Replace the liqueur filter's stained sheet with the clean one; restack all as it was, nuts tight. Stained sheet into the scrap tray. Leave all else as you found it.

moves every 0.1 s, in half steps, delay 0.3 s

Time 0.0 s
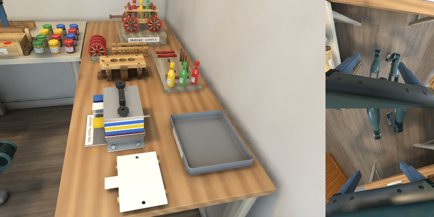C539 R354562357500600500490500599110e325520290 L361577436500600500511500401110e318535495

hold
B503499503
B512495511
B524491521
B535487532
B545484540
B552481547
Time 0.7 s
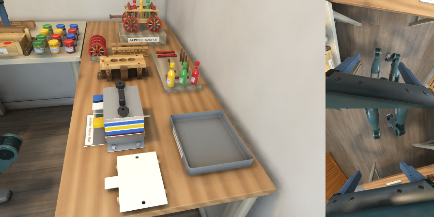C539 R360561359500600500487500599110e333520290 L364577437500600500514500401110e319535495

B557480552
B560479555
B561480554
B558480552
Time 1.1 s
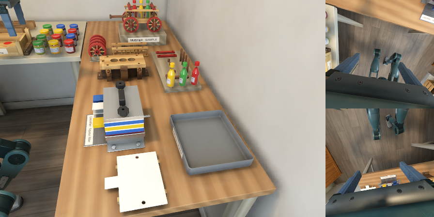C539 R385562366500600500473500596110e367520295 L379577445500600500527500404110e326535496

B553482548
B545484542
B536487533
B526490524
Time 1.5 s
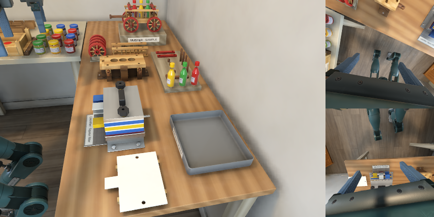C539 R413562380500600500458500591110e407520306 L395577456500600500542500409110e334535498

B514495514
hold
hold
hold
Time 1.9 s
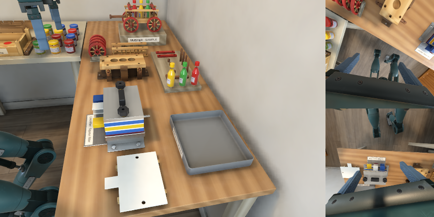C539 R426562388500600500452500588110e423520313 L402577463499600500549500413110e338535500

hold
hold
hold
R506504498500518500460 L495500510
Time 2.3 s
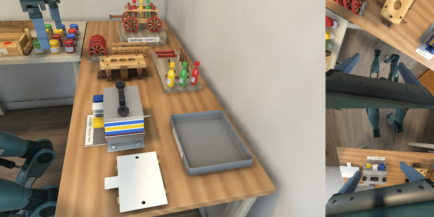C539 R425562388500600500451500587110e424520314 L401577463500600500549500413110e338535500

R516510497500538500460 L487500523
R525516494500566500460 L476500542
R535522490500590500460 L469500557
R540524488500602500460e509514489 L464500567
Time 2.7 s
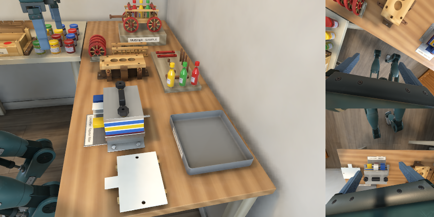C539 R426562388500600500460500592100e424520314 L400577464500600500549500413110e337535500

R542524488500608500500e518520490 L462500570
R542526488500610500500e518522490 L462500570
R540526488500608500500e516520490 L462500570
R541526490500608500500e512516492 L462500568
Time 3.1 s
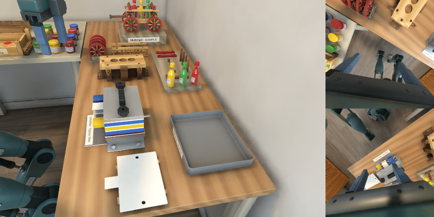C539 R434567385500600500525500597064e425521312 L393577477500600500549500413110e328540505

R543526490500610500500e514518491 L464500563
R542526488500610500500e514518491 L474500547
R542526488500608500500e514520491 L485500530
R540526488499608498500e511516494 L492498515
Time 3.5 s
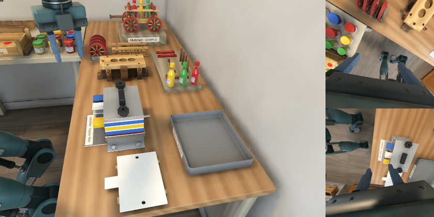C539 R443573383499600500588501548047e428525310 L385577492500600500549500413110e318546508

R540526488499608498500e511518494
R542524488500610500500e509514497
R542526488500610500500e511516496
R541526490500608500500e512514498
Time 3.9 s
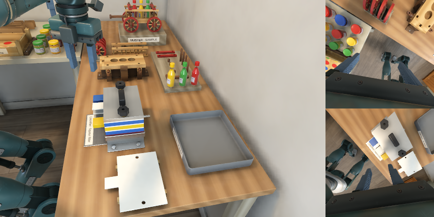C539 R452578380500600500595500469047e431529309 L382577497499600500549500413110e313549509

R541526490500608500500e514518497
R542524488500610500500e514522497
R540524488500610500500e512520498
R537524490500608500500e513520500
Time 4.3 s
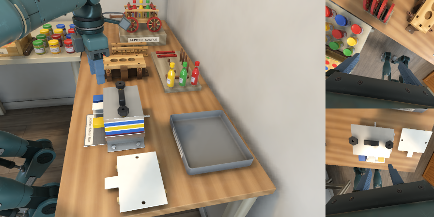C539 R461584378500600500543500410047e434533308 L382577497499600500549500413110e313549509

R531522492500608500500e510516499
R523518494500610500500e508514499
R520520496500606500500e508514499
R523540494500590500500e510518499
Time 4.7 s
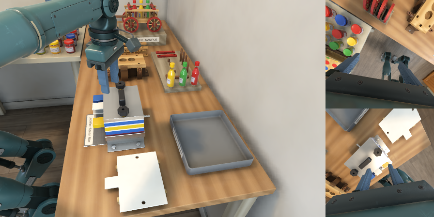C539 R469589375500600500464500407047e437537308 L382577497499600500549500413110e313549509

R529558492500572500500e516532497
R523556492500554500500e513530496
R509540497500540500500e508518497
R500520500500522500500
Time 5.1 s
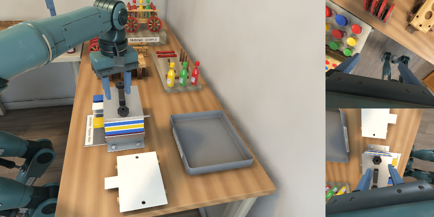C539 R475598374500600500409500459047e440543308 L382577497499600500549500413110e313549509

hold
hold
hold
hold
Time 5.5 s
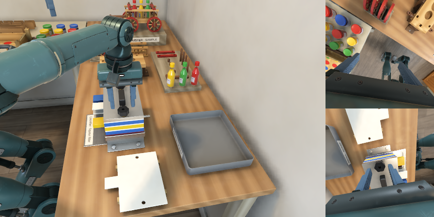C539 R476604373500600500403500477047e441545308 L382577497499600500549500413110e314549509

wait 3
R500504500500512500500
R500512500500528500500
R500522500500542500500
R498528501500550500500
R498526501500546500500
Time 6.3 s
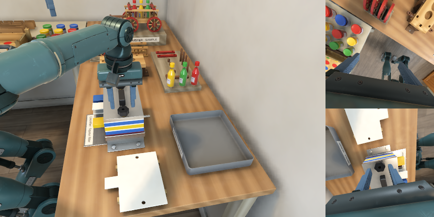C539 R476604373500600500402500480047e441545308 L382577497499600500549500413110e314549509

R500520500500534500500
R500510500500518500500
R500504500
hold
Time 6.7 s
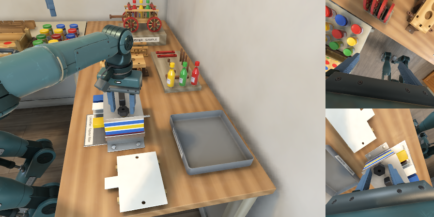C539 R476609373500600500401500513047e441546308 L382577497499600500549500413110e314549509

hold
R500500500500482500460
R500500500500460500460
R502500499500426500460e502504499
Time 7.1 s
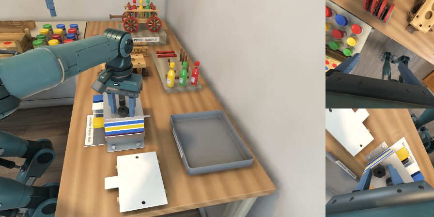C539 R476611373500600500402500521047e441546308 L382577497499600500549500413110e314549509

R502498499500398500464
R501498502500382500500 L500502500
R499498503499380498500
R498498501499380498500e503510497
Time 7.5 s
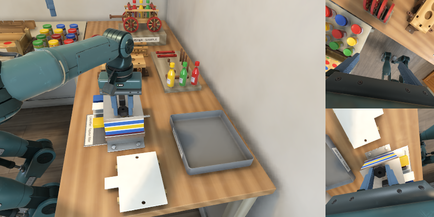C539 R476611373500600500404500471031e442547307 L382577497499600500549500413110e314549509

R498498501500378500500
R498498501500378500500
R498498501500380500500e501508497
R498498501500380500500
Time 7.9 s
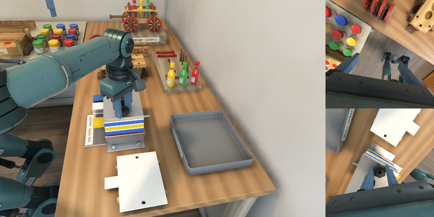C539 R476610373500600500463500407031e443550307 L382577497499600500549500413110e313549509

R498498501499380498500
R497498499499380498500
R499498498499378498500e501508496
R499498498499378498500
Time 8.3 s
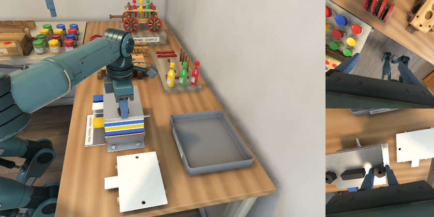C539 R476610374500600500540500408031e443552307 L382577497499600500549500413110e313549509

R499498498501380497500e499502496
R499498498501380497500
R499498498499380498500
R499498498499380498500
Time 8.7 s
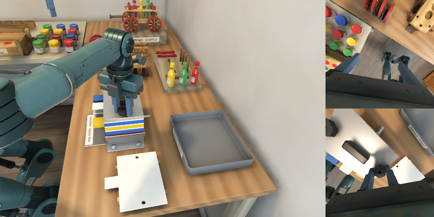C539 R476610374499600500597500474031e444555306 L382577497499600500549500413110e313549509

R501498497501380497500
R501498497501380497500e498502494
R501498497501380497500
R502498499501380497500
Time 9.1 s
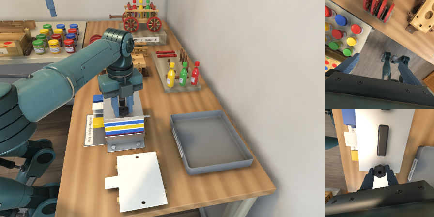C539 R476610374499600500581501559031e444556306 L382577497499600500549500413110e314549509

R502498499501378497500
R502498499501378497500e498504494
R502498499502384499500
R502498499502402499500
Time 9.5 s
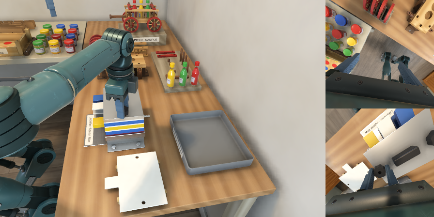C539 R476610374499600499504501600031e445558306 L382577497499600500549500413110e314549509

R502498499502426499500
R502498499502458499500
hold
hold
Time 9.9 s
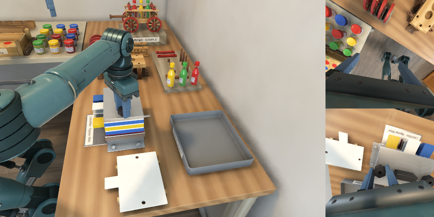C539 R476610373500600499432500573031e445559306 L382577497499600500549500413110e314549509

hold
R501498502502518499510
R501498502502540499500
R500498500502574499500e497492499
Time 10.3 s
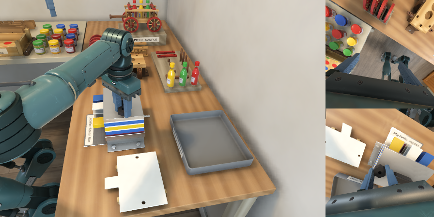C539 R476610373500600499424500565031e445560306 L382577497499600500549500413110e314549509

R500500500503602501500
R500502500501616502500
R500502500500620500500e498490501
R500500500500620500500
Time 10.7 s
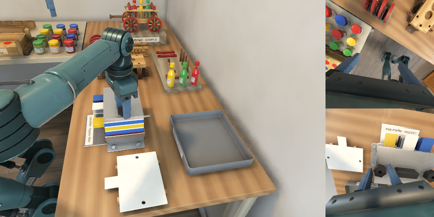C539 R476610373500600500455500589041e445559306 L382577497499600500549500413110e314549509

R500498500500618500500
R500500500501618502500e498492501
R500500500501618502500
R500500500500620500500
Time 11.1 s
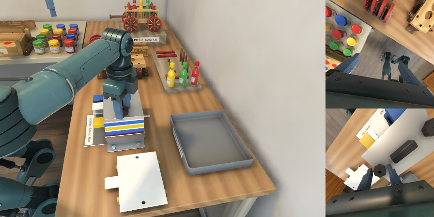C539 R476610373500600500541500591041e445557306 L382577497499600500549500413110e314549509

R500500500500620500500e496488499
R500500500500620500500
R500500500500618500500
R500500500500618500500
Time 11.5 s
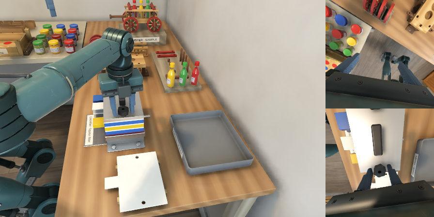C539 R476610373500600500599500516041e444555306 L382577497499600500549500413110e313549509

R500500500500620500500e496488501
R498500501500620500500
R500500500500618500500
R500500500503618501500e496486501
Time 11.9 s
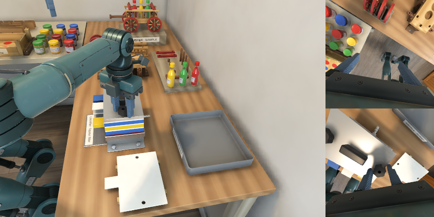C539 R476610373500600500582500442041e444554306 L382577497499600500549500413110e314549509

R500500500503620501500
R500500500500620500500
R500500500498618501500
R500500500500618500500
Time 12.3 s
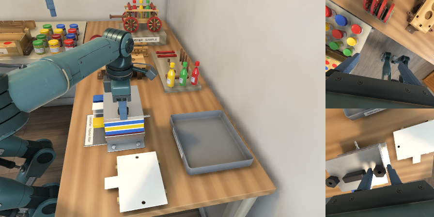C539 R476610373500600500507500400041e443552306 L382577497499600500549500413110e314549509

R500500500500620500500e494484502
R500500500501620502500
R501498502501614502500
R500500500500596500500
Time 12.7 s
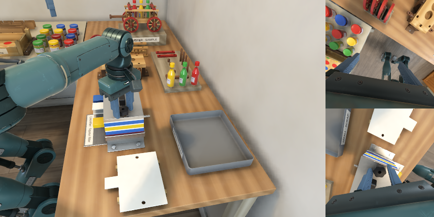C539 R476610373500600500420500441041e442549307 L382577497499600500549500413110e314549509

R500500500500574500500
R500500500500542500500
hold
hold
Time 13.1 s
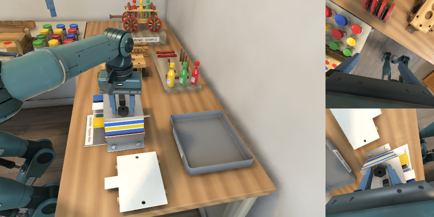C539 R476610374500600500400500502041e442547307 L382577497499600500549500413110e313549509

hold
R500500500500482500460e498496501
R500500500500460500500
R500500500500428500500
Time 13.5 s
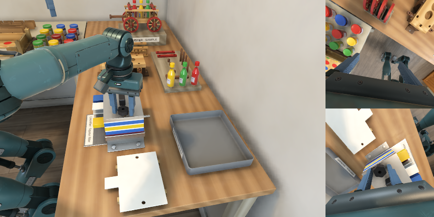C539 R476610373500600500401500514041e442547308 L382577497499600500549500413110e313549509

R500500500500398500500
R500500500500382500500
R500500500500380500500e503510497
R500500500499380498500
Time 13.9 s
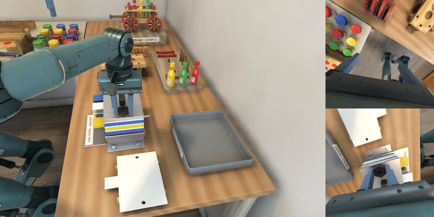C539 R476610374500600500403500475032e442547307 L382577497499600500549500413110e314549509

R500500500499380498500
R500500500499378498500e503512497
R500500500499378498500
R500500500499380498500
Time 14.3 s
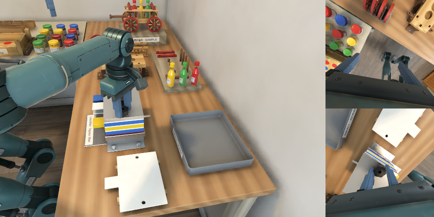C539 R476610374500600500459500409032e443550307 L382577497499600500549500413110e313549509

R500500500500380500500e501506497
R500500500500380500500
R500500500499380498500
R500500500501378497500
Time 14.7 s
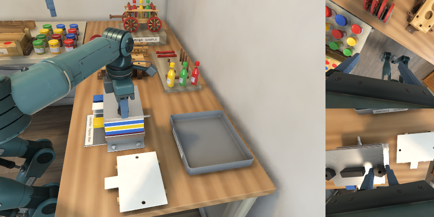C539 R476610374500600500546500411032e444553306 L382577497499600500549500413110e313549509

R500500500501378497500e499504496
R500500500499380498500
R500500500499380498500
R500500500499380498500
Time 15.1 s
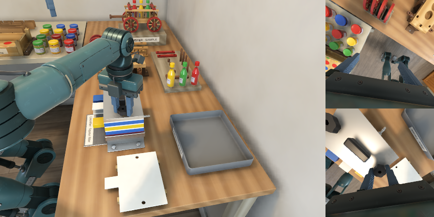C539 R476610374500600500598500481032e444555306 L382577497499600500549500413110e313549509

R500500500499378498500e501506497
R500500500501378497500
R500500500501380497500
R500500500501380497500e499504496
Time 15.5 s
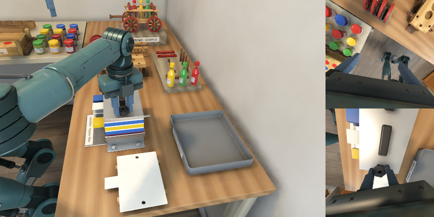C539 R476610374499600500569501573032e445557306 L382577497499600500549500413110e313549509

R500500500502380499500
R500500500502380499500
R500500500502384499500
R500500500502400499500
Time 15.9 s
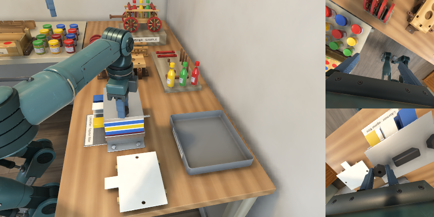C539 R476610374500600500497500600032e445558306 L382577497499600500549500413110e313549509

R500500500502424499500e499500498
R500500500500458500500
hold
hold
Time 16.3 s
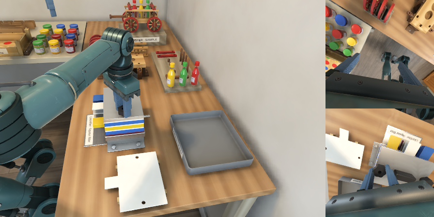C539 R476610374500600500427500569032e445560306 L382577497499600500549500413110e313549509

R500500500500518500510
R500500500500540500509
R500500500500572500500
R500500500500602500500
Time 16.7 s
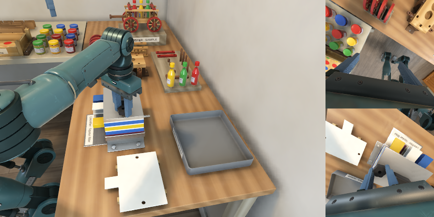C539 R476610374500600500421500561032e445559306 L382577497499600500549500413110e313549509

R500500500500618500500e498492501
R500500500500622500500
R500500500500620500500e495486497
R500500500503620501500
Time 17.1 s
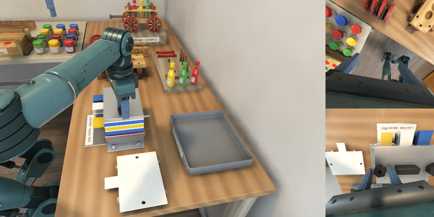C539 R476610374500600500469500595041e445559306 L382577497499600500549500413110e313549509

R500498500503620501500
R500500500501620502500
R500500500500620500500e499490503
R500500500500622500500
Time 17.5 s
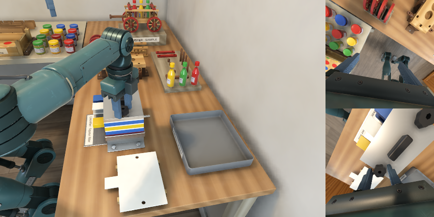C539 R476610374500600500555500583041e444557306 L382577497499600500549500413110e313549509

R500500500500622500500
R500502500501620502500e496488501
R500500500501620502500
R500498500500620500500
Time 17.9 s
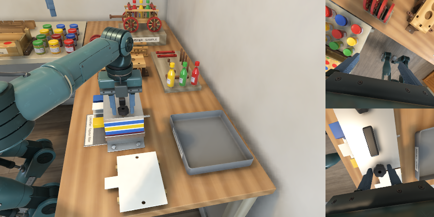C539 R476610374500600500600500508041e444555306 L382577497499600500549500413110e313549509

R500500500500620500500
R500500500500620500500e496488501
R500500500501620502500
R500500500501620502500
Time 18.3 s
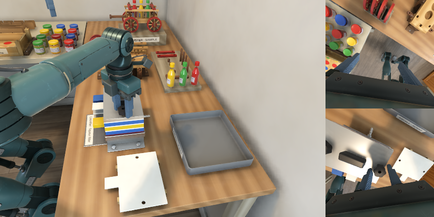C539 R476610374500600500560500420041e444553306 L382577497499600500549500413110e313549509

R500500500500622500500e497488503
R500500500500622500500
R500500500501620502500
R500500500501620502500e495484504
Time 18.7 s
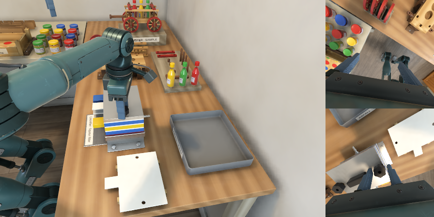C539 R476610373500600500486500401041e443552306 L382577497499600500549500413110e314549509

R500500500500620500500
R500500500500616500500
R500500500501598502500
R500500500501574502500
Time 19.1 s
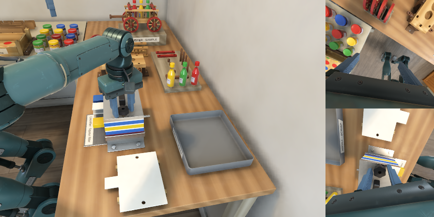C539 R476610373500600500414500449041e442549307 L382577497499600500549500413110e314549509

R500500500500542500500
hold
R500500500
hold
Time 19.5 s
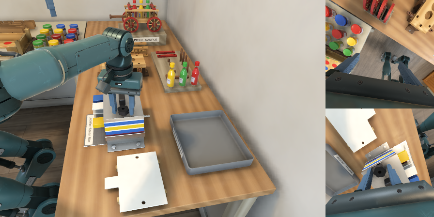C539 R476610374500600500401500512041e442547307 L382577497499600500549500413110e314549509

R500500500500498500460
R500500500500484500500
R500500500500462500500e501498502
R500500500500426500500
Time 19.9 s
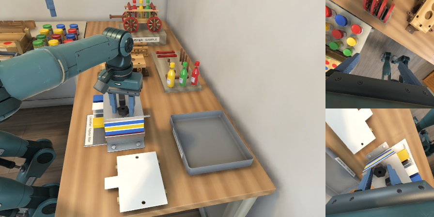C539 R476610374500600500401500514039e441547307 L382577497499600500549500413110e314549509

R500500500500396500500
R500500500499384498500
R500500500499380498500
R500500500499380498500e502506499
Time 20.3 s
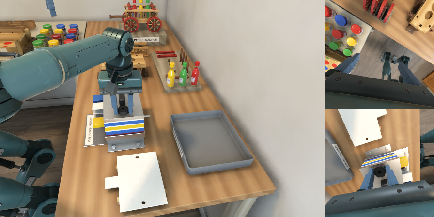C539 R476610374500600500403500474032e442547307 L382577497499600500549500413110e314549509

R500500500499380498500
R500500500499380498500
R500500500499378498500
R500500500501378497500e501508496
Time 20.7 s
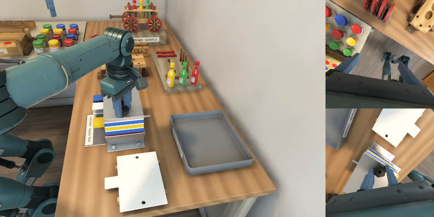C539 R476610374499600500459500409032e443550307 L382577497499600500549500413110e313549509

R500500500501380497500
R500500500499380498500
R500500500500380500500
R500500500499380498500e501506497
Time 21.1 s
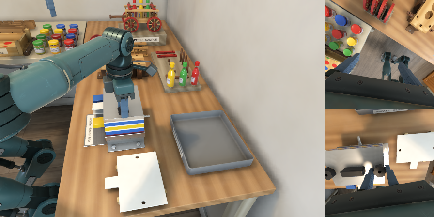C539 R476610374500600500546500411032e443552306 L382577497499600500549500413110e314549509

R500500500499380498500
R500500500499378498500
R500500500501378497500
R500500500501380497500e499502496
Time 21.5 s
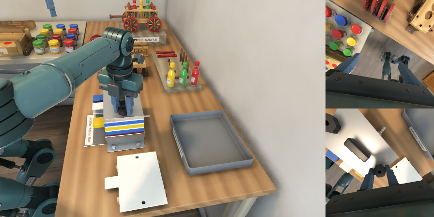C539 R476610374500600500598500480032e444555306 L382577497499600500549500413110e314549509

R500500500501380497500
R500500500501380497500
R500498500501380497500
R500498500501378497500
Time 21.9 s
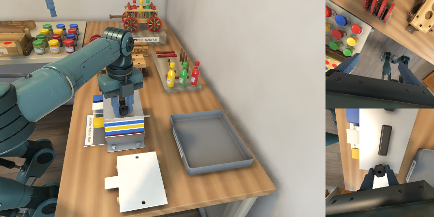C539 R476610374499600500577501564032e444556306 L382577497499600500549500413110e313549509

R500498500501378497500e499502496
R500498500502380499500
R500498500500384500500
R500498500500402500500
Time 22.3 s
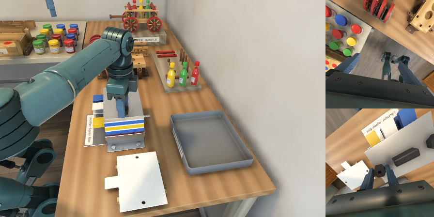C539 R476610374500600500497500600032e445558306 L382577497499600500549500413110e313549509

R500500500502424499500
R500500500502458499500
R500500500500486500500
hold
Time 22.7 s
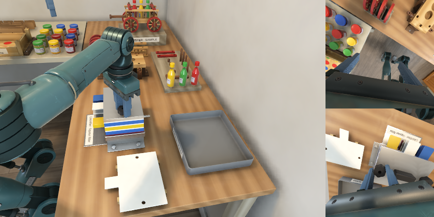C539 R476610374500600500428500569032e445560306 L382577497499600500549500413110e313549509

hold
R500500500500518500510
R500500500500540500509e497492499
R500500500500572500500
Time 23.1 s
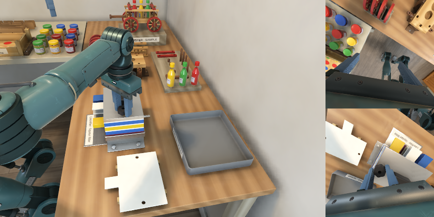C539 R476610374500600500420500560032e445560306 L382577497499600500549500413110e314549509

R500500500500602500500
R500500500500618500500e497492499
R500500500500620500500
R500500500501620502500
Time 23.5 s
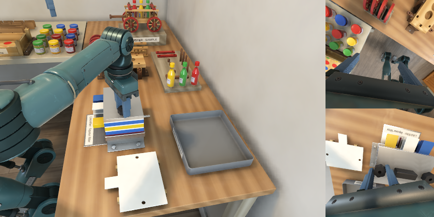C539 R476610374500600500449500586037e445559306 L382577497499600500549500413110e313549509

R500500500503620501500e498492501
R500500500500622500500
R500500500500620500500
R500500500500620500500e498492501
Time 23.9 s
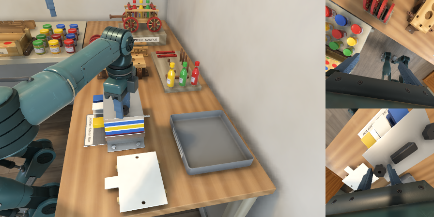C539 R476610374500600500535500594041e445558306 L382577497499600500549500413110e313549509

R499500498501620502500
R500500500501620502500e496488499
R500500500500622500500
R500498500500620500500
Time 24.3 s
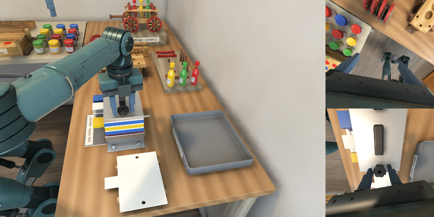C539 R476610374500600500595500531041e444556306 L382577497499600500549500413110e313549509

R500500500500620500500
R500500500500620500500e496486501
R500500500500620500500
R500500500500620500500
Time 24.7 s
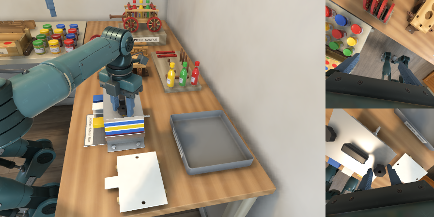C539 R476609373500600500583500445041e444554306 L382577497499600500549500413110e314549509

R500502500501620502500e497488503
R500500500501620502500
R500498500500622500500
R500500500500620500500
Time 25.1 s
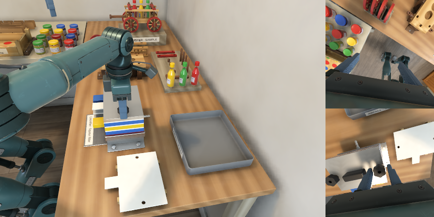C539 R476610373500600500509500400041e443552306 L382577497499600500549500413110e313549509

R501500502500620500500e495484504
R500500500500620500500
R500498500500616500500
R500500500501598502500
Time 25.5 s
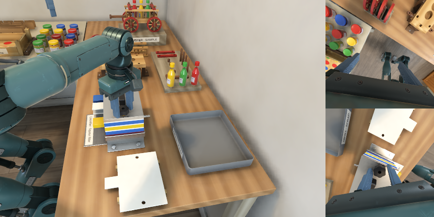C539 R476610373500600500428500431041e442550307 L382577497499600500549500413110e314549509

R500500500501574502500
R500500500500542500500
hold
R500500500500502500500
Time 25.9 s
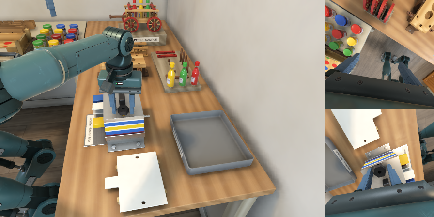C539 R476610373500600500400500502041e442547307 L382577497499600500549500413110e314549509

hold
R500500500500496500460
R500502500500482500500e498496501
R500502500500462500500
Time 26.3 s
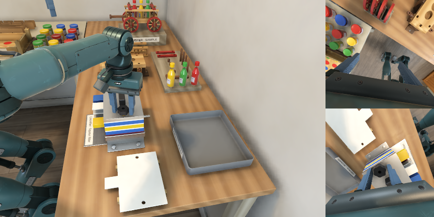C539 R476609374500600500401500514041e442547308 L382577497499600500549500413110e314549509

R500500500500428500500
R500500500500398500500
R500500500499382498500
R500500500499380498500e503510497
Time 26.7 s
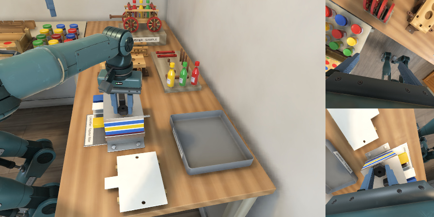C539 R476609374500600500400500493031e441546308 L382577497499600500549500413110e314549509

R500500500499380498500
R500500500499380498500
R500500500499380498500e501506497
R500500500501378497500
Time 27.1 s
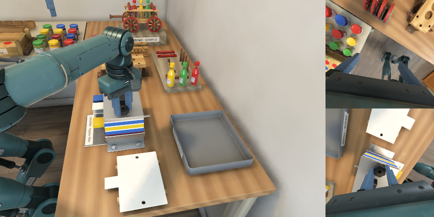C539 R476609374500600500440500420031e442549307 L382577497499600500549500413110e314549509

R500500500501378497500
R500500500501380497500
R500500500501380497500e501508496
R500500500501380497500
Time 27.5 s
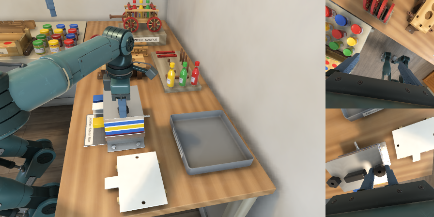C539 R476609374499600500525500403031e443551307 L382577497499600500549500413110e314549509

R500500500501378497500
R500500500502378499500
R500500500502380499500e501506497
R500500500502380499500
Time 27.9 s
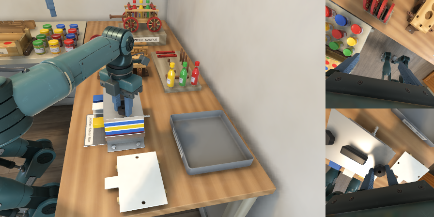C539 R476609373500600499591500459031e444554306 L382577497499600500549500413110e313549509

R500500500502380499500
R500500500502380499500e501508497
R500500500502380499500
R500500500502378499500
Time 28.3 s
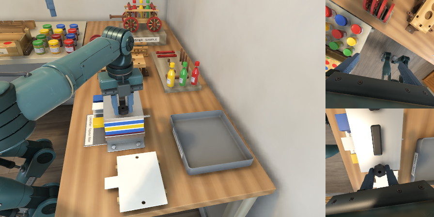C539 R476609373500600499589501546031e444556306 L382577497499600500549500413110e313549509

R500500500502378499500e498504494
R500500500502380499500
R500500500502380499500
R500500500502382499500
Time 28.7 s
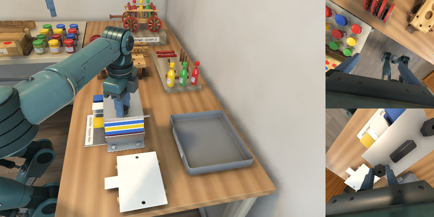C539 R476609374500600499519501598031e445558306 L382577497499600500549500413110e313549509

R500500500502402499500
R500500500502426499500e499500496
R500500500502458499500
hold
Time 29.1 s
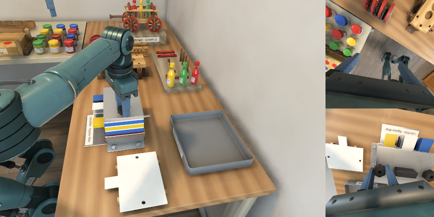C539 R476609374500600499438500578031e445559306 L382577497499600500549500413110e313549509

hold
hold
R499500498502516499510
R499500498502538499500
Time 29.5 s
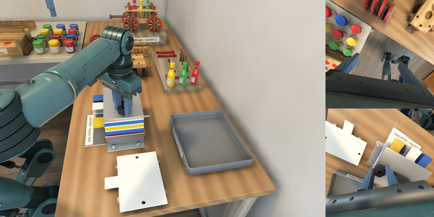C539 R476609374500600500420500560031e445559306 L382577497499600500549500413110e313549509

R500500500500572500500
R501500502501600502500
R501500502503614501500e497494499 L500500500
R500502500502616499500
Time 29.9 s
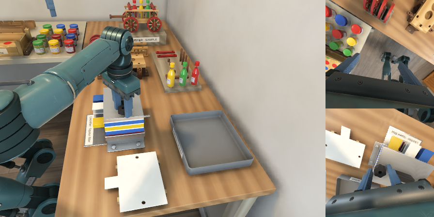C539 R476609373500600500433500574041e445559305 L382577497499600500549500413110e313549509

R500500500500616500500
R500500500501616502500e499490503
R500500500501616502500
R500500500500618500500
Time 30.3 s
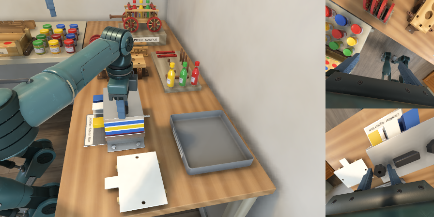C539 R476609374500600500510500599041e445558305 L382577497499600500549500413110e313549509

R500500500500618500500e498492501
R500500500500616500500
R500500500501616502500e496488501
R500500500501616502500
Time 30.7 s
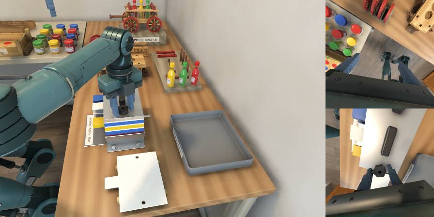C539 R476609374500600500583500556041e445557306 L382577497499600500549500413110e313549509

R500498500500616500500
R500500500500614500500
R500500500500596500500e498490501
R500500500500572500500
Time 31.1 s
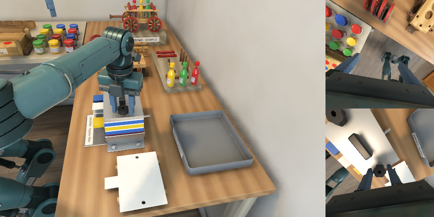C539 R476609373500600500593500463041e444554306 L382577497499600500549500413110e314549509

R500500500500540500500
hold
R500500500
hold
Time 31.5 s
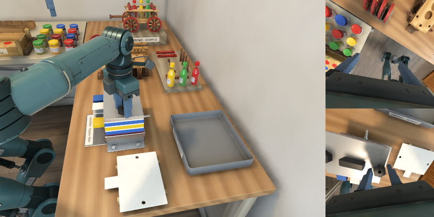C539 R476609373500600500561500421041e444553306 L382577497499600500549500413110e313549509

R500500500500496500460
R500500500500484500500
R500500500500464500500
R500498500500428500500
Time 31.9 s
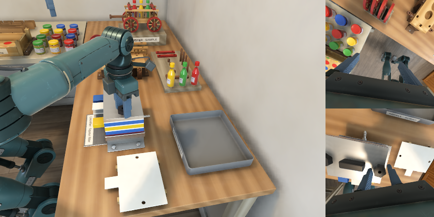C539 R476609374500600500560500420041e444553306 L382577497499600500549500413110e313549509

R500498500500398500500e500502500
R500498500499386498500
R500496500499384498500
R500496500499382498500
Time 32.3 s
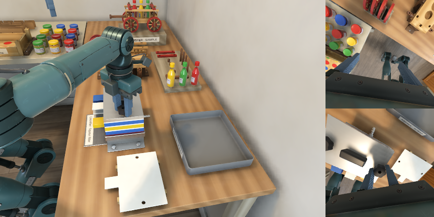C539 R476609374500600500586500449032e444554306 L382577497499600500549500413110e313549509

R500496500499382498500e501506497
R500496500499382498500
R500496500501382497500
R500494500501382497500e499504498
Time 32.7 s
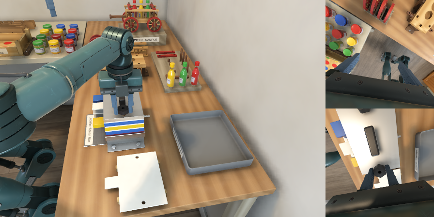C539 R476609374499600500590501543032e444556306 L382577497499600500549500413110e314549509

R500494500501382497500
R500494500501382497500
R500494500501382497500e502506499
R500494500501382497500
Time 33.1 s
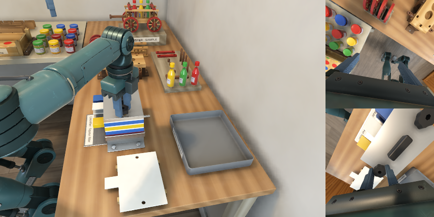C539 R476609374499600500535501594032e445557306 L382577497499600500549500413110e313549509

R500492500502386499500
R499494498500404500500e499500498
R499502498498428501500
R500502500500460500500
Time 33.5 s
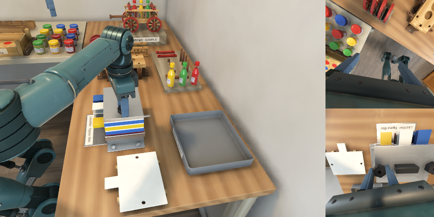C539 R476608374500600500450500587032e445559306 L382577497499600500549500413110e314549509

R500502500500486500500
hold
hold
R501486502500508500500
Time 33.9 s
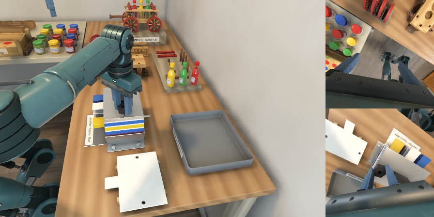C539 R476608373500600500418500557032e445559305 L382577497499600500549500413110e313549509

R503474503500522500500
R515476506500550500500
R526488508500580500500
R536496513500598500500e506486525
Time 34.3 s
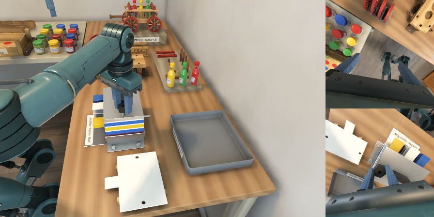C539 R476606374500600500420500561032e445559306 L382577497499600500549500413110e313549509

R541502516500604500500e508488531
R541504516500604500500e508492531
R541508514500606500500e508494531
R539508514500606500500e506492532
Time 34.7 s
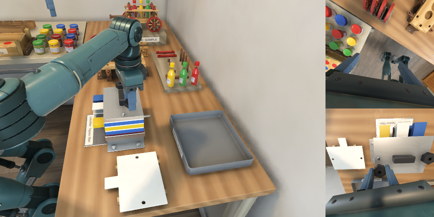C539 R483604376500600500469500595032e446557310 L382577497499600500549500413110e313549509

R536510513502606499500
R534512512502606499500
R531514511500606500500
R529516511500606500500
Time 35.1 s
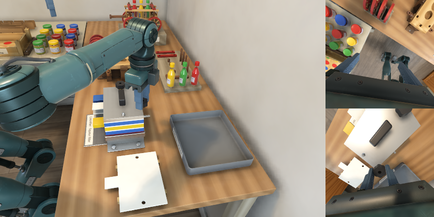C539 R491606379500600499546501589032e448555317 L382577497499600500549500413110e313549509

R527520512500606500500
R527526510500606500500e505502528
R528534509500606500500e506504530
R528548509502606499500e510516528
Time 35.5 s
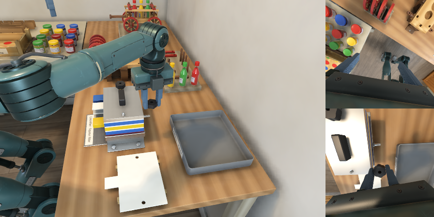C539 R498609381500600500596500530032e450556323 L382577497499600500549500413110e313549509

R525562511500606500500e507524527
R517574507500606500500e507526521
R510578505500604500500
R504576501500592500500
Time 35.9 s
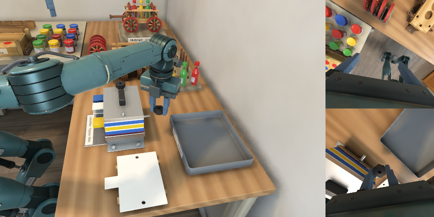C539 R504618383500600500588500453032e451558329 L382577497499600500549500413110e313549509

R502566499500576500500
R500546500502546499500
R498526501502518499500
R499512498500504500500
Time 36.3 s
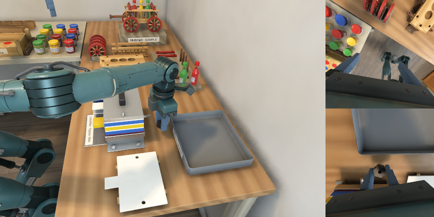C539 R506634384500600499535500406032e453564333 L382577497499600500549500413110e314549509

R500504500
hold
hold
R500502500500500500515
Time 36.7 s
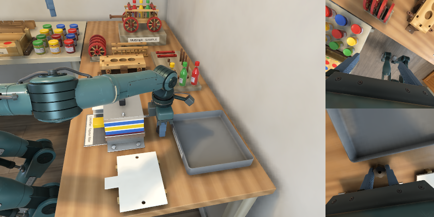C539 R506639384500600500521500402032e453567334 L382577497499600500549500413110e314549509

hold
hold
hold
hold
hold
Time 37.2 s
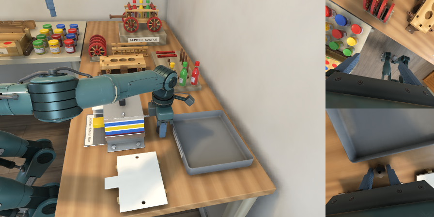C539 R506639384500600500521500402041e453567334 L382577497499600500549500413110e314549509

R500492500
R500480500
R498458501500506500500
R495430504500518500500
R486410509500528500500
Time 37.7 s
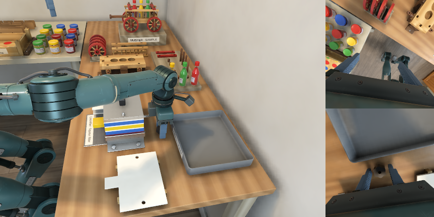C539 R506639384500600500521500402047e453567334 L382577497499600500549500413110e314549509

R472402518500534500500
R456410527501548502500
R446426535501570502500e487448504
R436442543499586503500e484450508
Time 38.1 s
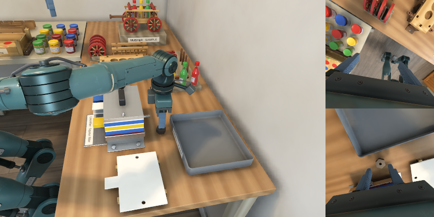C539 R504625385500600500509500400047e452560332 L382577497499600500549500413110e314549509

R424450551499590503500e481450513
R415456556501588502500
R414458557500584500500
R418474551498580501500
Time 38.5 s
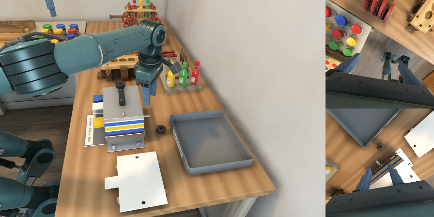C539 R493608392500600500462500408047e449549332 L382577497499600500549500413110e314549509

R431498545501576502500
R451524531501562502500
R476542517501538502500
R492546507501518502500
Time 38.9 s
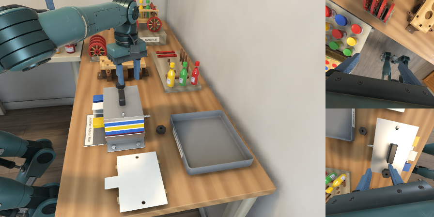C539 R473600405501600500411500454047e444538337 L382577497499600500549500413110e314549509

R498540501
R500524500
R500510500
hold
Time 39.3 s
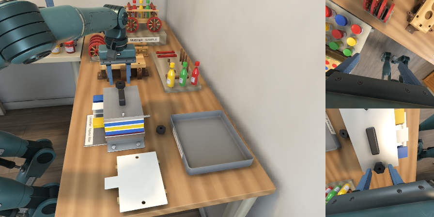C539 R469607409500600500403500477047e444539339 L382577497499600500549500413110e314549509

hold
hold
R502500499500484500460
R502500499500464500460
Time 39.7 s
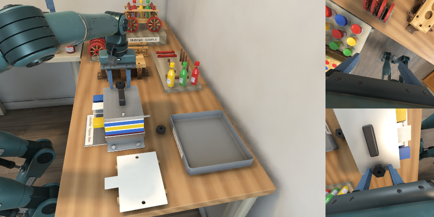C539 R468611409500600500403500477047e445540339 L382577497499600500549500413110e314549509

R502500499500430500460
R500498500500400500465
R500498500501386497500e506512494
R500498500501384497500
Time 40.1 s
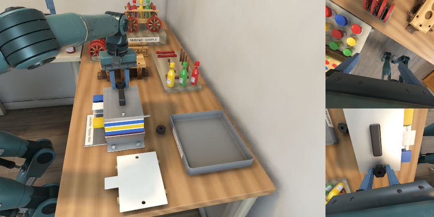C539 R469611409500600500413500451032e446542339 L382577497499600500549500413110e314549509

R500498500502384499500
R500498500502384499500
R500498500502384499500
R500498500502384499500
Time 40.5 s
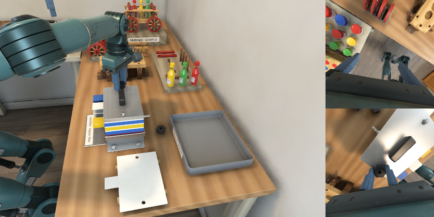C539 R469611409500600500469500405031e447544338 L382577497499600500549500413110e313549509

R500498500502384499500e504512494
R500498500502384499500
R500498500502386499500
R500498500502386499500
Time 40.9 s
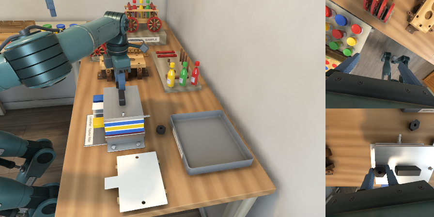C539 R469611409500600499552500415031e449549337 L382577497499600500549500413110e313549509

R500498500502384499500
R500498500502384499500e503508495
R500498500502384499500
R500498500502384499500
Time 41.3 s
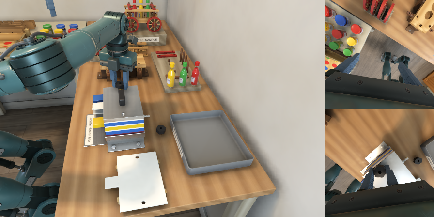C539 R469611409500600499599500483031e450552337 L382577497499600500549500413110e313549509

R500496500502384499500
R500496500503384501500
R500496500503384501500e503510495
R500496500502384499500
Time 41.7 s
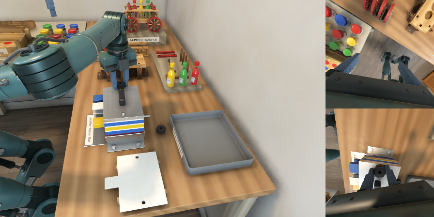C539 R469611409500600499577501564031e451555336 L382577497499600500549500413110e313549509

R500496500502384499500
R500496500502384499500e501506497
R500496500502384499500
R500496500502388499500
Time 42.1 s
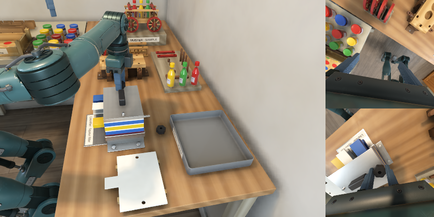C539 R469611409500600499501501600031e451557336 L382577497499600500549500413110e313549509

R500496500502406499500
R500496500502428499500
R500496500503460501500
R500496500503486501500
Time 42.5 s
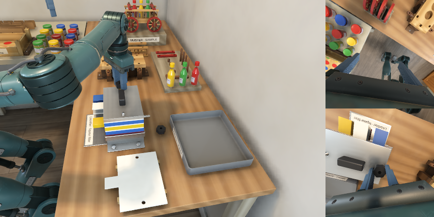C539 R469611409500600499427501568031e452559336 L382577497499600500549500413110e313549509

hold
hold
R500500500500500500500
hold
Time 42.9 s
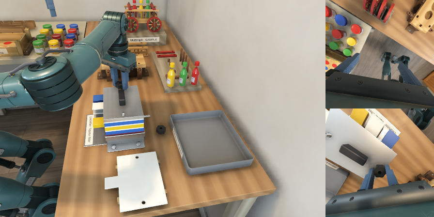C539 R469611409500600499412500547031e452561336 L382577497499600500549500413110e314549509

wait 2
R500498500502518499510
R499498498503540501500
R499498498501572502500
R500500500500602500500
R498500501500616500500
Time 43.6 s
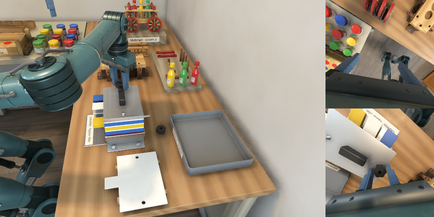C539 R469610409500600500417500555040e452560336 L382577497499600500549500413110e314549509

R498502501501618502500e497484503
R500502500501620502500
R500500500501620502500
R500500500501620502500
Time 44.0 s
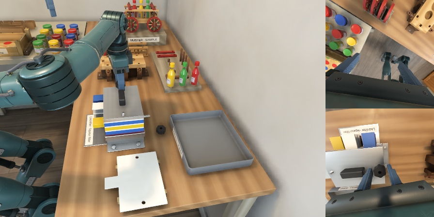C539 R468610409500600500476500597041e452560336 L382577497499600500549500413110e314549509

R500500500499620503500
R500498500498618501500
R500500500500618500500e496484501
R500500500500618500500
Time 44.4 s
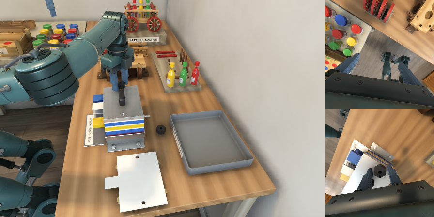C539 R469610409500600500561500579041e451557336 L382577497499600500549500413110e314549509

R500500500501620502500
R500500500500620500500
R500500500500620500500e494482502
R498500501501618502500
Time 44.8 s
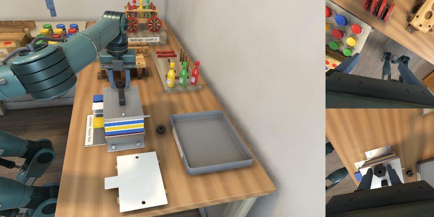C539 R469610409500600500600500504041e450554336 L382577497499600500549500413110e314549509

R500500500501618502500
R500500500500618500500
R500500500498620501500e493480504
R500500500499620503500
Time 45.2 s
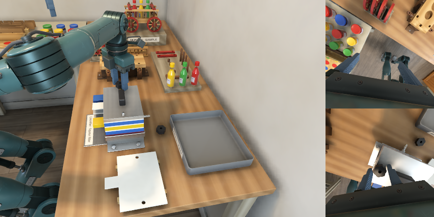C539 R468610409500600500566500425041e449551336 L382577497499600500549500413110e314549509

R500498500500620500500
R500500500500618500500
R500500500500618500500e489478506
R500500500501620502500
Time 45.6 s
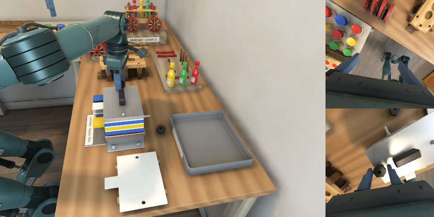C539 R469610409500600500483500401041e448548337 L382577497499600500549500413110e313549509

R500500500501616502500
R500500500498598501500
R500500500498574501500
R500500500500540500500
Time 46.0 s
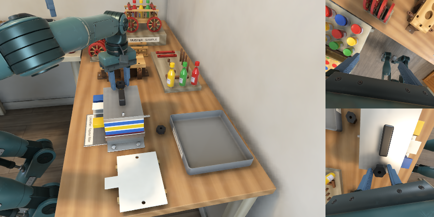C539 R469610409500600500413500451041e446544338 L382577497499600500549500413110e314549509

R500500500
R500500500500502500500
hold
hold
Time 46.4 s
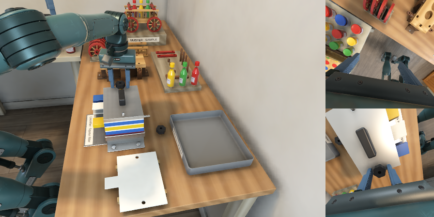C539 R469610409500600500400500494041e445541339 L382577497499600500549500413110e314549509

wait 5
R500500500500482500460
R500500500500460500500
R502500499500428500500
R500500500500398500500
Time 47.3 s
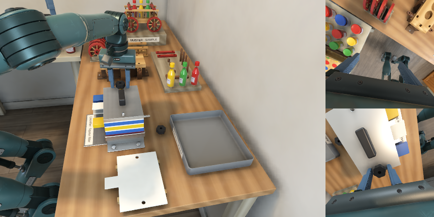C539 R469610409500600500400500494041e445541339 L382577497499600500549500413110e314549509

R500500500500384500500e506514494
R500500500500382500500
R500500500502380499500
R500500500502380499500
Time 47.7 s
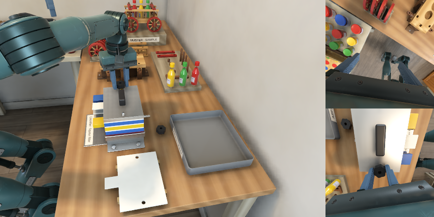C539 R469610409500600500416500446032e447544338 L382577497499600500549500413110e314549509

R500500500502380499500
R500500500502380499500
R500500500502380499500e504512494
R500500500502382499500
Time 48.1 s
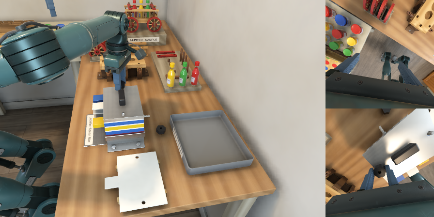C539 R469610409500600500489499401032e448548337 L382577497499600500549500413110e314549509

R500500500502382499500
R500500500502380499500
R500500500502380499500e503510495
R500500500502380499500
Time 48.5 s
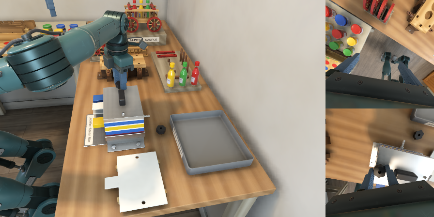C539 R469610409500600499570500428032e449551337 L382577497499600500549500413110e313549509

R500500500502380499500
R500500500502380499500
R500500500502380499500
R502500499502380499500e501504497
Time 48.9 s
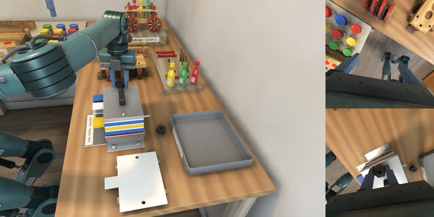C539 R469610409500600500600500509032e450554336 L382577497499600500549500413110e314549509

R502498499501380497500
R502498499501382497500
R502498499502382499500
R502498499502380499500
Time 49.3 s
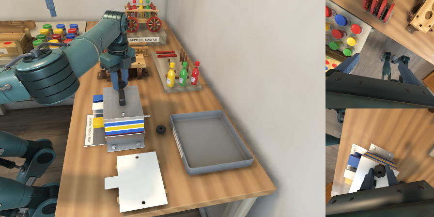C539 R469610409499600499555501583032e451557336 L382577497499600500549500413110e314549509

R502498499502380499500
R502498499502384499500
R502498499502402499500e501504496
R502498499502426499500
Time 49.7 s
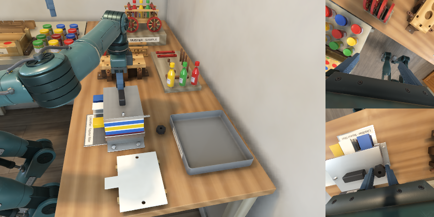C539 R469610409500600499470501595032e452559336 L382577497499600500549500413110e314549509

R502500499502460499500
R502500499502486499500
hold
hold
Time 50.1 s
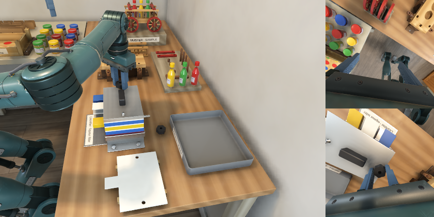C539 R469610409500600499412500548032e452561336 L382577497499600500549500413110e313549509

R502500499500518500510
R502500499500540500500
R500500500503574501500
R498500501503604501500e497486499
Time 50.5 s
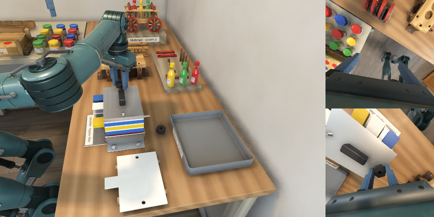C539 R469610409500600500411500546032e452561336 L382577497499600500549500413110e313549509

R498500501500618500500
R500498500500618500500
R500500500501618502500
R500500500501620502500
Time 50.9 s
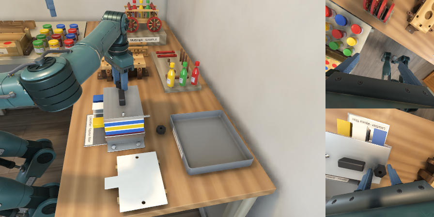C539 R469610409500600500445500584042e452560336 L382577497499600500549500413110e314549509

R500500500501620502500
R500500500500620500500e496484501
R500500500498620501500
R498500501501618502500
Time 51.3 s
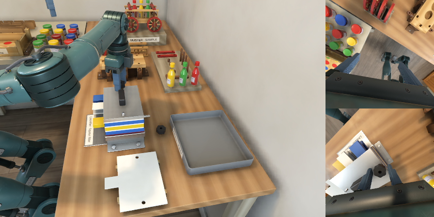C539 R469610409500600500530500595042e451558336 L382577497499600500549500413110e314549509

R500500500501620502500
R500500500500620500500e496486499
R500500500500620500500
R500500500500618500500
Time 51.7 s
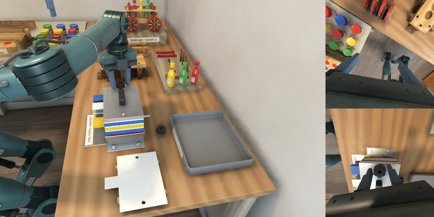C539 R469610409500600500593500537042e451555336 L382577497499600500549500413110e314549509

R500500500501618502500e495482504
R498500501501620502500
R500500500500620500500
R500500500500620500500
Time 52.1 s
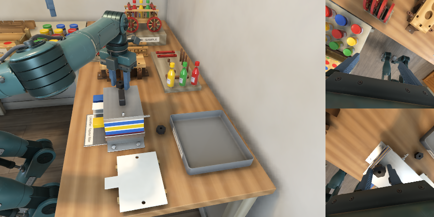C539 R469610408500600500587500451042e450553336 L382577497499600500549500413110e314549509

R500500500499620503500e493482504
R500500500501620502500
R500500500500620500500
R500500500498618501500
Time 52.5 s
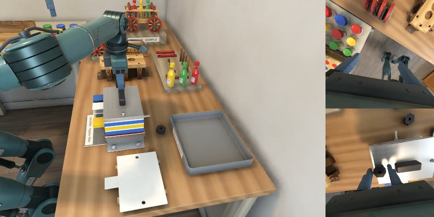C539 R469610409500600500516500401042e449549336 L382577497499600500549500413110e313549509

R500500500499618503500e490478508
R500500500501616502500
R500500500500598500500
R500500500500574500500
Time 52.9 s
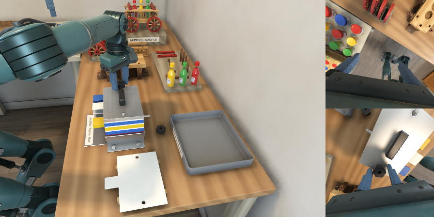C539 R469610409500600500434500425042e447545338 L382577497499600500549500413110e313549509

R500500500500540500500
R500500500500514500500
R500500500
hold
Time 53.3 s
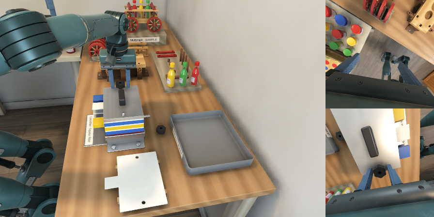C539 R469610409500600500401500488042e445542339 L382577497499600500549500413110e313549509

R500500500500496500460
R500500500500482500460
R500500500500462500462
R500500500500428500500
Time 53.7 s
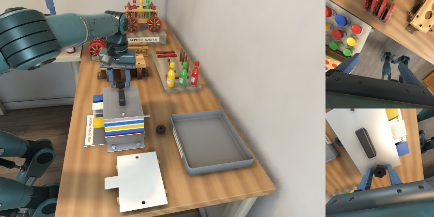C539 R469610409500600500400500494042e445541339 L382577497499600500549500413110e313549509

R500498500500398500500
R500498500499384498500
R500498500499382498500
R500498500501380497500e505512496
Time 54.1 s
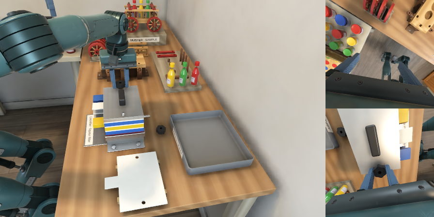C539 R469610409500600500410500456032e447544338 L382577497499600500549500413110e313549509

R500498500502380499500
R500498500502380499500
R500498500502380499500
R500498500502380499500
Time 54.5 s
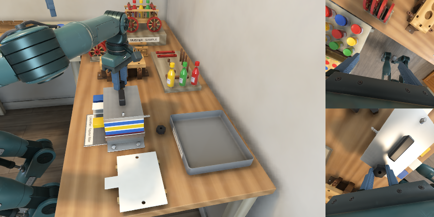C539 R469610409500600500467500406032e448547337 L382577497499600500549500413110e313549509

R500498500502382499500e503508495
R500498500502382499500
R500498500502380499500
R500498500502380499500
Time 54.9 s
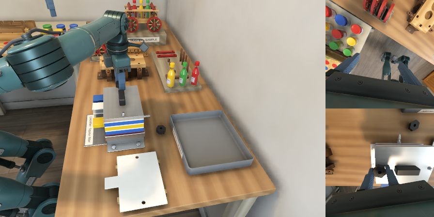C539 R469610409500600499553499415032e449551337 L382577497499600500549500413110e314549509

R500498500502380499500
R500498500502380499500
R500498500502380499500e503508495
R500498500502380499500
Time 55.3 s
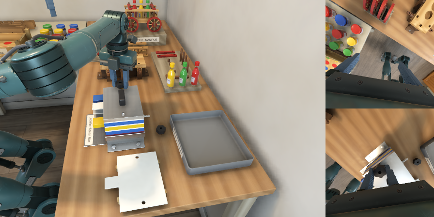C539 R469610409500600499599500487032e450554336 L382577497499600500549500413110e314549509

R500498500502380499500
R500498500502380499500
R500498500502382499500
R500498500502382499500e501506496
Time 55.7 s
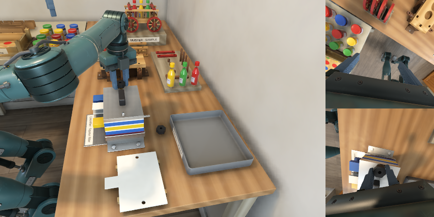C539 R469610409500600499572501569032e451556336 L382577497499600500549500413110e313549509

R502498499502380499500
R502498499502380499500
R502498499502384499500
R500498500502402499500
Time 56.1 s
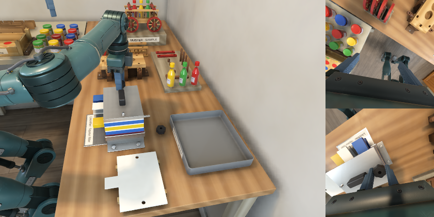C539 R469610409500600499492501600032e452559336 L382577497499600500549500413110e313549509

R500498500502426499500
R500498500502458499500e499496496
hold
hold
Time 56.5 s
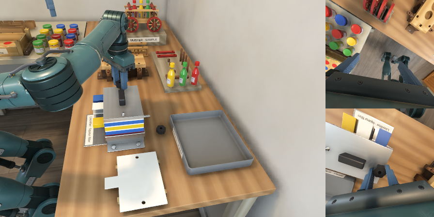C539 R469610409500600499418500557032e452561336 L382577497499600500549500413110e314549509

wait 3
R502496499
hold
hold
R502496499500518500510
R502496499500540500509
R500498500501572502500
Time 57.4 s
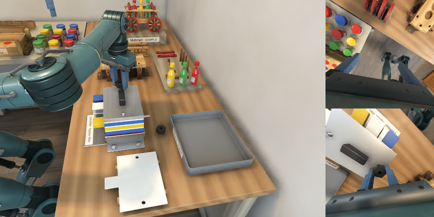C539 R469610409500600500411500546032e452561336 L382577497499600500549500413110e314549509

R498502501501602502500
R500502500500616500500
R499500498500618500500e497486499
R500500500501620502500
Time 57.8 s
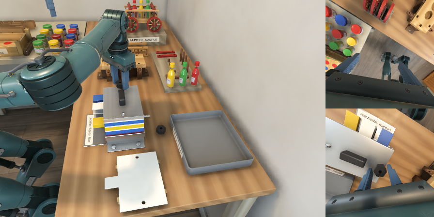C539 R469609409500600500429500570041e452560336 L382577497499600500549500413110e314549509

R498500501501620502500
R500502500500620500500
R500500500500620500500e496486501
R500500500501620502500
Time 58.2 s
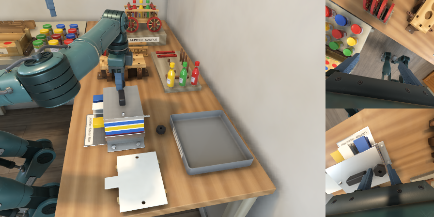C539 R469609409500600500508500600041e451558336 L382577497499600500549500413110e314549509

R500498500501618502500
R500500500500618500500
R498500501500620500500e496484501
R498500501501620502500
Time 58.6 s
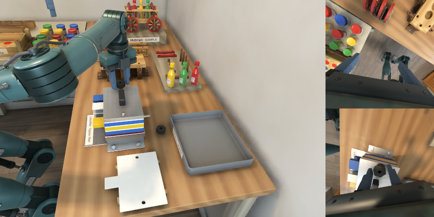C539 R469609409500600500583500556041e451556336 L382577497499600500549500413110e314549509

R500500500501620502500
R500500500498620501500e493480504
R500500500498618501500
R500500500500618500500
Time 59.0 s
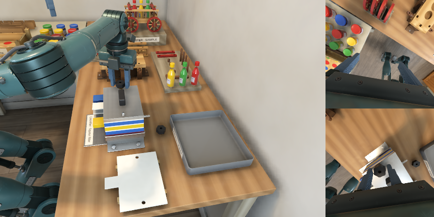C539 R469609409500600500596500471041e450553336 L382577497499600500549500413110e314549509

R500500500500620500500
R500500500501620502500
R500500500501620502500e492480503
R500500500500620500500
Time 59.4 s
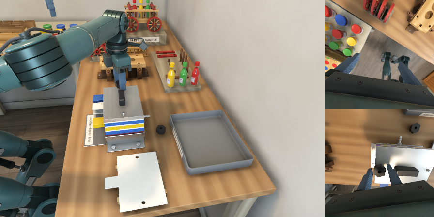C539 R469609409500600500538500407041e449550336 L382577497499600500549500413110e313549509

R500500500500618500500
R500500500501618502500
R500500500499616503500
R500500500498598501500
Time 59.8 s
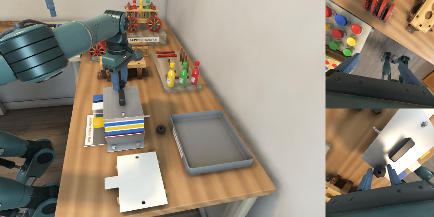C539 R469609409500600500452500413041e447546337 L382577497499600500549500413110e313549509

R500500500500574500500
R500500500500540500500
R500500500500514500500
hold
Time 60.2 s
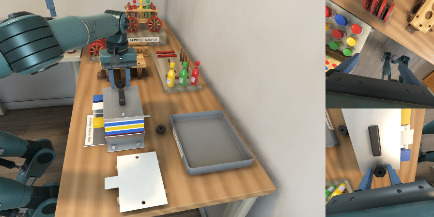C539 R469610409500600500403500476041e446543338 L382577497499600500549500413110e313549509

hold
R500500500500482500460e498498501
R500500500500460500500
R500500500500426500500
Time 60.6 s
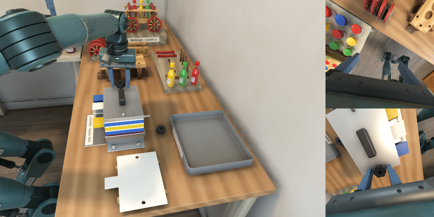C539 R469609409500600500400500494041e446542338 L382577497499600500549500413110e313549509

R500500500500398500500
R500500500500384500500
R500500500500380500500
R500498500502380499500e507514496
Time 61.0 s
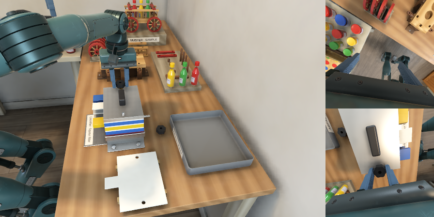C539 R469609409500600500406500465032e446543338 L382577497499600500549500413110e314549509

R500498500502380499500
R500498500501380497500
R500498500501380497500
R500498500502380499500
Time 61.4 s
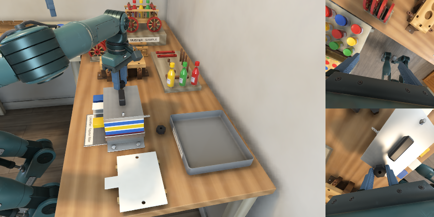C539 R469609409500600500478500402032e448548337 L382577497499600500549500413110e313549509

R500498500502380499500e503510497
R500498500502380499500
R499498498502382499500
R499498498502382499500
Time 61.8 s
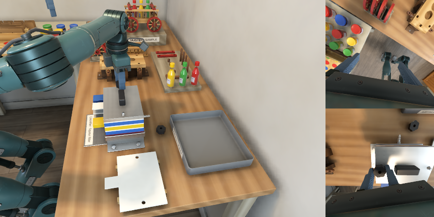C539 R469609409500600499553500415032e449551337 L382577497499600500549500413110e313549509

R499498498502380499500
R499498498500380500500e503510497
R501498497500380500500
R502498499500380500500
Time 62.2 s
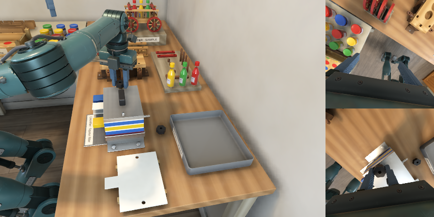C539 R469609409500600500599500487032e450554336 L382577497499600500549500413110e313549509

R501498497501380497500
R502498499501380497500e501506497
R502498499499380498500
R502498499501380497500
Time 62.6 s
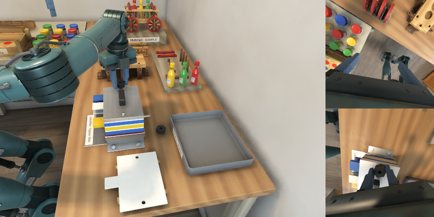C539 R469609409500600500572501570032e451557336 L382577497499600500549500413110e313549509

R502498499501382497500
R502498499501382497500
R502498499501384497500e501506497
R502498499502402499500
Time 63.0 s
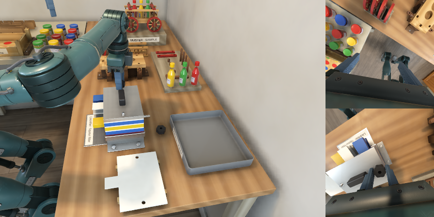C539 R469609409500600500491500600032e452559336 L382577497499600500549500413110e313549509

R502498499502426499500
R502498499502458499500
hold
hold
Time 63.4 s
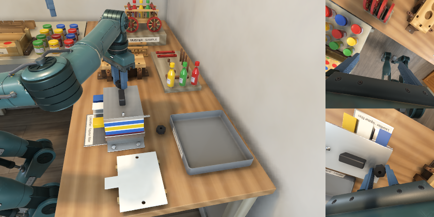C539 R469609409500600500421500561032e452561336 L382577497499600500549500413110e313549509

hold
R502498499500516500510
R502498499500536500509
R500500500502568499500e497488499
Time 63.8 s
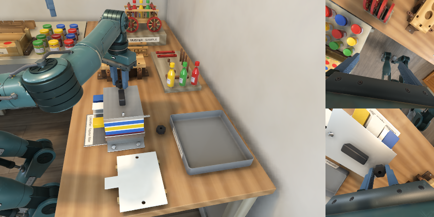C539 R469609409500600500411500545032e452561336 L382577497499600500549500413110e313549509

R498502501500594500500
R498500501501606502500
R500500500501608502500
R500500500500610500500
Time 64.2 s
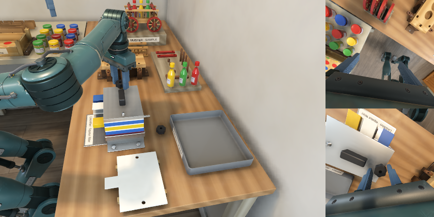C539 R469609409500600500427500568041e452560336 L382577497499600500549500413110e314549509

R500500500500610500500e497488499
R498500501501610502500
R500500500501610502500
R500500500500608500500
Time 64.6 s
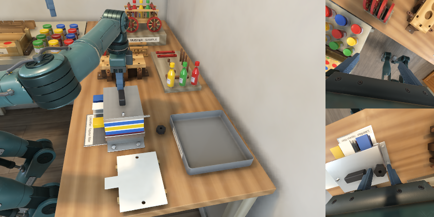C539 R469609409500600500498500600041e452559336 L382577497499600500549500413110e314549509

R500500500500608500500e496484501
R500500500501610502500
R500500500501610502500
R500500500500608500500
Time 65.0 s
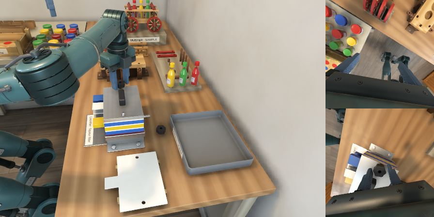C539 R469609409500600500571500570041e451557336 L382577497499600500549500413110e313549509

R500500500500608500500
R498500501501610502500e495484504
R500500500499606503500
R500500500498590501500
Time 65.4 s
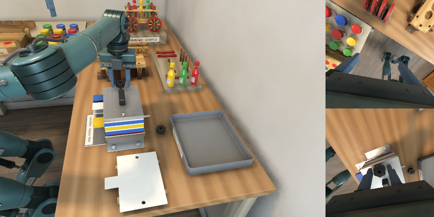C539 R469609409500600500600500496041e450554336 L382577497499600500549500413110e313549509

R500500500500568500500
R500500500500538500500
R500500500500512500500
R500500500
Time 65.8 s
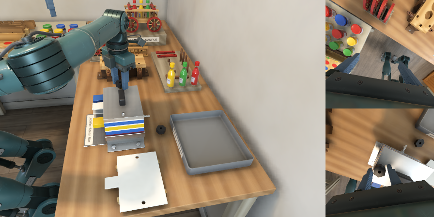C539 R469609409500600500566500425041e449551336 L382577497499600500549500413110e314549509

hold
R500500500500496500460
R500500500500484500500
R500500500500466500500
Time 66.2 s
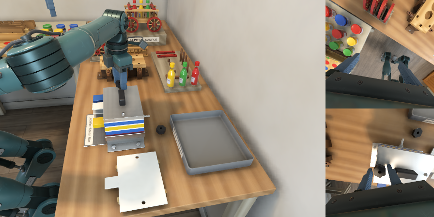C539 R469609409500600500557500418041e449551336 L382577497499600500549500413110e314549509

R500498500500434500500
R500498500500406500500
R502500499499394498500e501506497
R502500499501392497500
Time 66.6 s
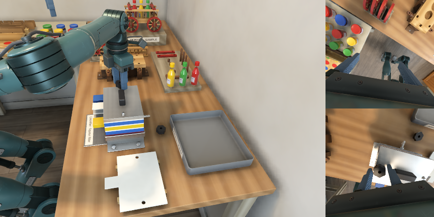C539 R469609409500600500567500426041e450552336 L382577497499600500549500413110e314549509

R500498500500390500500
R500498500500390500500
R500498500501390497500
R502496499499390498500e501506497
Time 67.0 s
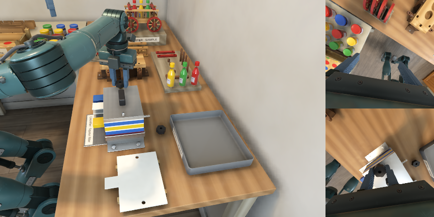C539 R469609409500600500600500502031e450554336 L382577497499600500549500413110e314549509

R502496499502388499500
R502496499502390499500
R502496499501390497500
R502496499501390497500e501504497
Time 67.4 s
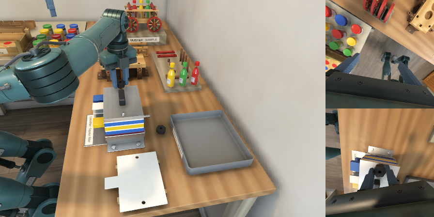C539 R469609409500600500574501567031e451556336 L382577497499600500549500413110e314549509

R502494499501390497500
R502494499501390497500
R502494499502390499500
R502494499502394499500
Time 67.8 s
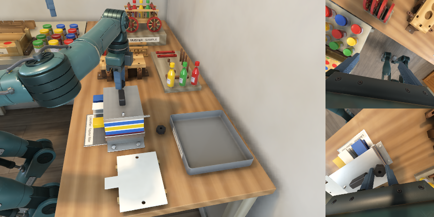C539 R469609409499600499501501600031e452559336 L382577497499600500549500413110e314549509

R502494499504410499500
R502492499504432499500e499494496
R502492499502462499500e499494496
hold
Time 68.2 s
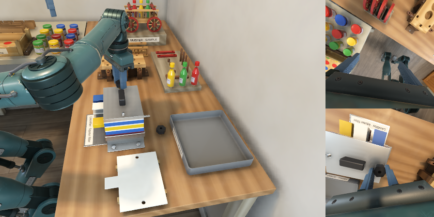C539 R469609409500600499423501564031e452561336 L382577497499600500549500413110e313549509

hold
R498502501500500500500
hold
R500498500
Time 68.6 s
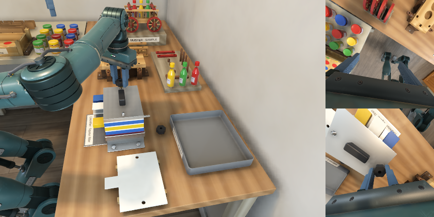C539 R469608408500600500410500544031e452560336 L382577497499600500549500413110e314549509

R500486500500502500500
R506474500500508500500
R530474502500524500500
R560486503500542500500
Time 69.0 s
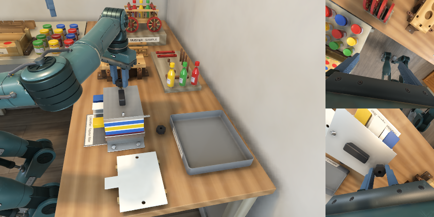C539 R469608409500600500410500544031e452560336 L382577497499600500549500413110e313549509

R585514503500558500500
R599540505500566500500
R594566504500566500500
R583584504500564500500
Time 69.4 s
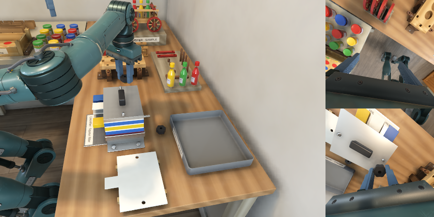C539 R475603409500600500419500558031e452559339 L382577497499600500549500413110e313549509

R560598503499552498500
R539604502499538498500
R520594502501528497500
R506574500502520499500
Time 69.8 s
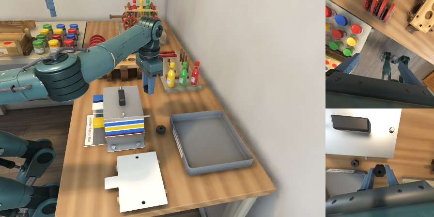C539 R495616410499600500456500590031e452565349 L382577497499600500549500413110e313549509

R502548499500510500500
R500528500500504500500
R498512501
hold
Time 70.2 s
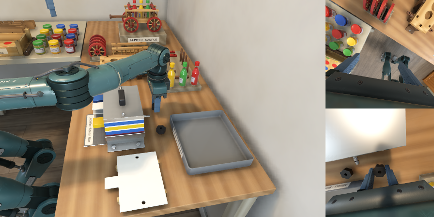C539 R500635410500600500477500597031e452575353 L382577497499600500549500413110e313549509

hold
R500502500
R500502500500500500516
hold
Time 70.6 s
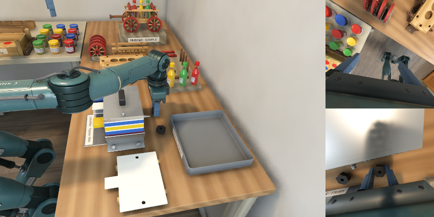C539 R500639410500600500479500598031e452577353 L382577497499600500549500413110e313549509

hold
hold
R500498500
R500484500
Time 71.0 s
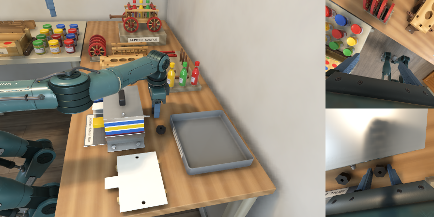C539 R500639410500600500479500598046e452577353 L382577497499600500549500413110e313549509

R500466500500502500500
R500434500500518500500
R497408499500534500500
R487390492500544500500
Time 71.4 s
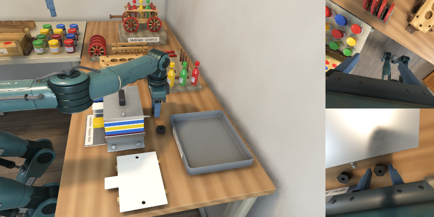C539 R500637410500600500479500598047e452576352 L382577497499600500549500413110e313549509

R473390484500554500500e497436467
R458406470501574502500
R444424460499590503500
R429442452499598503500
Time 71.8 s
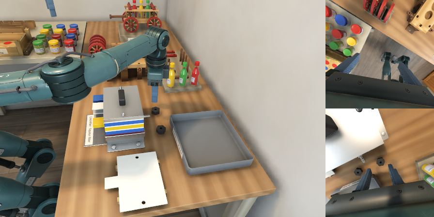C539 R497614408501600500511500599047e452564348 L382577497499600500549500413110e313549509

R418454445501600502500
R421474447501598502500
R433496453499592503500
R456530470499568503500e494504456
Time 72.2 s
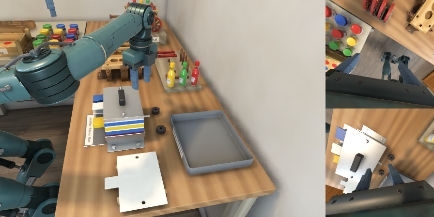C539 R485601400500600500566500575047e451557336 L382577497499600500549500413110e314549509

R478556486501542502500e497510473
R492558494501520502500e502516489
R497542499
R498522501
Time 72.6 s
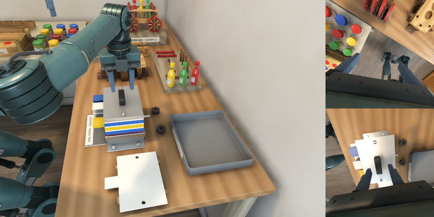C539 R473603391500600500596500526047e449555321 L382577497499600500549500413110e314549509

hold
hold
hold
R503500501500500500460
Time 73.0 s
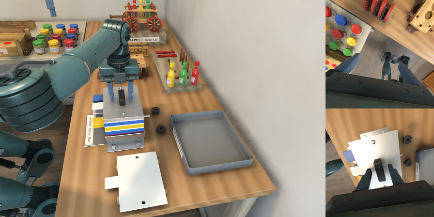C539 R472611391500600500598500521047e449558320 L382577497499600500549500413110e313549509

R503500501500500500460
R502500499500500500460
R500498500500500500462
R500486500
R501470502
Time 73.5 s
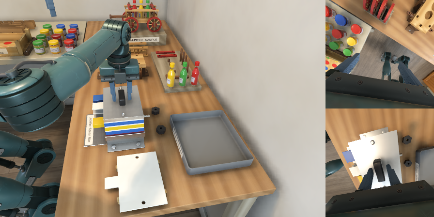C539 R473611391500600500598500521033e450558320 L382577497499600500549500413110e313549509

R499450511499508498500
R498438524499518498500
R500450557502544499500
R498472589502566499500
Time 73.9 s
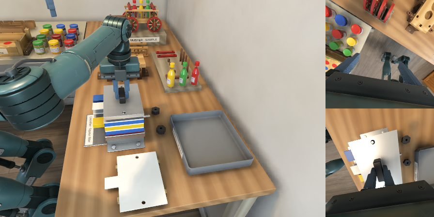C539 R473607391499600500598501521020e449557320 L382577497499600500549500413110e313549509

R495486603500574500500
R494488608500576500500
R493494606502580499500
R495504603500586500500
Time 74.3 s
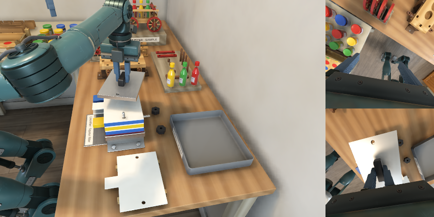C539 R472600405500600499599500484020e450552331 L382577497499600500549500413110e313549509

R496524594500584500500e476506597
R495546580500578500500e479520581
R498572556500564500500e488532559
R499590534500550500500
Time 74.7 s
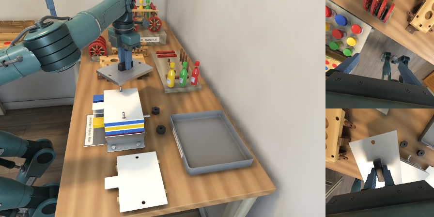C539 R471600428499600499571500430020e447551355 L382577497499600500549500413110e313549509

R501598515500540500500
R501594504500532500500
R500578500500520500500
R499562498
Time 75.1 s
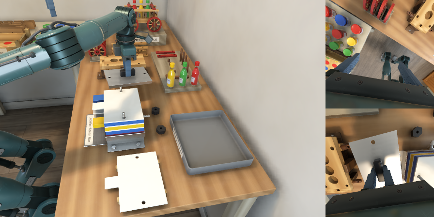C539 R471617439500600500533500406020e444557368 L382577497499600500549500413110e314549509

R499540498
R499524498
hold
R497504499501500502500
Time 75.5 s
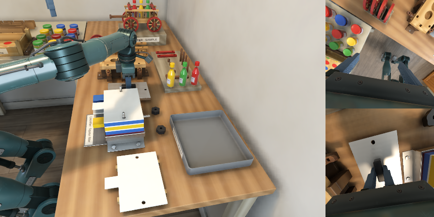C539 R471634439500600500521500402020e446566370 L382577497499600500549500413110e314549509

hold
hold
R500496500500500500500
hold
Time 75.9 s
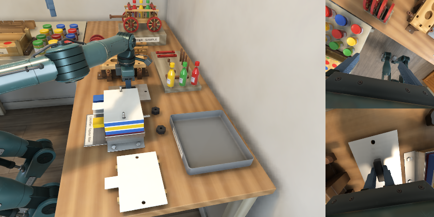C539 R471636439501600500521499402020e446567369 L382577497499600500549500413110e314549509

hold
hold
R500500500500500500520
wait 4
R500492500501500502500
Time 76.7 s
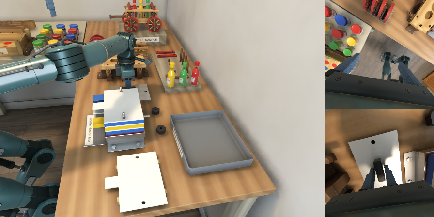C539 R471636439501600500521499402031e446567369 L382577497499600500549500413110e314549509

R499480498
R498454494501500502500
R494430487
R482424464
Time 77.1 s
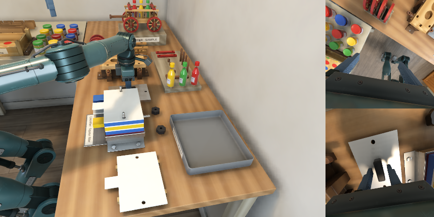C539 R471635439501600500522500402040e446567369 L382577497499600500549500413110e314549509

R468432437
R461446416
R455458405
R452466402
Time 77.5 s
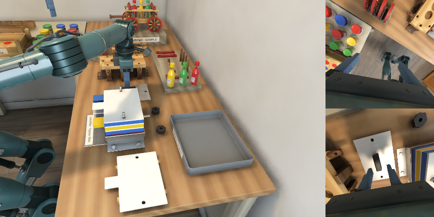C539 R469623435500600500522500402040e447560364 L382577497499600500549500413110e314549509

R453468404
R457478411498500501500
R463494422e491490423
R476512447e493496449
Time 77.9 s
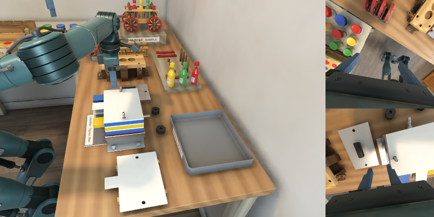C539 R460613416500600501521501402040e449551342 L382577497499600500549500413110e314549509

R488522477
R496520495
hold
hold
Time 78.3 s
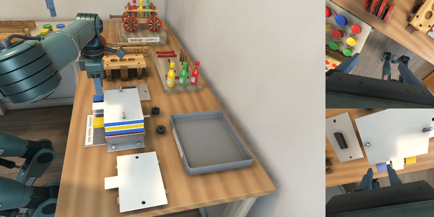C539 R452611400500600500521500402040e448549325 L382577497499600500549500413110e313549509

hold
hold
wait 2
R500502500
hold
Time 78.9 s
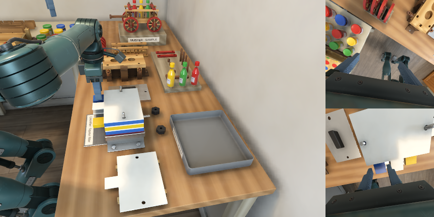C539 R452613399500600500521500402040e448550325 L382577497499600500549500413110e313549509

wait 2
R502510499
R502522499
R502528499
R500524500
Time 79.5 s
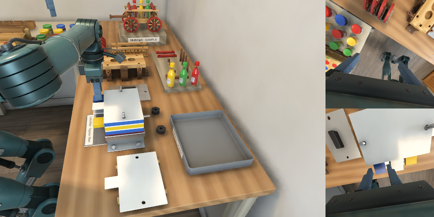C539 R452614399500600500521500402040e448550325 L382577497499600500549500413110e313549509

R500514500
hold
hold
hold
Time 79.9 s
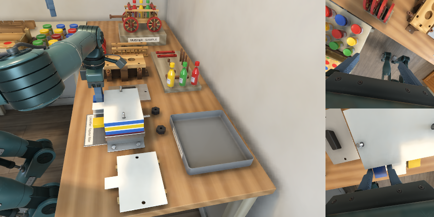C539 R452619399500600500521500402040e449552325 L382577497499600500549500413110e313549509

R500500500500500500460
hold
hold
R500498500
R500486500
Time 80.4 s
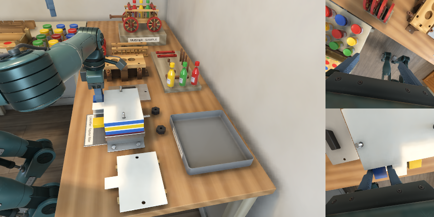C539 R452619399500600500521500402036e449552325 L382577497499600500549500413110e313549509

R500470500
R500452500
R499440503
R487434513
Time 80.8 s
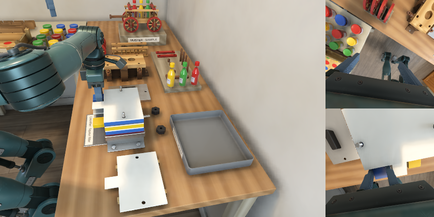C539 R452617399499600500521500402033e449552325 L382577497499600500549500413110e313549509

R471442527
R448466547
R431494565e493474568
R423508572
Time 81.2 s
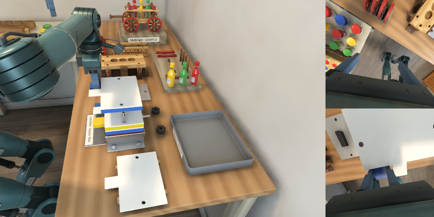C539 R450605401499600500521500402033e447548326 L382577497499600500549500413110e313549509

R423510572
R422508570
R423512572
R424524570
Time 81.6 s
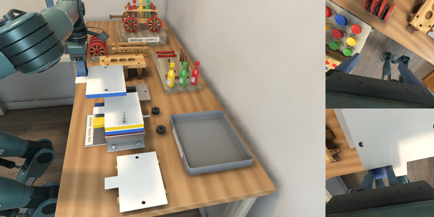C539 R433604417500600500521500402033e445542344 L382577497499600500549500413110e314549509

R429540566
R442560553
R456578540
R475592525
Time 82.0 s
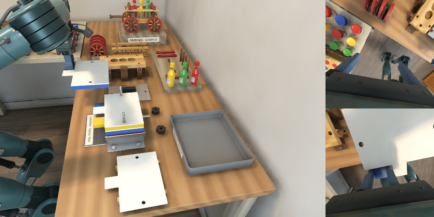C539 R419608430500600500521500402033e442542358 L382577497499600500549500413110e314549509

R487598513e499540534
R495588504e500538525
R498570501e501532516
R500546500e501520510
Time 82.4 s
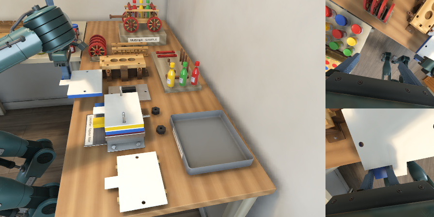C539 R411626438500600500521500402033e440548372 L382577497499600500549500413110e314549509

R500528500500500500500e500510506
R502512499
hold
hold
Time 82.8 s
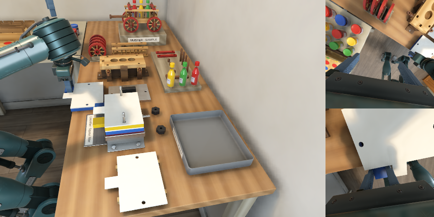C539 R410640439500600500521500402033e440556376 L382577497499600500549500413110e314549509

R500498500
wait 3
R500500500500500500510
R500502500500500500507
hold
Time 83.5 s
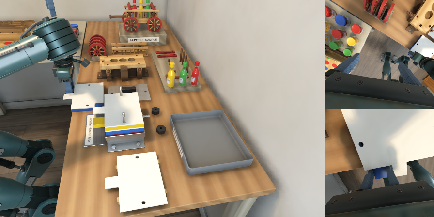C539 R410640439500600500521500402033e440556376 L382577497499600500549500413110e313549509

R500500500
R500498500
R500488500
R501476497
R514462480
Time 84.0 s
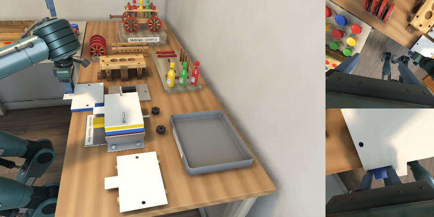C539 R410641439500600500521500402040e440556376 L382577497499600500549500413110e313549509

R532452458
R550452435
R561458418
R567464410
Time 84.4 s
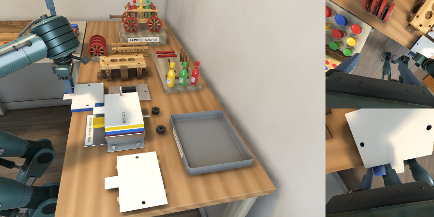C539 R411636437500600500521500402040e440553373 L382577497499600500549500413110e313549509

R568466407
R569464409
R569464409499500498500e500490388
R569464409e493494391
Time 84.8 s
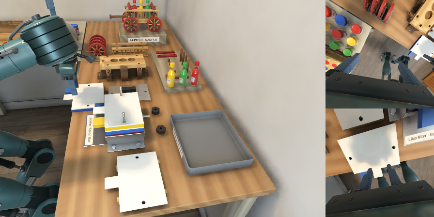C539 R424626421500600500521500402040e447548353 L382577497499600500549500413110e313549509

R568466407e486502395
R568466407
R569466409
R565486417
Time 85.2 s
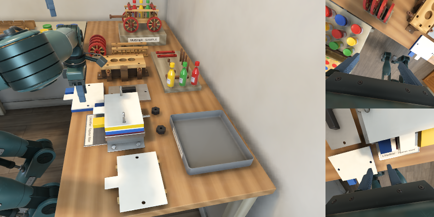C539 R438618401500600501521501402040e447547328 L382577497499600500549500413110e313549509

R557514426
R537538452
R514548480
R504544499e505510503
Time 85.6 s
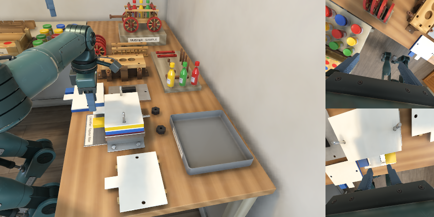C539 R452612381500600501522501402040e443551307 L382577497499600500549500413110e313549509

R501536502e504502507
R500520500e502500506
Re501502502
R500500500
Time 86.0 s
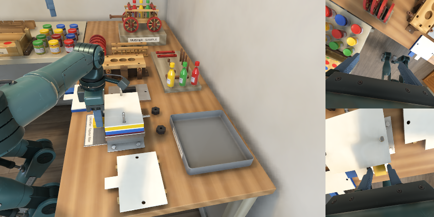C539 R457621375500600500522500402040e442556302 L382577497499600500549500413110e313549509

hold
R500500500500502500460
hold
R499500503
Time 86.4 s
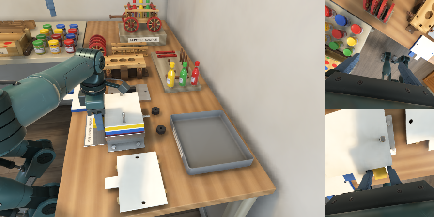C539 R457624375500600500522500402040e443556302 L382577497499600500549500413110e313549509

hold
hold
R500488500
R500474500
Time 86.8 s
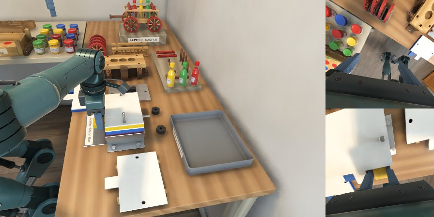C539 R457624375500600500521500402034e443556302 L382577497499600500549500413110e314549509

R501456502
R502442499
R500434500
R499436503
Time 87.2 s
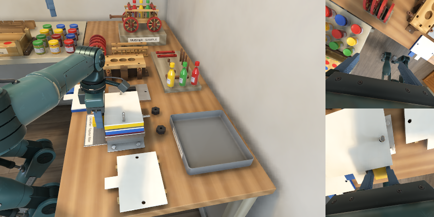C539 R457622375499600500521500402033e442555303 L382577497499600500549500413110e314549509

R481448519
R458462539
R439484558e508464550
R428504569e510466562
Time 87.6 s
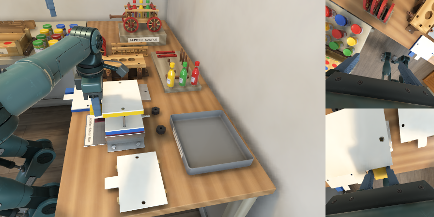C539 R457607376499600500521500402033e441550303 L382577497499600500549500413110e314549509

R423516572e514474571
R423520572e512478578
R425520572
R424522570502498499500
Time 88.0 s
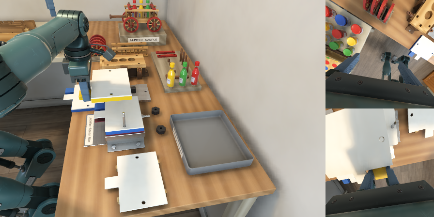C539 R445605386500600499521499402033e443545312 L382577497499600500549500413110e313549509

R429534566
R436550562
R448568551
R462584538503500501500
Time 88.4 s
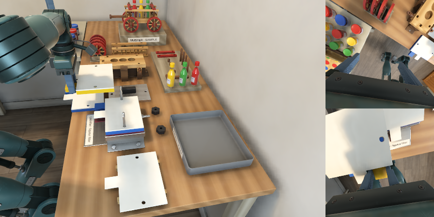C539 R429609402500600499521499402033e445540330 L382577497499600500549500413110e314549509

R478584522e505530551
R491572510
R497550503
R500530500
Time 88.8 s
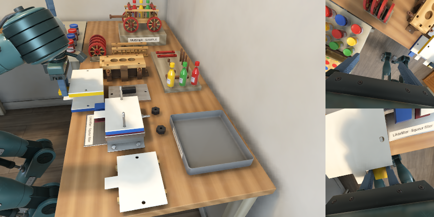C539 R417624413500600499521499402033e446544349 L382577497499600500549500413110e313549509

R502514499
hold
hold
R500500500
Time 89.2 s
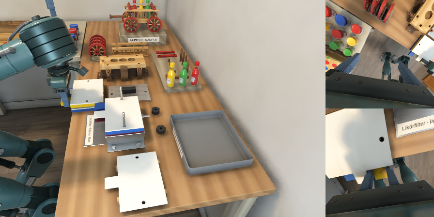C539 R416636414500600500521500402033e446549354 L382577497499600500549500413110e314549509

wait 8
R500500500500500500510
R500500500500500500507
hold
hold
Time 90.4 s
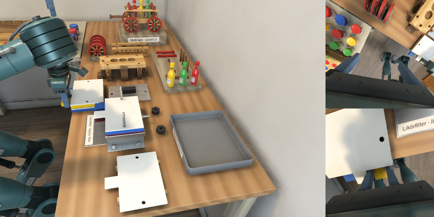C539 R416636414500600500522500402033e446549354 L382577497499600500549500413110e314549509

R500494500
R500484500
R507468496
R520448491
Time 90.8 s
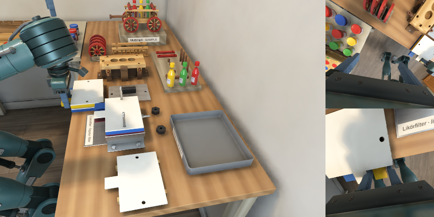C539 R416636414500600500522500402040e446549354 L382577497499600500549500413110e314549509

R545442483
R575458471
R597476461
R604484457
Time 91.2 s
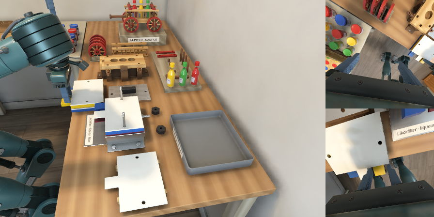C539 R419627413500600500522500402040e446546350 L382577497499600500549500413110e314549509

R600488458
R593490462
R573502471
R539524485e502510489
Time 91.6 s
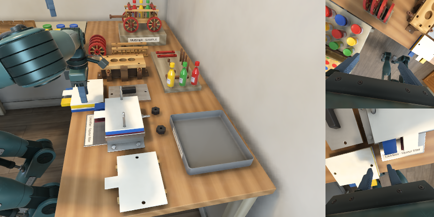C539 R439622405500600500522500402040e448547334 L382577497499600500549500413110e313549509

R513536494
R502532499
R500524500
hold
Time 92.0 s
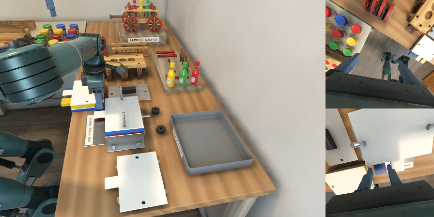C539 R452625399499600500522500402040e449551327 L382577497499600500549500413110e313549509

hold
hold
R500500500500500500460
hold
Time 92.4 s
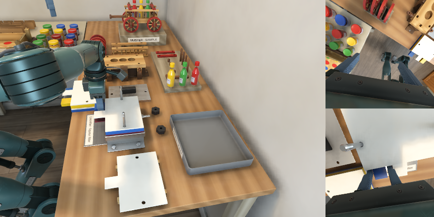C539 R452628399500600500522500402040e449552328 L382577497499600500549500413110e313549509

hold
hold
hold
hold
R500494500
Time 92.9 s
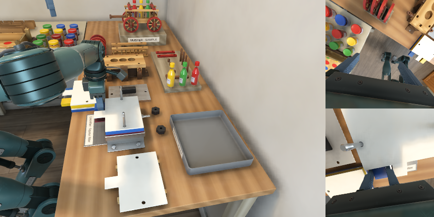C539 R452628399500600500522500402033e449552328 L382577497499600500549500413110e314549509

R500478500
R503458501
R500444500
R500436500
R500432500499500498500
R498430501
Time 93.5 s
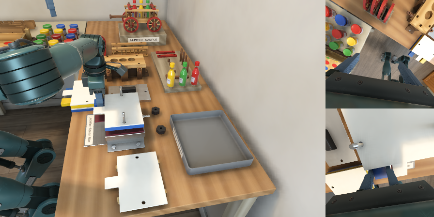C539 R452621399499600500521500402033e448549326 L382577497499600500549500413110e314549509

R492426507e484464503
R476436523
R449468549
R429500566
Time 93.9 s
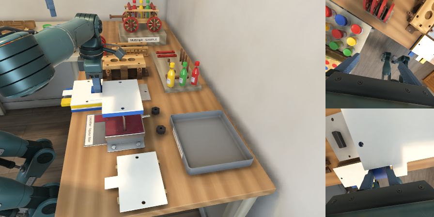C539 R452608400499600500521500402033e446545325 L382577497499600500549500413110e314549509

R419520574
R419526574
R421528573500498500500
R421530573e480494591
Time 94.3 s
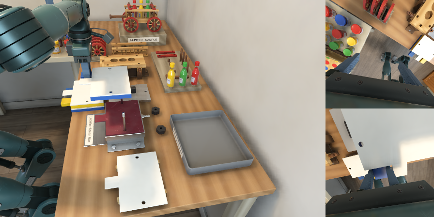C539 R440603411500600500521500402033e444539334 L382577497499600500549500413110e314549509

R423532572
R427544567
R438562559
R455574543
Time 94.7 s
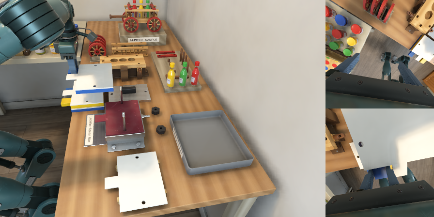C539 R423610427500600500522500402033e442538353 L382577497499600500549500413110e314549509

R474578523
R491566510
R499544503
R500522500
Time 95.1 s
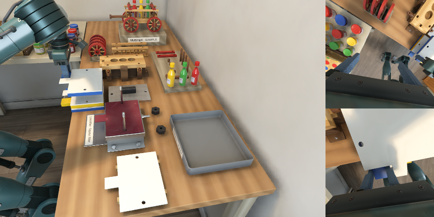C539 R411624438500600500522500403033e437543371 L382577497499600500549500413110e314549509

hold
hold
R500500500
hold
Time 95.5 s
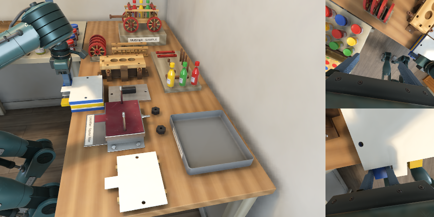C539 R410632439500600500522500402033e437548375 L382577497499600500549500413110e314549509

hold
hold
R500498500
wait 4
R500500500500500500510
R500500500500500500507
hold
hold
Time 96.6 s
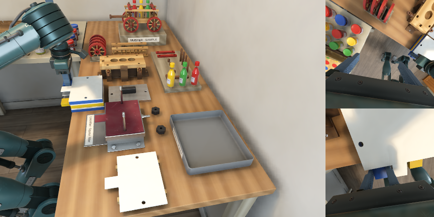C539 R410632439500600500522500402037e437548375 L382577497499600500549500413110e313549509

R500494500
R502484499
R509468490501500496500
R521450476501500491500
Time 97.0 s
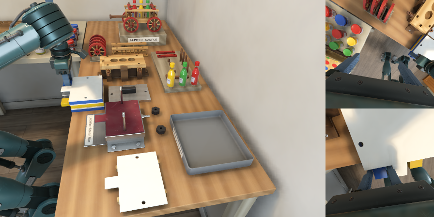C539 R410632439500600500522500402040e437548375 L382577497499600500549500413110e313549509

R539452453502500487500
R560476429504500482500
R573498416506500479500
R576504413504500480500
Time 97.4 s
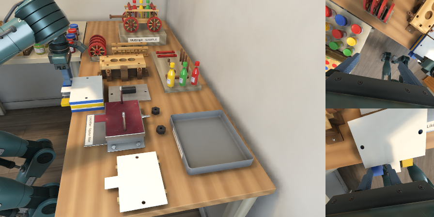C539 R413623435504600501522500402040e437543371 L382577497499600500549500413110e313549509

R577502411504502480500
R577502411504502480500e506484405
R576502411504500480500
R576502413503500478500
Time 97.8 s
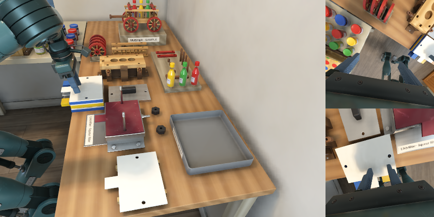C539 R431622415521598505522500402040e442536348 L382577497499600500549500413110e313549509

R573502416504502480500e509532396
R567502423504502480500e514562392
R552508440503500484500e513570413
R531516466501500491500e508550455
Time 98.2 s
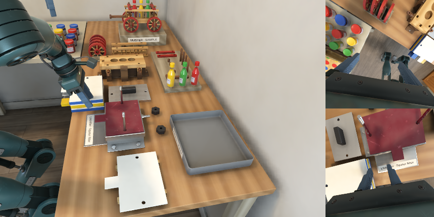C539 R445622398534594508522500402040e442536332 L382577497499600500549500413110e313549509

R513516487e504524488
R503510497e503508501
R500502500499500498500e501502504
R500500500
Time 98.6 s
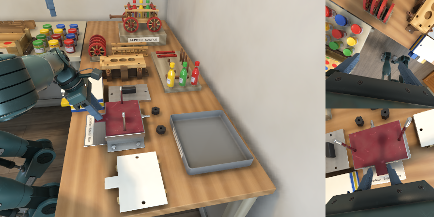C539 R454625387542590510521501402040e445548313 L382577497499600500549500413110e313549509

hold
R500504500
R499510498
R499516498
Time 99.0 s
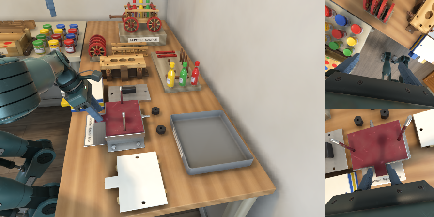C539 R454626387543590509521500402040e445549313 L382577497499600500549500413110e313549509

R500518500
R500514500
R500506500
R500502500
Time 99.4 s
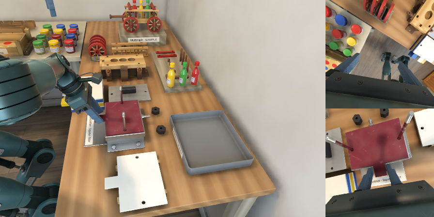C539 R454628387543590509522500402040e445550314 L382577497499600500549500413110e313549509

hold
hold
R500500500500500500460
hold
hold
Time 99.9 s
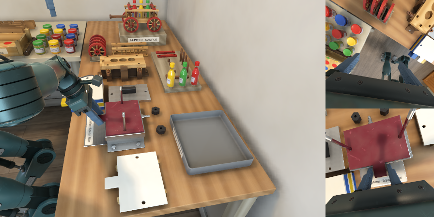C539 R454630387543590509521500402040e446551314 L382577497499600500549500413110e313549509

R501498502
R500486500
R500470500
R500454500
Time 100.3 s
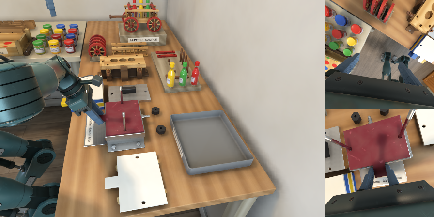C539 R454630387543590509521500402033e446551314 L382577497499600500549500413110e314549509

R500444500
R500438500e483470487
R500438500
R502438499
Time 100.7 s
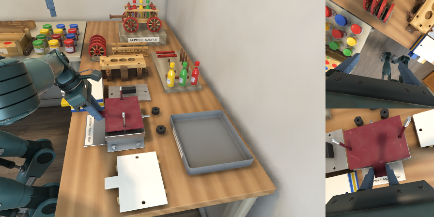C539 R454624387543590509522500402033e445549313 L382577497499600500549500413110e313549509

R510442499
R540458495
R574480488
R597504482e501520483
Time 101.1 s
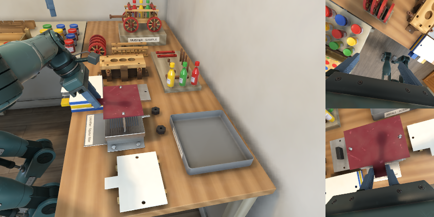C539 R454610387542590509521500402033e441544309 L382577497499600500549500413110e313549509

R606520481500500500500e505522490
R608528483500500500500e510526499
R610530482500500500500e512524504
R609528480
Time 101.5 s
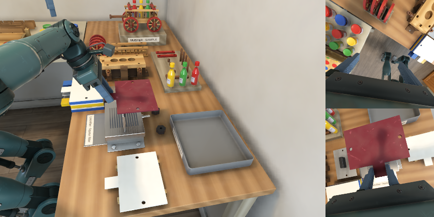C539 R468605385542590509521500402033e440545305 L382577497499600500549500413110e313549509

R609528480500500500500
R610530482
R609530484
R608528483500500500500
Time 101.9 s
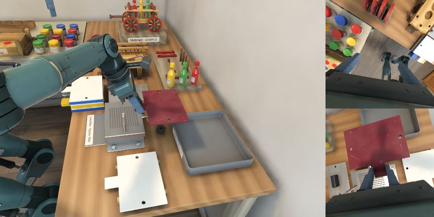C539 R494612380541591509522500402033e444552307 L382577497499600500549500413110e313549509

R606530483
R597538486
R580544488
R549540494
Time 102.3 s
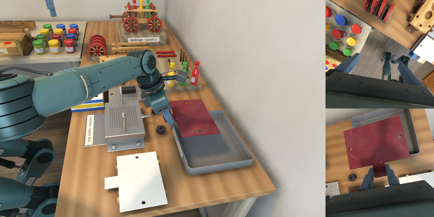C539 R515617376540591509522500402033e447556313 L382577497499600500549500413110e313549509

R521534499
R505520503500500500500
hold
hold
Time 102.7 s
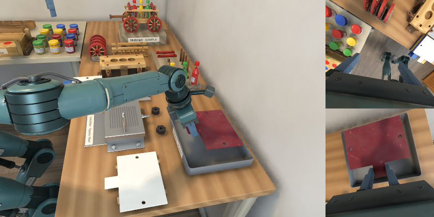C539 R532626373540591509522500402033e451564323 L382577497499600500549500413110e313549509

hold
hold
R506510500
R510522499
R508536499
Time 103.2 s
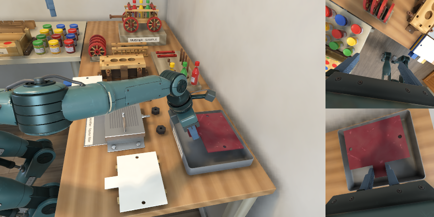C539 R532628373540591509522500402033e452565324 L382577497499600500549500413110e313549509

R504542499
R502538499499502498500
R499526498
R498512501
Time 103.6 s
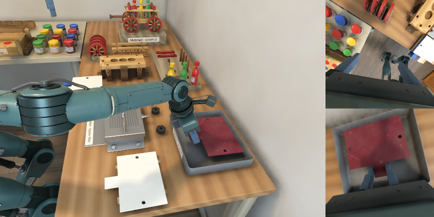C539 R534634373539591509522500402033e452568325 L382577497499600500549500413110e313549509

hold
R500502500
hold
R500502500501500502511
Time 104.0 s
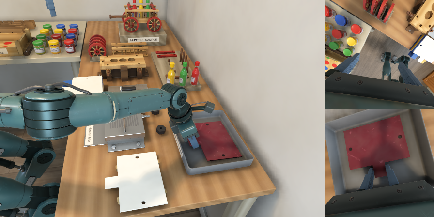C539 R534638373540591508521500402033e453570326 L382577497499600500549500413110e313549509

hold
hold
hold
R499500498
R499488498
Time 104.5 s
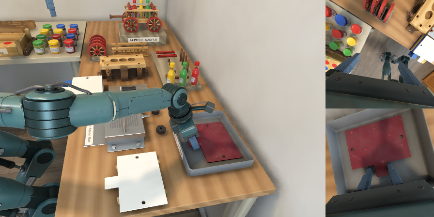C539 R534638373540591509521500402044e453570326 L382577497499600500549500413110e313549509

R497470497
R481446487499500503500e492462475
R459434472499500509500
R429456452497500516500
R409490436494498521500
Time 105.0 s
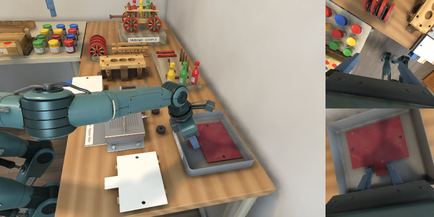C539 R533636373539591508521500402044e452569325 L382577497499600500549500413110e313549509

R398508429494500521500
R395510428496500520500
R395510428496500520500
R395512428496500520500
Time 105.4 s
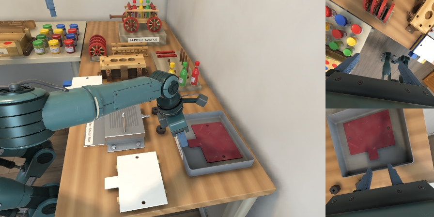C539 R520627363530595506521500402044e448562311 L382577497499600500549500413110e314549509

R395510428494500521500
R395510428494500519500
R403510431496500518500
R414512438496500518500
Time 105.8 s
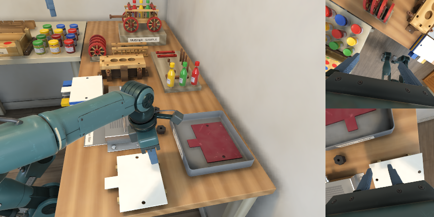C539 R497629348516599504521500402044e438564291 L382577497499600500549500413110e314549509

R442516458496500514500
R470522480
R489518493
hold
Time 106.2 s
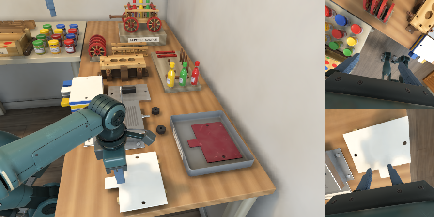C539 R476632334503600501521500402044e425572277 L382577497499600500549500413110e313549509

hold
hold
R500508500
R498514501
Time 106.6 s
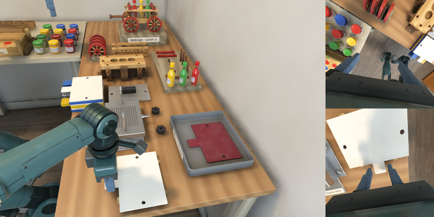C539 R472635331500600500521500402044e423573275 L382577497499600500549500413110e313549509

R498518501
R500518500501498502500
hold
R500504500500500500500
hold
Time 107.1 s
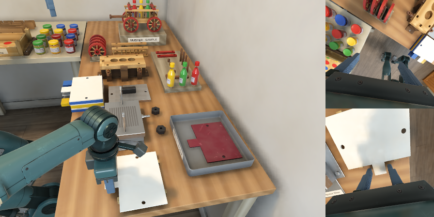C539 R472637331500600500521500402044e423574275 L382577497499600500549500413110e313549509

hold
R500500500500500500460
R500500500500500500460
R500500500500500500460
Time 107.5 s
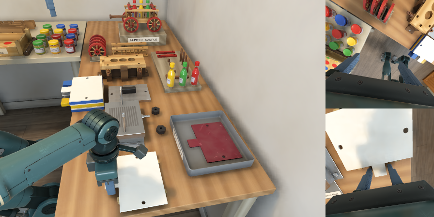C539 R472639331500600500522500402044e423574275 L382577497499600500549500413110e313549509

R500498500500500500466
R500486500
R501466502
R499438504
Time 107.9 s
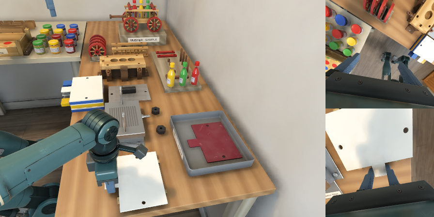C539 R472639331500600500522500402033e423574275 L382577497499600500549500413110e313549509

R497416509
R491406524
R486408541
R478420560e529458530
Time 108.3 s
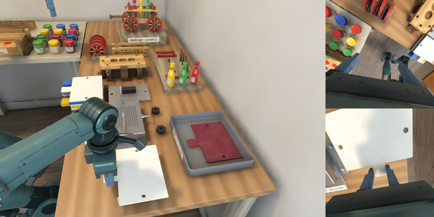C539 R472629332500600500521500402033e423573275 L382577497499600500549500413110e313549509

R473438577e534450539
R469454591e539452548
R467470598e540452556
R466478598
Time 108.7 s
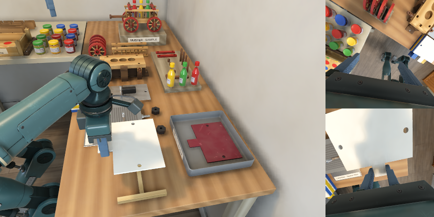C539 R468610342500600500522500402033e427567279 L382577497499600500549500413110e314549509

R466478600
R464480601
R466486598
R471506588e524470572
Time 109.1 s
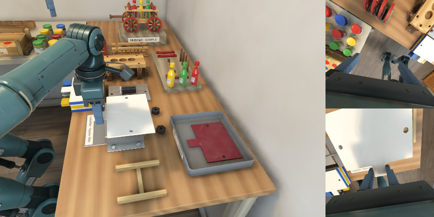C539 R461604363500600499521499402033e436557291 L382577497499600500549500413110e314549509

R476528572e520482561
R485538543
R493534517
R499520503
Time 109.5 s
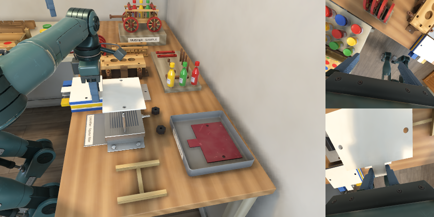C539 R455603383500600499521499402033e442549308 L382577497499600500549500413110e314549509

hold
hold
hold
R502502499
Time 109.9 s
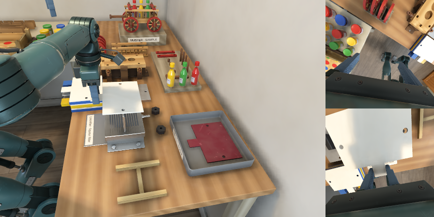C539 R453609387500600500521500402033e445549313 L382577497499600500549500413110e313549509

R502506499502502493500
R502510499504502486500
R500506500504500488500
hold
hold
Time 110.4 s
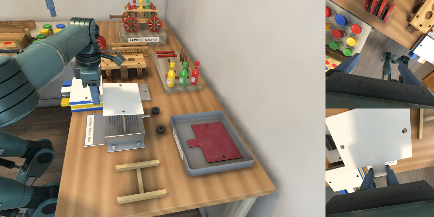C539 R453609387502600500521500402033e445549312 L382577497499600500549500413110e313549509

R500502500
R500504500
R500508500
R500510500
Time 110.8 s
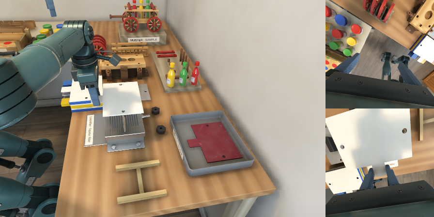C539 R453610387507600502521501402033e444549311 L382577497499600500549500413110e313549509

R500510500
R500510500
R500510500
R500510500
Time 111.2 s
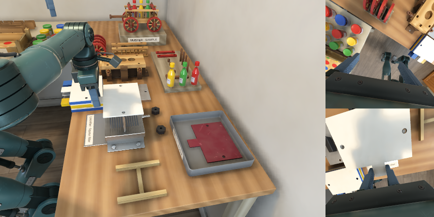C539 R453612387507600502521501402033e445550311 L382577497499600500549500413110e313549509

R500508500499500498500
R500508500
R500508500
R500506500
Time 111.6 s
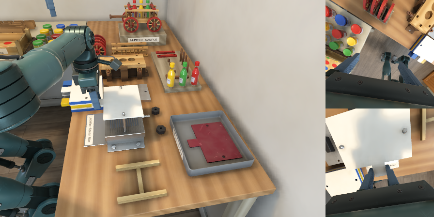C539 R453614387507600502521501402033e445551311 L382577497499600500549500413110e313549509

hold
hold
hold
R500512500
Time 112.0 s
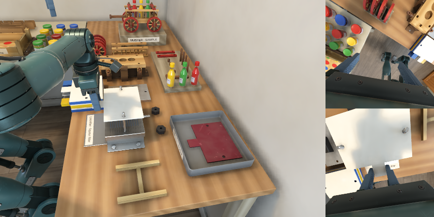C539 R453615387508600502521500402033e445551312 L382577497499600500549500413110e313549509

R500526500
R500538500
R500544500
R500546500e505510509
R500542500
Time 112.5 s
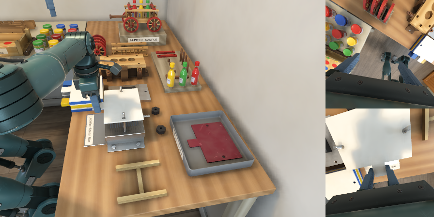C539 R453619387508600502521500402033e446553312 L382577497499600500549500413110e313549509

R500532500
R500522500
hold
hold
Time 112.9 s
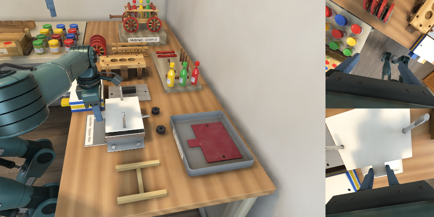C539 R453628387508600502521500402033e447555313 L382577497499600500549500413110e313549509

R500500500
hold
R500500500500500500510
R500500500501500502507
hold
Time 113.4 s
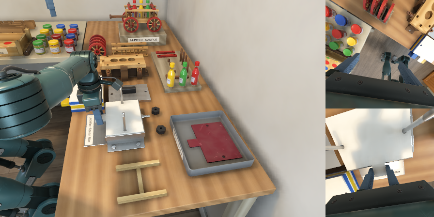C539 R453631387508600502521500402033e447556314 L382577497499600500549500413110e313549509

R500500500500500500500
R500498500
R500488500
R497476503
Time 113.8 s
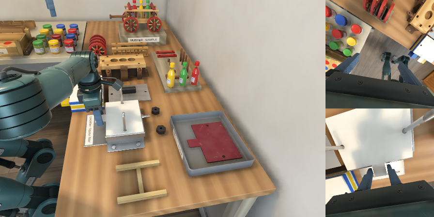C539 R454631387507600502521500402040e447556313 L382577497499600500549500413110e313549509

R480472523
R461474547499500503500
R443482568499500504500
R432492580499500504500e509478590
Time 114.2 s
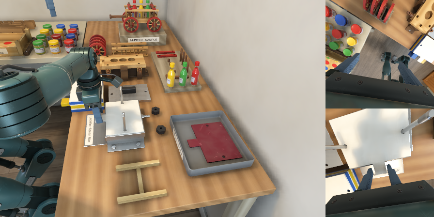C539 R453627388508600502521500402040e447556313 L382577497499600500549500413110e313549509

R428498586e505480602
R428498588499500504500e499486604
R428498586
R428498586499498504500
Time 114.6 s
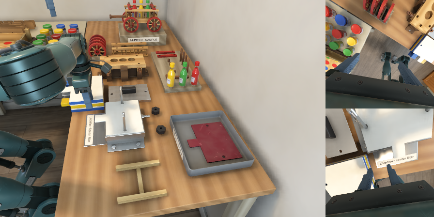C539 R438624405505600501521500402040e449550334 L382577497499600500549500413110e314549509

R428498586499498504500
R429498585501500504500
R435498577501500504500
R444500565499500504500
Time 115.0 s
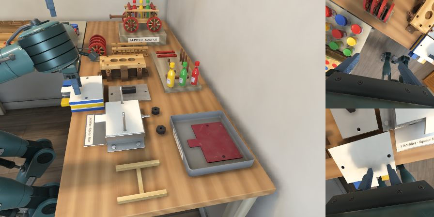C539 R425624422503600500521499402040e447549351 L382577497499600500549500413110e314549509

R464510544
R482520521
R496514506
hold
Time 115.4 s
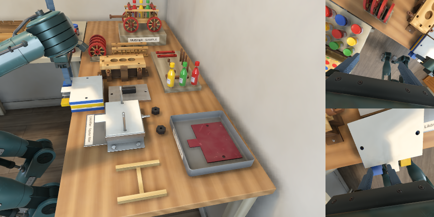C539 R411624437500600499521499402040e441550370 L382577497499600500549500413110e313549509

hold
hold
R499510498500498500500
R499522498500496500500
R499526498500496500500
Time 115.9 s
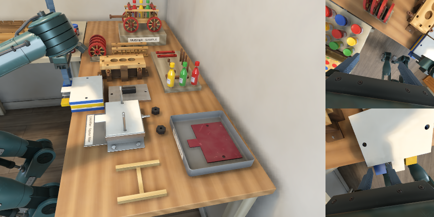C539 R410626439500600500521500402040e440552373 L382577497499600500549500413110e313549509

R500522500
R500514500
hold
R500500500
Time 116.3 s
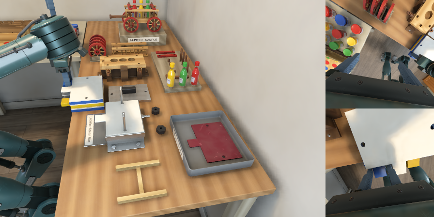C539 R410630438500600500523500403040e441554373 L382577497499600500549500413110e313549509

hold
R500500500500500500460
hold
hold
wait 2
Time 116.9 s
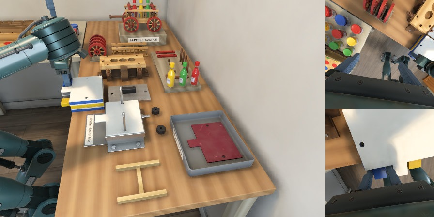C539 R410631438500600500523500403035e441555374 L382577497499600500549500413110e313549509

hold
R500498500
R500484500
R502466499
R512438492
R523416480
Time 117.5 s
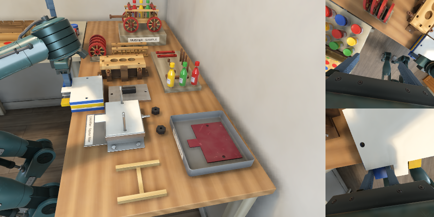C539 R410631438500600500523500403033e441555374 L382577497499600500549500413110e313549509

R542416461
R557432445e515466425
R571450434499502498500
R576462430
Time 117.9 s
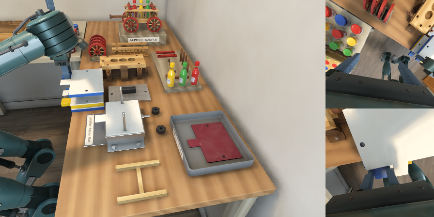C539 R414617436500600500523500403033e442547365 L382577497499600500549500413110e313549509

R577468428
R579468427
R579468429499502498500
R578472430
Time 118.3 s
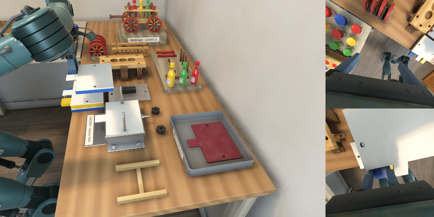C539 R427607423500600500522500403033e445544351 L382577497499600500549500413110e314549509

R571494434
R561518443e501516447
R537532466
R515532487
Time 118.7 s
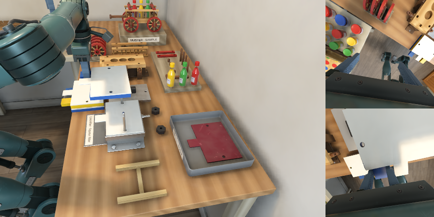C539 R443601407500600501522501402033e447546332 L382577497499600500549500413110e313549509

R501520497
R500506500499502498500
hold
hold
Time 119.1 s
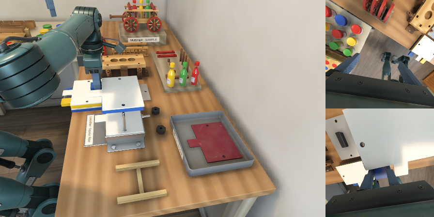C539 R452607399500600500522500402033e448550324 L382577497499600500549500413110e313549509

hold
R501502502
R501506504499502498500
R501508504
R501508502
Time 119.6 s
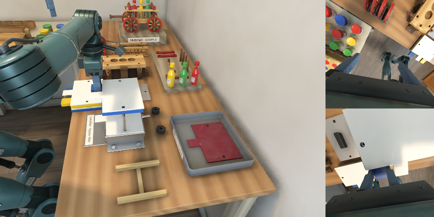C539 R452608399500600500521500402033e448550324 L382577497499600500549500413110e313549509

R500508500
R499508498
R500510500
R500510500
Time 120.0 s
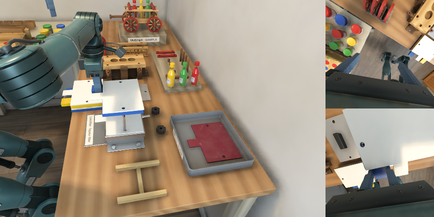C539 R452610400500600500520500402033e448551325 L382577497499600500549500413110e313549509

R500508500
R500508500
R500508500
R500508500
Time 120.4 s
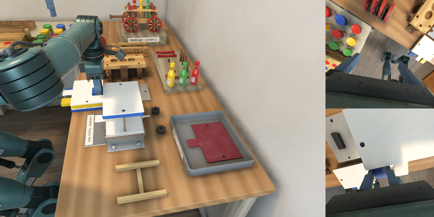C539 R452612400500600500520500402033e449552325 L382577497499600500549500413110e313549509

hold
hold
hold
R500504500
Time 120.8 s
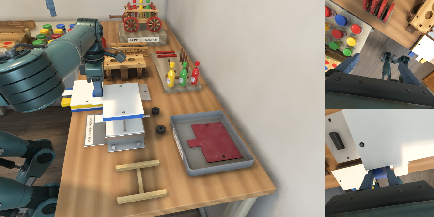C539 R452614400500600500520500402033e449552325 L382577497499600500549500413110e313549509

R500508500
R500498500
hold
R500498500
hold
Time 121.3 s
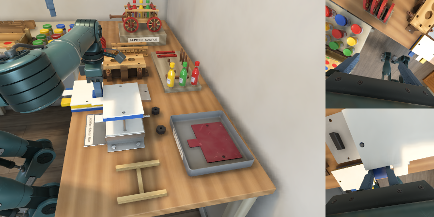C539 R452614400502600501520500402033e449552325 L382577497499600500549500413110e313549509

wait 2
R500496500
R500494500
R500494500
hold
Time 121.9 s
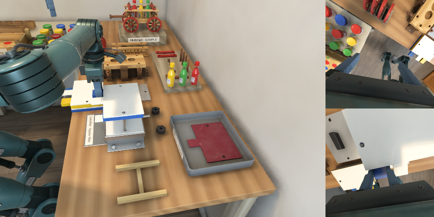C539 R452613400500600500520500402033e449552325 L382577497499600500549500413110e313549509

hold
R500498500499502498500
R501498497
hold
R501502497
R502506499
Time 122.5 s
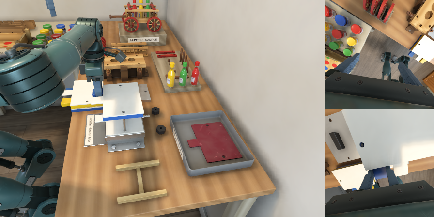C539 R452613400500600500520500402033e449552325 L382577497499600500549500413110e313549509

R500506500
R500498500
R500498500
hold
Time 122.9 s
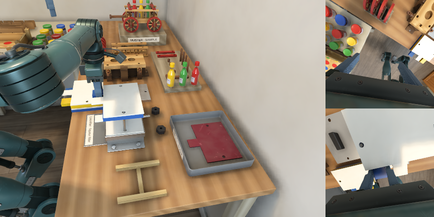C539 R452614399501600500520500402033e449552325 L382577497499600500549500413110e313549509

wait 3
R500498500500502500500
R502496499500504500500
R502494499
hold
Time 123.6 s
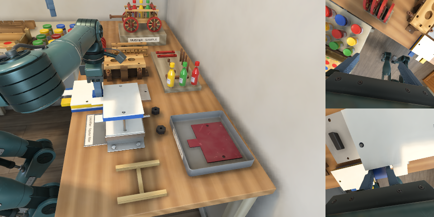C539 R452613400500600500520500402033e449552325 L382577497499600500549500413110e313549509

hold
hold
hold
hold
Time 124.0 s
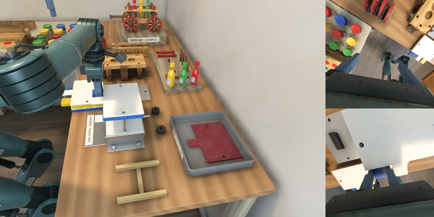C539 R452613400499600500520500402033e449553325 L382577497499600500549500413110e313549509

hold
R501502497
hold
R502502499499504498500
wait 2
R501504497
R501508497
R502510499
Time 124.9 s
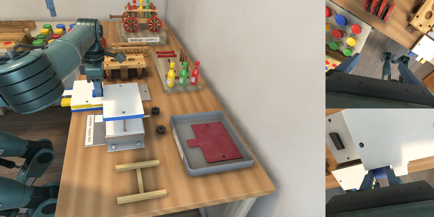C539 R452613400500600500520500402033e449553325 L382577497499600500549500413110e313549509

R502498499
hold
hold
hold
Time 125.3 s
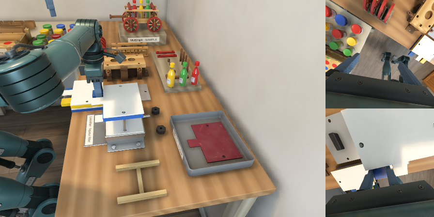C539 R452614399501600500520500402033e449553325 L382577497500600500549500413110e313549509

hold
hold
R502496499
R502494499
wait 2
R501496497
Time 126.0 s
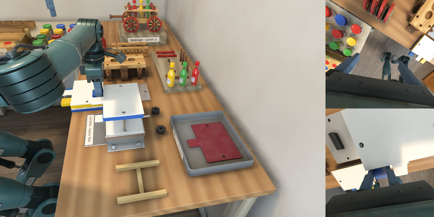C539 R452613400500600500519500402033e449553325 L382577497499600500549500413110e313549509

hold
hold
hold
R503498497
R503502497
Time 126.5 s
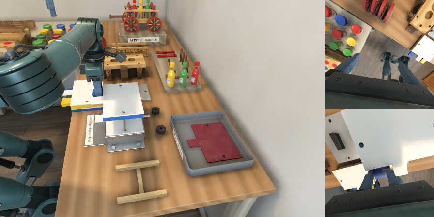C539 R452613400499600501519501402033e449553324 L382577497499600500549500413110e313549509

R503504497
R503506497
R501498497
hold
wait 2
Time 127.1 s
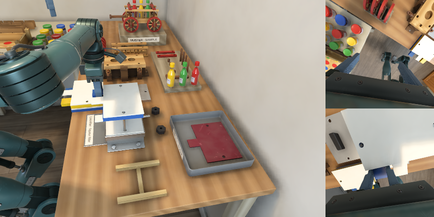C539 R452613400500600500519500402033e449553325 L382577497499600500549500413110e313549509

hold
hold
R503496497
R503492497
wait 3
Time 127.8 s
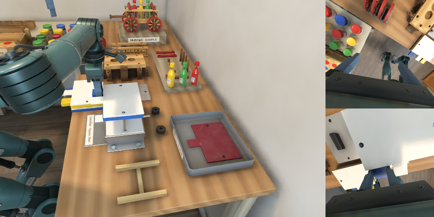C539 R452613400499600501519501402033e449553324 L382577497499600500549500413110e313549509

hold
R505498496497506497500
R504500494
R504502494
R504506494
R501498497500504500500
R503498497500504500500
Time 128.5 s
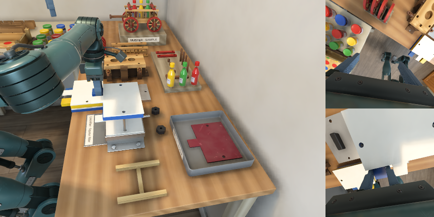C539 R452612400500600501519501402033e449552324 L382577497499600500549500413110e313549509

hold
R503500497
hold
hold
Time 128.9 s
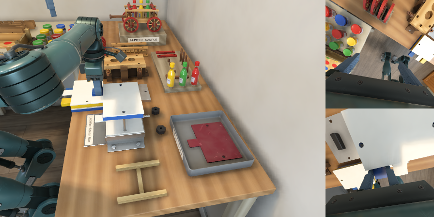C539 R452612400499600501519501402033e449552324 L382577497499600500549500413110e313549509

R504496494497506499500
R504494494
hold
hold
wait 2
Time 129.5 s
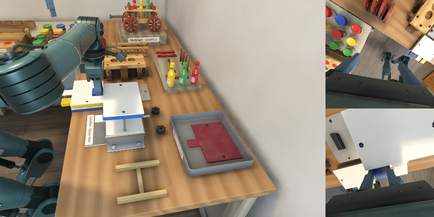C539 R452612400499600501519501402033e449553324 L382577497499600500549500413110e313549509

hold
R504500494
R504504494
R504508494
R501498497500502500500
R503496497500504500500
hold
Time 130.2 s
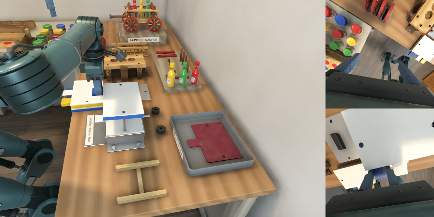C539 R452612400500600501519501402033e449552324 L382577497499600500549500413110e313549509

hold
hold
hold
R504496494497504497500
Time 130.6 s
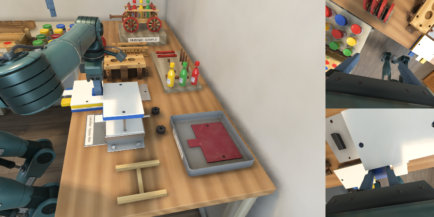C539 R452612400499600502519502402033e449553324 L382577497499600500549500413110e313549509

R504494494
hold
hold
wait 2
R506498492
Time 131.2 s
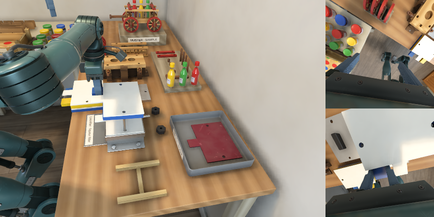C539 R452611400499600501519502402033e449552324 L382577497499600500549500413110e313549509

R506500492
R506504492
R500498500500502500500
R500498500500502500500
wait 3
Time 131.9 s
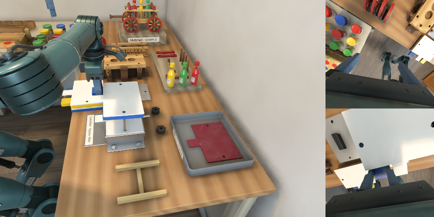C539 R452611400499600502519502402033e449553324 L382577497499600500549500413110e313549509

hold
R501496497
R499494498
hold
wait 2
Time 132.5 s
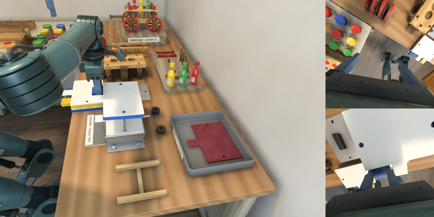C539 R452611400499600502519503402033e449553323 L382577497499600500549500413110e313549509

hold
R501498497
hold
R501504497
R501508497
R501510497
R502496499
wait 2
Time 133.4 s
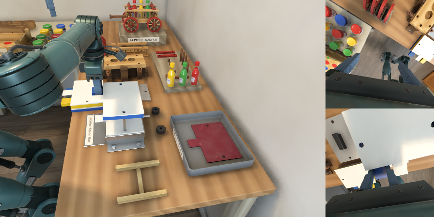C539 R452611400499600502519502402033e449553324 L382577497499600500549500413110e313549509

hold
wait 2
R501494497
R501492497
hold
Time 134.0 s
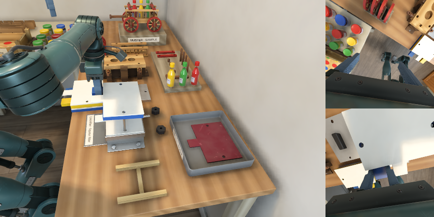C539 R452611400499600502519502402033e449553324 L382577497499600500549500413110e313549509

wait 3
R503498495
R503500495
R500498500499502498500
R501498497
hold
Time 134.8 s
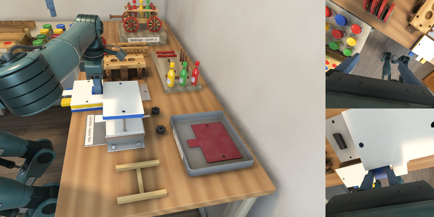C539 R452610400499600503519503402033e449553323 L382577497499600500549500413110e313549509

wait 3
R503498495497502499500
R503496495
R503494495
R503494495497502497500
hold
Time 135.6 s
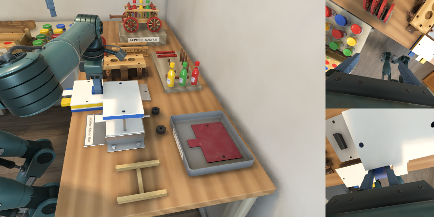C539 R452610400499600503519503402033e449553323 L382577497499600500549500413110e313549509

hold
hold
R503504497493504492500
R503508497489504487500
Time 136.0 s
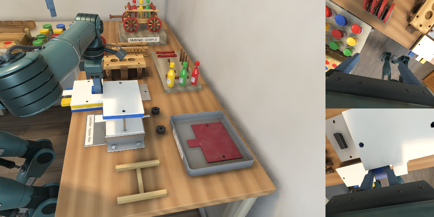C539 R452609399498600503519503402033e449553323 L382577497499600500549500413110e313549509

hold
R503500497
hold
hold
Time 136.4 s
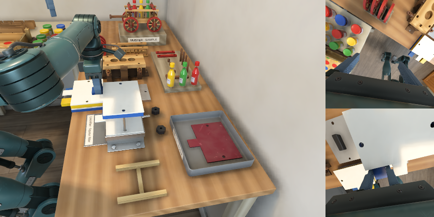C539 R452611399503600499519499402033e449552325 L382577497499600500549500413110e313549509

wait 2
R501500496497504497500
R501504496
R501506496
R501508497
R500498500500502500500
R501494497
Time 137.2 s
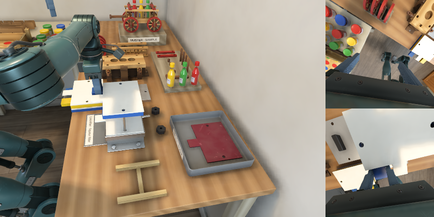C539 R452611399504600499519498402033e449551325 L382577497499600500549500413110e313549509

hold
hold
hold
hold
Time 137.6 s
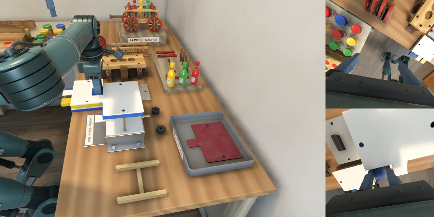C539 R452611400504600499518499402033e449552325 L382577497499600500549500413110e313549509

R501496496497504499500
R501494496
hold
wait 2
R501498497497502497500
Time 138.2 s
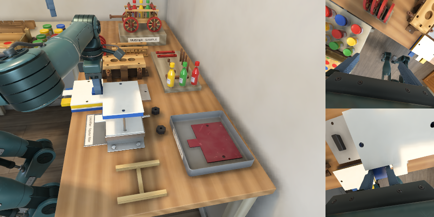C539 R452611400503600500518499402033e449552325 L382577497499600500549500413110e313549509

R500498500499500496500
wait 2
R498500501
R497504503497500499500
R497506503
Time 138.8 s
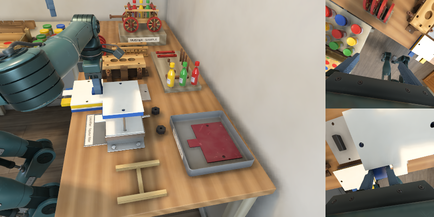C539 R452611400504600500519499402033e449552325 L382577497499600500549500413110e314549509

R498506501
hold
hold
hold
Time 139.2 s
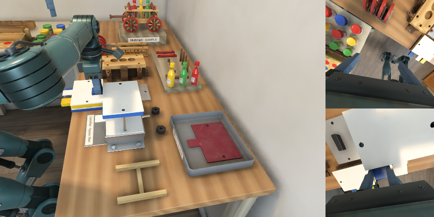C539 R452612400504600498519498402033e449552326 L382577497499600500549500413110e313549509

R499500498502500499500
R501502497
R501504497
R500504500500500500500
hold
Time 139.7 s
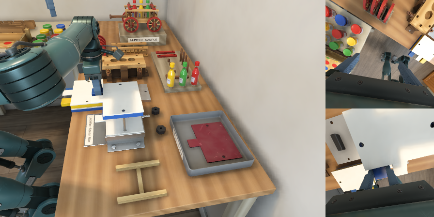C539 R452612400504600499520498402033e449552325 L382577497499600500549500413110e313549509

hold
hold
R501500502502498499500
hold
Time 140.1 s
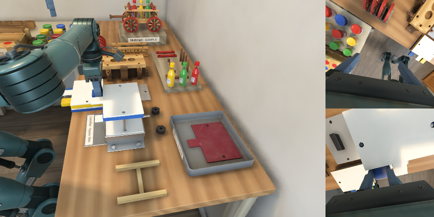C539 R452613399504600499520498402033e449553325 L382577497499600500549500413110e313549509

R502502499
R502504499
R500508500
R500508500
hold
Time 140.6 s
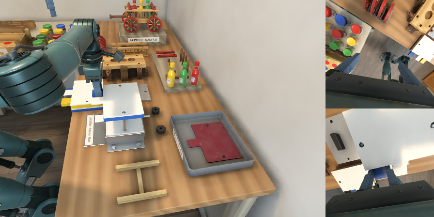C539 R452614400504600500520500402033e449553325 L382577497499600500549500413110e313549509

hold
hold
R500500500
R500506500497500499500
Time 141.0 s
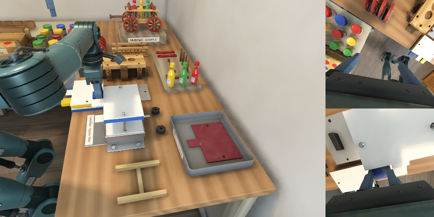C539 R452615400504600500520500402033e449554325 L382577497499600500549500413110e313549509

R500510500
R500510500
R500508500
hold
hold
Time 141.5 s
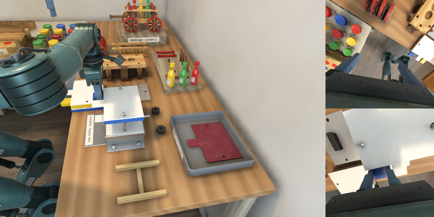C539 R452617400504600499520499402033e450554325 L382577497499600500549500413110e313549509

hold
R500510500
R500524500
R500536500
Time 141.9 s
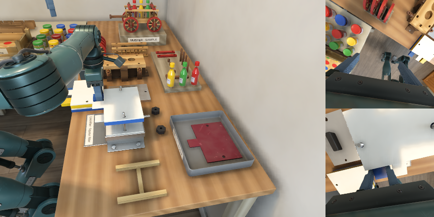C539 R452618400504600499520499402033e450555325 L382577497499600500549500413110e313549509

R500540500
R500532500
R500520500
R500510500
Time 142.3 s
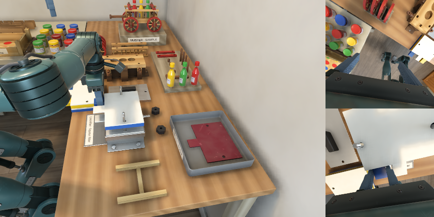C539 R452624400504600499520499402033e450557326 L382577497499600500549500413110e313549509

hold
hold
hold
R500500500500500500510
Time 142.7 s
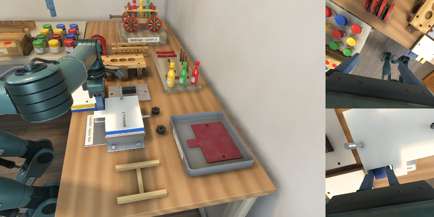C539 R452628400504600499520498402033e451559326 L382577497499600500549500413110e313549509

R500500500500500500506
hold
hold
R500494500
R500482500
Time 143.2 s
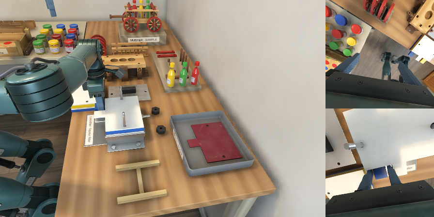C539 R452628400504600499520498402039e451559327 L382577497499600500549500413110e313549509

R489472504
R468470513501500502500
R443480524501498504500e498480524
R418500532
R403516537501498502500
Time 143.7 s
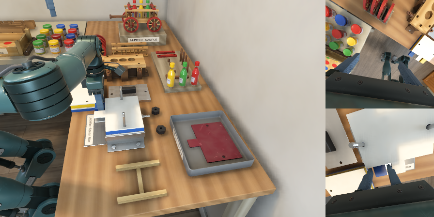C539 R451625400504600499520498402039e451558327 L382577497499600500549500413110e313549509

R400520540501498504500
R405520538
R415520535501500504500
R437520526501500504500
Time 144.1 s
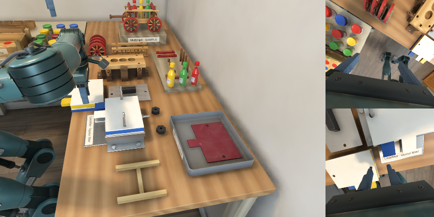C539 R435624406502600500522499402039e451555335 L382577497499600500549500413110e313549509

R466522512
R489518504
R498510501
hold
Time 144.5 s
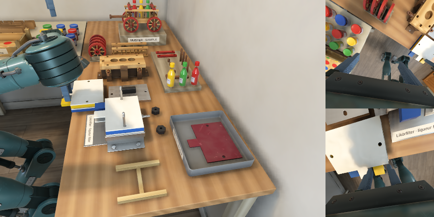C539 R417628414500600500522500402039e450555348 L382577497499600500549500413110e313549509

hold
hold
R500510500
R500522500
R500526500
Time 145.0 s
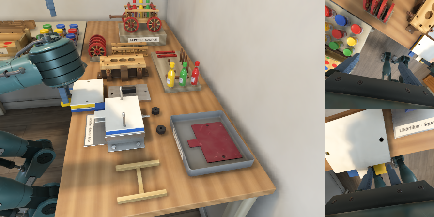C539 R416630414500600501522500402039e450557350 L382577497499600500549500413110e313549509

R500524500
R500516500
hold
hold
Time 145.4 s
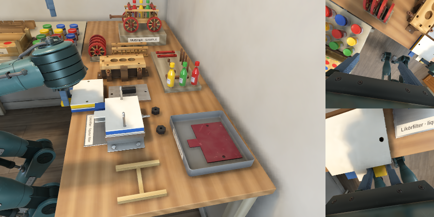C539 R416635414500600501522501402039e450559351 L382577497499600500549500413110e313549509

hold
R498498501500498500460
hold
hold
R501498502
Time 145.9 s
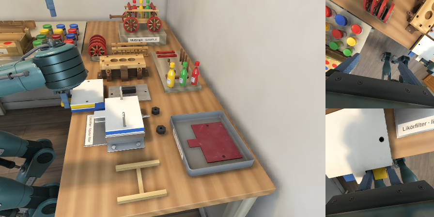C539 R416636414500600500522500402039e451560351 L382577497499600500549500413110e313549509

R500484500e497488499
R502464499e497478491
R508436493e494464477
R518412485e493456460
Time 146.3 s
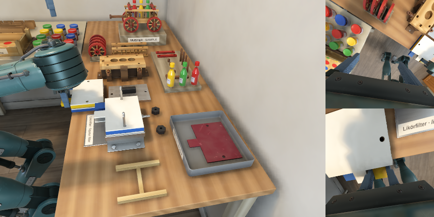C539 R416636414500600500523500403033e450560351 L382577497499600500549500413110e313549509

R532406470e495460441
R548418454e495472423
R564438440500502500500e495486411
R574456433
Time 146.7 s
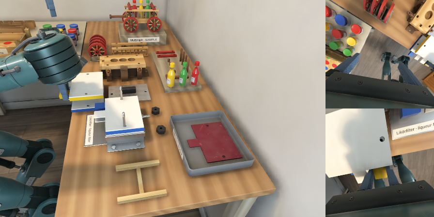C539 R418623413500600500523500403033e449553346 L382577497499600500549500413110e313549509

R579468427
R578474425
R581478426
R579480427501502496500
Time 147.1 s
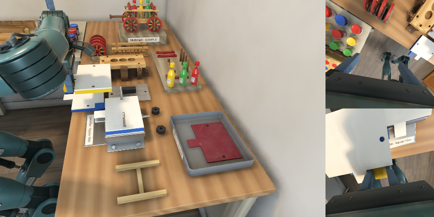C539 R430609401499600500522501402033e449550328 L382577497499600500549500413110e313549509

R577488428e478514434
R569498437
R545514459
R518526483
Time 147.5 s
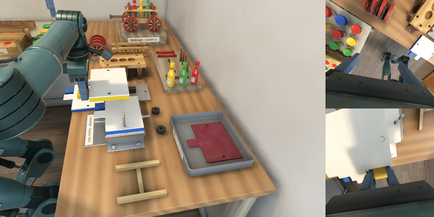C539 R447604385499600501522501402033e445554309 L382577497499600500549500413110e313549509

R505518496
hold
hold
hold
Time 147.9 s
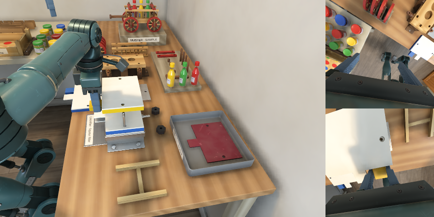C539 R457607375500600500521500402033e443557301 L382577497499600500549500413110e313549509

R499502503
R499506503502500499500
R499508503504500499500
R500508500
R500508500
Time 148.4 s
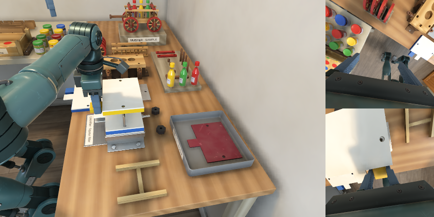C539 R457608375500600500521500402033e443558301 L382577497499600500549500413110e313549509

R498508501
R498510501
R500510500
R500508500
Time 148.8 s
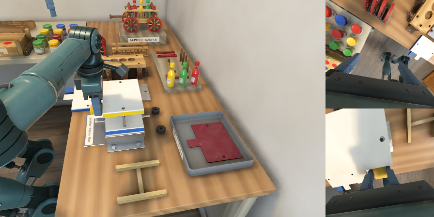C539 R457610375500600502521502402033e443559301 L382577497499600500549500413110e313549509

R500508500
R501508502
R501508502
R500506500
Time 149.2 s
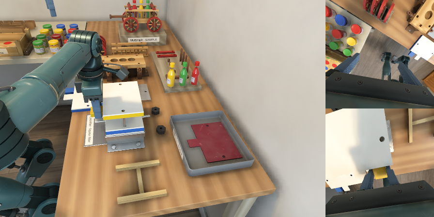C539 R457613375500600502521502402033e443560301 L382577497499600500549500413110e313549509

hold
hold
hold
R501510502
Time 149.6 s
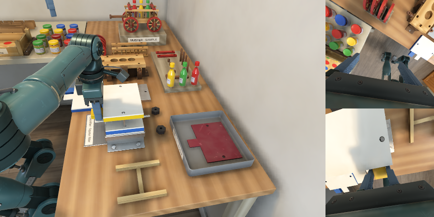C539 R457615375500600501521501402033e443561301 L382577497499600500549500413110e313549509

R501524502
R500534500
R500536500
R500530500
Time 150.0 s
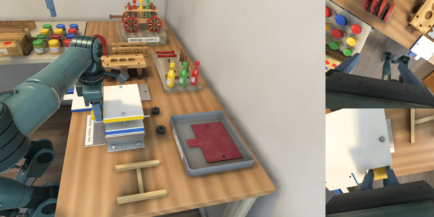C539 R457617375500600502521502402033e443561301 L382577497499600500549500413110e313549509

R500520500
R500508500
hold
R500502500
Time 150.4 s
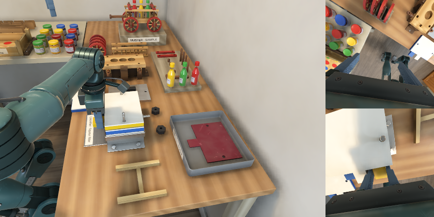C539 R457624375500600501521501402033e444564301 L382577497499600500549500413110e313549509

hold
R500498500
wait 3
R500500500500500500510
R500500500500500500507
hold
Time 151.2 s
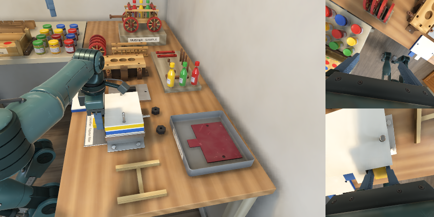C539 R457624375500600501521501402033e444564301 L382577497499600500549500413110e313549509

hold
hold
hold
hold
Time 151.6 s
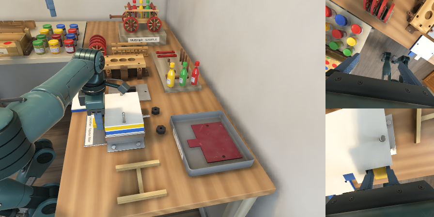C539 R457624375500600501521501402038e444564301 L382577497499600500549500413110e313549509

R500490500
R501478502
R489462516
R472452537
R452468565
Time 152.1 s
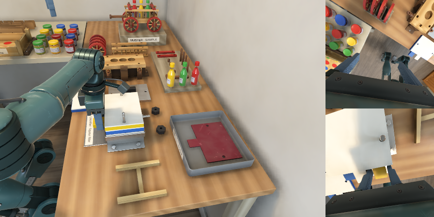C539 R457623375500600501521501402040e444564301 L382577497499600500549500413110e313549509

R438498584
R430516593e526480597
R429518596e521480605
R429516596
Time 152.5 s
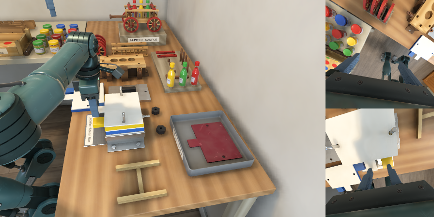C539 R451615383500600501521501402040e446560307 L382577497499600500549500413110e313549509

R429518596501500502500
R429518596
R429518596
R431516595500500500500
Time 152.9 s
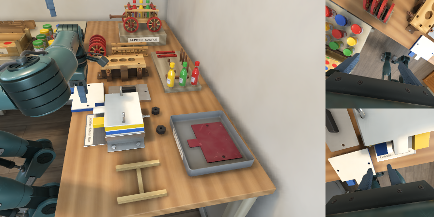C539 R436619403500600501521501402040e451556330 L382577497499600500549500413110e313549509

R430518593
R439534582
R454554564
R472554537e484524546
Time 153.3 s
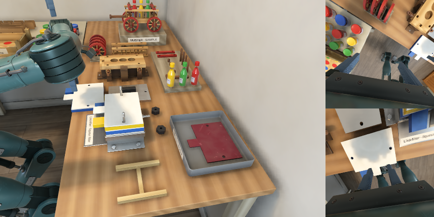C539 R421622424500600500521500402040e449556355 L382577497499600500549500413110e313549509

R490542514e494516519
R499524503e499508504
hold
hold
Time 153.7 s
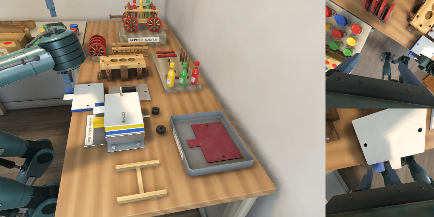C539 R411632438500600500521500402040e443561373 L382577497499600500549500413110e313549509

hold
hold
R500510500500498500500
R499520498500496500500
R499524498
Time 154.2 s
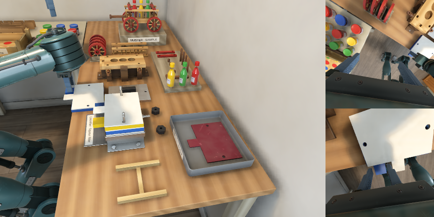C539 R411635439500600501521501402040e443562373 L382577497499600500549500413110e313549509

R499522498
R500514500
hold
hold
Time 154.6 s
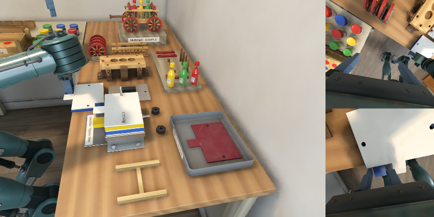C539 R410638438500600501523500403040e443564373 L382577497499600500549500413110e313549509

R500500500500500500460
hold
hold
hold
hold
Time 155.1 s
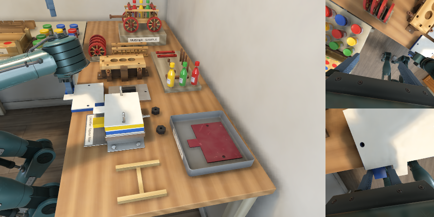C539 R410640438500600501523501403040e443565374 L382577497499600500549500413110e313549509

hold
R500498500
R500486500
R500468500
R502440499
R504416499
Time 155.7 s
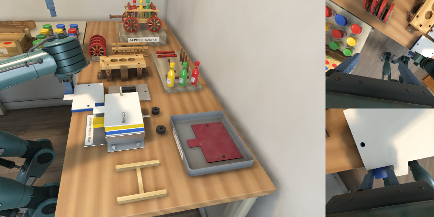C539 R410640438500600501523501403033e443565374 L382577497499600500549500413110e313549509

R509402490
R519402481
R535414467
R550428454
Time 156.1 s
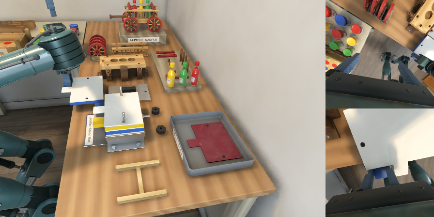C539 R411626438500600501523501403033e443556370 L382577497499600500549500413110e313549509

R565450442
R573470433
R576484430497502499500
R576490430
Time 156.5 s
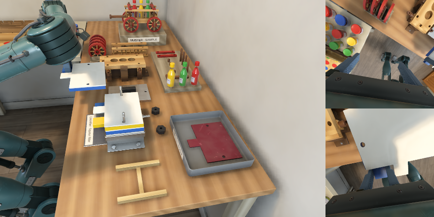C539 R418610432500600501523501403033e445551361 L382577497499600500549500413110e313549509

R578494430
R578496430
R574496431e499506429
R564498440499502498500
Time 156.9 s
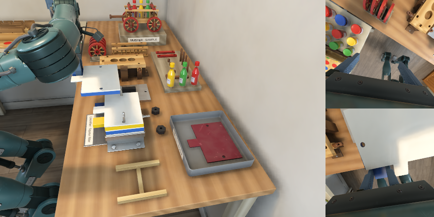C539 R434605417499600501522501402033e449551343 L382577497499600500549500413110e313549509

R544506460
R523516480
R508514493
hold
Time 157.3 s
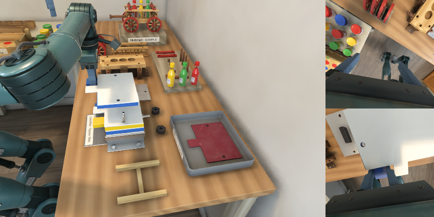C539 R449605402499600501522501402033e450554327 L382577497499600500549500413110e313549509

R500498500499500498500
hold
hold
R499504503501500497500
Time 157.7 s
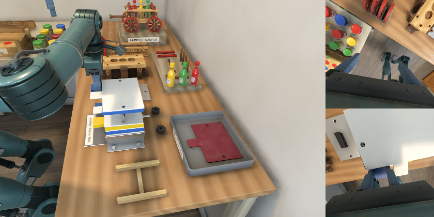C539 R452607399499600500521501402033e450556324 L382577497499600500549500413110e313549509

R499508504504500499500
R501508502
R500508500
R500508500
R500508500
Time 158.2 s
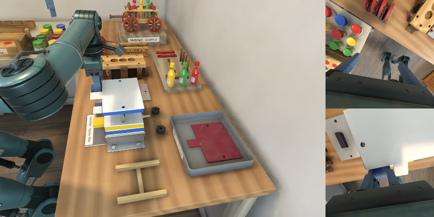C539 R452608400500600502521502402033e450556324 L382577497499600500549500413110e313549509

R500508500
R500510500
R500510500
R500508500
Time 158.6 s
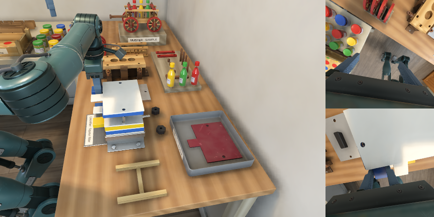C539 R452610400500600502521502402033e450557324 L382577497499600500549500413110e313549509

hold
hold
hold
R502498499
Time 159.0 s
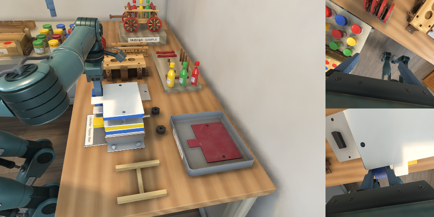C539 R452613400499600502521502402033e450558324 L382577497499600500549500413110e313549509

R501498497
R503500497499500498500
R501504497
R500506500
R500508500
hold
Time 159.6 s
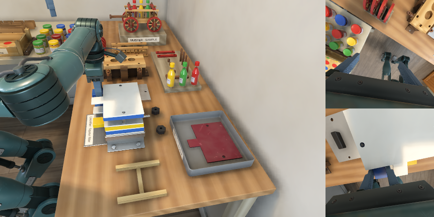C539 R452613400500600502521502402033e450558323 L382577497499600500549500413110e313549509

hold
hold
R500506500
R500514500
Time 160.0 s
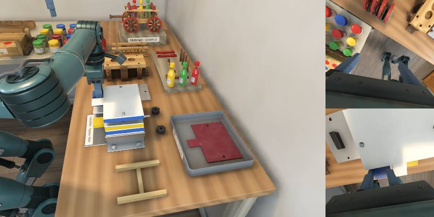C539 R452614400500600502521502402033e451559323 L382577497499600500549500413110e313549509

R500516500
R500514500
R500512500
R500510500
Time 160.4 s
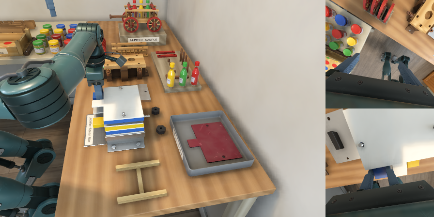C539 R452616400500600502521502402033e451560323 L382577497499600500549500413110e313549509

hold
R500502500
hold
hold
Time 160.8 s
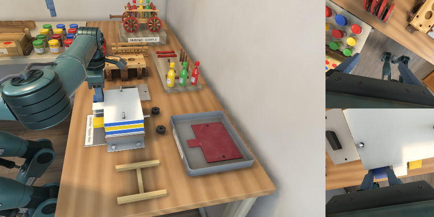C539 R452619400500600501521501402033e451561324 L382577497499600500549500413110e313549509

R500502500503500501510
R500502500503500501507
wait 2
R500492500
R500480500
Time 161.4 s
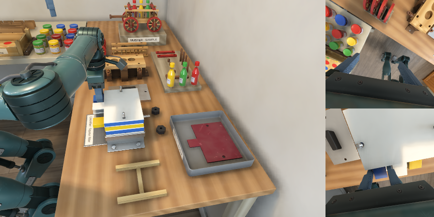C539 R452619400500600501521501402041e451561324 L382577497499600500549500413110e313549509

R504462507
R510440518
R521448544
R535486573
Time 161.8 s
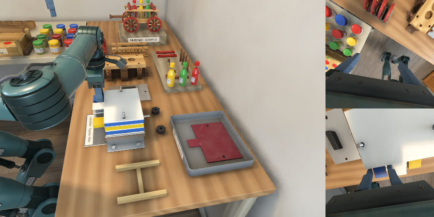C539 R452617400500600502521502402040e451560323 L382577497499600500549500413110e313549509

R544520593498500501500e504502598
R548534598
R547540596
R547544596499500498500
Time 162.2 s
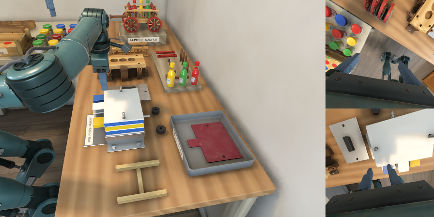C539 R458609411499600502521502402040e451557339 L382577497499600500549500413110e313549509

R541552583
R530566564
R521566537500500500500
R510550518
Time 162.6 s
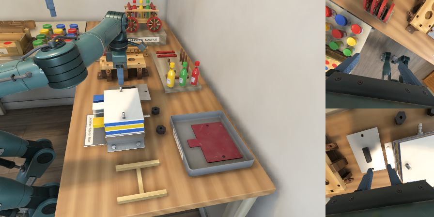C539 R467616429499600501521501402040e450561356 L382577497499600500549500413110e313549509

R504528505
R501512502
hold
hold
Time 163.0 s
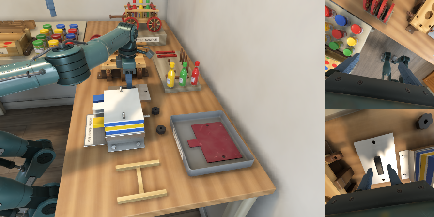C539 R472628439499600500521500402040e447569368 L382577497499600500549500413110e313549509

hold
R498512501
R498524501
R497530499
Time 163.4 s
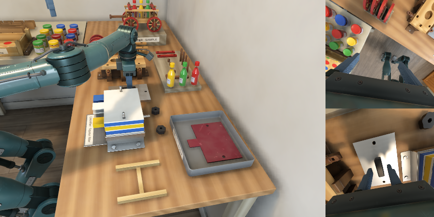C539 R472630439500600500522500402040e447569368 L382577497499600500549500413110e313549509

R500528500
R500518500
hold
hold
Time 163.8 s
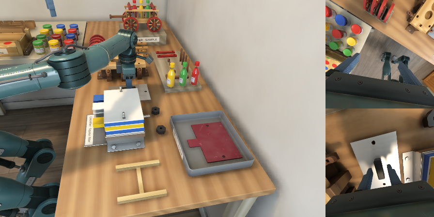C539 R471634439499600500522500402040e447571368 L382577497499600500549500413110e313549509

hold
R500500500500500500460
hold
hold
R500498500
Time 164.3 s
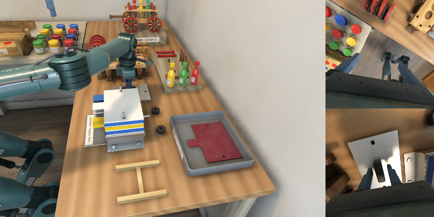C539 R471636439500600500522500402040e447573368 L382577497499600500549500413110e313549509

R500486500
R500468500500498500500
R501438502502494499500
R500416500502488499500
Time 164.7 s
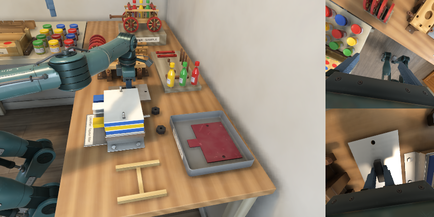C539 R471636439500600500522500402020e447573368 L382577497499600500549500413110e313549509

R499396498502478499500
R500392494500468500500
R501396477499460498500
R501408460500454500500
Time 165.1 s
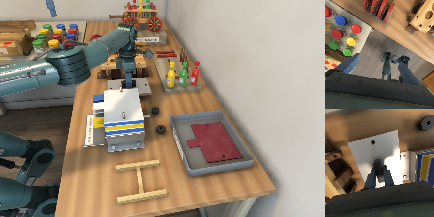C539 R471626439500600500526500403020e447567368 L382577497499600500549500413110e314549509

R504428437502436499500
R503450421502420499500
R502474406499416498500
R502490400499418498500
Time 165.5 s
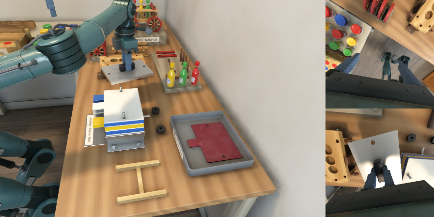C539 R471605434500600500553500415020e446557364 L382577497499600500549500413110e313549509

R503502398500424500500e511508395
R503506398500428500500e505510401
R502508404498430501500e497510410
R502508417498434501500
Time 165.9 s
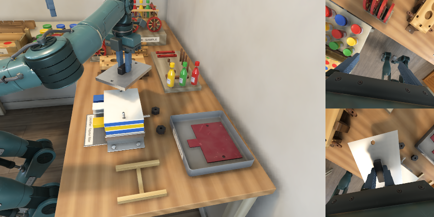C539 R472598415500600500592500461020e451556344 L382577497499600500549500413110e313549509

R500512445500456500500
R499518473500480500500
R499512492
hold
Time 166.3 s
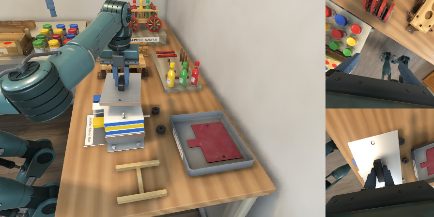C539 R473601395500600500599500513020e451558324 L382577497499600500549500413110e313549509

hold
hold
R501498502
R501502502
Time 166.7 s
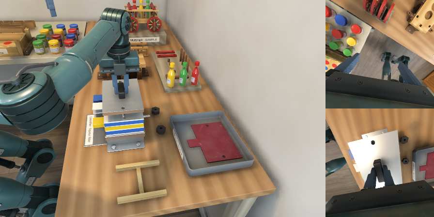C539 R473604391499600500598501521020e450560320 L382577497499600500549500413110e313549509

R500506500
R498506501
R498506501
R500504500
R500504500
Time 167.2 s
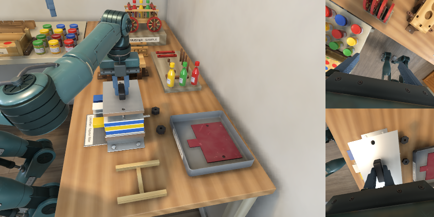C539 R473605391500600500598501521020e450561321 L382577497499600500549500413110e313549509

R500506500
R500506500
R500504500
R500504500
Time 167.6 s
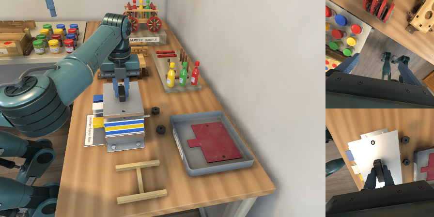C539 R473607391499600500598501521020e451562320 L382577497499600500549500413110e313549509

R500506500
R500506500
R500508500
R500494500
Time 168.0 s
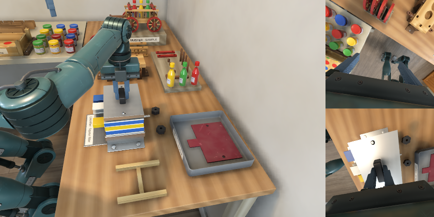C539 R473609391499600500598501521020e451563320 L382577497499600500549500413110e313549509

hold
hold
hold
hold
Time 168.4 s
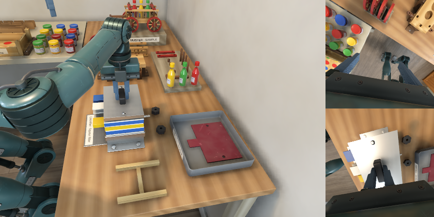C539 R473609391499600499598501521020e451563320 L382577497499600500549500413110e313549509

hold
R498492501
R498490501
hold
R500494500
hold
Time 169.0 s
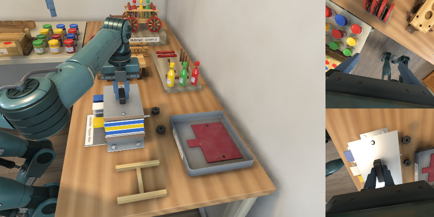C539 R473609391499600500598501521020e451563320 L382577497499600500549500413110e313549509

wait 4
R498500501
R498504501
R499508498
R499506498
R500502500
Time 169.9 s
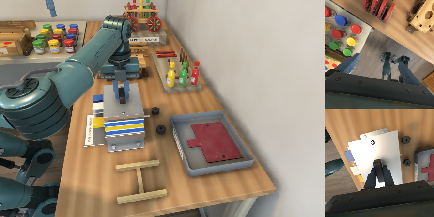C539 R473609391499600500598501521020e451563320 L382577497499600500549500413110e313549509

hold
hold
R500502500503498501530
hold
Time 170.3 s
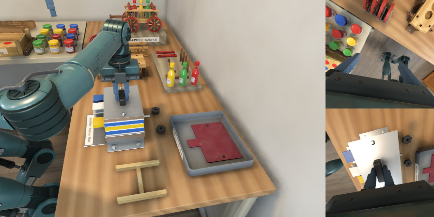C539 R473611391500600499598500521020e451563320 L382577497499600500549500413110e313549509

hold
R498502501500500500500
hold
hold
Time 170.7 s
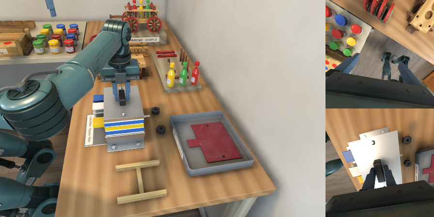C539 R473611391500600500598500522029e451563320 L382577497499600500549500413110e313549509

R500498500
R500488500
R502472499500498500500
R508448504500488500500
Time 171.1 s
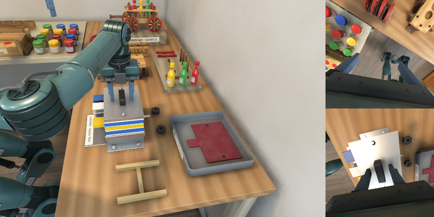C539 R472611391500600500598500522050e451564320 L382577497499600500549500413110e313549509

R516436511500472500500
R533460523500444500500
R549496532500422500500
R565528542499410498500
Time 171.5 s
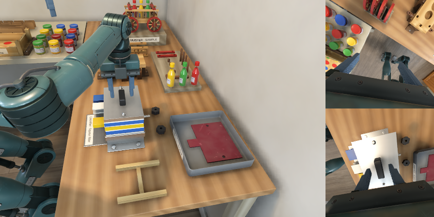C539 R473605392500600500597500525050e451561321 L382577497499600500549500413110e313549509

R573544547499406498500
R568554545499404498500
R558560540501404497500
R549572532501418497500
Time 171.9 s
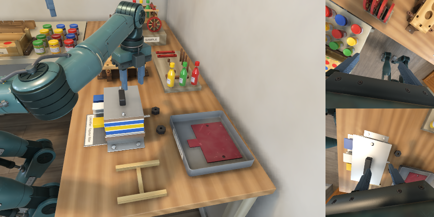C539 R485603399499600500565501576050e452562336 L382577497499600500549500413110e313549509

R543584528499436498500
R532588521500452500500
R519584513502462499500
R510564505501472497500
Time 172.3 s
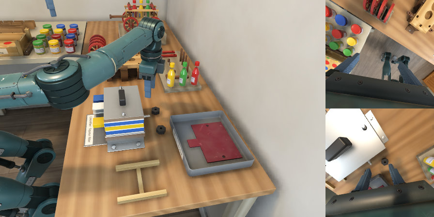C539 R497617407500600499506501600050e452570349 L382577497499600500549500413110e313549509

R505540503499482498500
R501516502
hold
hold
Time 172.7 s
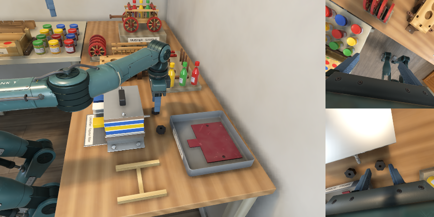C539 R501632410500600500482500598050e452576353 L382577497499600500549500413110e313549509

hold
R500500500
R500506500
R497516499
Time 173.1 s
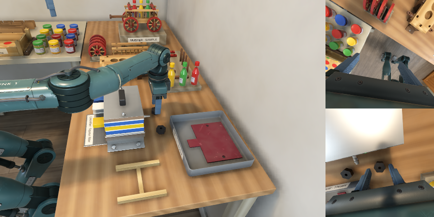C539 R501634410500600499479501598050e452577353 L382577497499600500549500413110e313549509

R497524499
R499526498
R500520500
hold
hold
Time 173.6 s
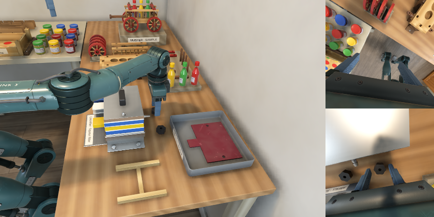C539 R500637410500600499479501598050e452579353 L382577497499600500549500413110e313549509

hold
R500500500500500500460
R500500500500500500460
R501500502500500500460
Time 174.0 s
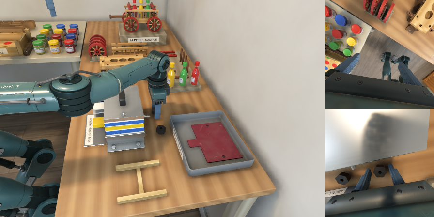C539 R500639410500600499479501598050e452579353 L382577497499600500549500413110e313549509

R501500502500500500465
hold
hold
hold
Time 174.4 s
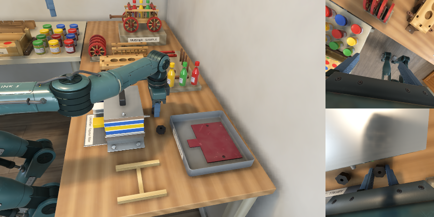C539 R501639410500600499479501598031e452579353 L382577497499600500549500413110e313549509

hold
R499492498
R499482498500498500500
R500460500502492499500
R501434502500486500500
R498412501500482500500
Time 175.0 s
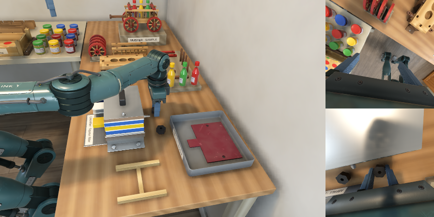C539 R500638410500600499479501598031e452579353 L382577497499600500549500413110e313549509

R492398501500478500500
R474400498500470500500
R449412498500462500500
R423434496500456500500e502462451
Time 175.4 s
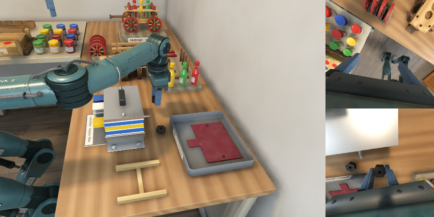C539 R500623410501600500468500595031e452573353 L382577497499600500549500413110e313549509

R403460495500452500500
R399482494498452501500
R406494496499456503500
R427504497499466503500
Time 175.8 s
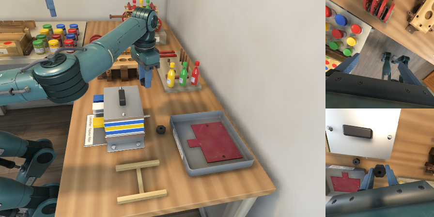C539 R487606409501600500442501581031e452563346 L382577497499600500549500413110e313549509

R460516499501480502500
R484518501501492502500
hold
R498504501
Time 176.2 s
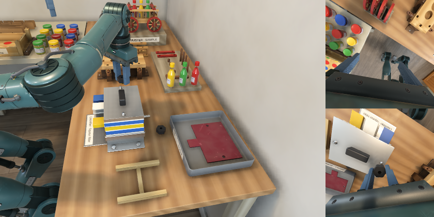C539 R470605409501600500421501561031e452562337 L382577497499600500549500413110e313549509

hold
hold
R502500499500484500500
R502502499500468500500
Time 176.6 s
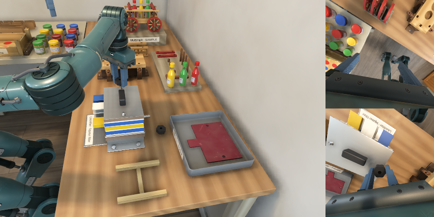C539 R469607409500600500420500560031e453563336 L382577497499600500549500413110e313549509

R500504500500464500500
R501506502500468500500
R501510502500482500500
R500514500500496500500
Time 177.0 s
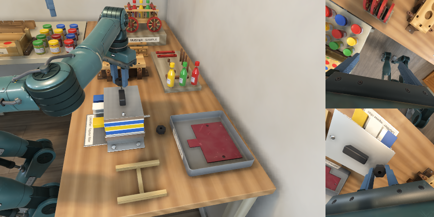C539 R469608409500600500412500547031e453564336 L382577497499600500549500413110e313549509

R500510500500516500500
R500504500500538500500
R501502497500572500500
R501502497500602500500
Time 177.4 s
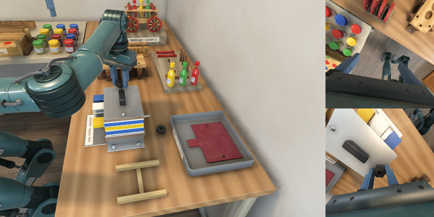C539 R469610409500600500408500538031e453565336 L382577497499600500549500413110e313549509

R499502498500616500500e499492496
R500502500501620502500
R500502500501620502500
R500502500501620502500
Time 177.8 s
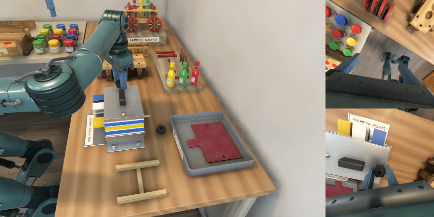C539 R469610409501600500445501583031e453565336 L382577497499600500549500413110e313549509

R500502500501620502500e498488501
R500502500501618502500
R500502500501620502500
R500502500501620502500
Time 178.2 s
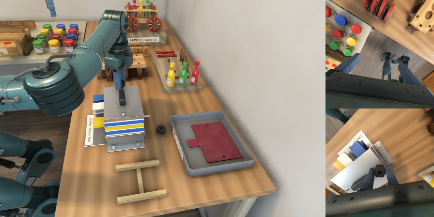C539 R469610409500600499531501595031e453564336 L382577497499600500549500413110e313549509

R500502500503620501500
R501502502503620501500
R501502502503620501500e499492496
R501502502503618501500
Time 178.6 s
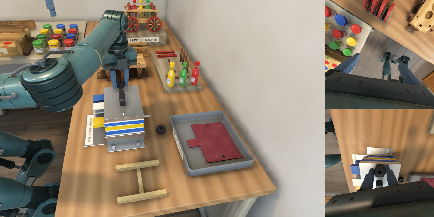C539 R469610409500600499593500536031e452561336 L382577497499600500549500413110e313549509

R501502502503618501500
R501502502503620501500e497488497
R501502502503620501500
R503502501503620501500
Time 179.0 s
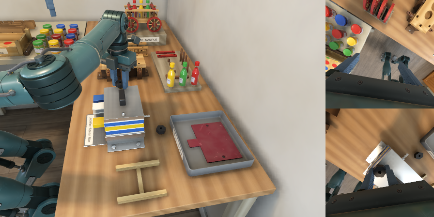C539 R469610409500600499587500451031e452560336 L382577497499600500549500413110e313549509

R503502501503620501500
R503502501503620501500
R503502501503620501500
R503502501502620499500e497488497
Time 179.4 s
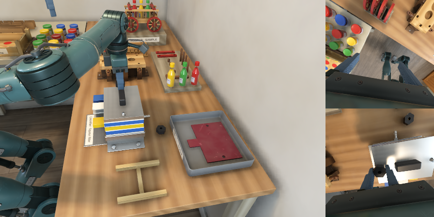C539 R469610409500600499505499400031e451557336 L382577497499600500549500413110e313549509

R502502499502620499500
R502502499502616499500
R502502499502598499500
R502502499502574499500e496486501
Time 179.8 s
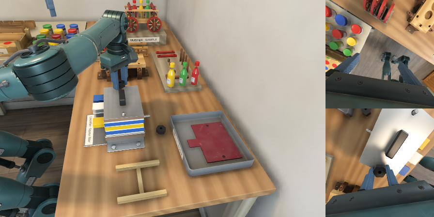C539 R469610409500600500434500425031e451555336 L382577497499600500549500413110e313549509

R502502499502540499500
R502502499502514499500
hold
hold
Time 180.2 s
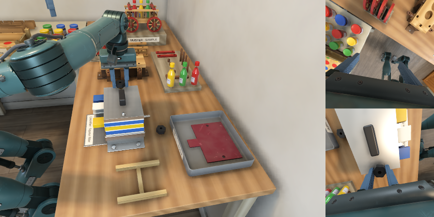C539 R469610409500600500402500481031e450553336 L382577497499600500549500413110e313549509

R502502499502482499510
R501500497502460499500
R501500497502428499500
R498498501501398497500
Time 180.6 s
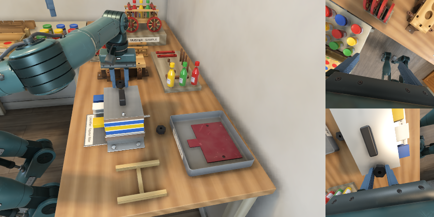C539 R469610409500600500402500482031e450552336 L382577497499600500549500413110e313549509

R498498501499384498500
R500500500500382500500
R502500499500380500500
R500500500499380498500
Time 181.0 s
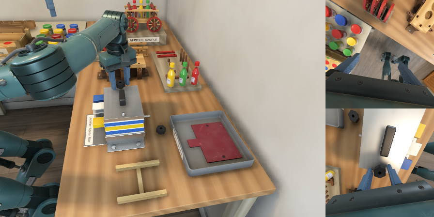C539 R469610409501600500429501430041e451554335 L382577497499600500549500413110e313549509

R500498500501382497500e502504499
R500500500502382499500
R500500500500382500500
R500502500499382498500
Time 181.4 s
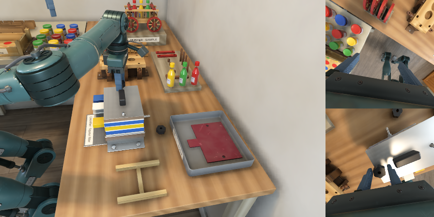C539 R469610409500600500521500402041e451557335 L382577497499600500549500413110e313549509

R500500500499380498500
R500500500500380500500
R500500500500382500500
R500500500500382500500e500502500
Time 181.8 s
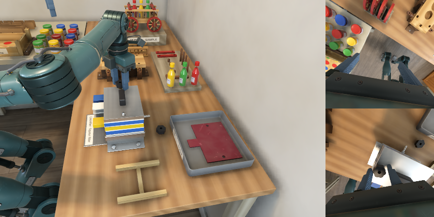C539 R469610409500600500583500444041e452559336 L382577497499600500549500413110e313549509

R500500500500382500500
R500500500502382499500
R500502500502382499500
R500500500499382498500
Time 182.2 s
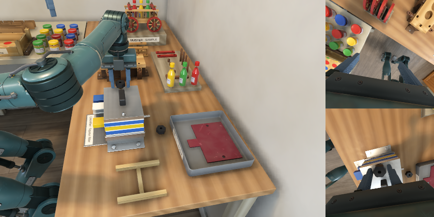C539 R469610408499600499596501529041e452561336 L382577497499600500549500413110e313549509

R500500500499380498500
R500500500500380500500
R502500499500382500500e499500498
R500498500499382498500
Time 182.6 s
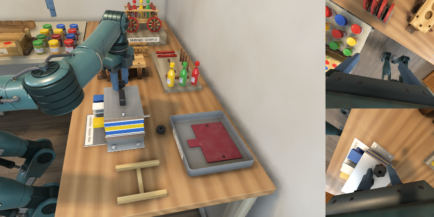C539 R469610409500600499538501592041e453563336 L382577497499600500549500413110e313549509

R500498500501382497500
R500500500500386500500
R500502500500404500500
R500502500500426500500
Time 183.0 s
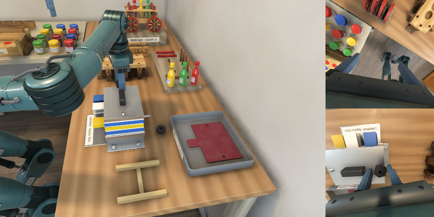C539 R469610409501600500443500582041e453564336 L382577497499600500549500413110e313549509

R500500500500458500500
hold
hold
hold
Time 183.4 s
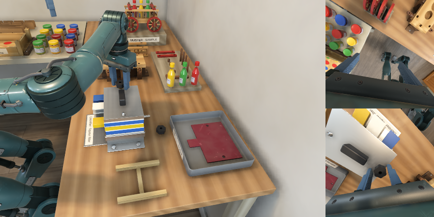C539 R469610408500600500408500540041e453566336 L382577497499600500549500413110e313549509

R500500500500518500460
R500500500500540500500
R500500500500572500500
R502500499500604500500e498488501
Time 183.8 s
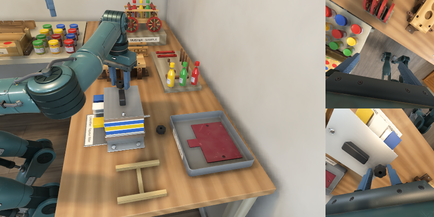C539 R469610409500600500410500544036e453566336 L382577497499600500549500413110e313549509

R502500499500618500500
R502500499500620500500
R502500499500622500500
R502500499501622502500
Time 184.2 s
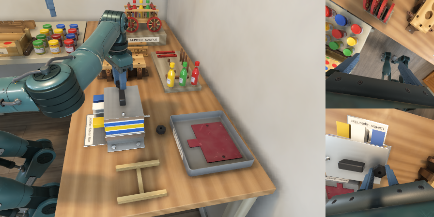C539 R468610409500600500448500586032e453564336 L382577497499600500549500413110e313549509

R501500497501622502500
R501500497501622502500
R501500497501622502500e499490498
R501500497499622503500
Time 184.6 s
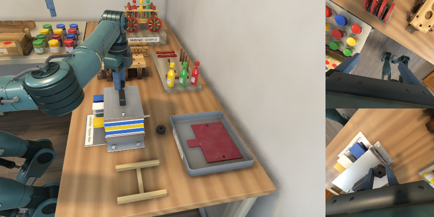C539 R468610409500600500545500589032e452563336 L382577497499600500549500413110e314549509

R501500497499622503500
R501500497501622502500
R501500497501622502500e497486497
R501500497501622502500
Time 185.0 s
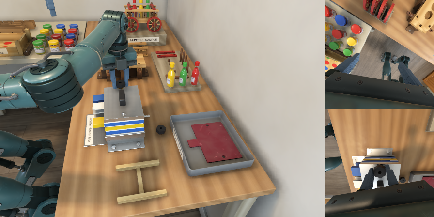C539 R469610409500600500598500521032e452562336 L382577497499600500549500413110e313549509

R501500497499622504500
R499500498501620504500
R499500498501620502500
R499500498501622502500
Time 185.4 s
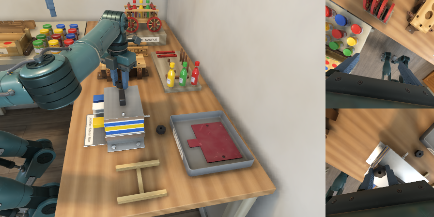C539 R469610409501600500584499445032e452559336 L382577497499600500549500413110e313549509

R499500498501622502500e497488497
R499500498503620501500
R499500498503620501500
R500500500503622501500e495484497
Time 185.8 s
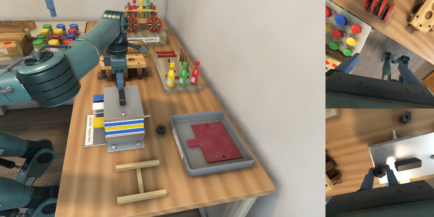C539 R469610409501600500509500400032e452558336 L382577497499600500549500413110e313549509

R500500500503622501500
R500500500501616502500
R500500500501598502500
R500500500500574500500
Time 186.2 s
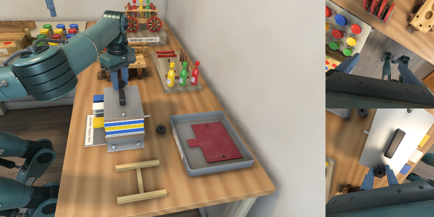C539 R469610409500600500428500431032e451555336 L382577497499600500549500413110e313549509

R500500500500542500500
hold
hold
hold
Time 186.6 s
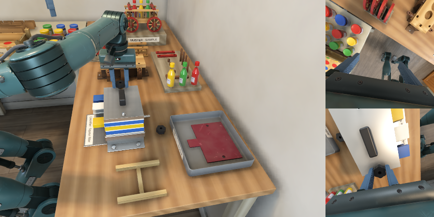C539 R469610409501600500401501489032e450553336 L382577497499600500549500413110e313549509

R500500500500484500510
R500500500500462500500
R500500500500426500500
R500500500500396500500
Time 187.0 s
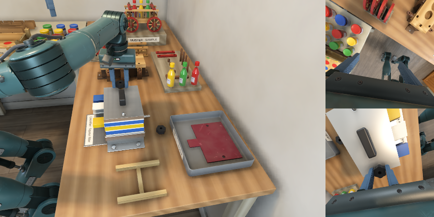C539 R469610409501600500400501490032e450553336 L382577497499600500549500413110e314549509

R500502500500382500500
R500500500500380500500e502506499
R500500500501380497500
R500500500501380497500
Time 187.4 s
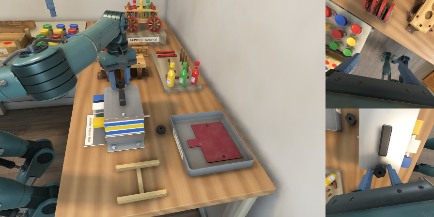C539 R469610409500600500424500435042e451555336 L382577497499600500549500413110e313549509

R500502500500380500500
R500500500500380500500
R500500500499380498500
R502500499499380498500
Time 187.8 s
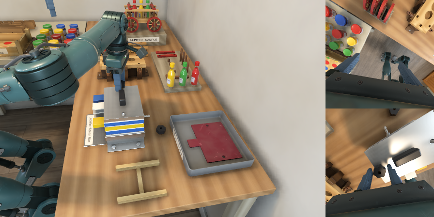C539 R469610409500600501503501400042e451557335 L382577497499600500549500413110e313549509

R500500500500378500500e500502500
R500500500500378500500
R500498500501380497500
R500500500502380499500
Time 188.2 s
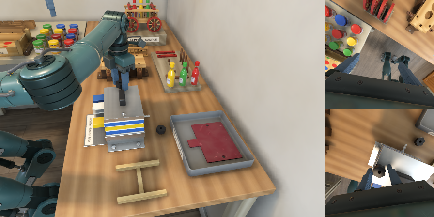C539 R469610409499600500580500440042e452560336 L382577497499600500549500413110e313549509

R499500498500380500500
R500502500499380498500
R500500500499380498500
R500500500500380500500
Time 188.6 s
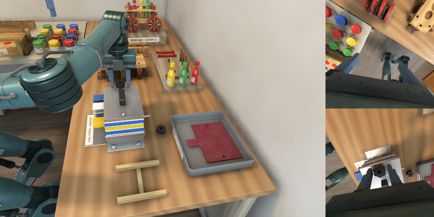C539 R469610409499600500597501526042e452561336 L382577497499600500549500413110e313549509

R500500500500380500500e500500500
R500500500499380498500
R500500500499378498500
R500500500500378500500
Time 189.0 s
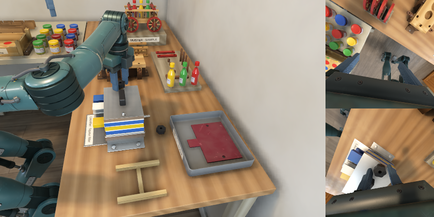C539 R469610408500600500541501591042e453563336 L382577497499600500549500413110e313549509

R502500499500380500500
R500500500500384500500
R500500500500402500500
R500500500500426500500
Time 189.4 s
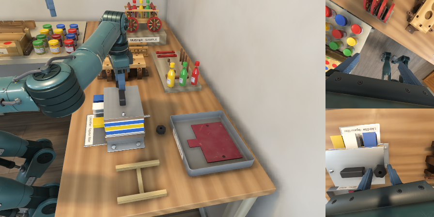C539 R469610409500600500453500589042e453564336 L382577497499600500549500413110e313549509

R500500500499458498500
hold
R500500500500498500500
hold
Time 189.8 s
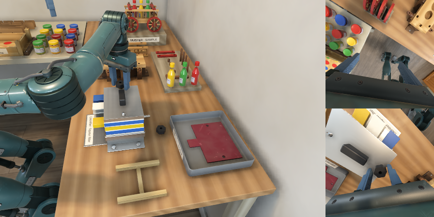C539 R469610408500600500409500542042e453566336 L382577497499600500549500413110e313549509

hold
R500500500500518500460
R500500500500540500460e499494496
R500500500500574500463
R502500499500604500500
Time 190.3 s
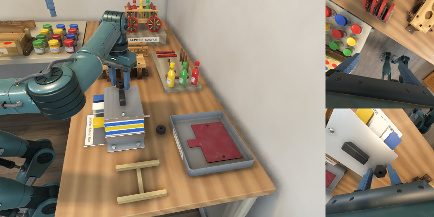C539 R469610408500600500409500541041e453566336 L382577497499600500549500413110e313549509

R502500499500618500500
R502500499500622500500e498488501
R504500499501622502500
R504500499501622502500
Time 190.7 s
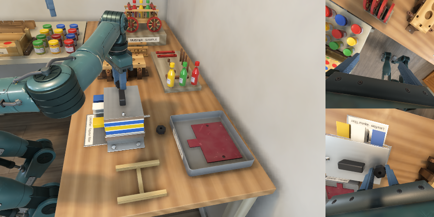C539 R468610409500600499458501591032e453565336 L382577497499600500549500413110e313549509

R504500499501622502500
R503500497500622500500
R503500497500622500500
R503500497501622502500e499490496
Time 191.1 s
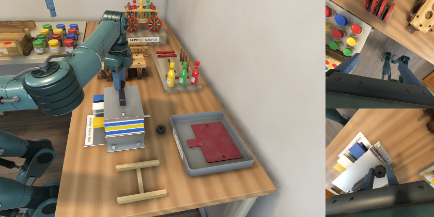C539 R468610409500600499534501594032e453563336 L382577497499600500549500413110e313549509

R501500497501622502500
R501500497499622503500
R501500496499622503500
R501500496499622503500
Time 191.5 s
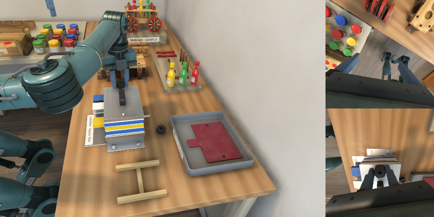C539 R469610409500600500598500521032e452561336 L382577497499600500549500413110e313549509

R501500496499622503500e497488499
R499500496501622504500
R499500498501622504500
R499500498501622504500
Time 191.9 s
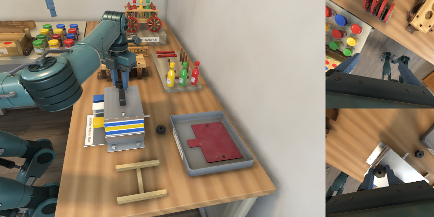C539 R469610409501600500584500445032e452561336 L382577497499600500549500413110e313549509

R499500498501622504500e497488497
R499500498501620502500
R499500498501620502500
R497500499501620502500
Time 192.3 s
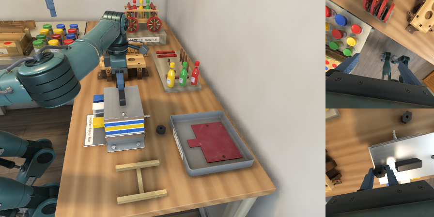C539 R469610409501600500509500400032e452558336 L382577497499600500549500413110e313549509

R498500501501620502500e496484499
R500500500501618502500
R500500500501600502500
R500500500501574502500
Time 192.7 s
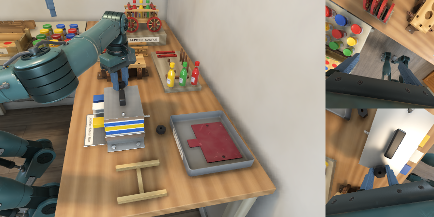C539 R469610409501600500428500431032e451556336 L382577497499600500549500413110e313549509

R500500500501542502500
hold
hold
hold
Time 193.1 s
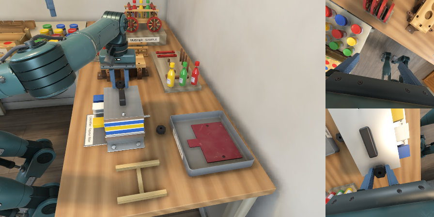C539 R469610408501600500400501491032e450553336 L382577497499600500549500413110e313549509

R500500500500482500510
R500500500500460500509
R500500500501426502500
R500500500501398502500
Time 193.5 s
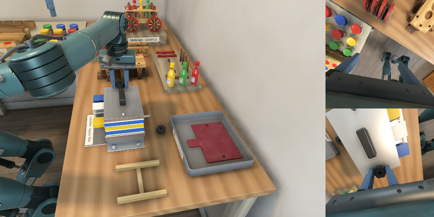C539 R469610408501600500401501487036e450553336 L382577497499600500549500413110e313549509

R500502500500384500500
R500500500501380497500e502508499
R500500500501378497500
R500500500500378500500
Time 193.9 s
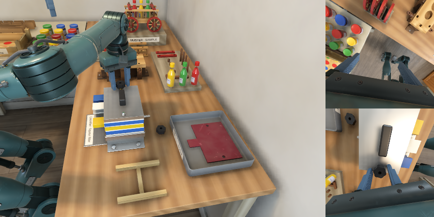C539 R469610408500600500424500435041e451555336 L382577497499600500549500413110e313549509

R500500500500380500500
R500500500499380498500
R500500500499380498500
R500500500500380500500e501506497
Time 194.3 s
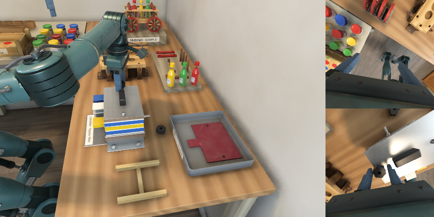C539 R469610409499600500503500400041e451558335 L382577497499600500549500413110e313549509

R500500500502380499500
R500500500502380499500
R500502500499380498500
R500500500499378498500
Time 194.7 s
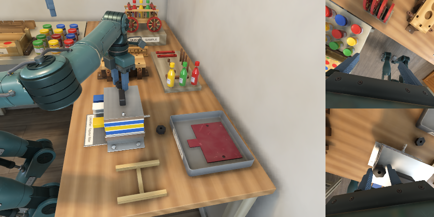C539 R469610409499600500580501440041e452560336 L382577497499600500549500413110e313549509

R500500500500378500500e500502500
R500500500500380500500
R500500500499380498500
R500500500499380498500
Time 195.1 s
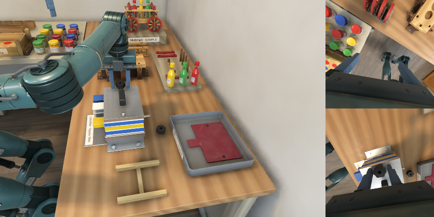C539 R469610408499600500593501536041e452562336 L382577497499600500549500413110e313549509

R500500500500380500500
R500500500500380500500
R500500500500380500500
R500500500500378500500
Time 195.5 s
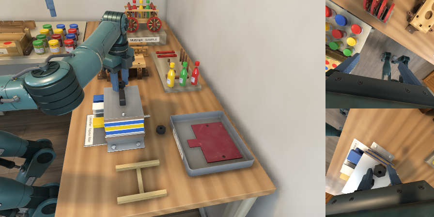C539 R469610408500600499541501591041e453563336 L382577497499600500549500413110e313549509

R500500500500378500500e499500498
R500500500501384497500
R500500500501402497500
R500500500500426500500
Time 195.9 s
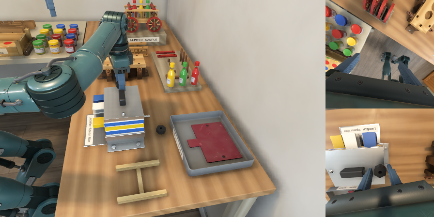C539 R469610409500600499453501588041e453565336 L382577497499600500549500413110e313549509

R500500500498458501500
R500500500
hold
hold
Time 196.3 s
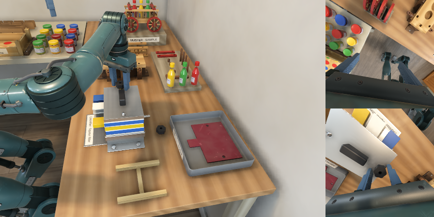C539 R469610409500600500409500542041e453566336 L382577497499600500549500413110e313549509

R500500500500518500460
R500500500500540500500
R500500500500574500500
R502500499500604500500
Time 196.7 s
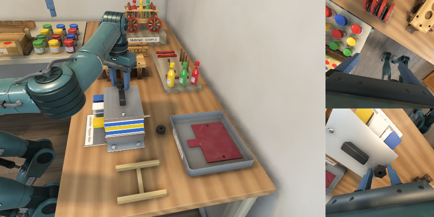C539 R469610409500600500409501541041e453566336 L382577497499600500549500413110e313549509

R502500499500618500500e499492496
R502500499500620500500
R502500499501620502500
R504500499501622502500
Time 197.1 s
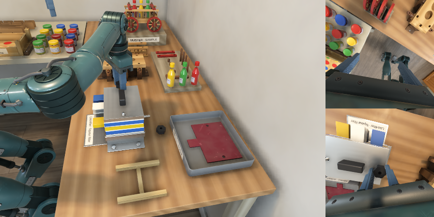C539 R468611409500600499449501586032e453565336 L382577497499600500549500413110e313549509

R504500499501622502500e497486499
R503500497500622500500
R503500497500622500500
R501500497500620500500
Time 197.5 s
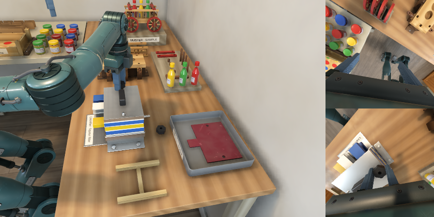C539 R468611409500600499535501594032e453564336 L382577497499600500549500413110e313549509

R501500497500620500500
R501500497501622502500
R501500497501622502500
R501500496501620502500
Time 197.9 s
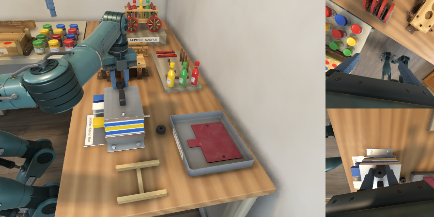C539 R469611409500600500595500532032e452562336 L382577497499600500549500413110e313549509

R501500496499620503500e497486499
R499500496499622503500
R499500498501622504500
R499500498501620504500
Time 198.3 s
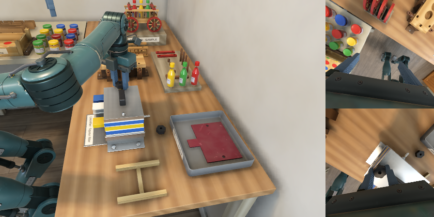C539 R469611409500600500584500445032e452561336 L382577497499600500549500413110e313549509

R499500498501620504500
R499500498501622502500e496488495
R499500498501622502500
R499500498501620502500
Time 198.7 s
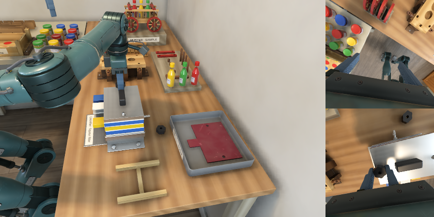C539 R469611409501600500499500400032e452558336 L382577497499600500549500413110e313549509

R500500500501620502500
R500500500501618502500e495484497
R500500500503600501500
R500500500500574500500
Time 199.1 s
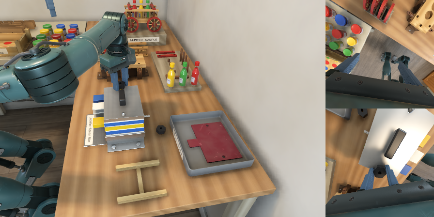C539 R469611409501600500428500430032e451556336 L382577497499600500549500413110e313549509

R500500500500542500500
hold
hold
hold
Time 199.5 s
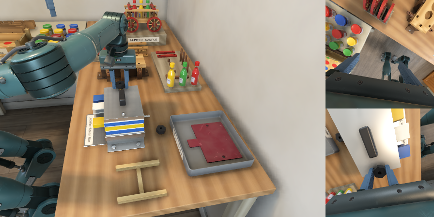C539 R469611408501600500401501489032e450554336 L382577497499600500549500413110e313549509

R500500500500484500510
R500500500500462500500
R500500500500428500500
R500500500500400500500
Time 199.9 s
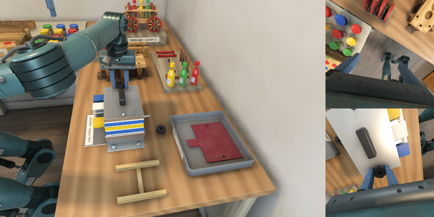C539 R469611408501600500400501490032e450553336 L382577497499600500549500413110e313549509

R500500500500388500500
R500500500500384500500
R500500500502382499500e502506499
R500500500501382497500
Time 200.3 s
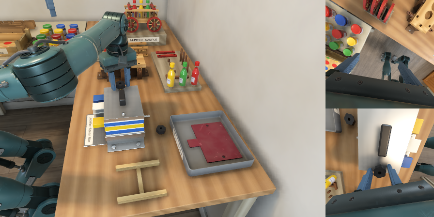C539 R469611409500600500422500437042e451555336 L382577497499600500549500413110e313549509

R500500500499384498500
R500500500500384500500
R500500500500384500500
R500500500501384497500
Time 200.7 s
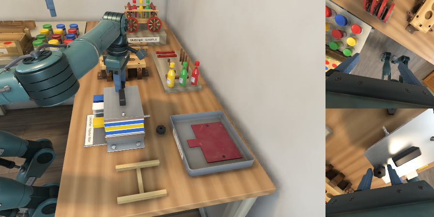C539 R469611409500600501499501400042e451557335 L382577497499600500549500413110e313549509

R500500500499384498500
R500500500500384500500e500504500
R500500500500384500500
R500500500500384500500
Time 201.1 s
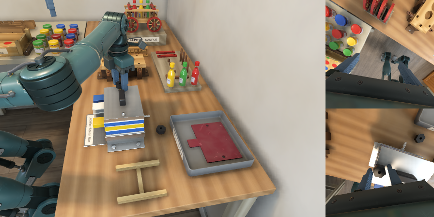C539 R469611409500600500575500434042e452560336 L382577497499600500549500413110e313549509

R500500500500384500500
R500500500502382499500
R500500500501382497500
R499500498499388498500e500500500
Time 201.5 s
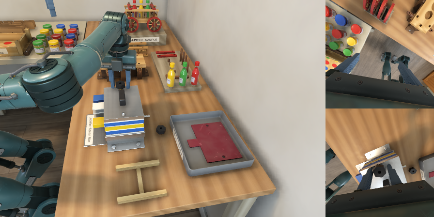C539 R469611409499600499599501514042e452562336 L382577497499600500549500413110e313549509

R500500500500406500500
R500500500500428500500
R500502500500460500500
R500500500500486500500
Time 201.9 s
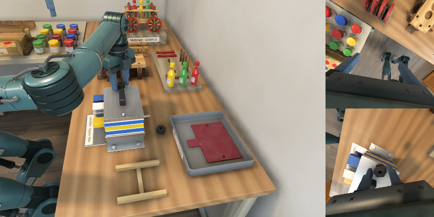C539 R469611409500600500549500587042e452563336 L382577497499600500549500413110e314549509

hold
hold
R500500500500518500460
R500500500500538500460
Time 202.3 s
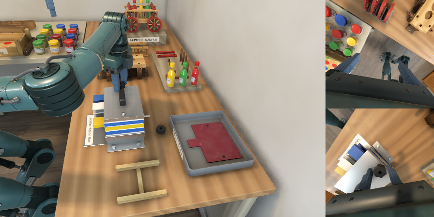C539 R469611409500600500532500595042e453564336 L382577497499600500549500413110e313549509

R500500500500572500460
R500500500500600500500
R499500498501614502500
R500500500501616502500e498486501
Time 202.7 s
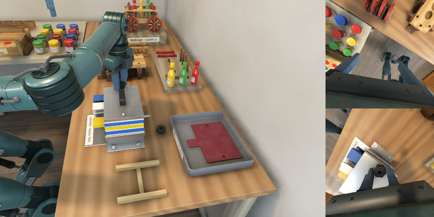C539 R469611409500600500551500586032e453563336 L382577497499600500549500413110e313549509

R500500500499618503500
R500500500499618503500
R500500500499618503500
R500500500501618502500
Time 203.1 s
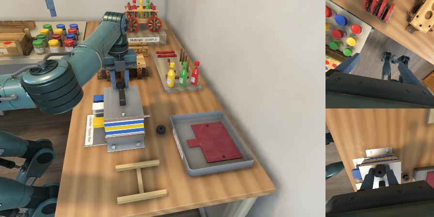C539 R469611409500600500598500520031e452562336 L382577497499600500549500413110e313549509

R500500500501616502500
R502500499501616502500
R502500499501618502500e497488499
R502500499501620502500
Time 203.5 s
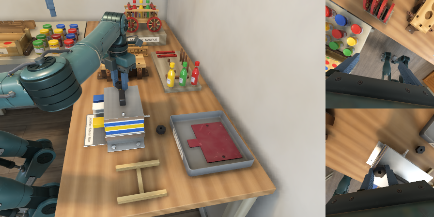C539 R469611409500600500578500438031e452560336 L382577497499600500549500413110e313549509

R502500499501620502500
R502500499501616502500
R500500500500476500500
hold
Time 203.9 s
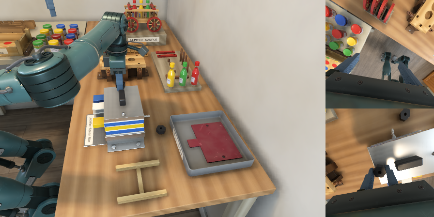C539 R469611409500600500494500400032e451558336 L382577497499600500549500413110e313549509

hold
hold
hold
R497500499500498500518
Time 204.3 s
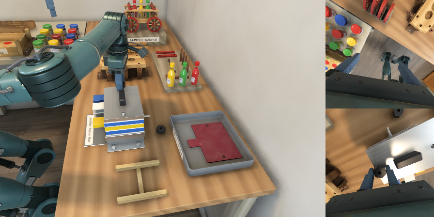C539 R469611409500600500503500400032e452558336 L382577497499600500549500413110e313549509

hold
R500500500
hold
R501496502
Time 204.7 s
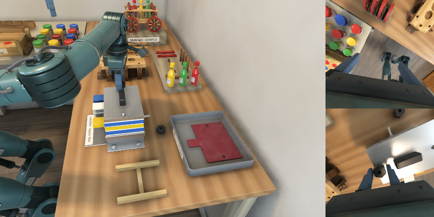C539 R468611409500600499504499400046e452558336 L382577497499600500549500413110e313549509

R500484500
R505466496500498500500
R521450487500496500500
R542450473500494500500
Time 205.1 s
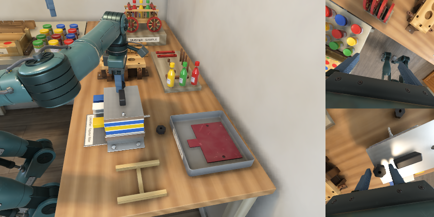C539 R469610409500600500504500400050e452558336 L382577497499600500549500413110e313549509

R568488456502490499500
R586532443500488500500
R593556439500490500500
R591560440500490500500
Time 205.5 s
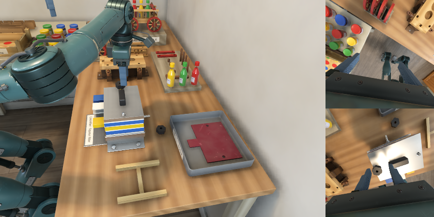C539 R475601405500600500508500400050e451555335 L382577497499600500549500413110e313549509

R588566443499488498500
R580574448499488498500
R559584463500492500500e503536503
R537588477500494500500e504536507
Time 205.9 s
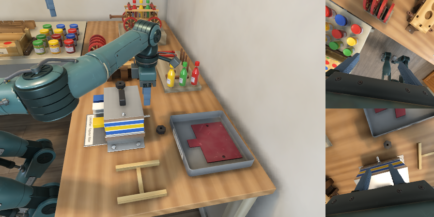C539 R497614390500600500517500401050e452564330 L382577497499600500549500413110e313549509

R518570490e501526504
R508544497
R500518500
hold
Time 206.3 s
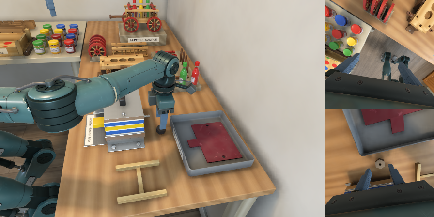C539 R506630384499600500522500402050e453570331 L382577497499600500549500413110e313548509

hold
hold
R499510503
R498520501
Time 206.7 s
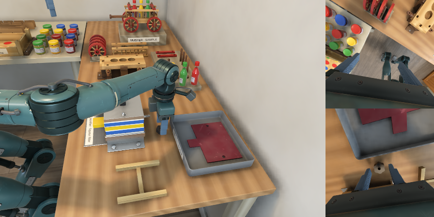C539 R506634384500600500522500402050e453572331 L382577497499600500549500413110e313549509

R498524501
R498522501
R498514501
R500504500
hold
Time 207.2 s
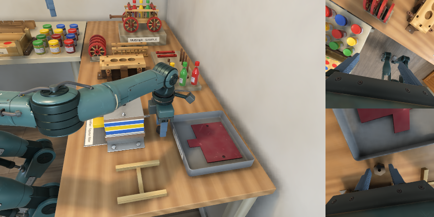C539 R506637384500600500522500402050e453573331 L382577497499600500549500413110e313549509

hold
R500500500502500499460
R500500500502500499460
R500500500500500500460
R501500502500500500463
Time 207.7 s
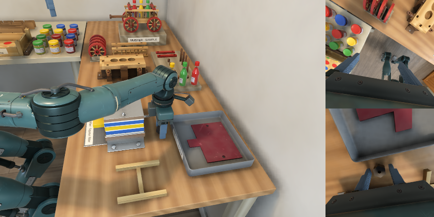C539 R506639384500600500522500402050e453574331 L382577497499600500549500413110e313549509

hold
hold
hold
hold
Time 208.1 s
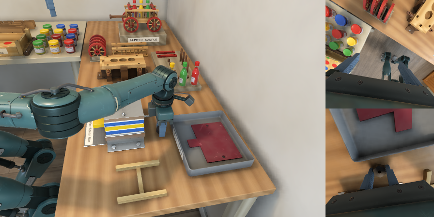C539 R506639384500600501522501402032e453574331 L382577497499600500549500413110e313549509

R500498500500498500500
R500486500500492500500
R500470500500480500500
R500444500499450498500
R499420498499420498500
R497408497498404501500
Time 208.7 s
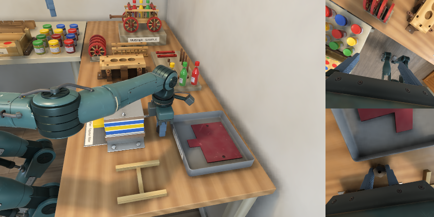C539 R506637384500600501526501404032e453573331 L382577497499600500549500413110e313549509

R491408497498398501500
R482420496500396500500
R473436490500396500500
R470454487500396500500
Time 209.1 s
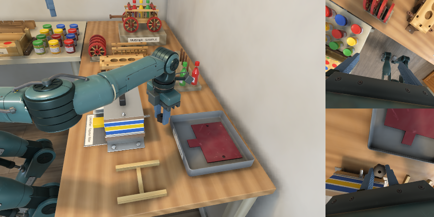C539 R505622384500600500569500428032e453568330 L382577497499600500549500413110e313549509

R471470489500396500500
R468480487500396500500
R464482487500396500500e490492465
R461484486500396500500e490492465
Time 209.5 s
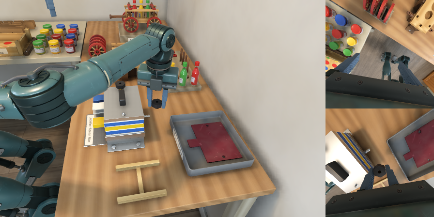C539 R500607382500600500600500507032e451562325 L382577497499600500549500413110e313549509

R457488485500394500500e490496463
R454490484500394500500
R454492482500396500500
R458494482500396500500
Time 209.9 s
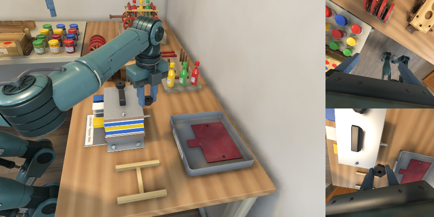C539 R493604379500600500573500568032e450561319 L382577497499600500549500413110e313549509

R461496486498396501500
R464504487497400499500
R469514489500408500500
R480524492500430500500
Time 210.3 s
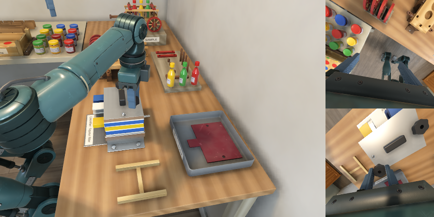C539 R483602376500600500503500600032e448562311 L382577497499600500549500413110e313549509

R491526497500454500500e496506489
R496518499500478500500
hold
hold
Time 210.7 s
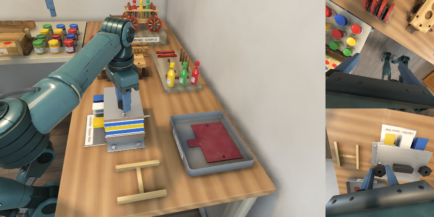C539 R477605373500600500441500581032e447565307 L382577497499600500549500413110e313549509

R500500500500500500500
R500500500500498500500
R502500499500484500500
R503500501500468500500
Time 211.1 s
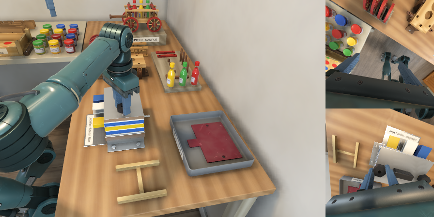C539 R476607373500600500433500575032e446565306 L382577497499600500549500413110e313549509

R503504501500464500500
R501508502500468500500
R501512502500480500500
R500514500500496500500
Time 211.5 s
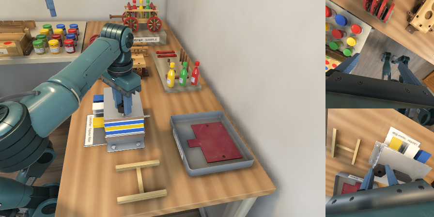C539 R476607374500600500423500563032e446565306 L382577497499600500549500413110e313549509

R500508500500516500500
R502506499500538500500
R502506499500572500500
R502506499500604500500e497492497
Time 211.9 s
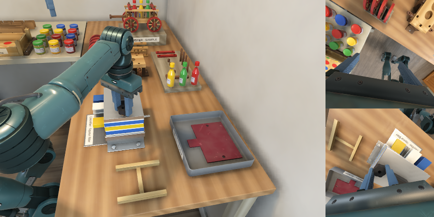C539 R476609374500600500417500555032e447566306 L382577497499600500549500413110e313549509

R502506499501620502500
R500506500501622502500
R500506500501622502500
R500506500501622502500
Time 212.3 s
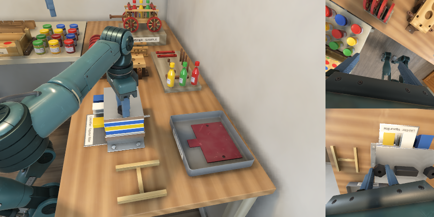C539 R476609374500600499461501592032e446565306 L382577497499600500549500413110e313549509

R500506500503622501500
R500506500503622501500e499496498
R501506502503622501500
R501506502503622501500
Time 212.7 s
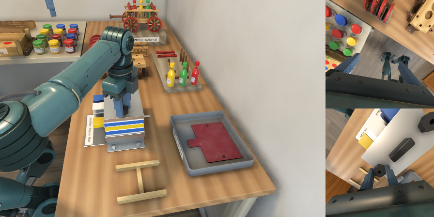C539 R476609374500600499547501588032e446565306 L382577497499600500549500413110e314549509

R501506502501622502500e497492497
R501506502501622502500
R501506502503622501500
R503506501503622501500
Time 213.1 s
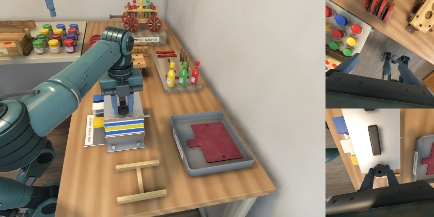C539 R476609373500600500598500519032e446564306 L382577497500600500549500413110e313548509

R503506501501622502500
R503506501501622502500e497492499
R503506501503622501500
R503506501503622501500
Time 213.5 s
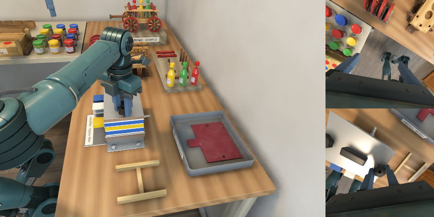C539 R476609373500600500569500427032e446563305 L382577497500600500549500413110e313549509

R503506501503622501500
R504506501503622501500
R504506501503622501500e497490497
R504506501503622501500
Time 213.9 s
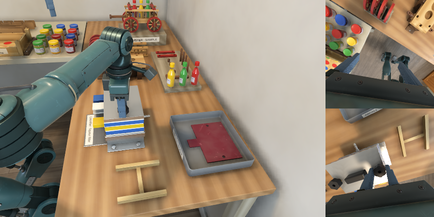C539 R476609374500600500487500401032e446561306 L382577497500600500549500413110e313549509

R504506501502622499500
R504506499500618500500
R502506499500600500500
R502506499502578499500
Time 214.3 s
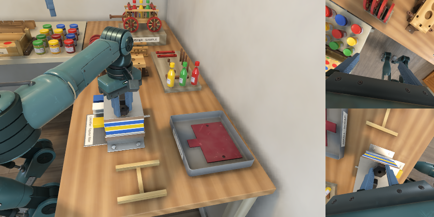C539 R476610374500600500421500438032e445560306 L382577497500600500549500413110e313549509

R502506499502544499500
R502506499500516500500
hold
hold
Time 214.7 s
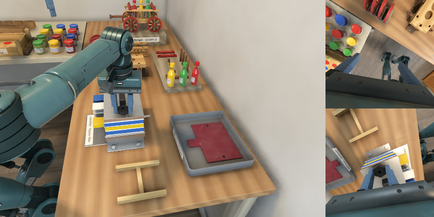C539 R476610374500600500400500499032e445560306 L382577497499600500549500413110e313549509

R501504497500484500510
R501504497500462500509
R499502498500430500500e499502496
R497498499499400498500
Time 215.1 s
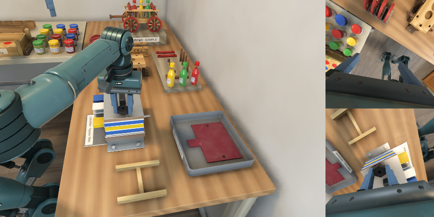C539 R476610374500600500400500500032e445560306 L382577497499600500549500413110e313549509

R498498501499384498500
R500500500500380500500e500500500
R500500500500382500500
R500498500499382498500
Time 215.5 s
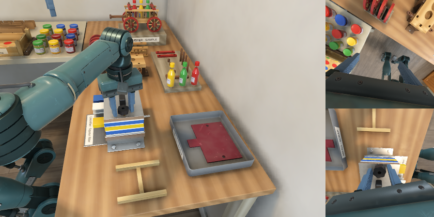C539 R476610373501600500417500444041e445560305 L382577497499600500549500413110e313549509

R500500500499380498500
R500500500500380500500
R500502500500382500500
R500500500500382500500e500500500
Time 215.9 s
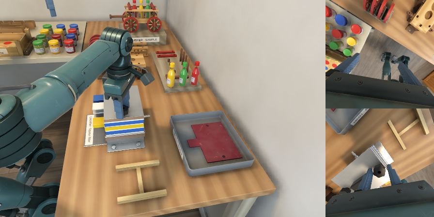C539 R476610373500600500491500400041e445561305 L382577497499600500549500413110e313549509

R500500500499382498500
R500500500499380498500
R499500498500380500500
R500500500500382500500
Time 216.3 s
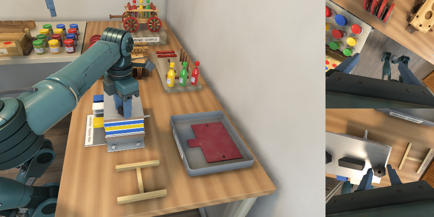C539 R476610374500600500579500438041e446563305 L382577497499600500549500413110e313549509

R500500500500382500500e500500500
R500500500499382498500
R500500500499382498500
R500500500500380500500
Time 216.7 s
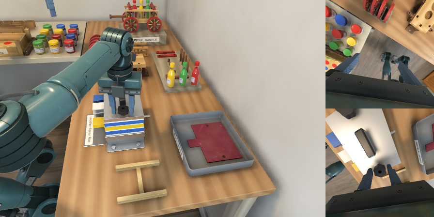C539 R476610373500600500599500511041e446564305 L382577497499600500549500413110e313549509

R500500500500380500500
R500500500500382500500e500500500
R500502500499382498500
R502500499499380498500
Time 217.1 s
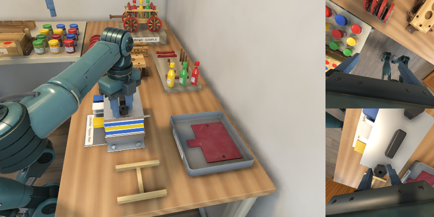C539 R476610373500600500554500584041e446565305 L382577497499600500549500413110e313549509

R502500499499380498500
R500500500500386500500e500500500
R498500501500404500500
R500500500499426498500
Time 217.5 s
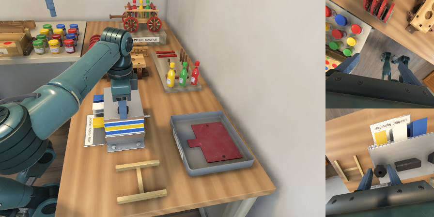C539 R476610373500600500469500595041e446566305 L382577497499600500549500413110e313549509

R500500500499458498500
R500500500
hold
hold
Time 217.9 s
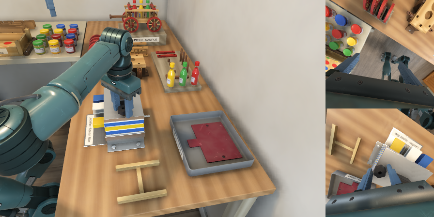C539 R476610373501600500418501557041e446566305 L382577497499600500549500413110e313549509

R500500500501518502460
R500500500501540502500
R500500500500572500500
R502500499498602501500
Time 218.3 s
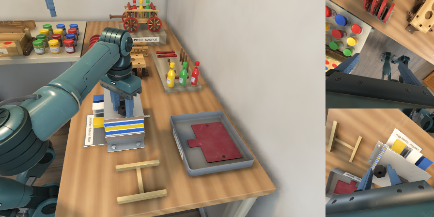C539 R476610373501600500418500557039e446566305 L382577497499600500549500413110e313549509

R502500499501618502500e497488499
R502500499500622500500
R502500499500622500500
R501500497501620502500
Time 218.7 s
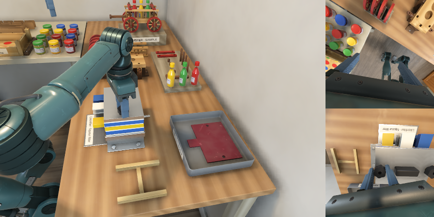C539 R476610373500600500464500593032e446566306 L382577497499600500549500413110e313549509

R501500497501620502500
R501500497501622502500
R501500497500622500500e496490495
R501500496500620500500
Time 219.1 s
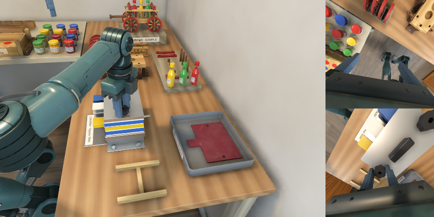C539 R476610374500600500551500586032e446565306 L382577497499600500549500413110e313549509

R501500496501622502500
R501500496501622502500
R499500496501620502500
R499500496501620502500e497492497
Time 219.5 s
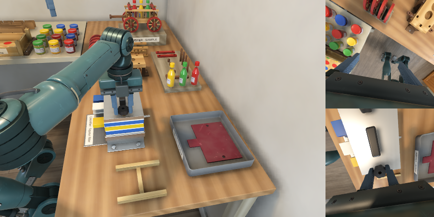C539 R476610374500600500599500514032e446564306 L382577497499600500549500413110e313549509

R499500496501622502500
R497500497501622502500
R497500497501620504500
R497500497501620504500e497490497
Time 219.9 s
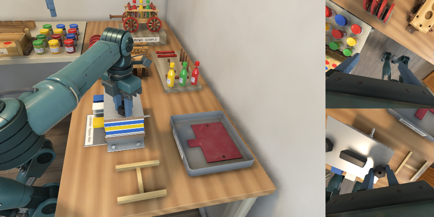C539 R476610374501600501572500431032e446563305 L382577497499600500549500413110e313549509

R497500497501622504500
R497500499501622504500
R496500499503620501500
R496500499503620501500
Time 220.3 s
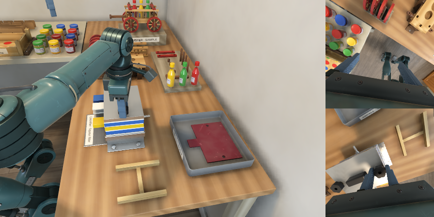C539 R477610374501600500491500400032e445562305 L382577497499600500549500413110e313549509

R497500499503620501500e497492499
R498500501503618501500
R498500501503598501500
R498500501503574501500
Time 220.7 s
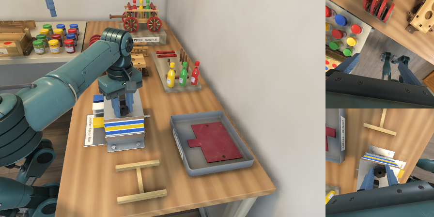C539 R476610373501600499411500455032e445560305 L382577497499600500549500413110e313549509

R498500501500542500500
hold
hold
hold
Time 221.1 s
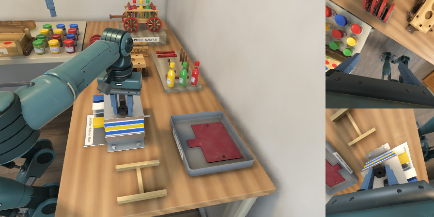C539 R476610373500600500400500507032e445560305 L382577497499600500549500413110e313549509

R500500500500482500510
R500500500500460500500
R500500500500426500500
R500500500500398500500e500500500
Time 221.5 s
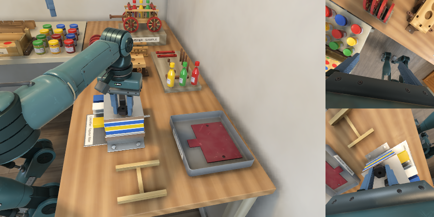C539 R476610373500600500400500508032e445560305 L382577497499600500549500413110e313549509

R500500500499384498500
R500500500499380498500
R500500500500378500500
R500500500500378500500
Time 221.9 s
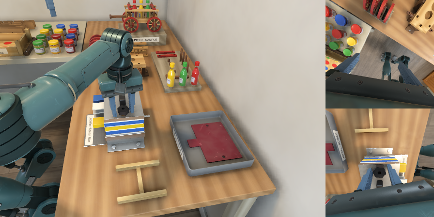C539 R476610373500600500413500450042e445560305 L382577497499600500549500413110e313549509

R500500500499380498500e500500500
R500502500499380498500
R500500500500380500500
R500500500500380500500
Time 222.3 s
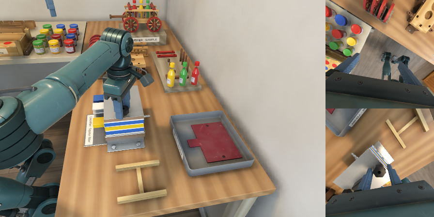C539 R476610373500600500496500400042e445562305 L382577497499600500549500413110e313549509

R500500500500380500500
R500500500499380498500e500500500
R500500500499380498500
R500500500500378500500
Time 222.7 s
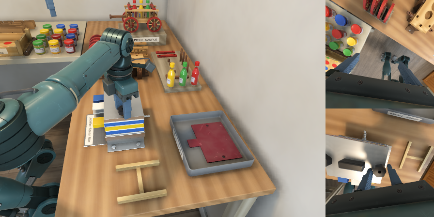C539 R476610373500600500568500427042e446563305 L382577497499600500549500413110e313549509

R500500500500378500500
R500500500500380500500
R500500500500380500500e500500500
R500500500500380500500
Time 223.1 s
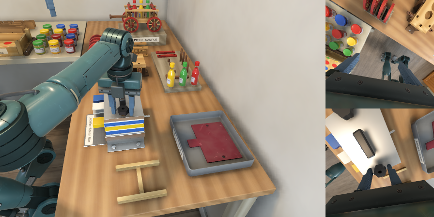C539 R476610373499600500600501508042e446564305 L382577497499600500549500413110e313549509

R500498500499380498500
R500500500499380498500
R500500500500378500500e500500500
R500502500500378500500
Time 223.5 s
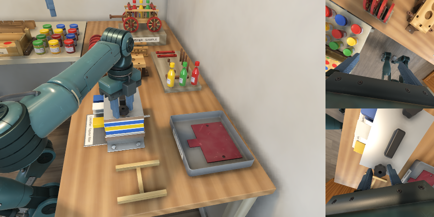C539 R476610373499600500556501583042e446565305 L382577497499600500549500413110e313549509

R502500499499380498500
R502500499499384498500
R500500500500402500500
R500500500500426500500
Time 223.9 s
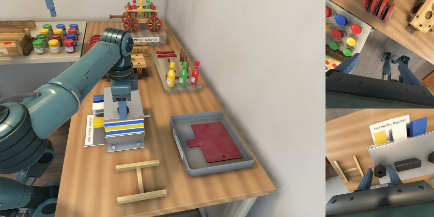C539 R476610373500600500470500595042e446565306 L382577497499600500549500413110e313549509

R500500500500458500500
hold
hold
hold
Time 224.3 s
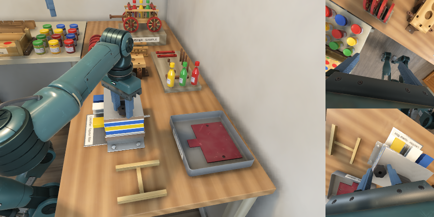C539 R476610373500600500418500558042e446567306 L382577497499600500549500413110e313549509

R500500500500518500460e497490499
R500500500500540500460
R500500500500572500462
R502500499500602500500
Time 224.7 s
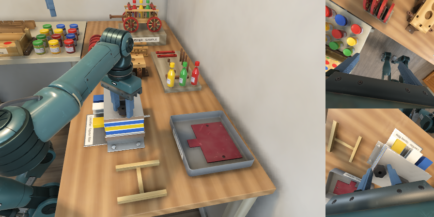C539 R476610373500600500418500557042e447567306 L382577497499600500549500413110e313549509

R502500499500618500500
R502500499501622502500
R502500499501622502500e500494500
R501500497501622502500
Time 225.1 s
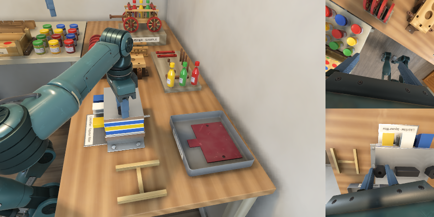C539 R476610374500600500464500593031e446566306 L382577497499600500549500413110e314549509

R501500497501620502500
R501500497501620502500e496492495
R501500497503622501500
R501500497503622501500
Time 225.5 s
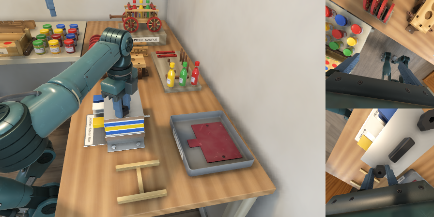C539 R476610374500600499551501586031e446565306 L382577497499600500549500413110e313548509

R501500496503622501500
R499500496501622502500
R499500496501622502500e497492497
R499500496501622502500
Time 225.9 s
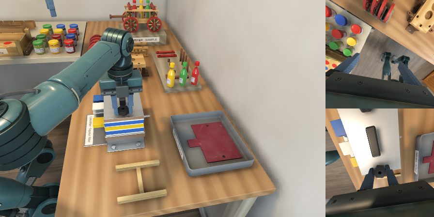C539 R476610374500600500600500503031e446564306 L382577497499600500549500413110e313549509

R499500496501620502500
R497500497501620502500
R497500497501620502500
R497500497501622502500e497490497
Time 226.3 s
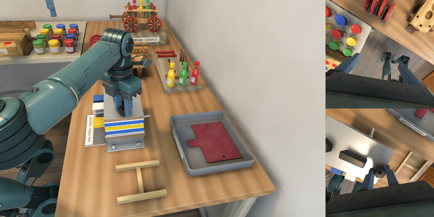C539 R476610374500600500572500431031e446563305 L382577497499600500549500413110e313549509

R497500497503622501500
R497500499503620501500
R497500499503620501500
R497500499503622501500
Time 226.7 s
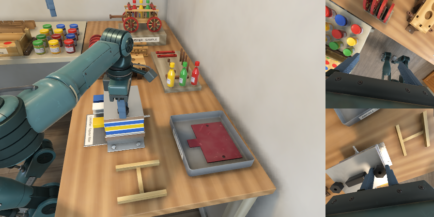C539 R476610374501600499491500400031e446562305 L382577497499600500549500413110e313549509

R497500499504622501500e496492495
R498500501504616501500
R498500501503598501500
R498500501502574499500
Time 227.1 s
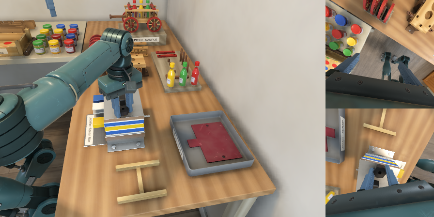C539 R476610373501600499416500445031e446561306 L382577497499600500549500413110e313549509

R498500501502542499500
hold
R500500500502502499500
hold
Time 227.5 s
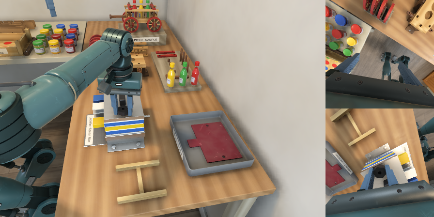C539 R476610373500600499400500507031e445560306 L382577497499600500549500413110e313549509

R500500500502496499510
R500500500502482499500
R500500500502462499500
R500500500502428499500
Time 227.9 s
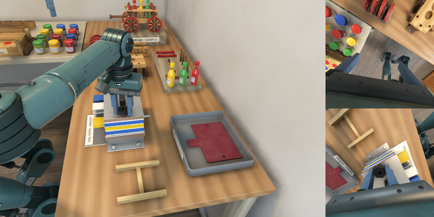C539 R476610373500600499400500509035e445560306 L382577497499600500549500413110e313549509

R500500500499398498500e499500498
R500500500499382498500
R499500503500378500500
R500502500500380500500
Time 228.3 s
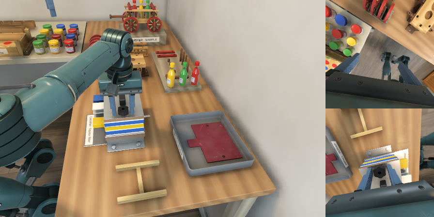C539 R476610373500600500405500470041e445561305 L382577497499600500549500413110e313549509

R500500500499380498500
R500500500499380498500e500502500
R500500500500380500500
R500498500500380500500
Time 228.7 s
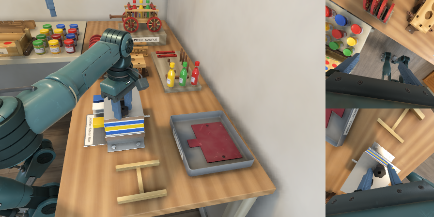C539 R476610373500600500463500407041e445562305 L382577497499600500549500413110e313549509

R500500500499378498500
R500500500499378498500e500500500
R500500500500380500500
R500500500500380500500
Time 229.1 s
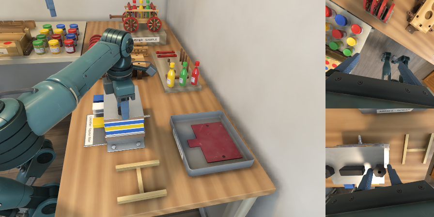C539 R476610373500600500550500413041e446563305 L382577497499600500549500413110e313549509

R500502500500380500500
R500500500499380498500e500502500
R500500500499380498500
R500500500500378500500
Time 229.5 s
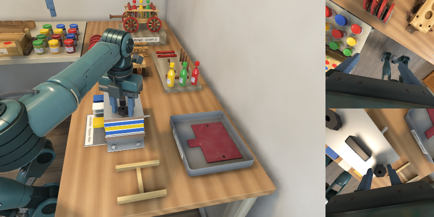C539 R476610373499600500599501485041e446564305 L382577497499600500549500413110e313549509

R500500500500378500500
R500500500500380500500e500500500
R500500500500380500500
R500500500499380498500
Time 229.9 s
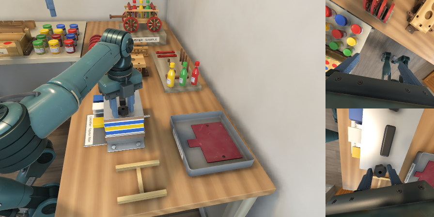C539 R476610373500600500573500568041e446565305 L382577497499600500549500413110e313549509

R500500500499380498500
R500500500499380498500e500500500
R500500500500382500500
R500498500500402500500
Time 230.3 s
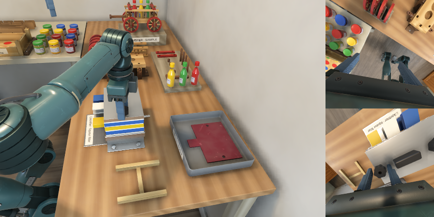C539 R476610373500600500492500600041e446566305 L382577497499600500549500413110e313549509

R502500499500426500500
R502500499499458498500
hold
hold
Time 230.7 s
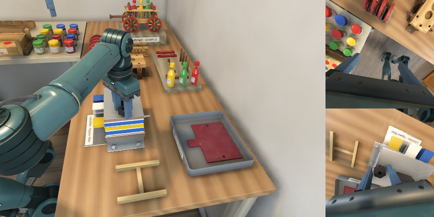C539 R476610373500600500421500561041e446567305 L382577497499600500549500413110e313549509

hold
R500500500501518502460
R500500500501540502500
R498500501500572500500
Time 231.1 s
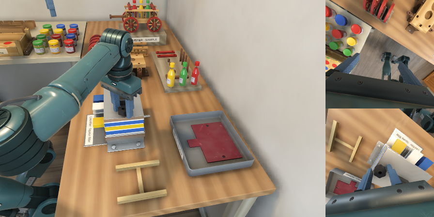C539 R476610373501600500417501556041e446567305 L382577497499600500549500413110e313549509

R500500500500602500500e501494502
R500500500500618500500
R502500499500622500500
R501500497501622502500e497490499
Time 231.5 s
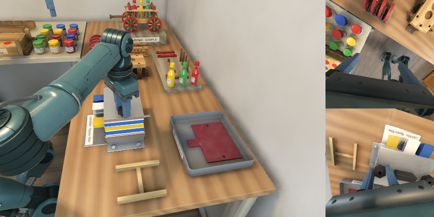C539 R476610373500600500445500584031e446567305 L382577497499600500549500413110e313549509

R501500497501620502500
R501500497501620502500
R501500497501622502500
R501500497501622502500
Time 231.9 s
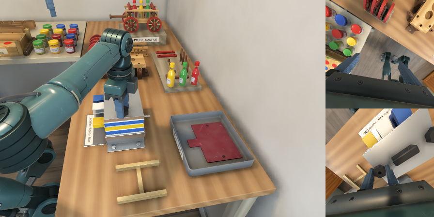C539 R476610374500600500531500595031e446565305 L382577497499600500549500413110e313549509

R501500497501620502500e496492495
R499500496501620502500
R499500496501622502500
R499500496501622502500
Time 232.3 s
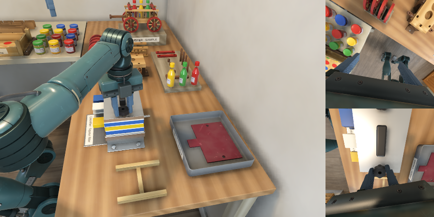C539 R476610374500600500594500535031e446565306 L382577497499600500549500413110e313549509

R499500496503620501500
R499500496503620501500e496490495
R497500497503622501500
R497502497503622501500
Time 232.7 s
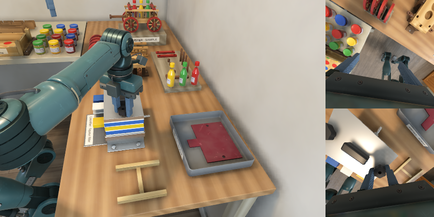C539 R476610374501600500580499440031e446564306 L382577497499600500549500413110e313549509

R497502497503620503500
R497502499503620503500
R497500499503620501500e497492497
R497500499503620501500
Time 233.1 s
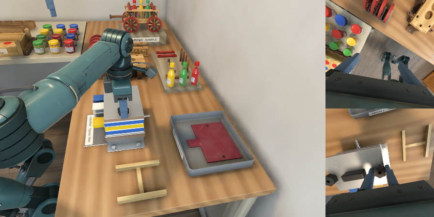C539 R476611374501600499513499401031e446562305 L382577497499600500549500413110e313549509

R497502499503620501500
R497502499503620501500
R498502501503618501500
R498502501502600499500e497492497
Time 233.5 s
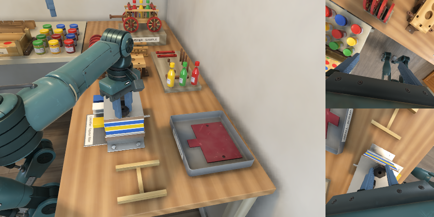C539 R476611373501600499431500428031e445561306 L382577497499600500549500413110e313549509

R498502501502574499500
R498502501502540499500
R500500500502514499500
hold
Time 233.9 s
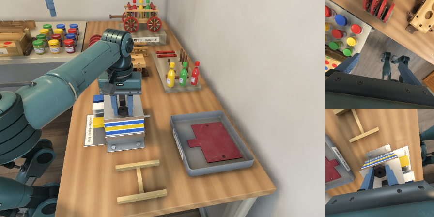C539 R476611373500600499400500498031e445560306 L382577497499600500549500413110e313549509

hold
R500500500502484499510
R500500500502462499500
R500500500502428499500
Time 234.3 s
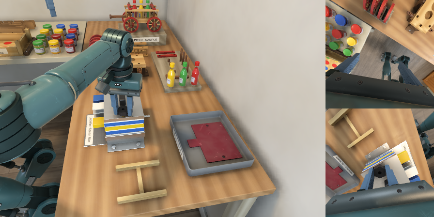C539 R476611373500600499400500510031e445560306 L382577497499600500549500413110e313549509

R498500501502400499500
R498502501502386499500e499502496
R500502500502384499500
R500500500500384500500
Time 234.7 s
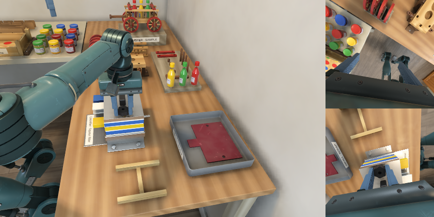C539 R476611373500600499404500471031e445560305 L382577497499600500549500413110e313549509

R500500500499384498500
R500500500499384498500
R500500500500384500500
R500500500500384500500e500500500
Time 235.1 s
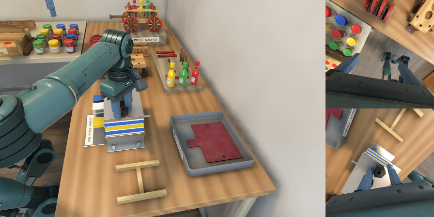C539 R476611373500600500459500409041e445561305 L382577497499600500549500413110e313549509

R500500500500384500500
R500500500499384498500
R500500500501384497500
R500500500500384500500
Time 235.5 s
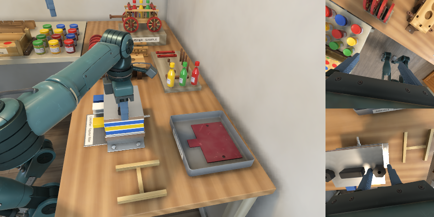C539 R476611373500600500543500410041e446563305 L382577497499600500549500413110e313549509

R500500500500384500500e501500502
R500500500500382500500
R500498500499384498500
R500500500499384498500
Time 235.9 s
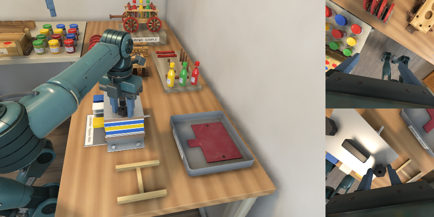C539 R476611373500600500597500474041e446564305 L382577497499600500549500413110e313549509

R500500500500386500500e501498502
R500500500500404500500
R500500500500430500500
R500502500500460500500
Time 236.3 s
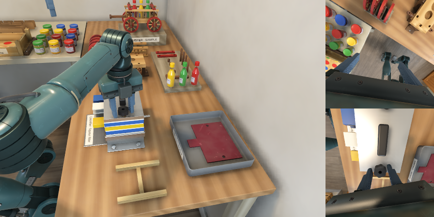C539 R476611373500600500576500565041e446565305 L382577497499600500549500413110e313549509

hold
hold
hold
R500500500500518500460
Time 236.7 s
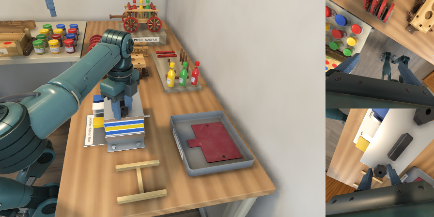C539 R476611373500600500550500587041e446565305 L382577497499600500549500413110e313549509

R500500500500538500500
R500500500500572500500
R499500498498600501500
R499500498501614502500
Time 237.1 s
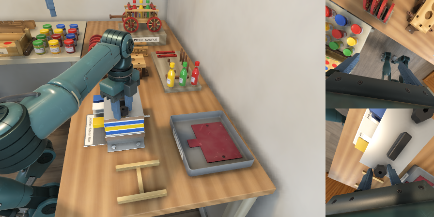C539 R476611373500600500557500582036e446565305 L382577497499600500549500413110e313549509

R499500498501618502500e497490497
R499500498501618502500
R499500498499618503500
R499500498501618502500
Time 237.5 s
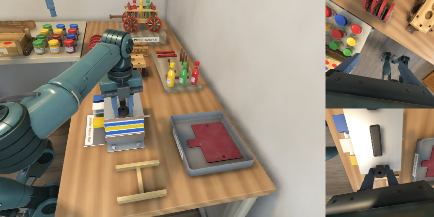C539 R476611374500600501597500523031e446565305 L382577497499600500549500413110e313549509

R499500498501618502500
R499500498501618504500e497490497
R499500498501618504500
R497500499503616503500
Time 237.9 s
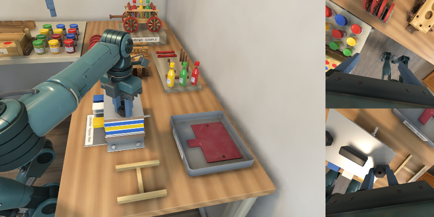C539 R476611374501600500573499431031e446564305 L382577497499600500549500413110e313549509

R497500499503616503500
R497500499503618501500
R497500499503620501500
R497500499503620501500e497492497
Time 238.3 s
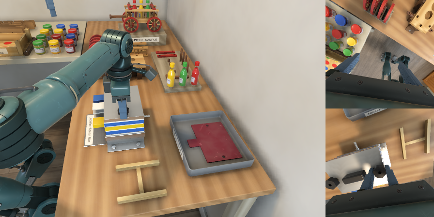C539 R476611374501600500505500400031e446562305 L382577497499600500549500413110e313549509

R499500498503616501500
R502500499500466500500
hold
R498500501
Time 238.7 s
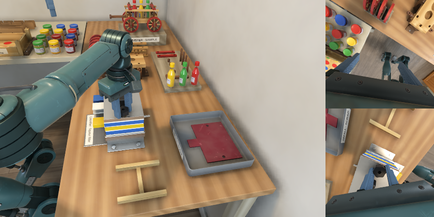C539 R476611374501600500428500430033e445561305 L382577497499600500549500413110e313549509

hold
hold
R500500500500500500500
hold
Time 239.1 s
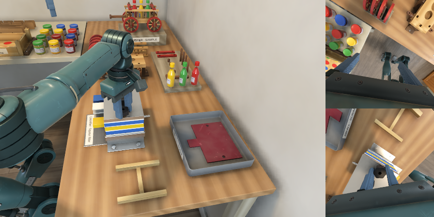C539 R477611373500600500447500415031e446562305 L382577497499600500549500413110e313549509

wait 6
R500500500500500500519
hold
hold
hold
R500498500
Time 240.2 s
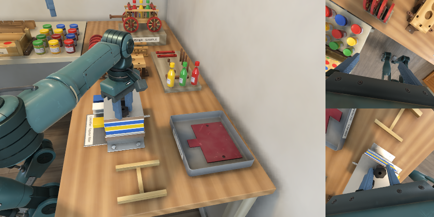C539 R477611373500600499447500415040e446562305 L382577497499600500549500413110e313549509

R498488501499498498500
R496472501
R496448501
R493428498
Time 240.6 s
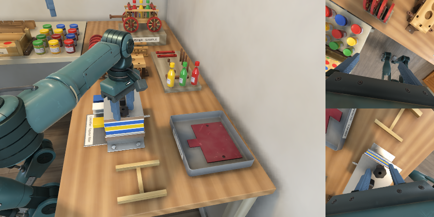C539 R477611373500600499447500415050e446562305 L382577497499600500549500413110e313549509

R479420494
R459422491
R441432488
R434444484
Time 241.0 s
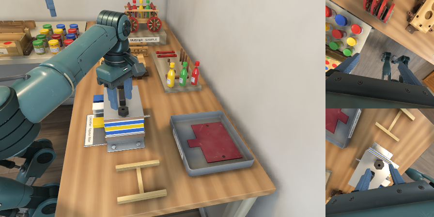C539 R475598373501600499448500415050e445558306 L382577497499600500549500413110e313549509

R445462487
R463476491
R482490496
hold
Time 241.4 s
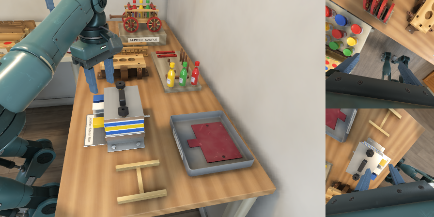C539 R463584371502600499448500415050e442554303 L382577497499600500549500413110e313549509

hold
hold
hold
hold
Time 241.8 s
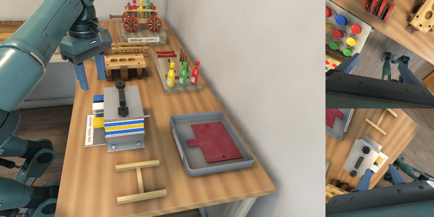C539 R459582370501600499448500415050e441553302 L382577497499600500549500413110e313549509

hold
hold
hold
hold
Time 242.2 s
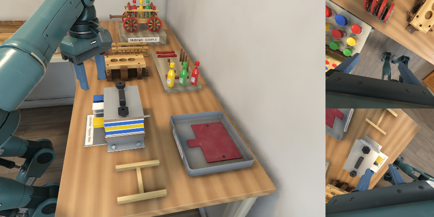C539 R459582370501600499448500415050e441553302 L382577497499600500549500413110e313549509

hold
hold
hold
hold
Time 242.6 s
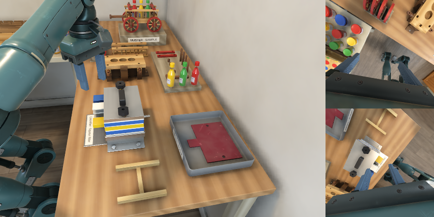C539 R459582370501600499448500415050e441553302 L382577497499600500549500413110e313549509

done
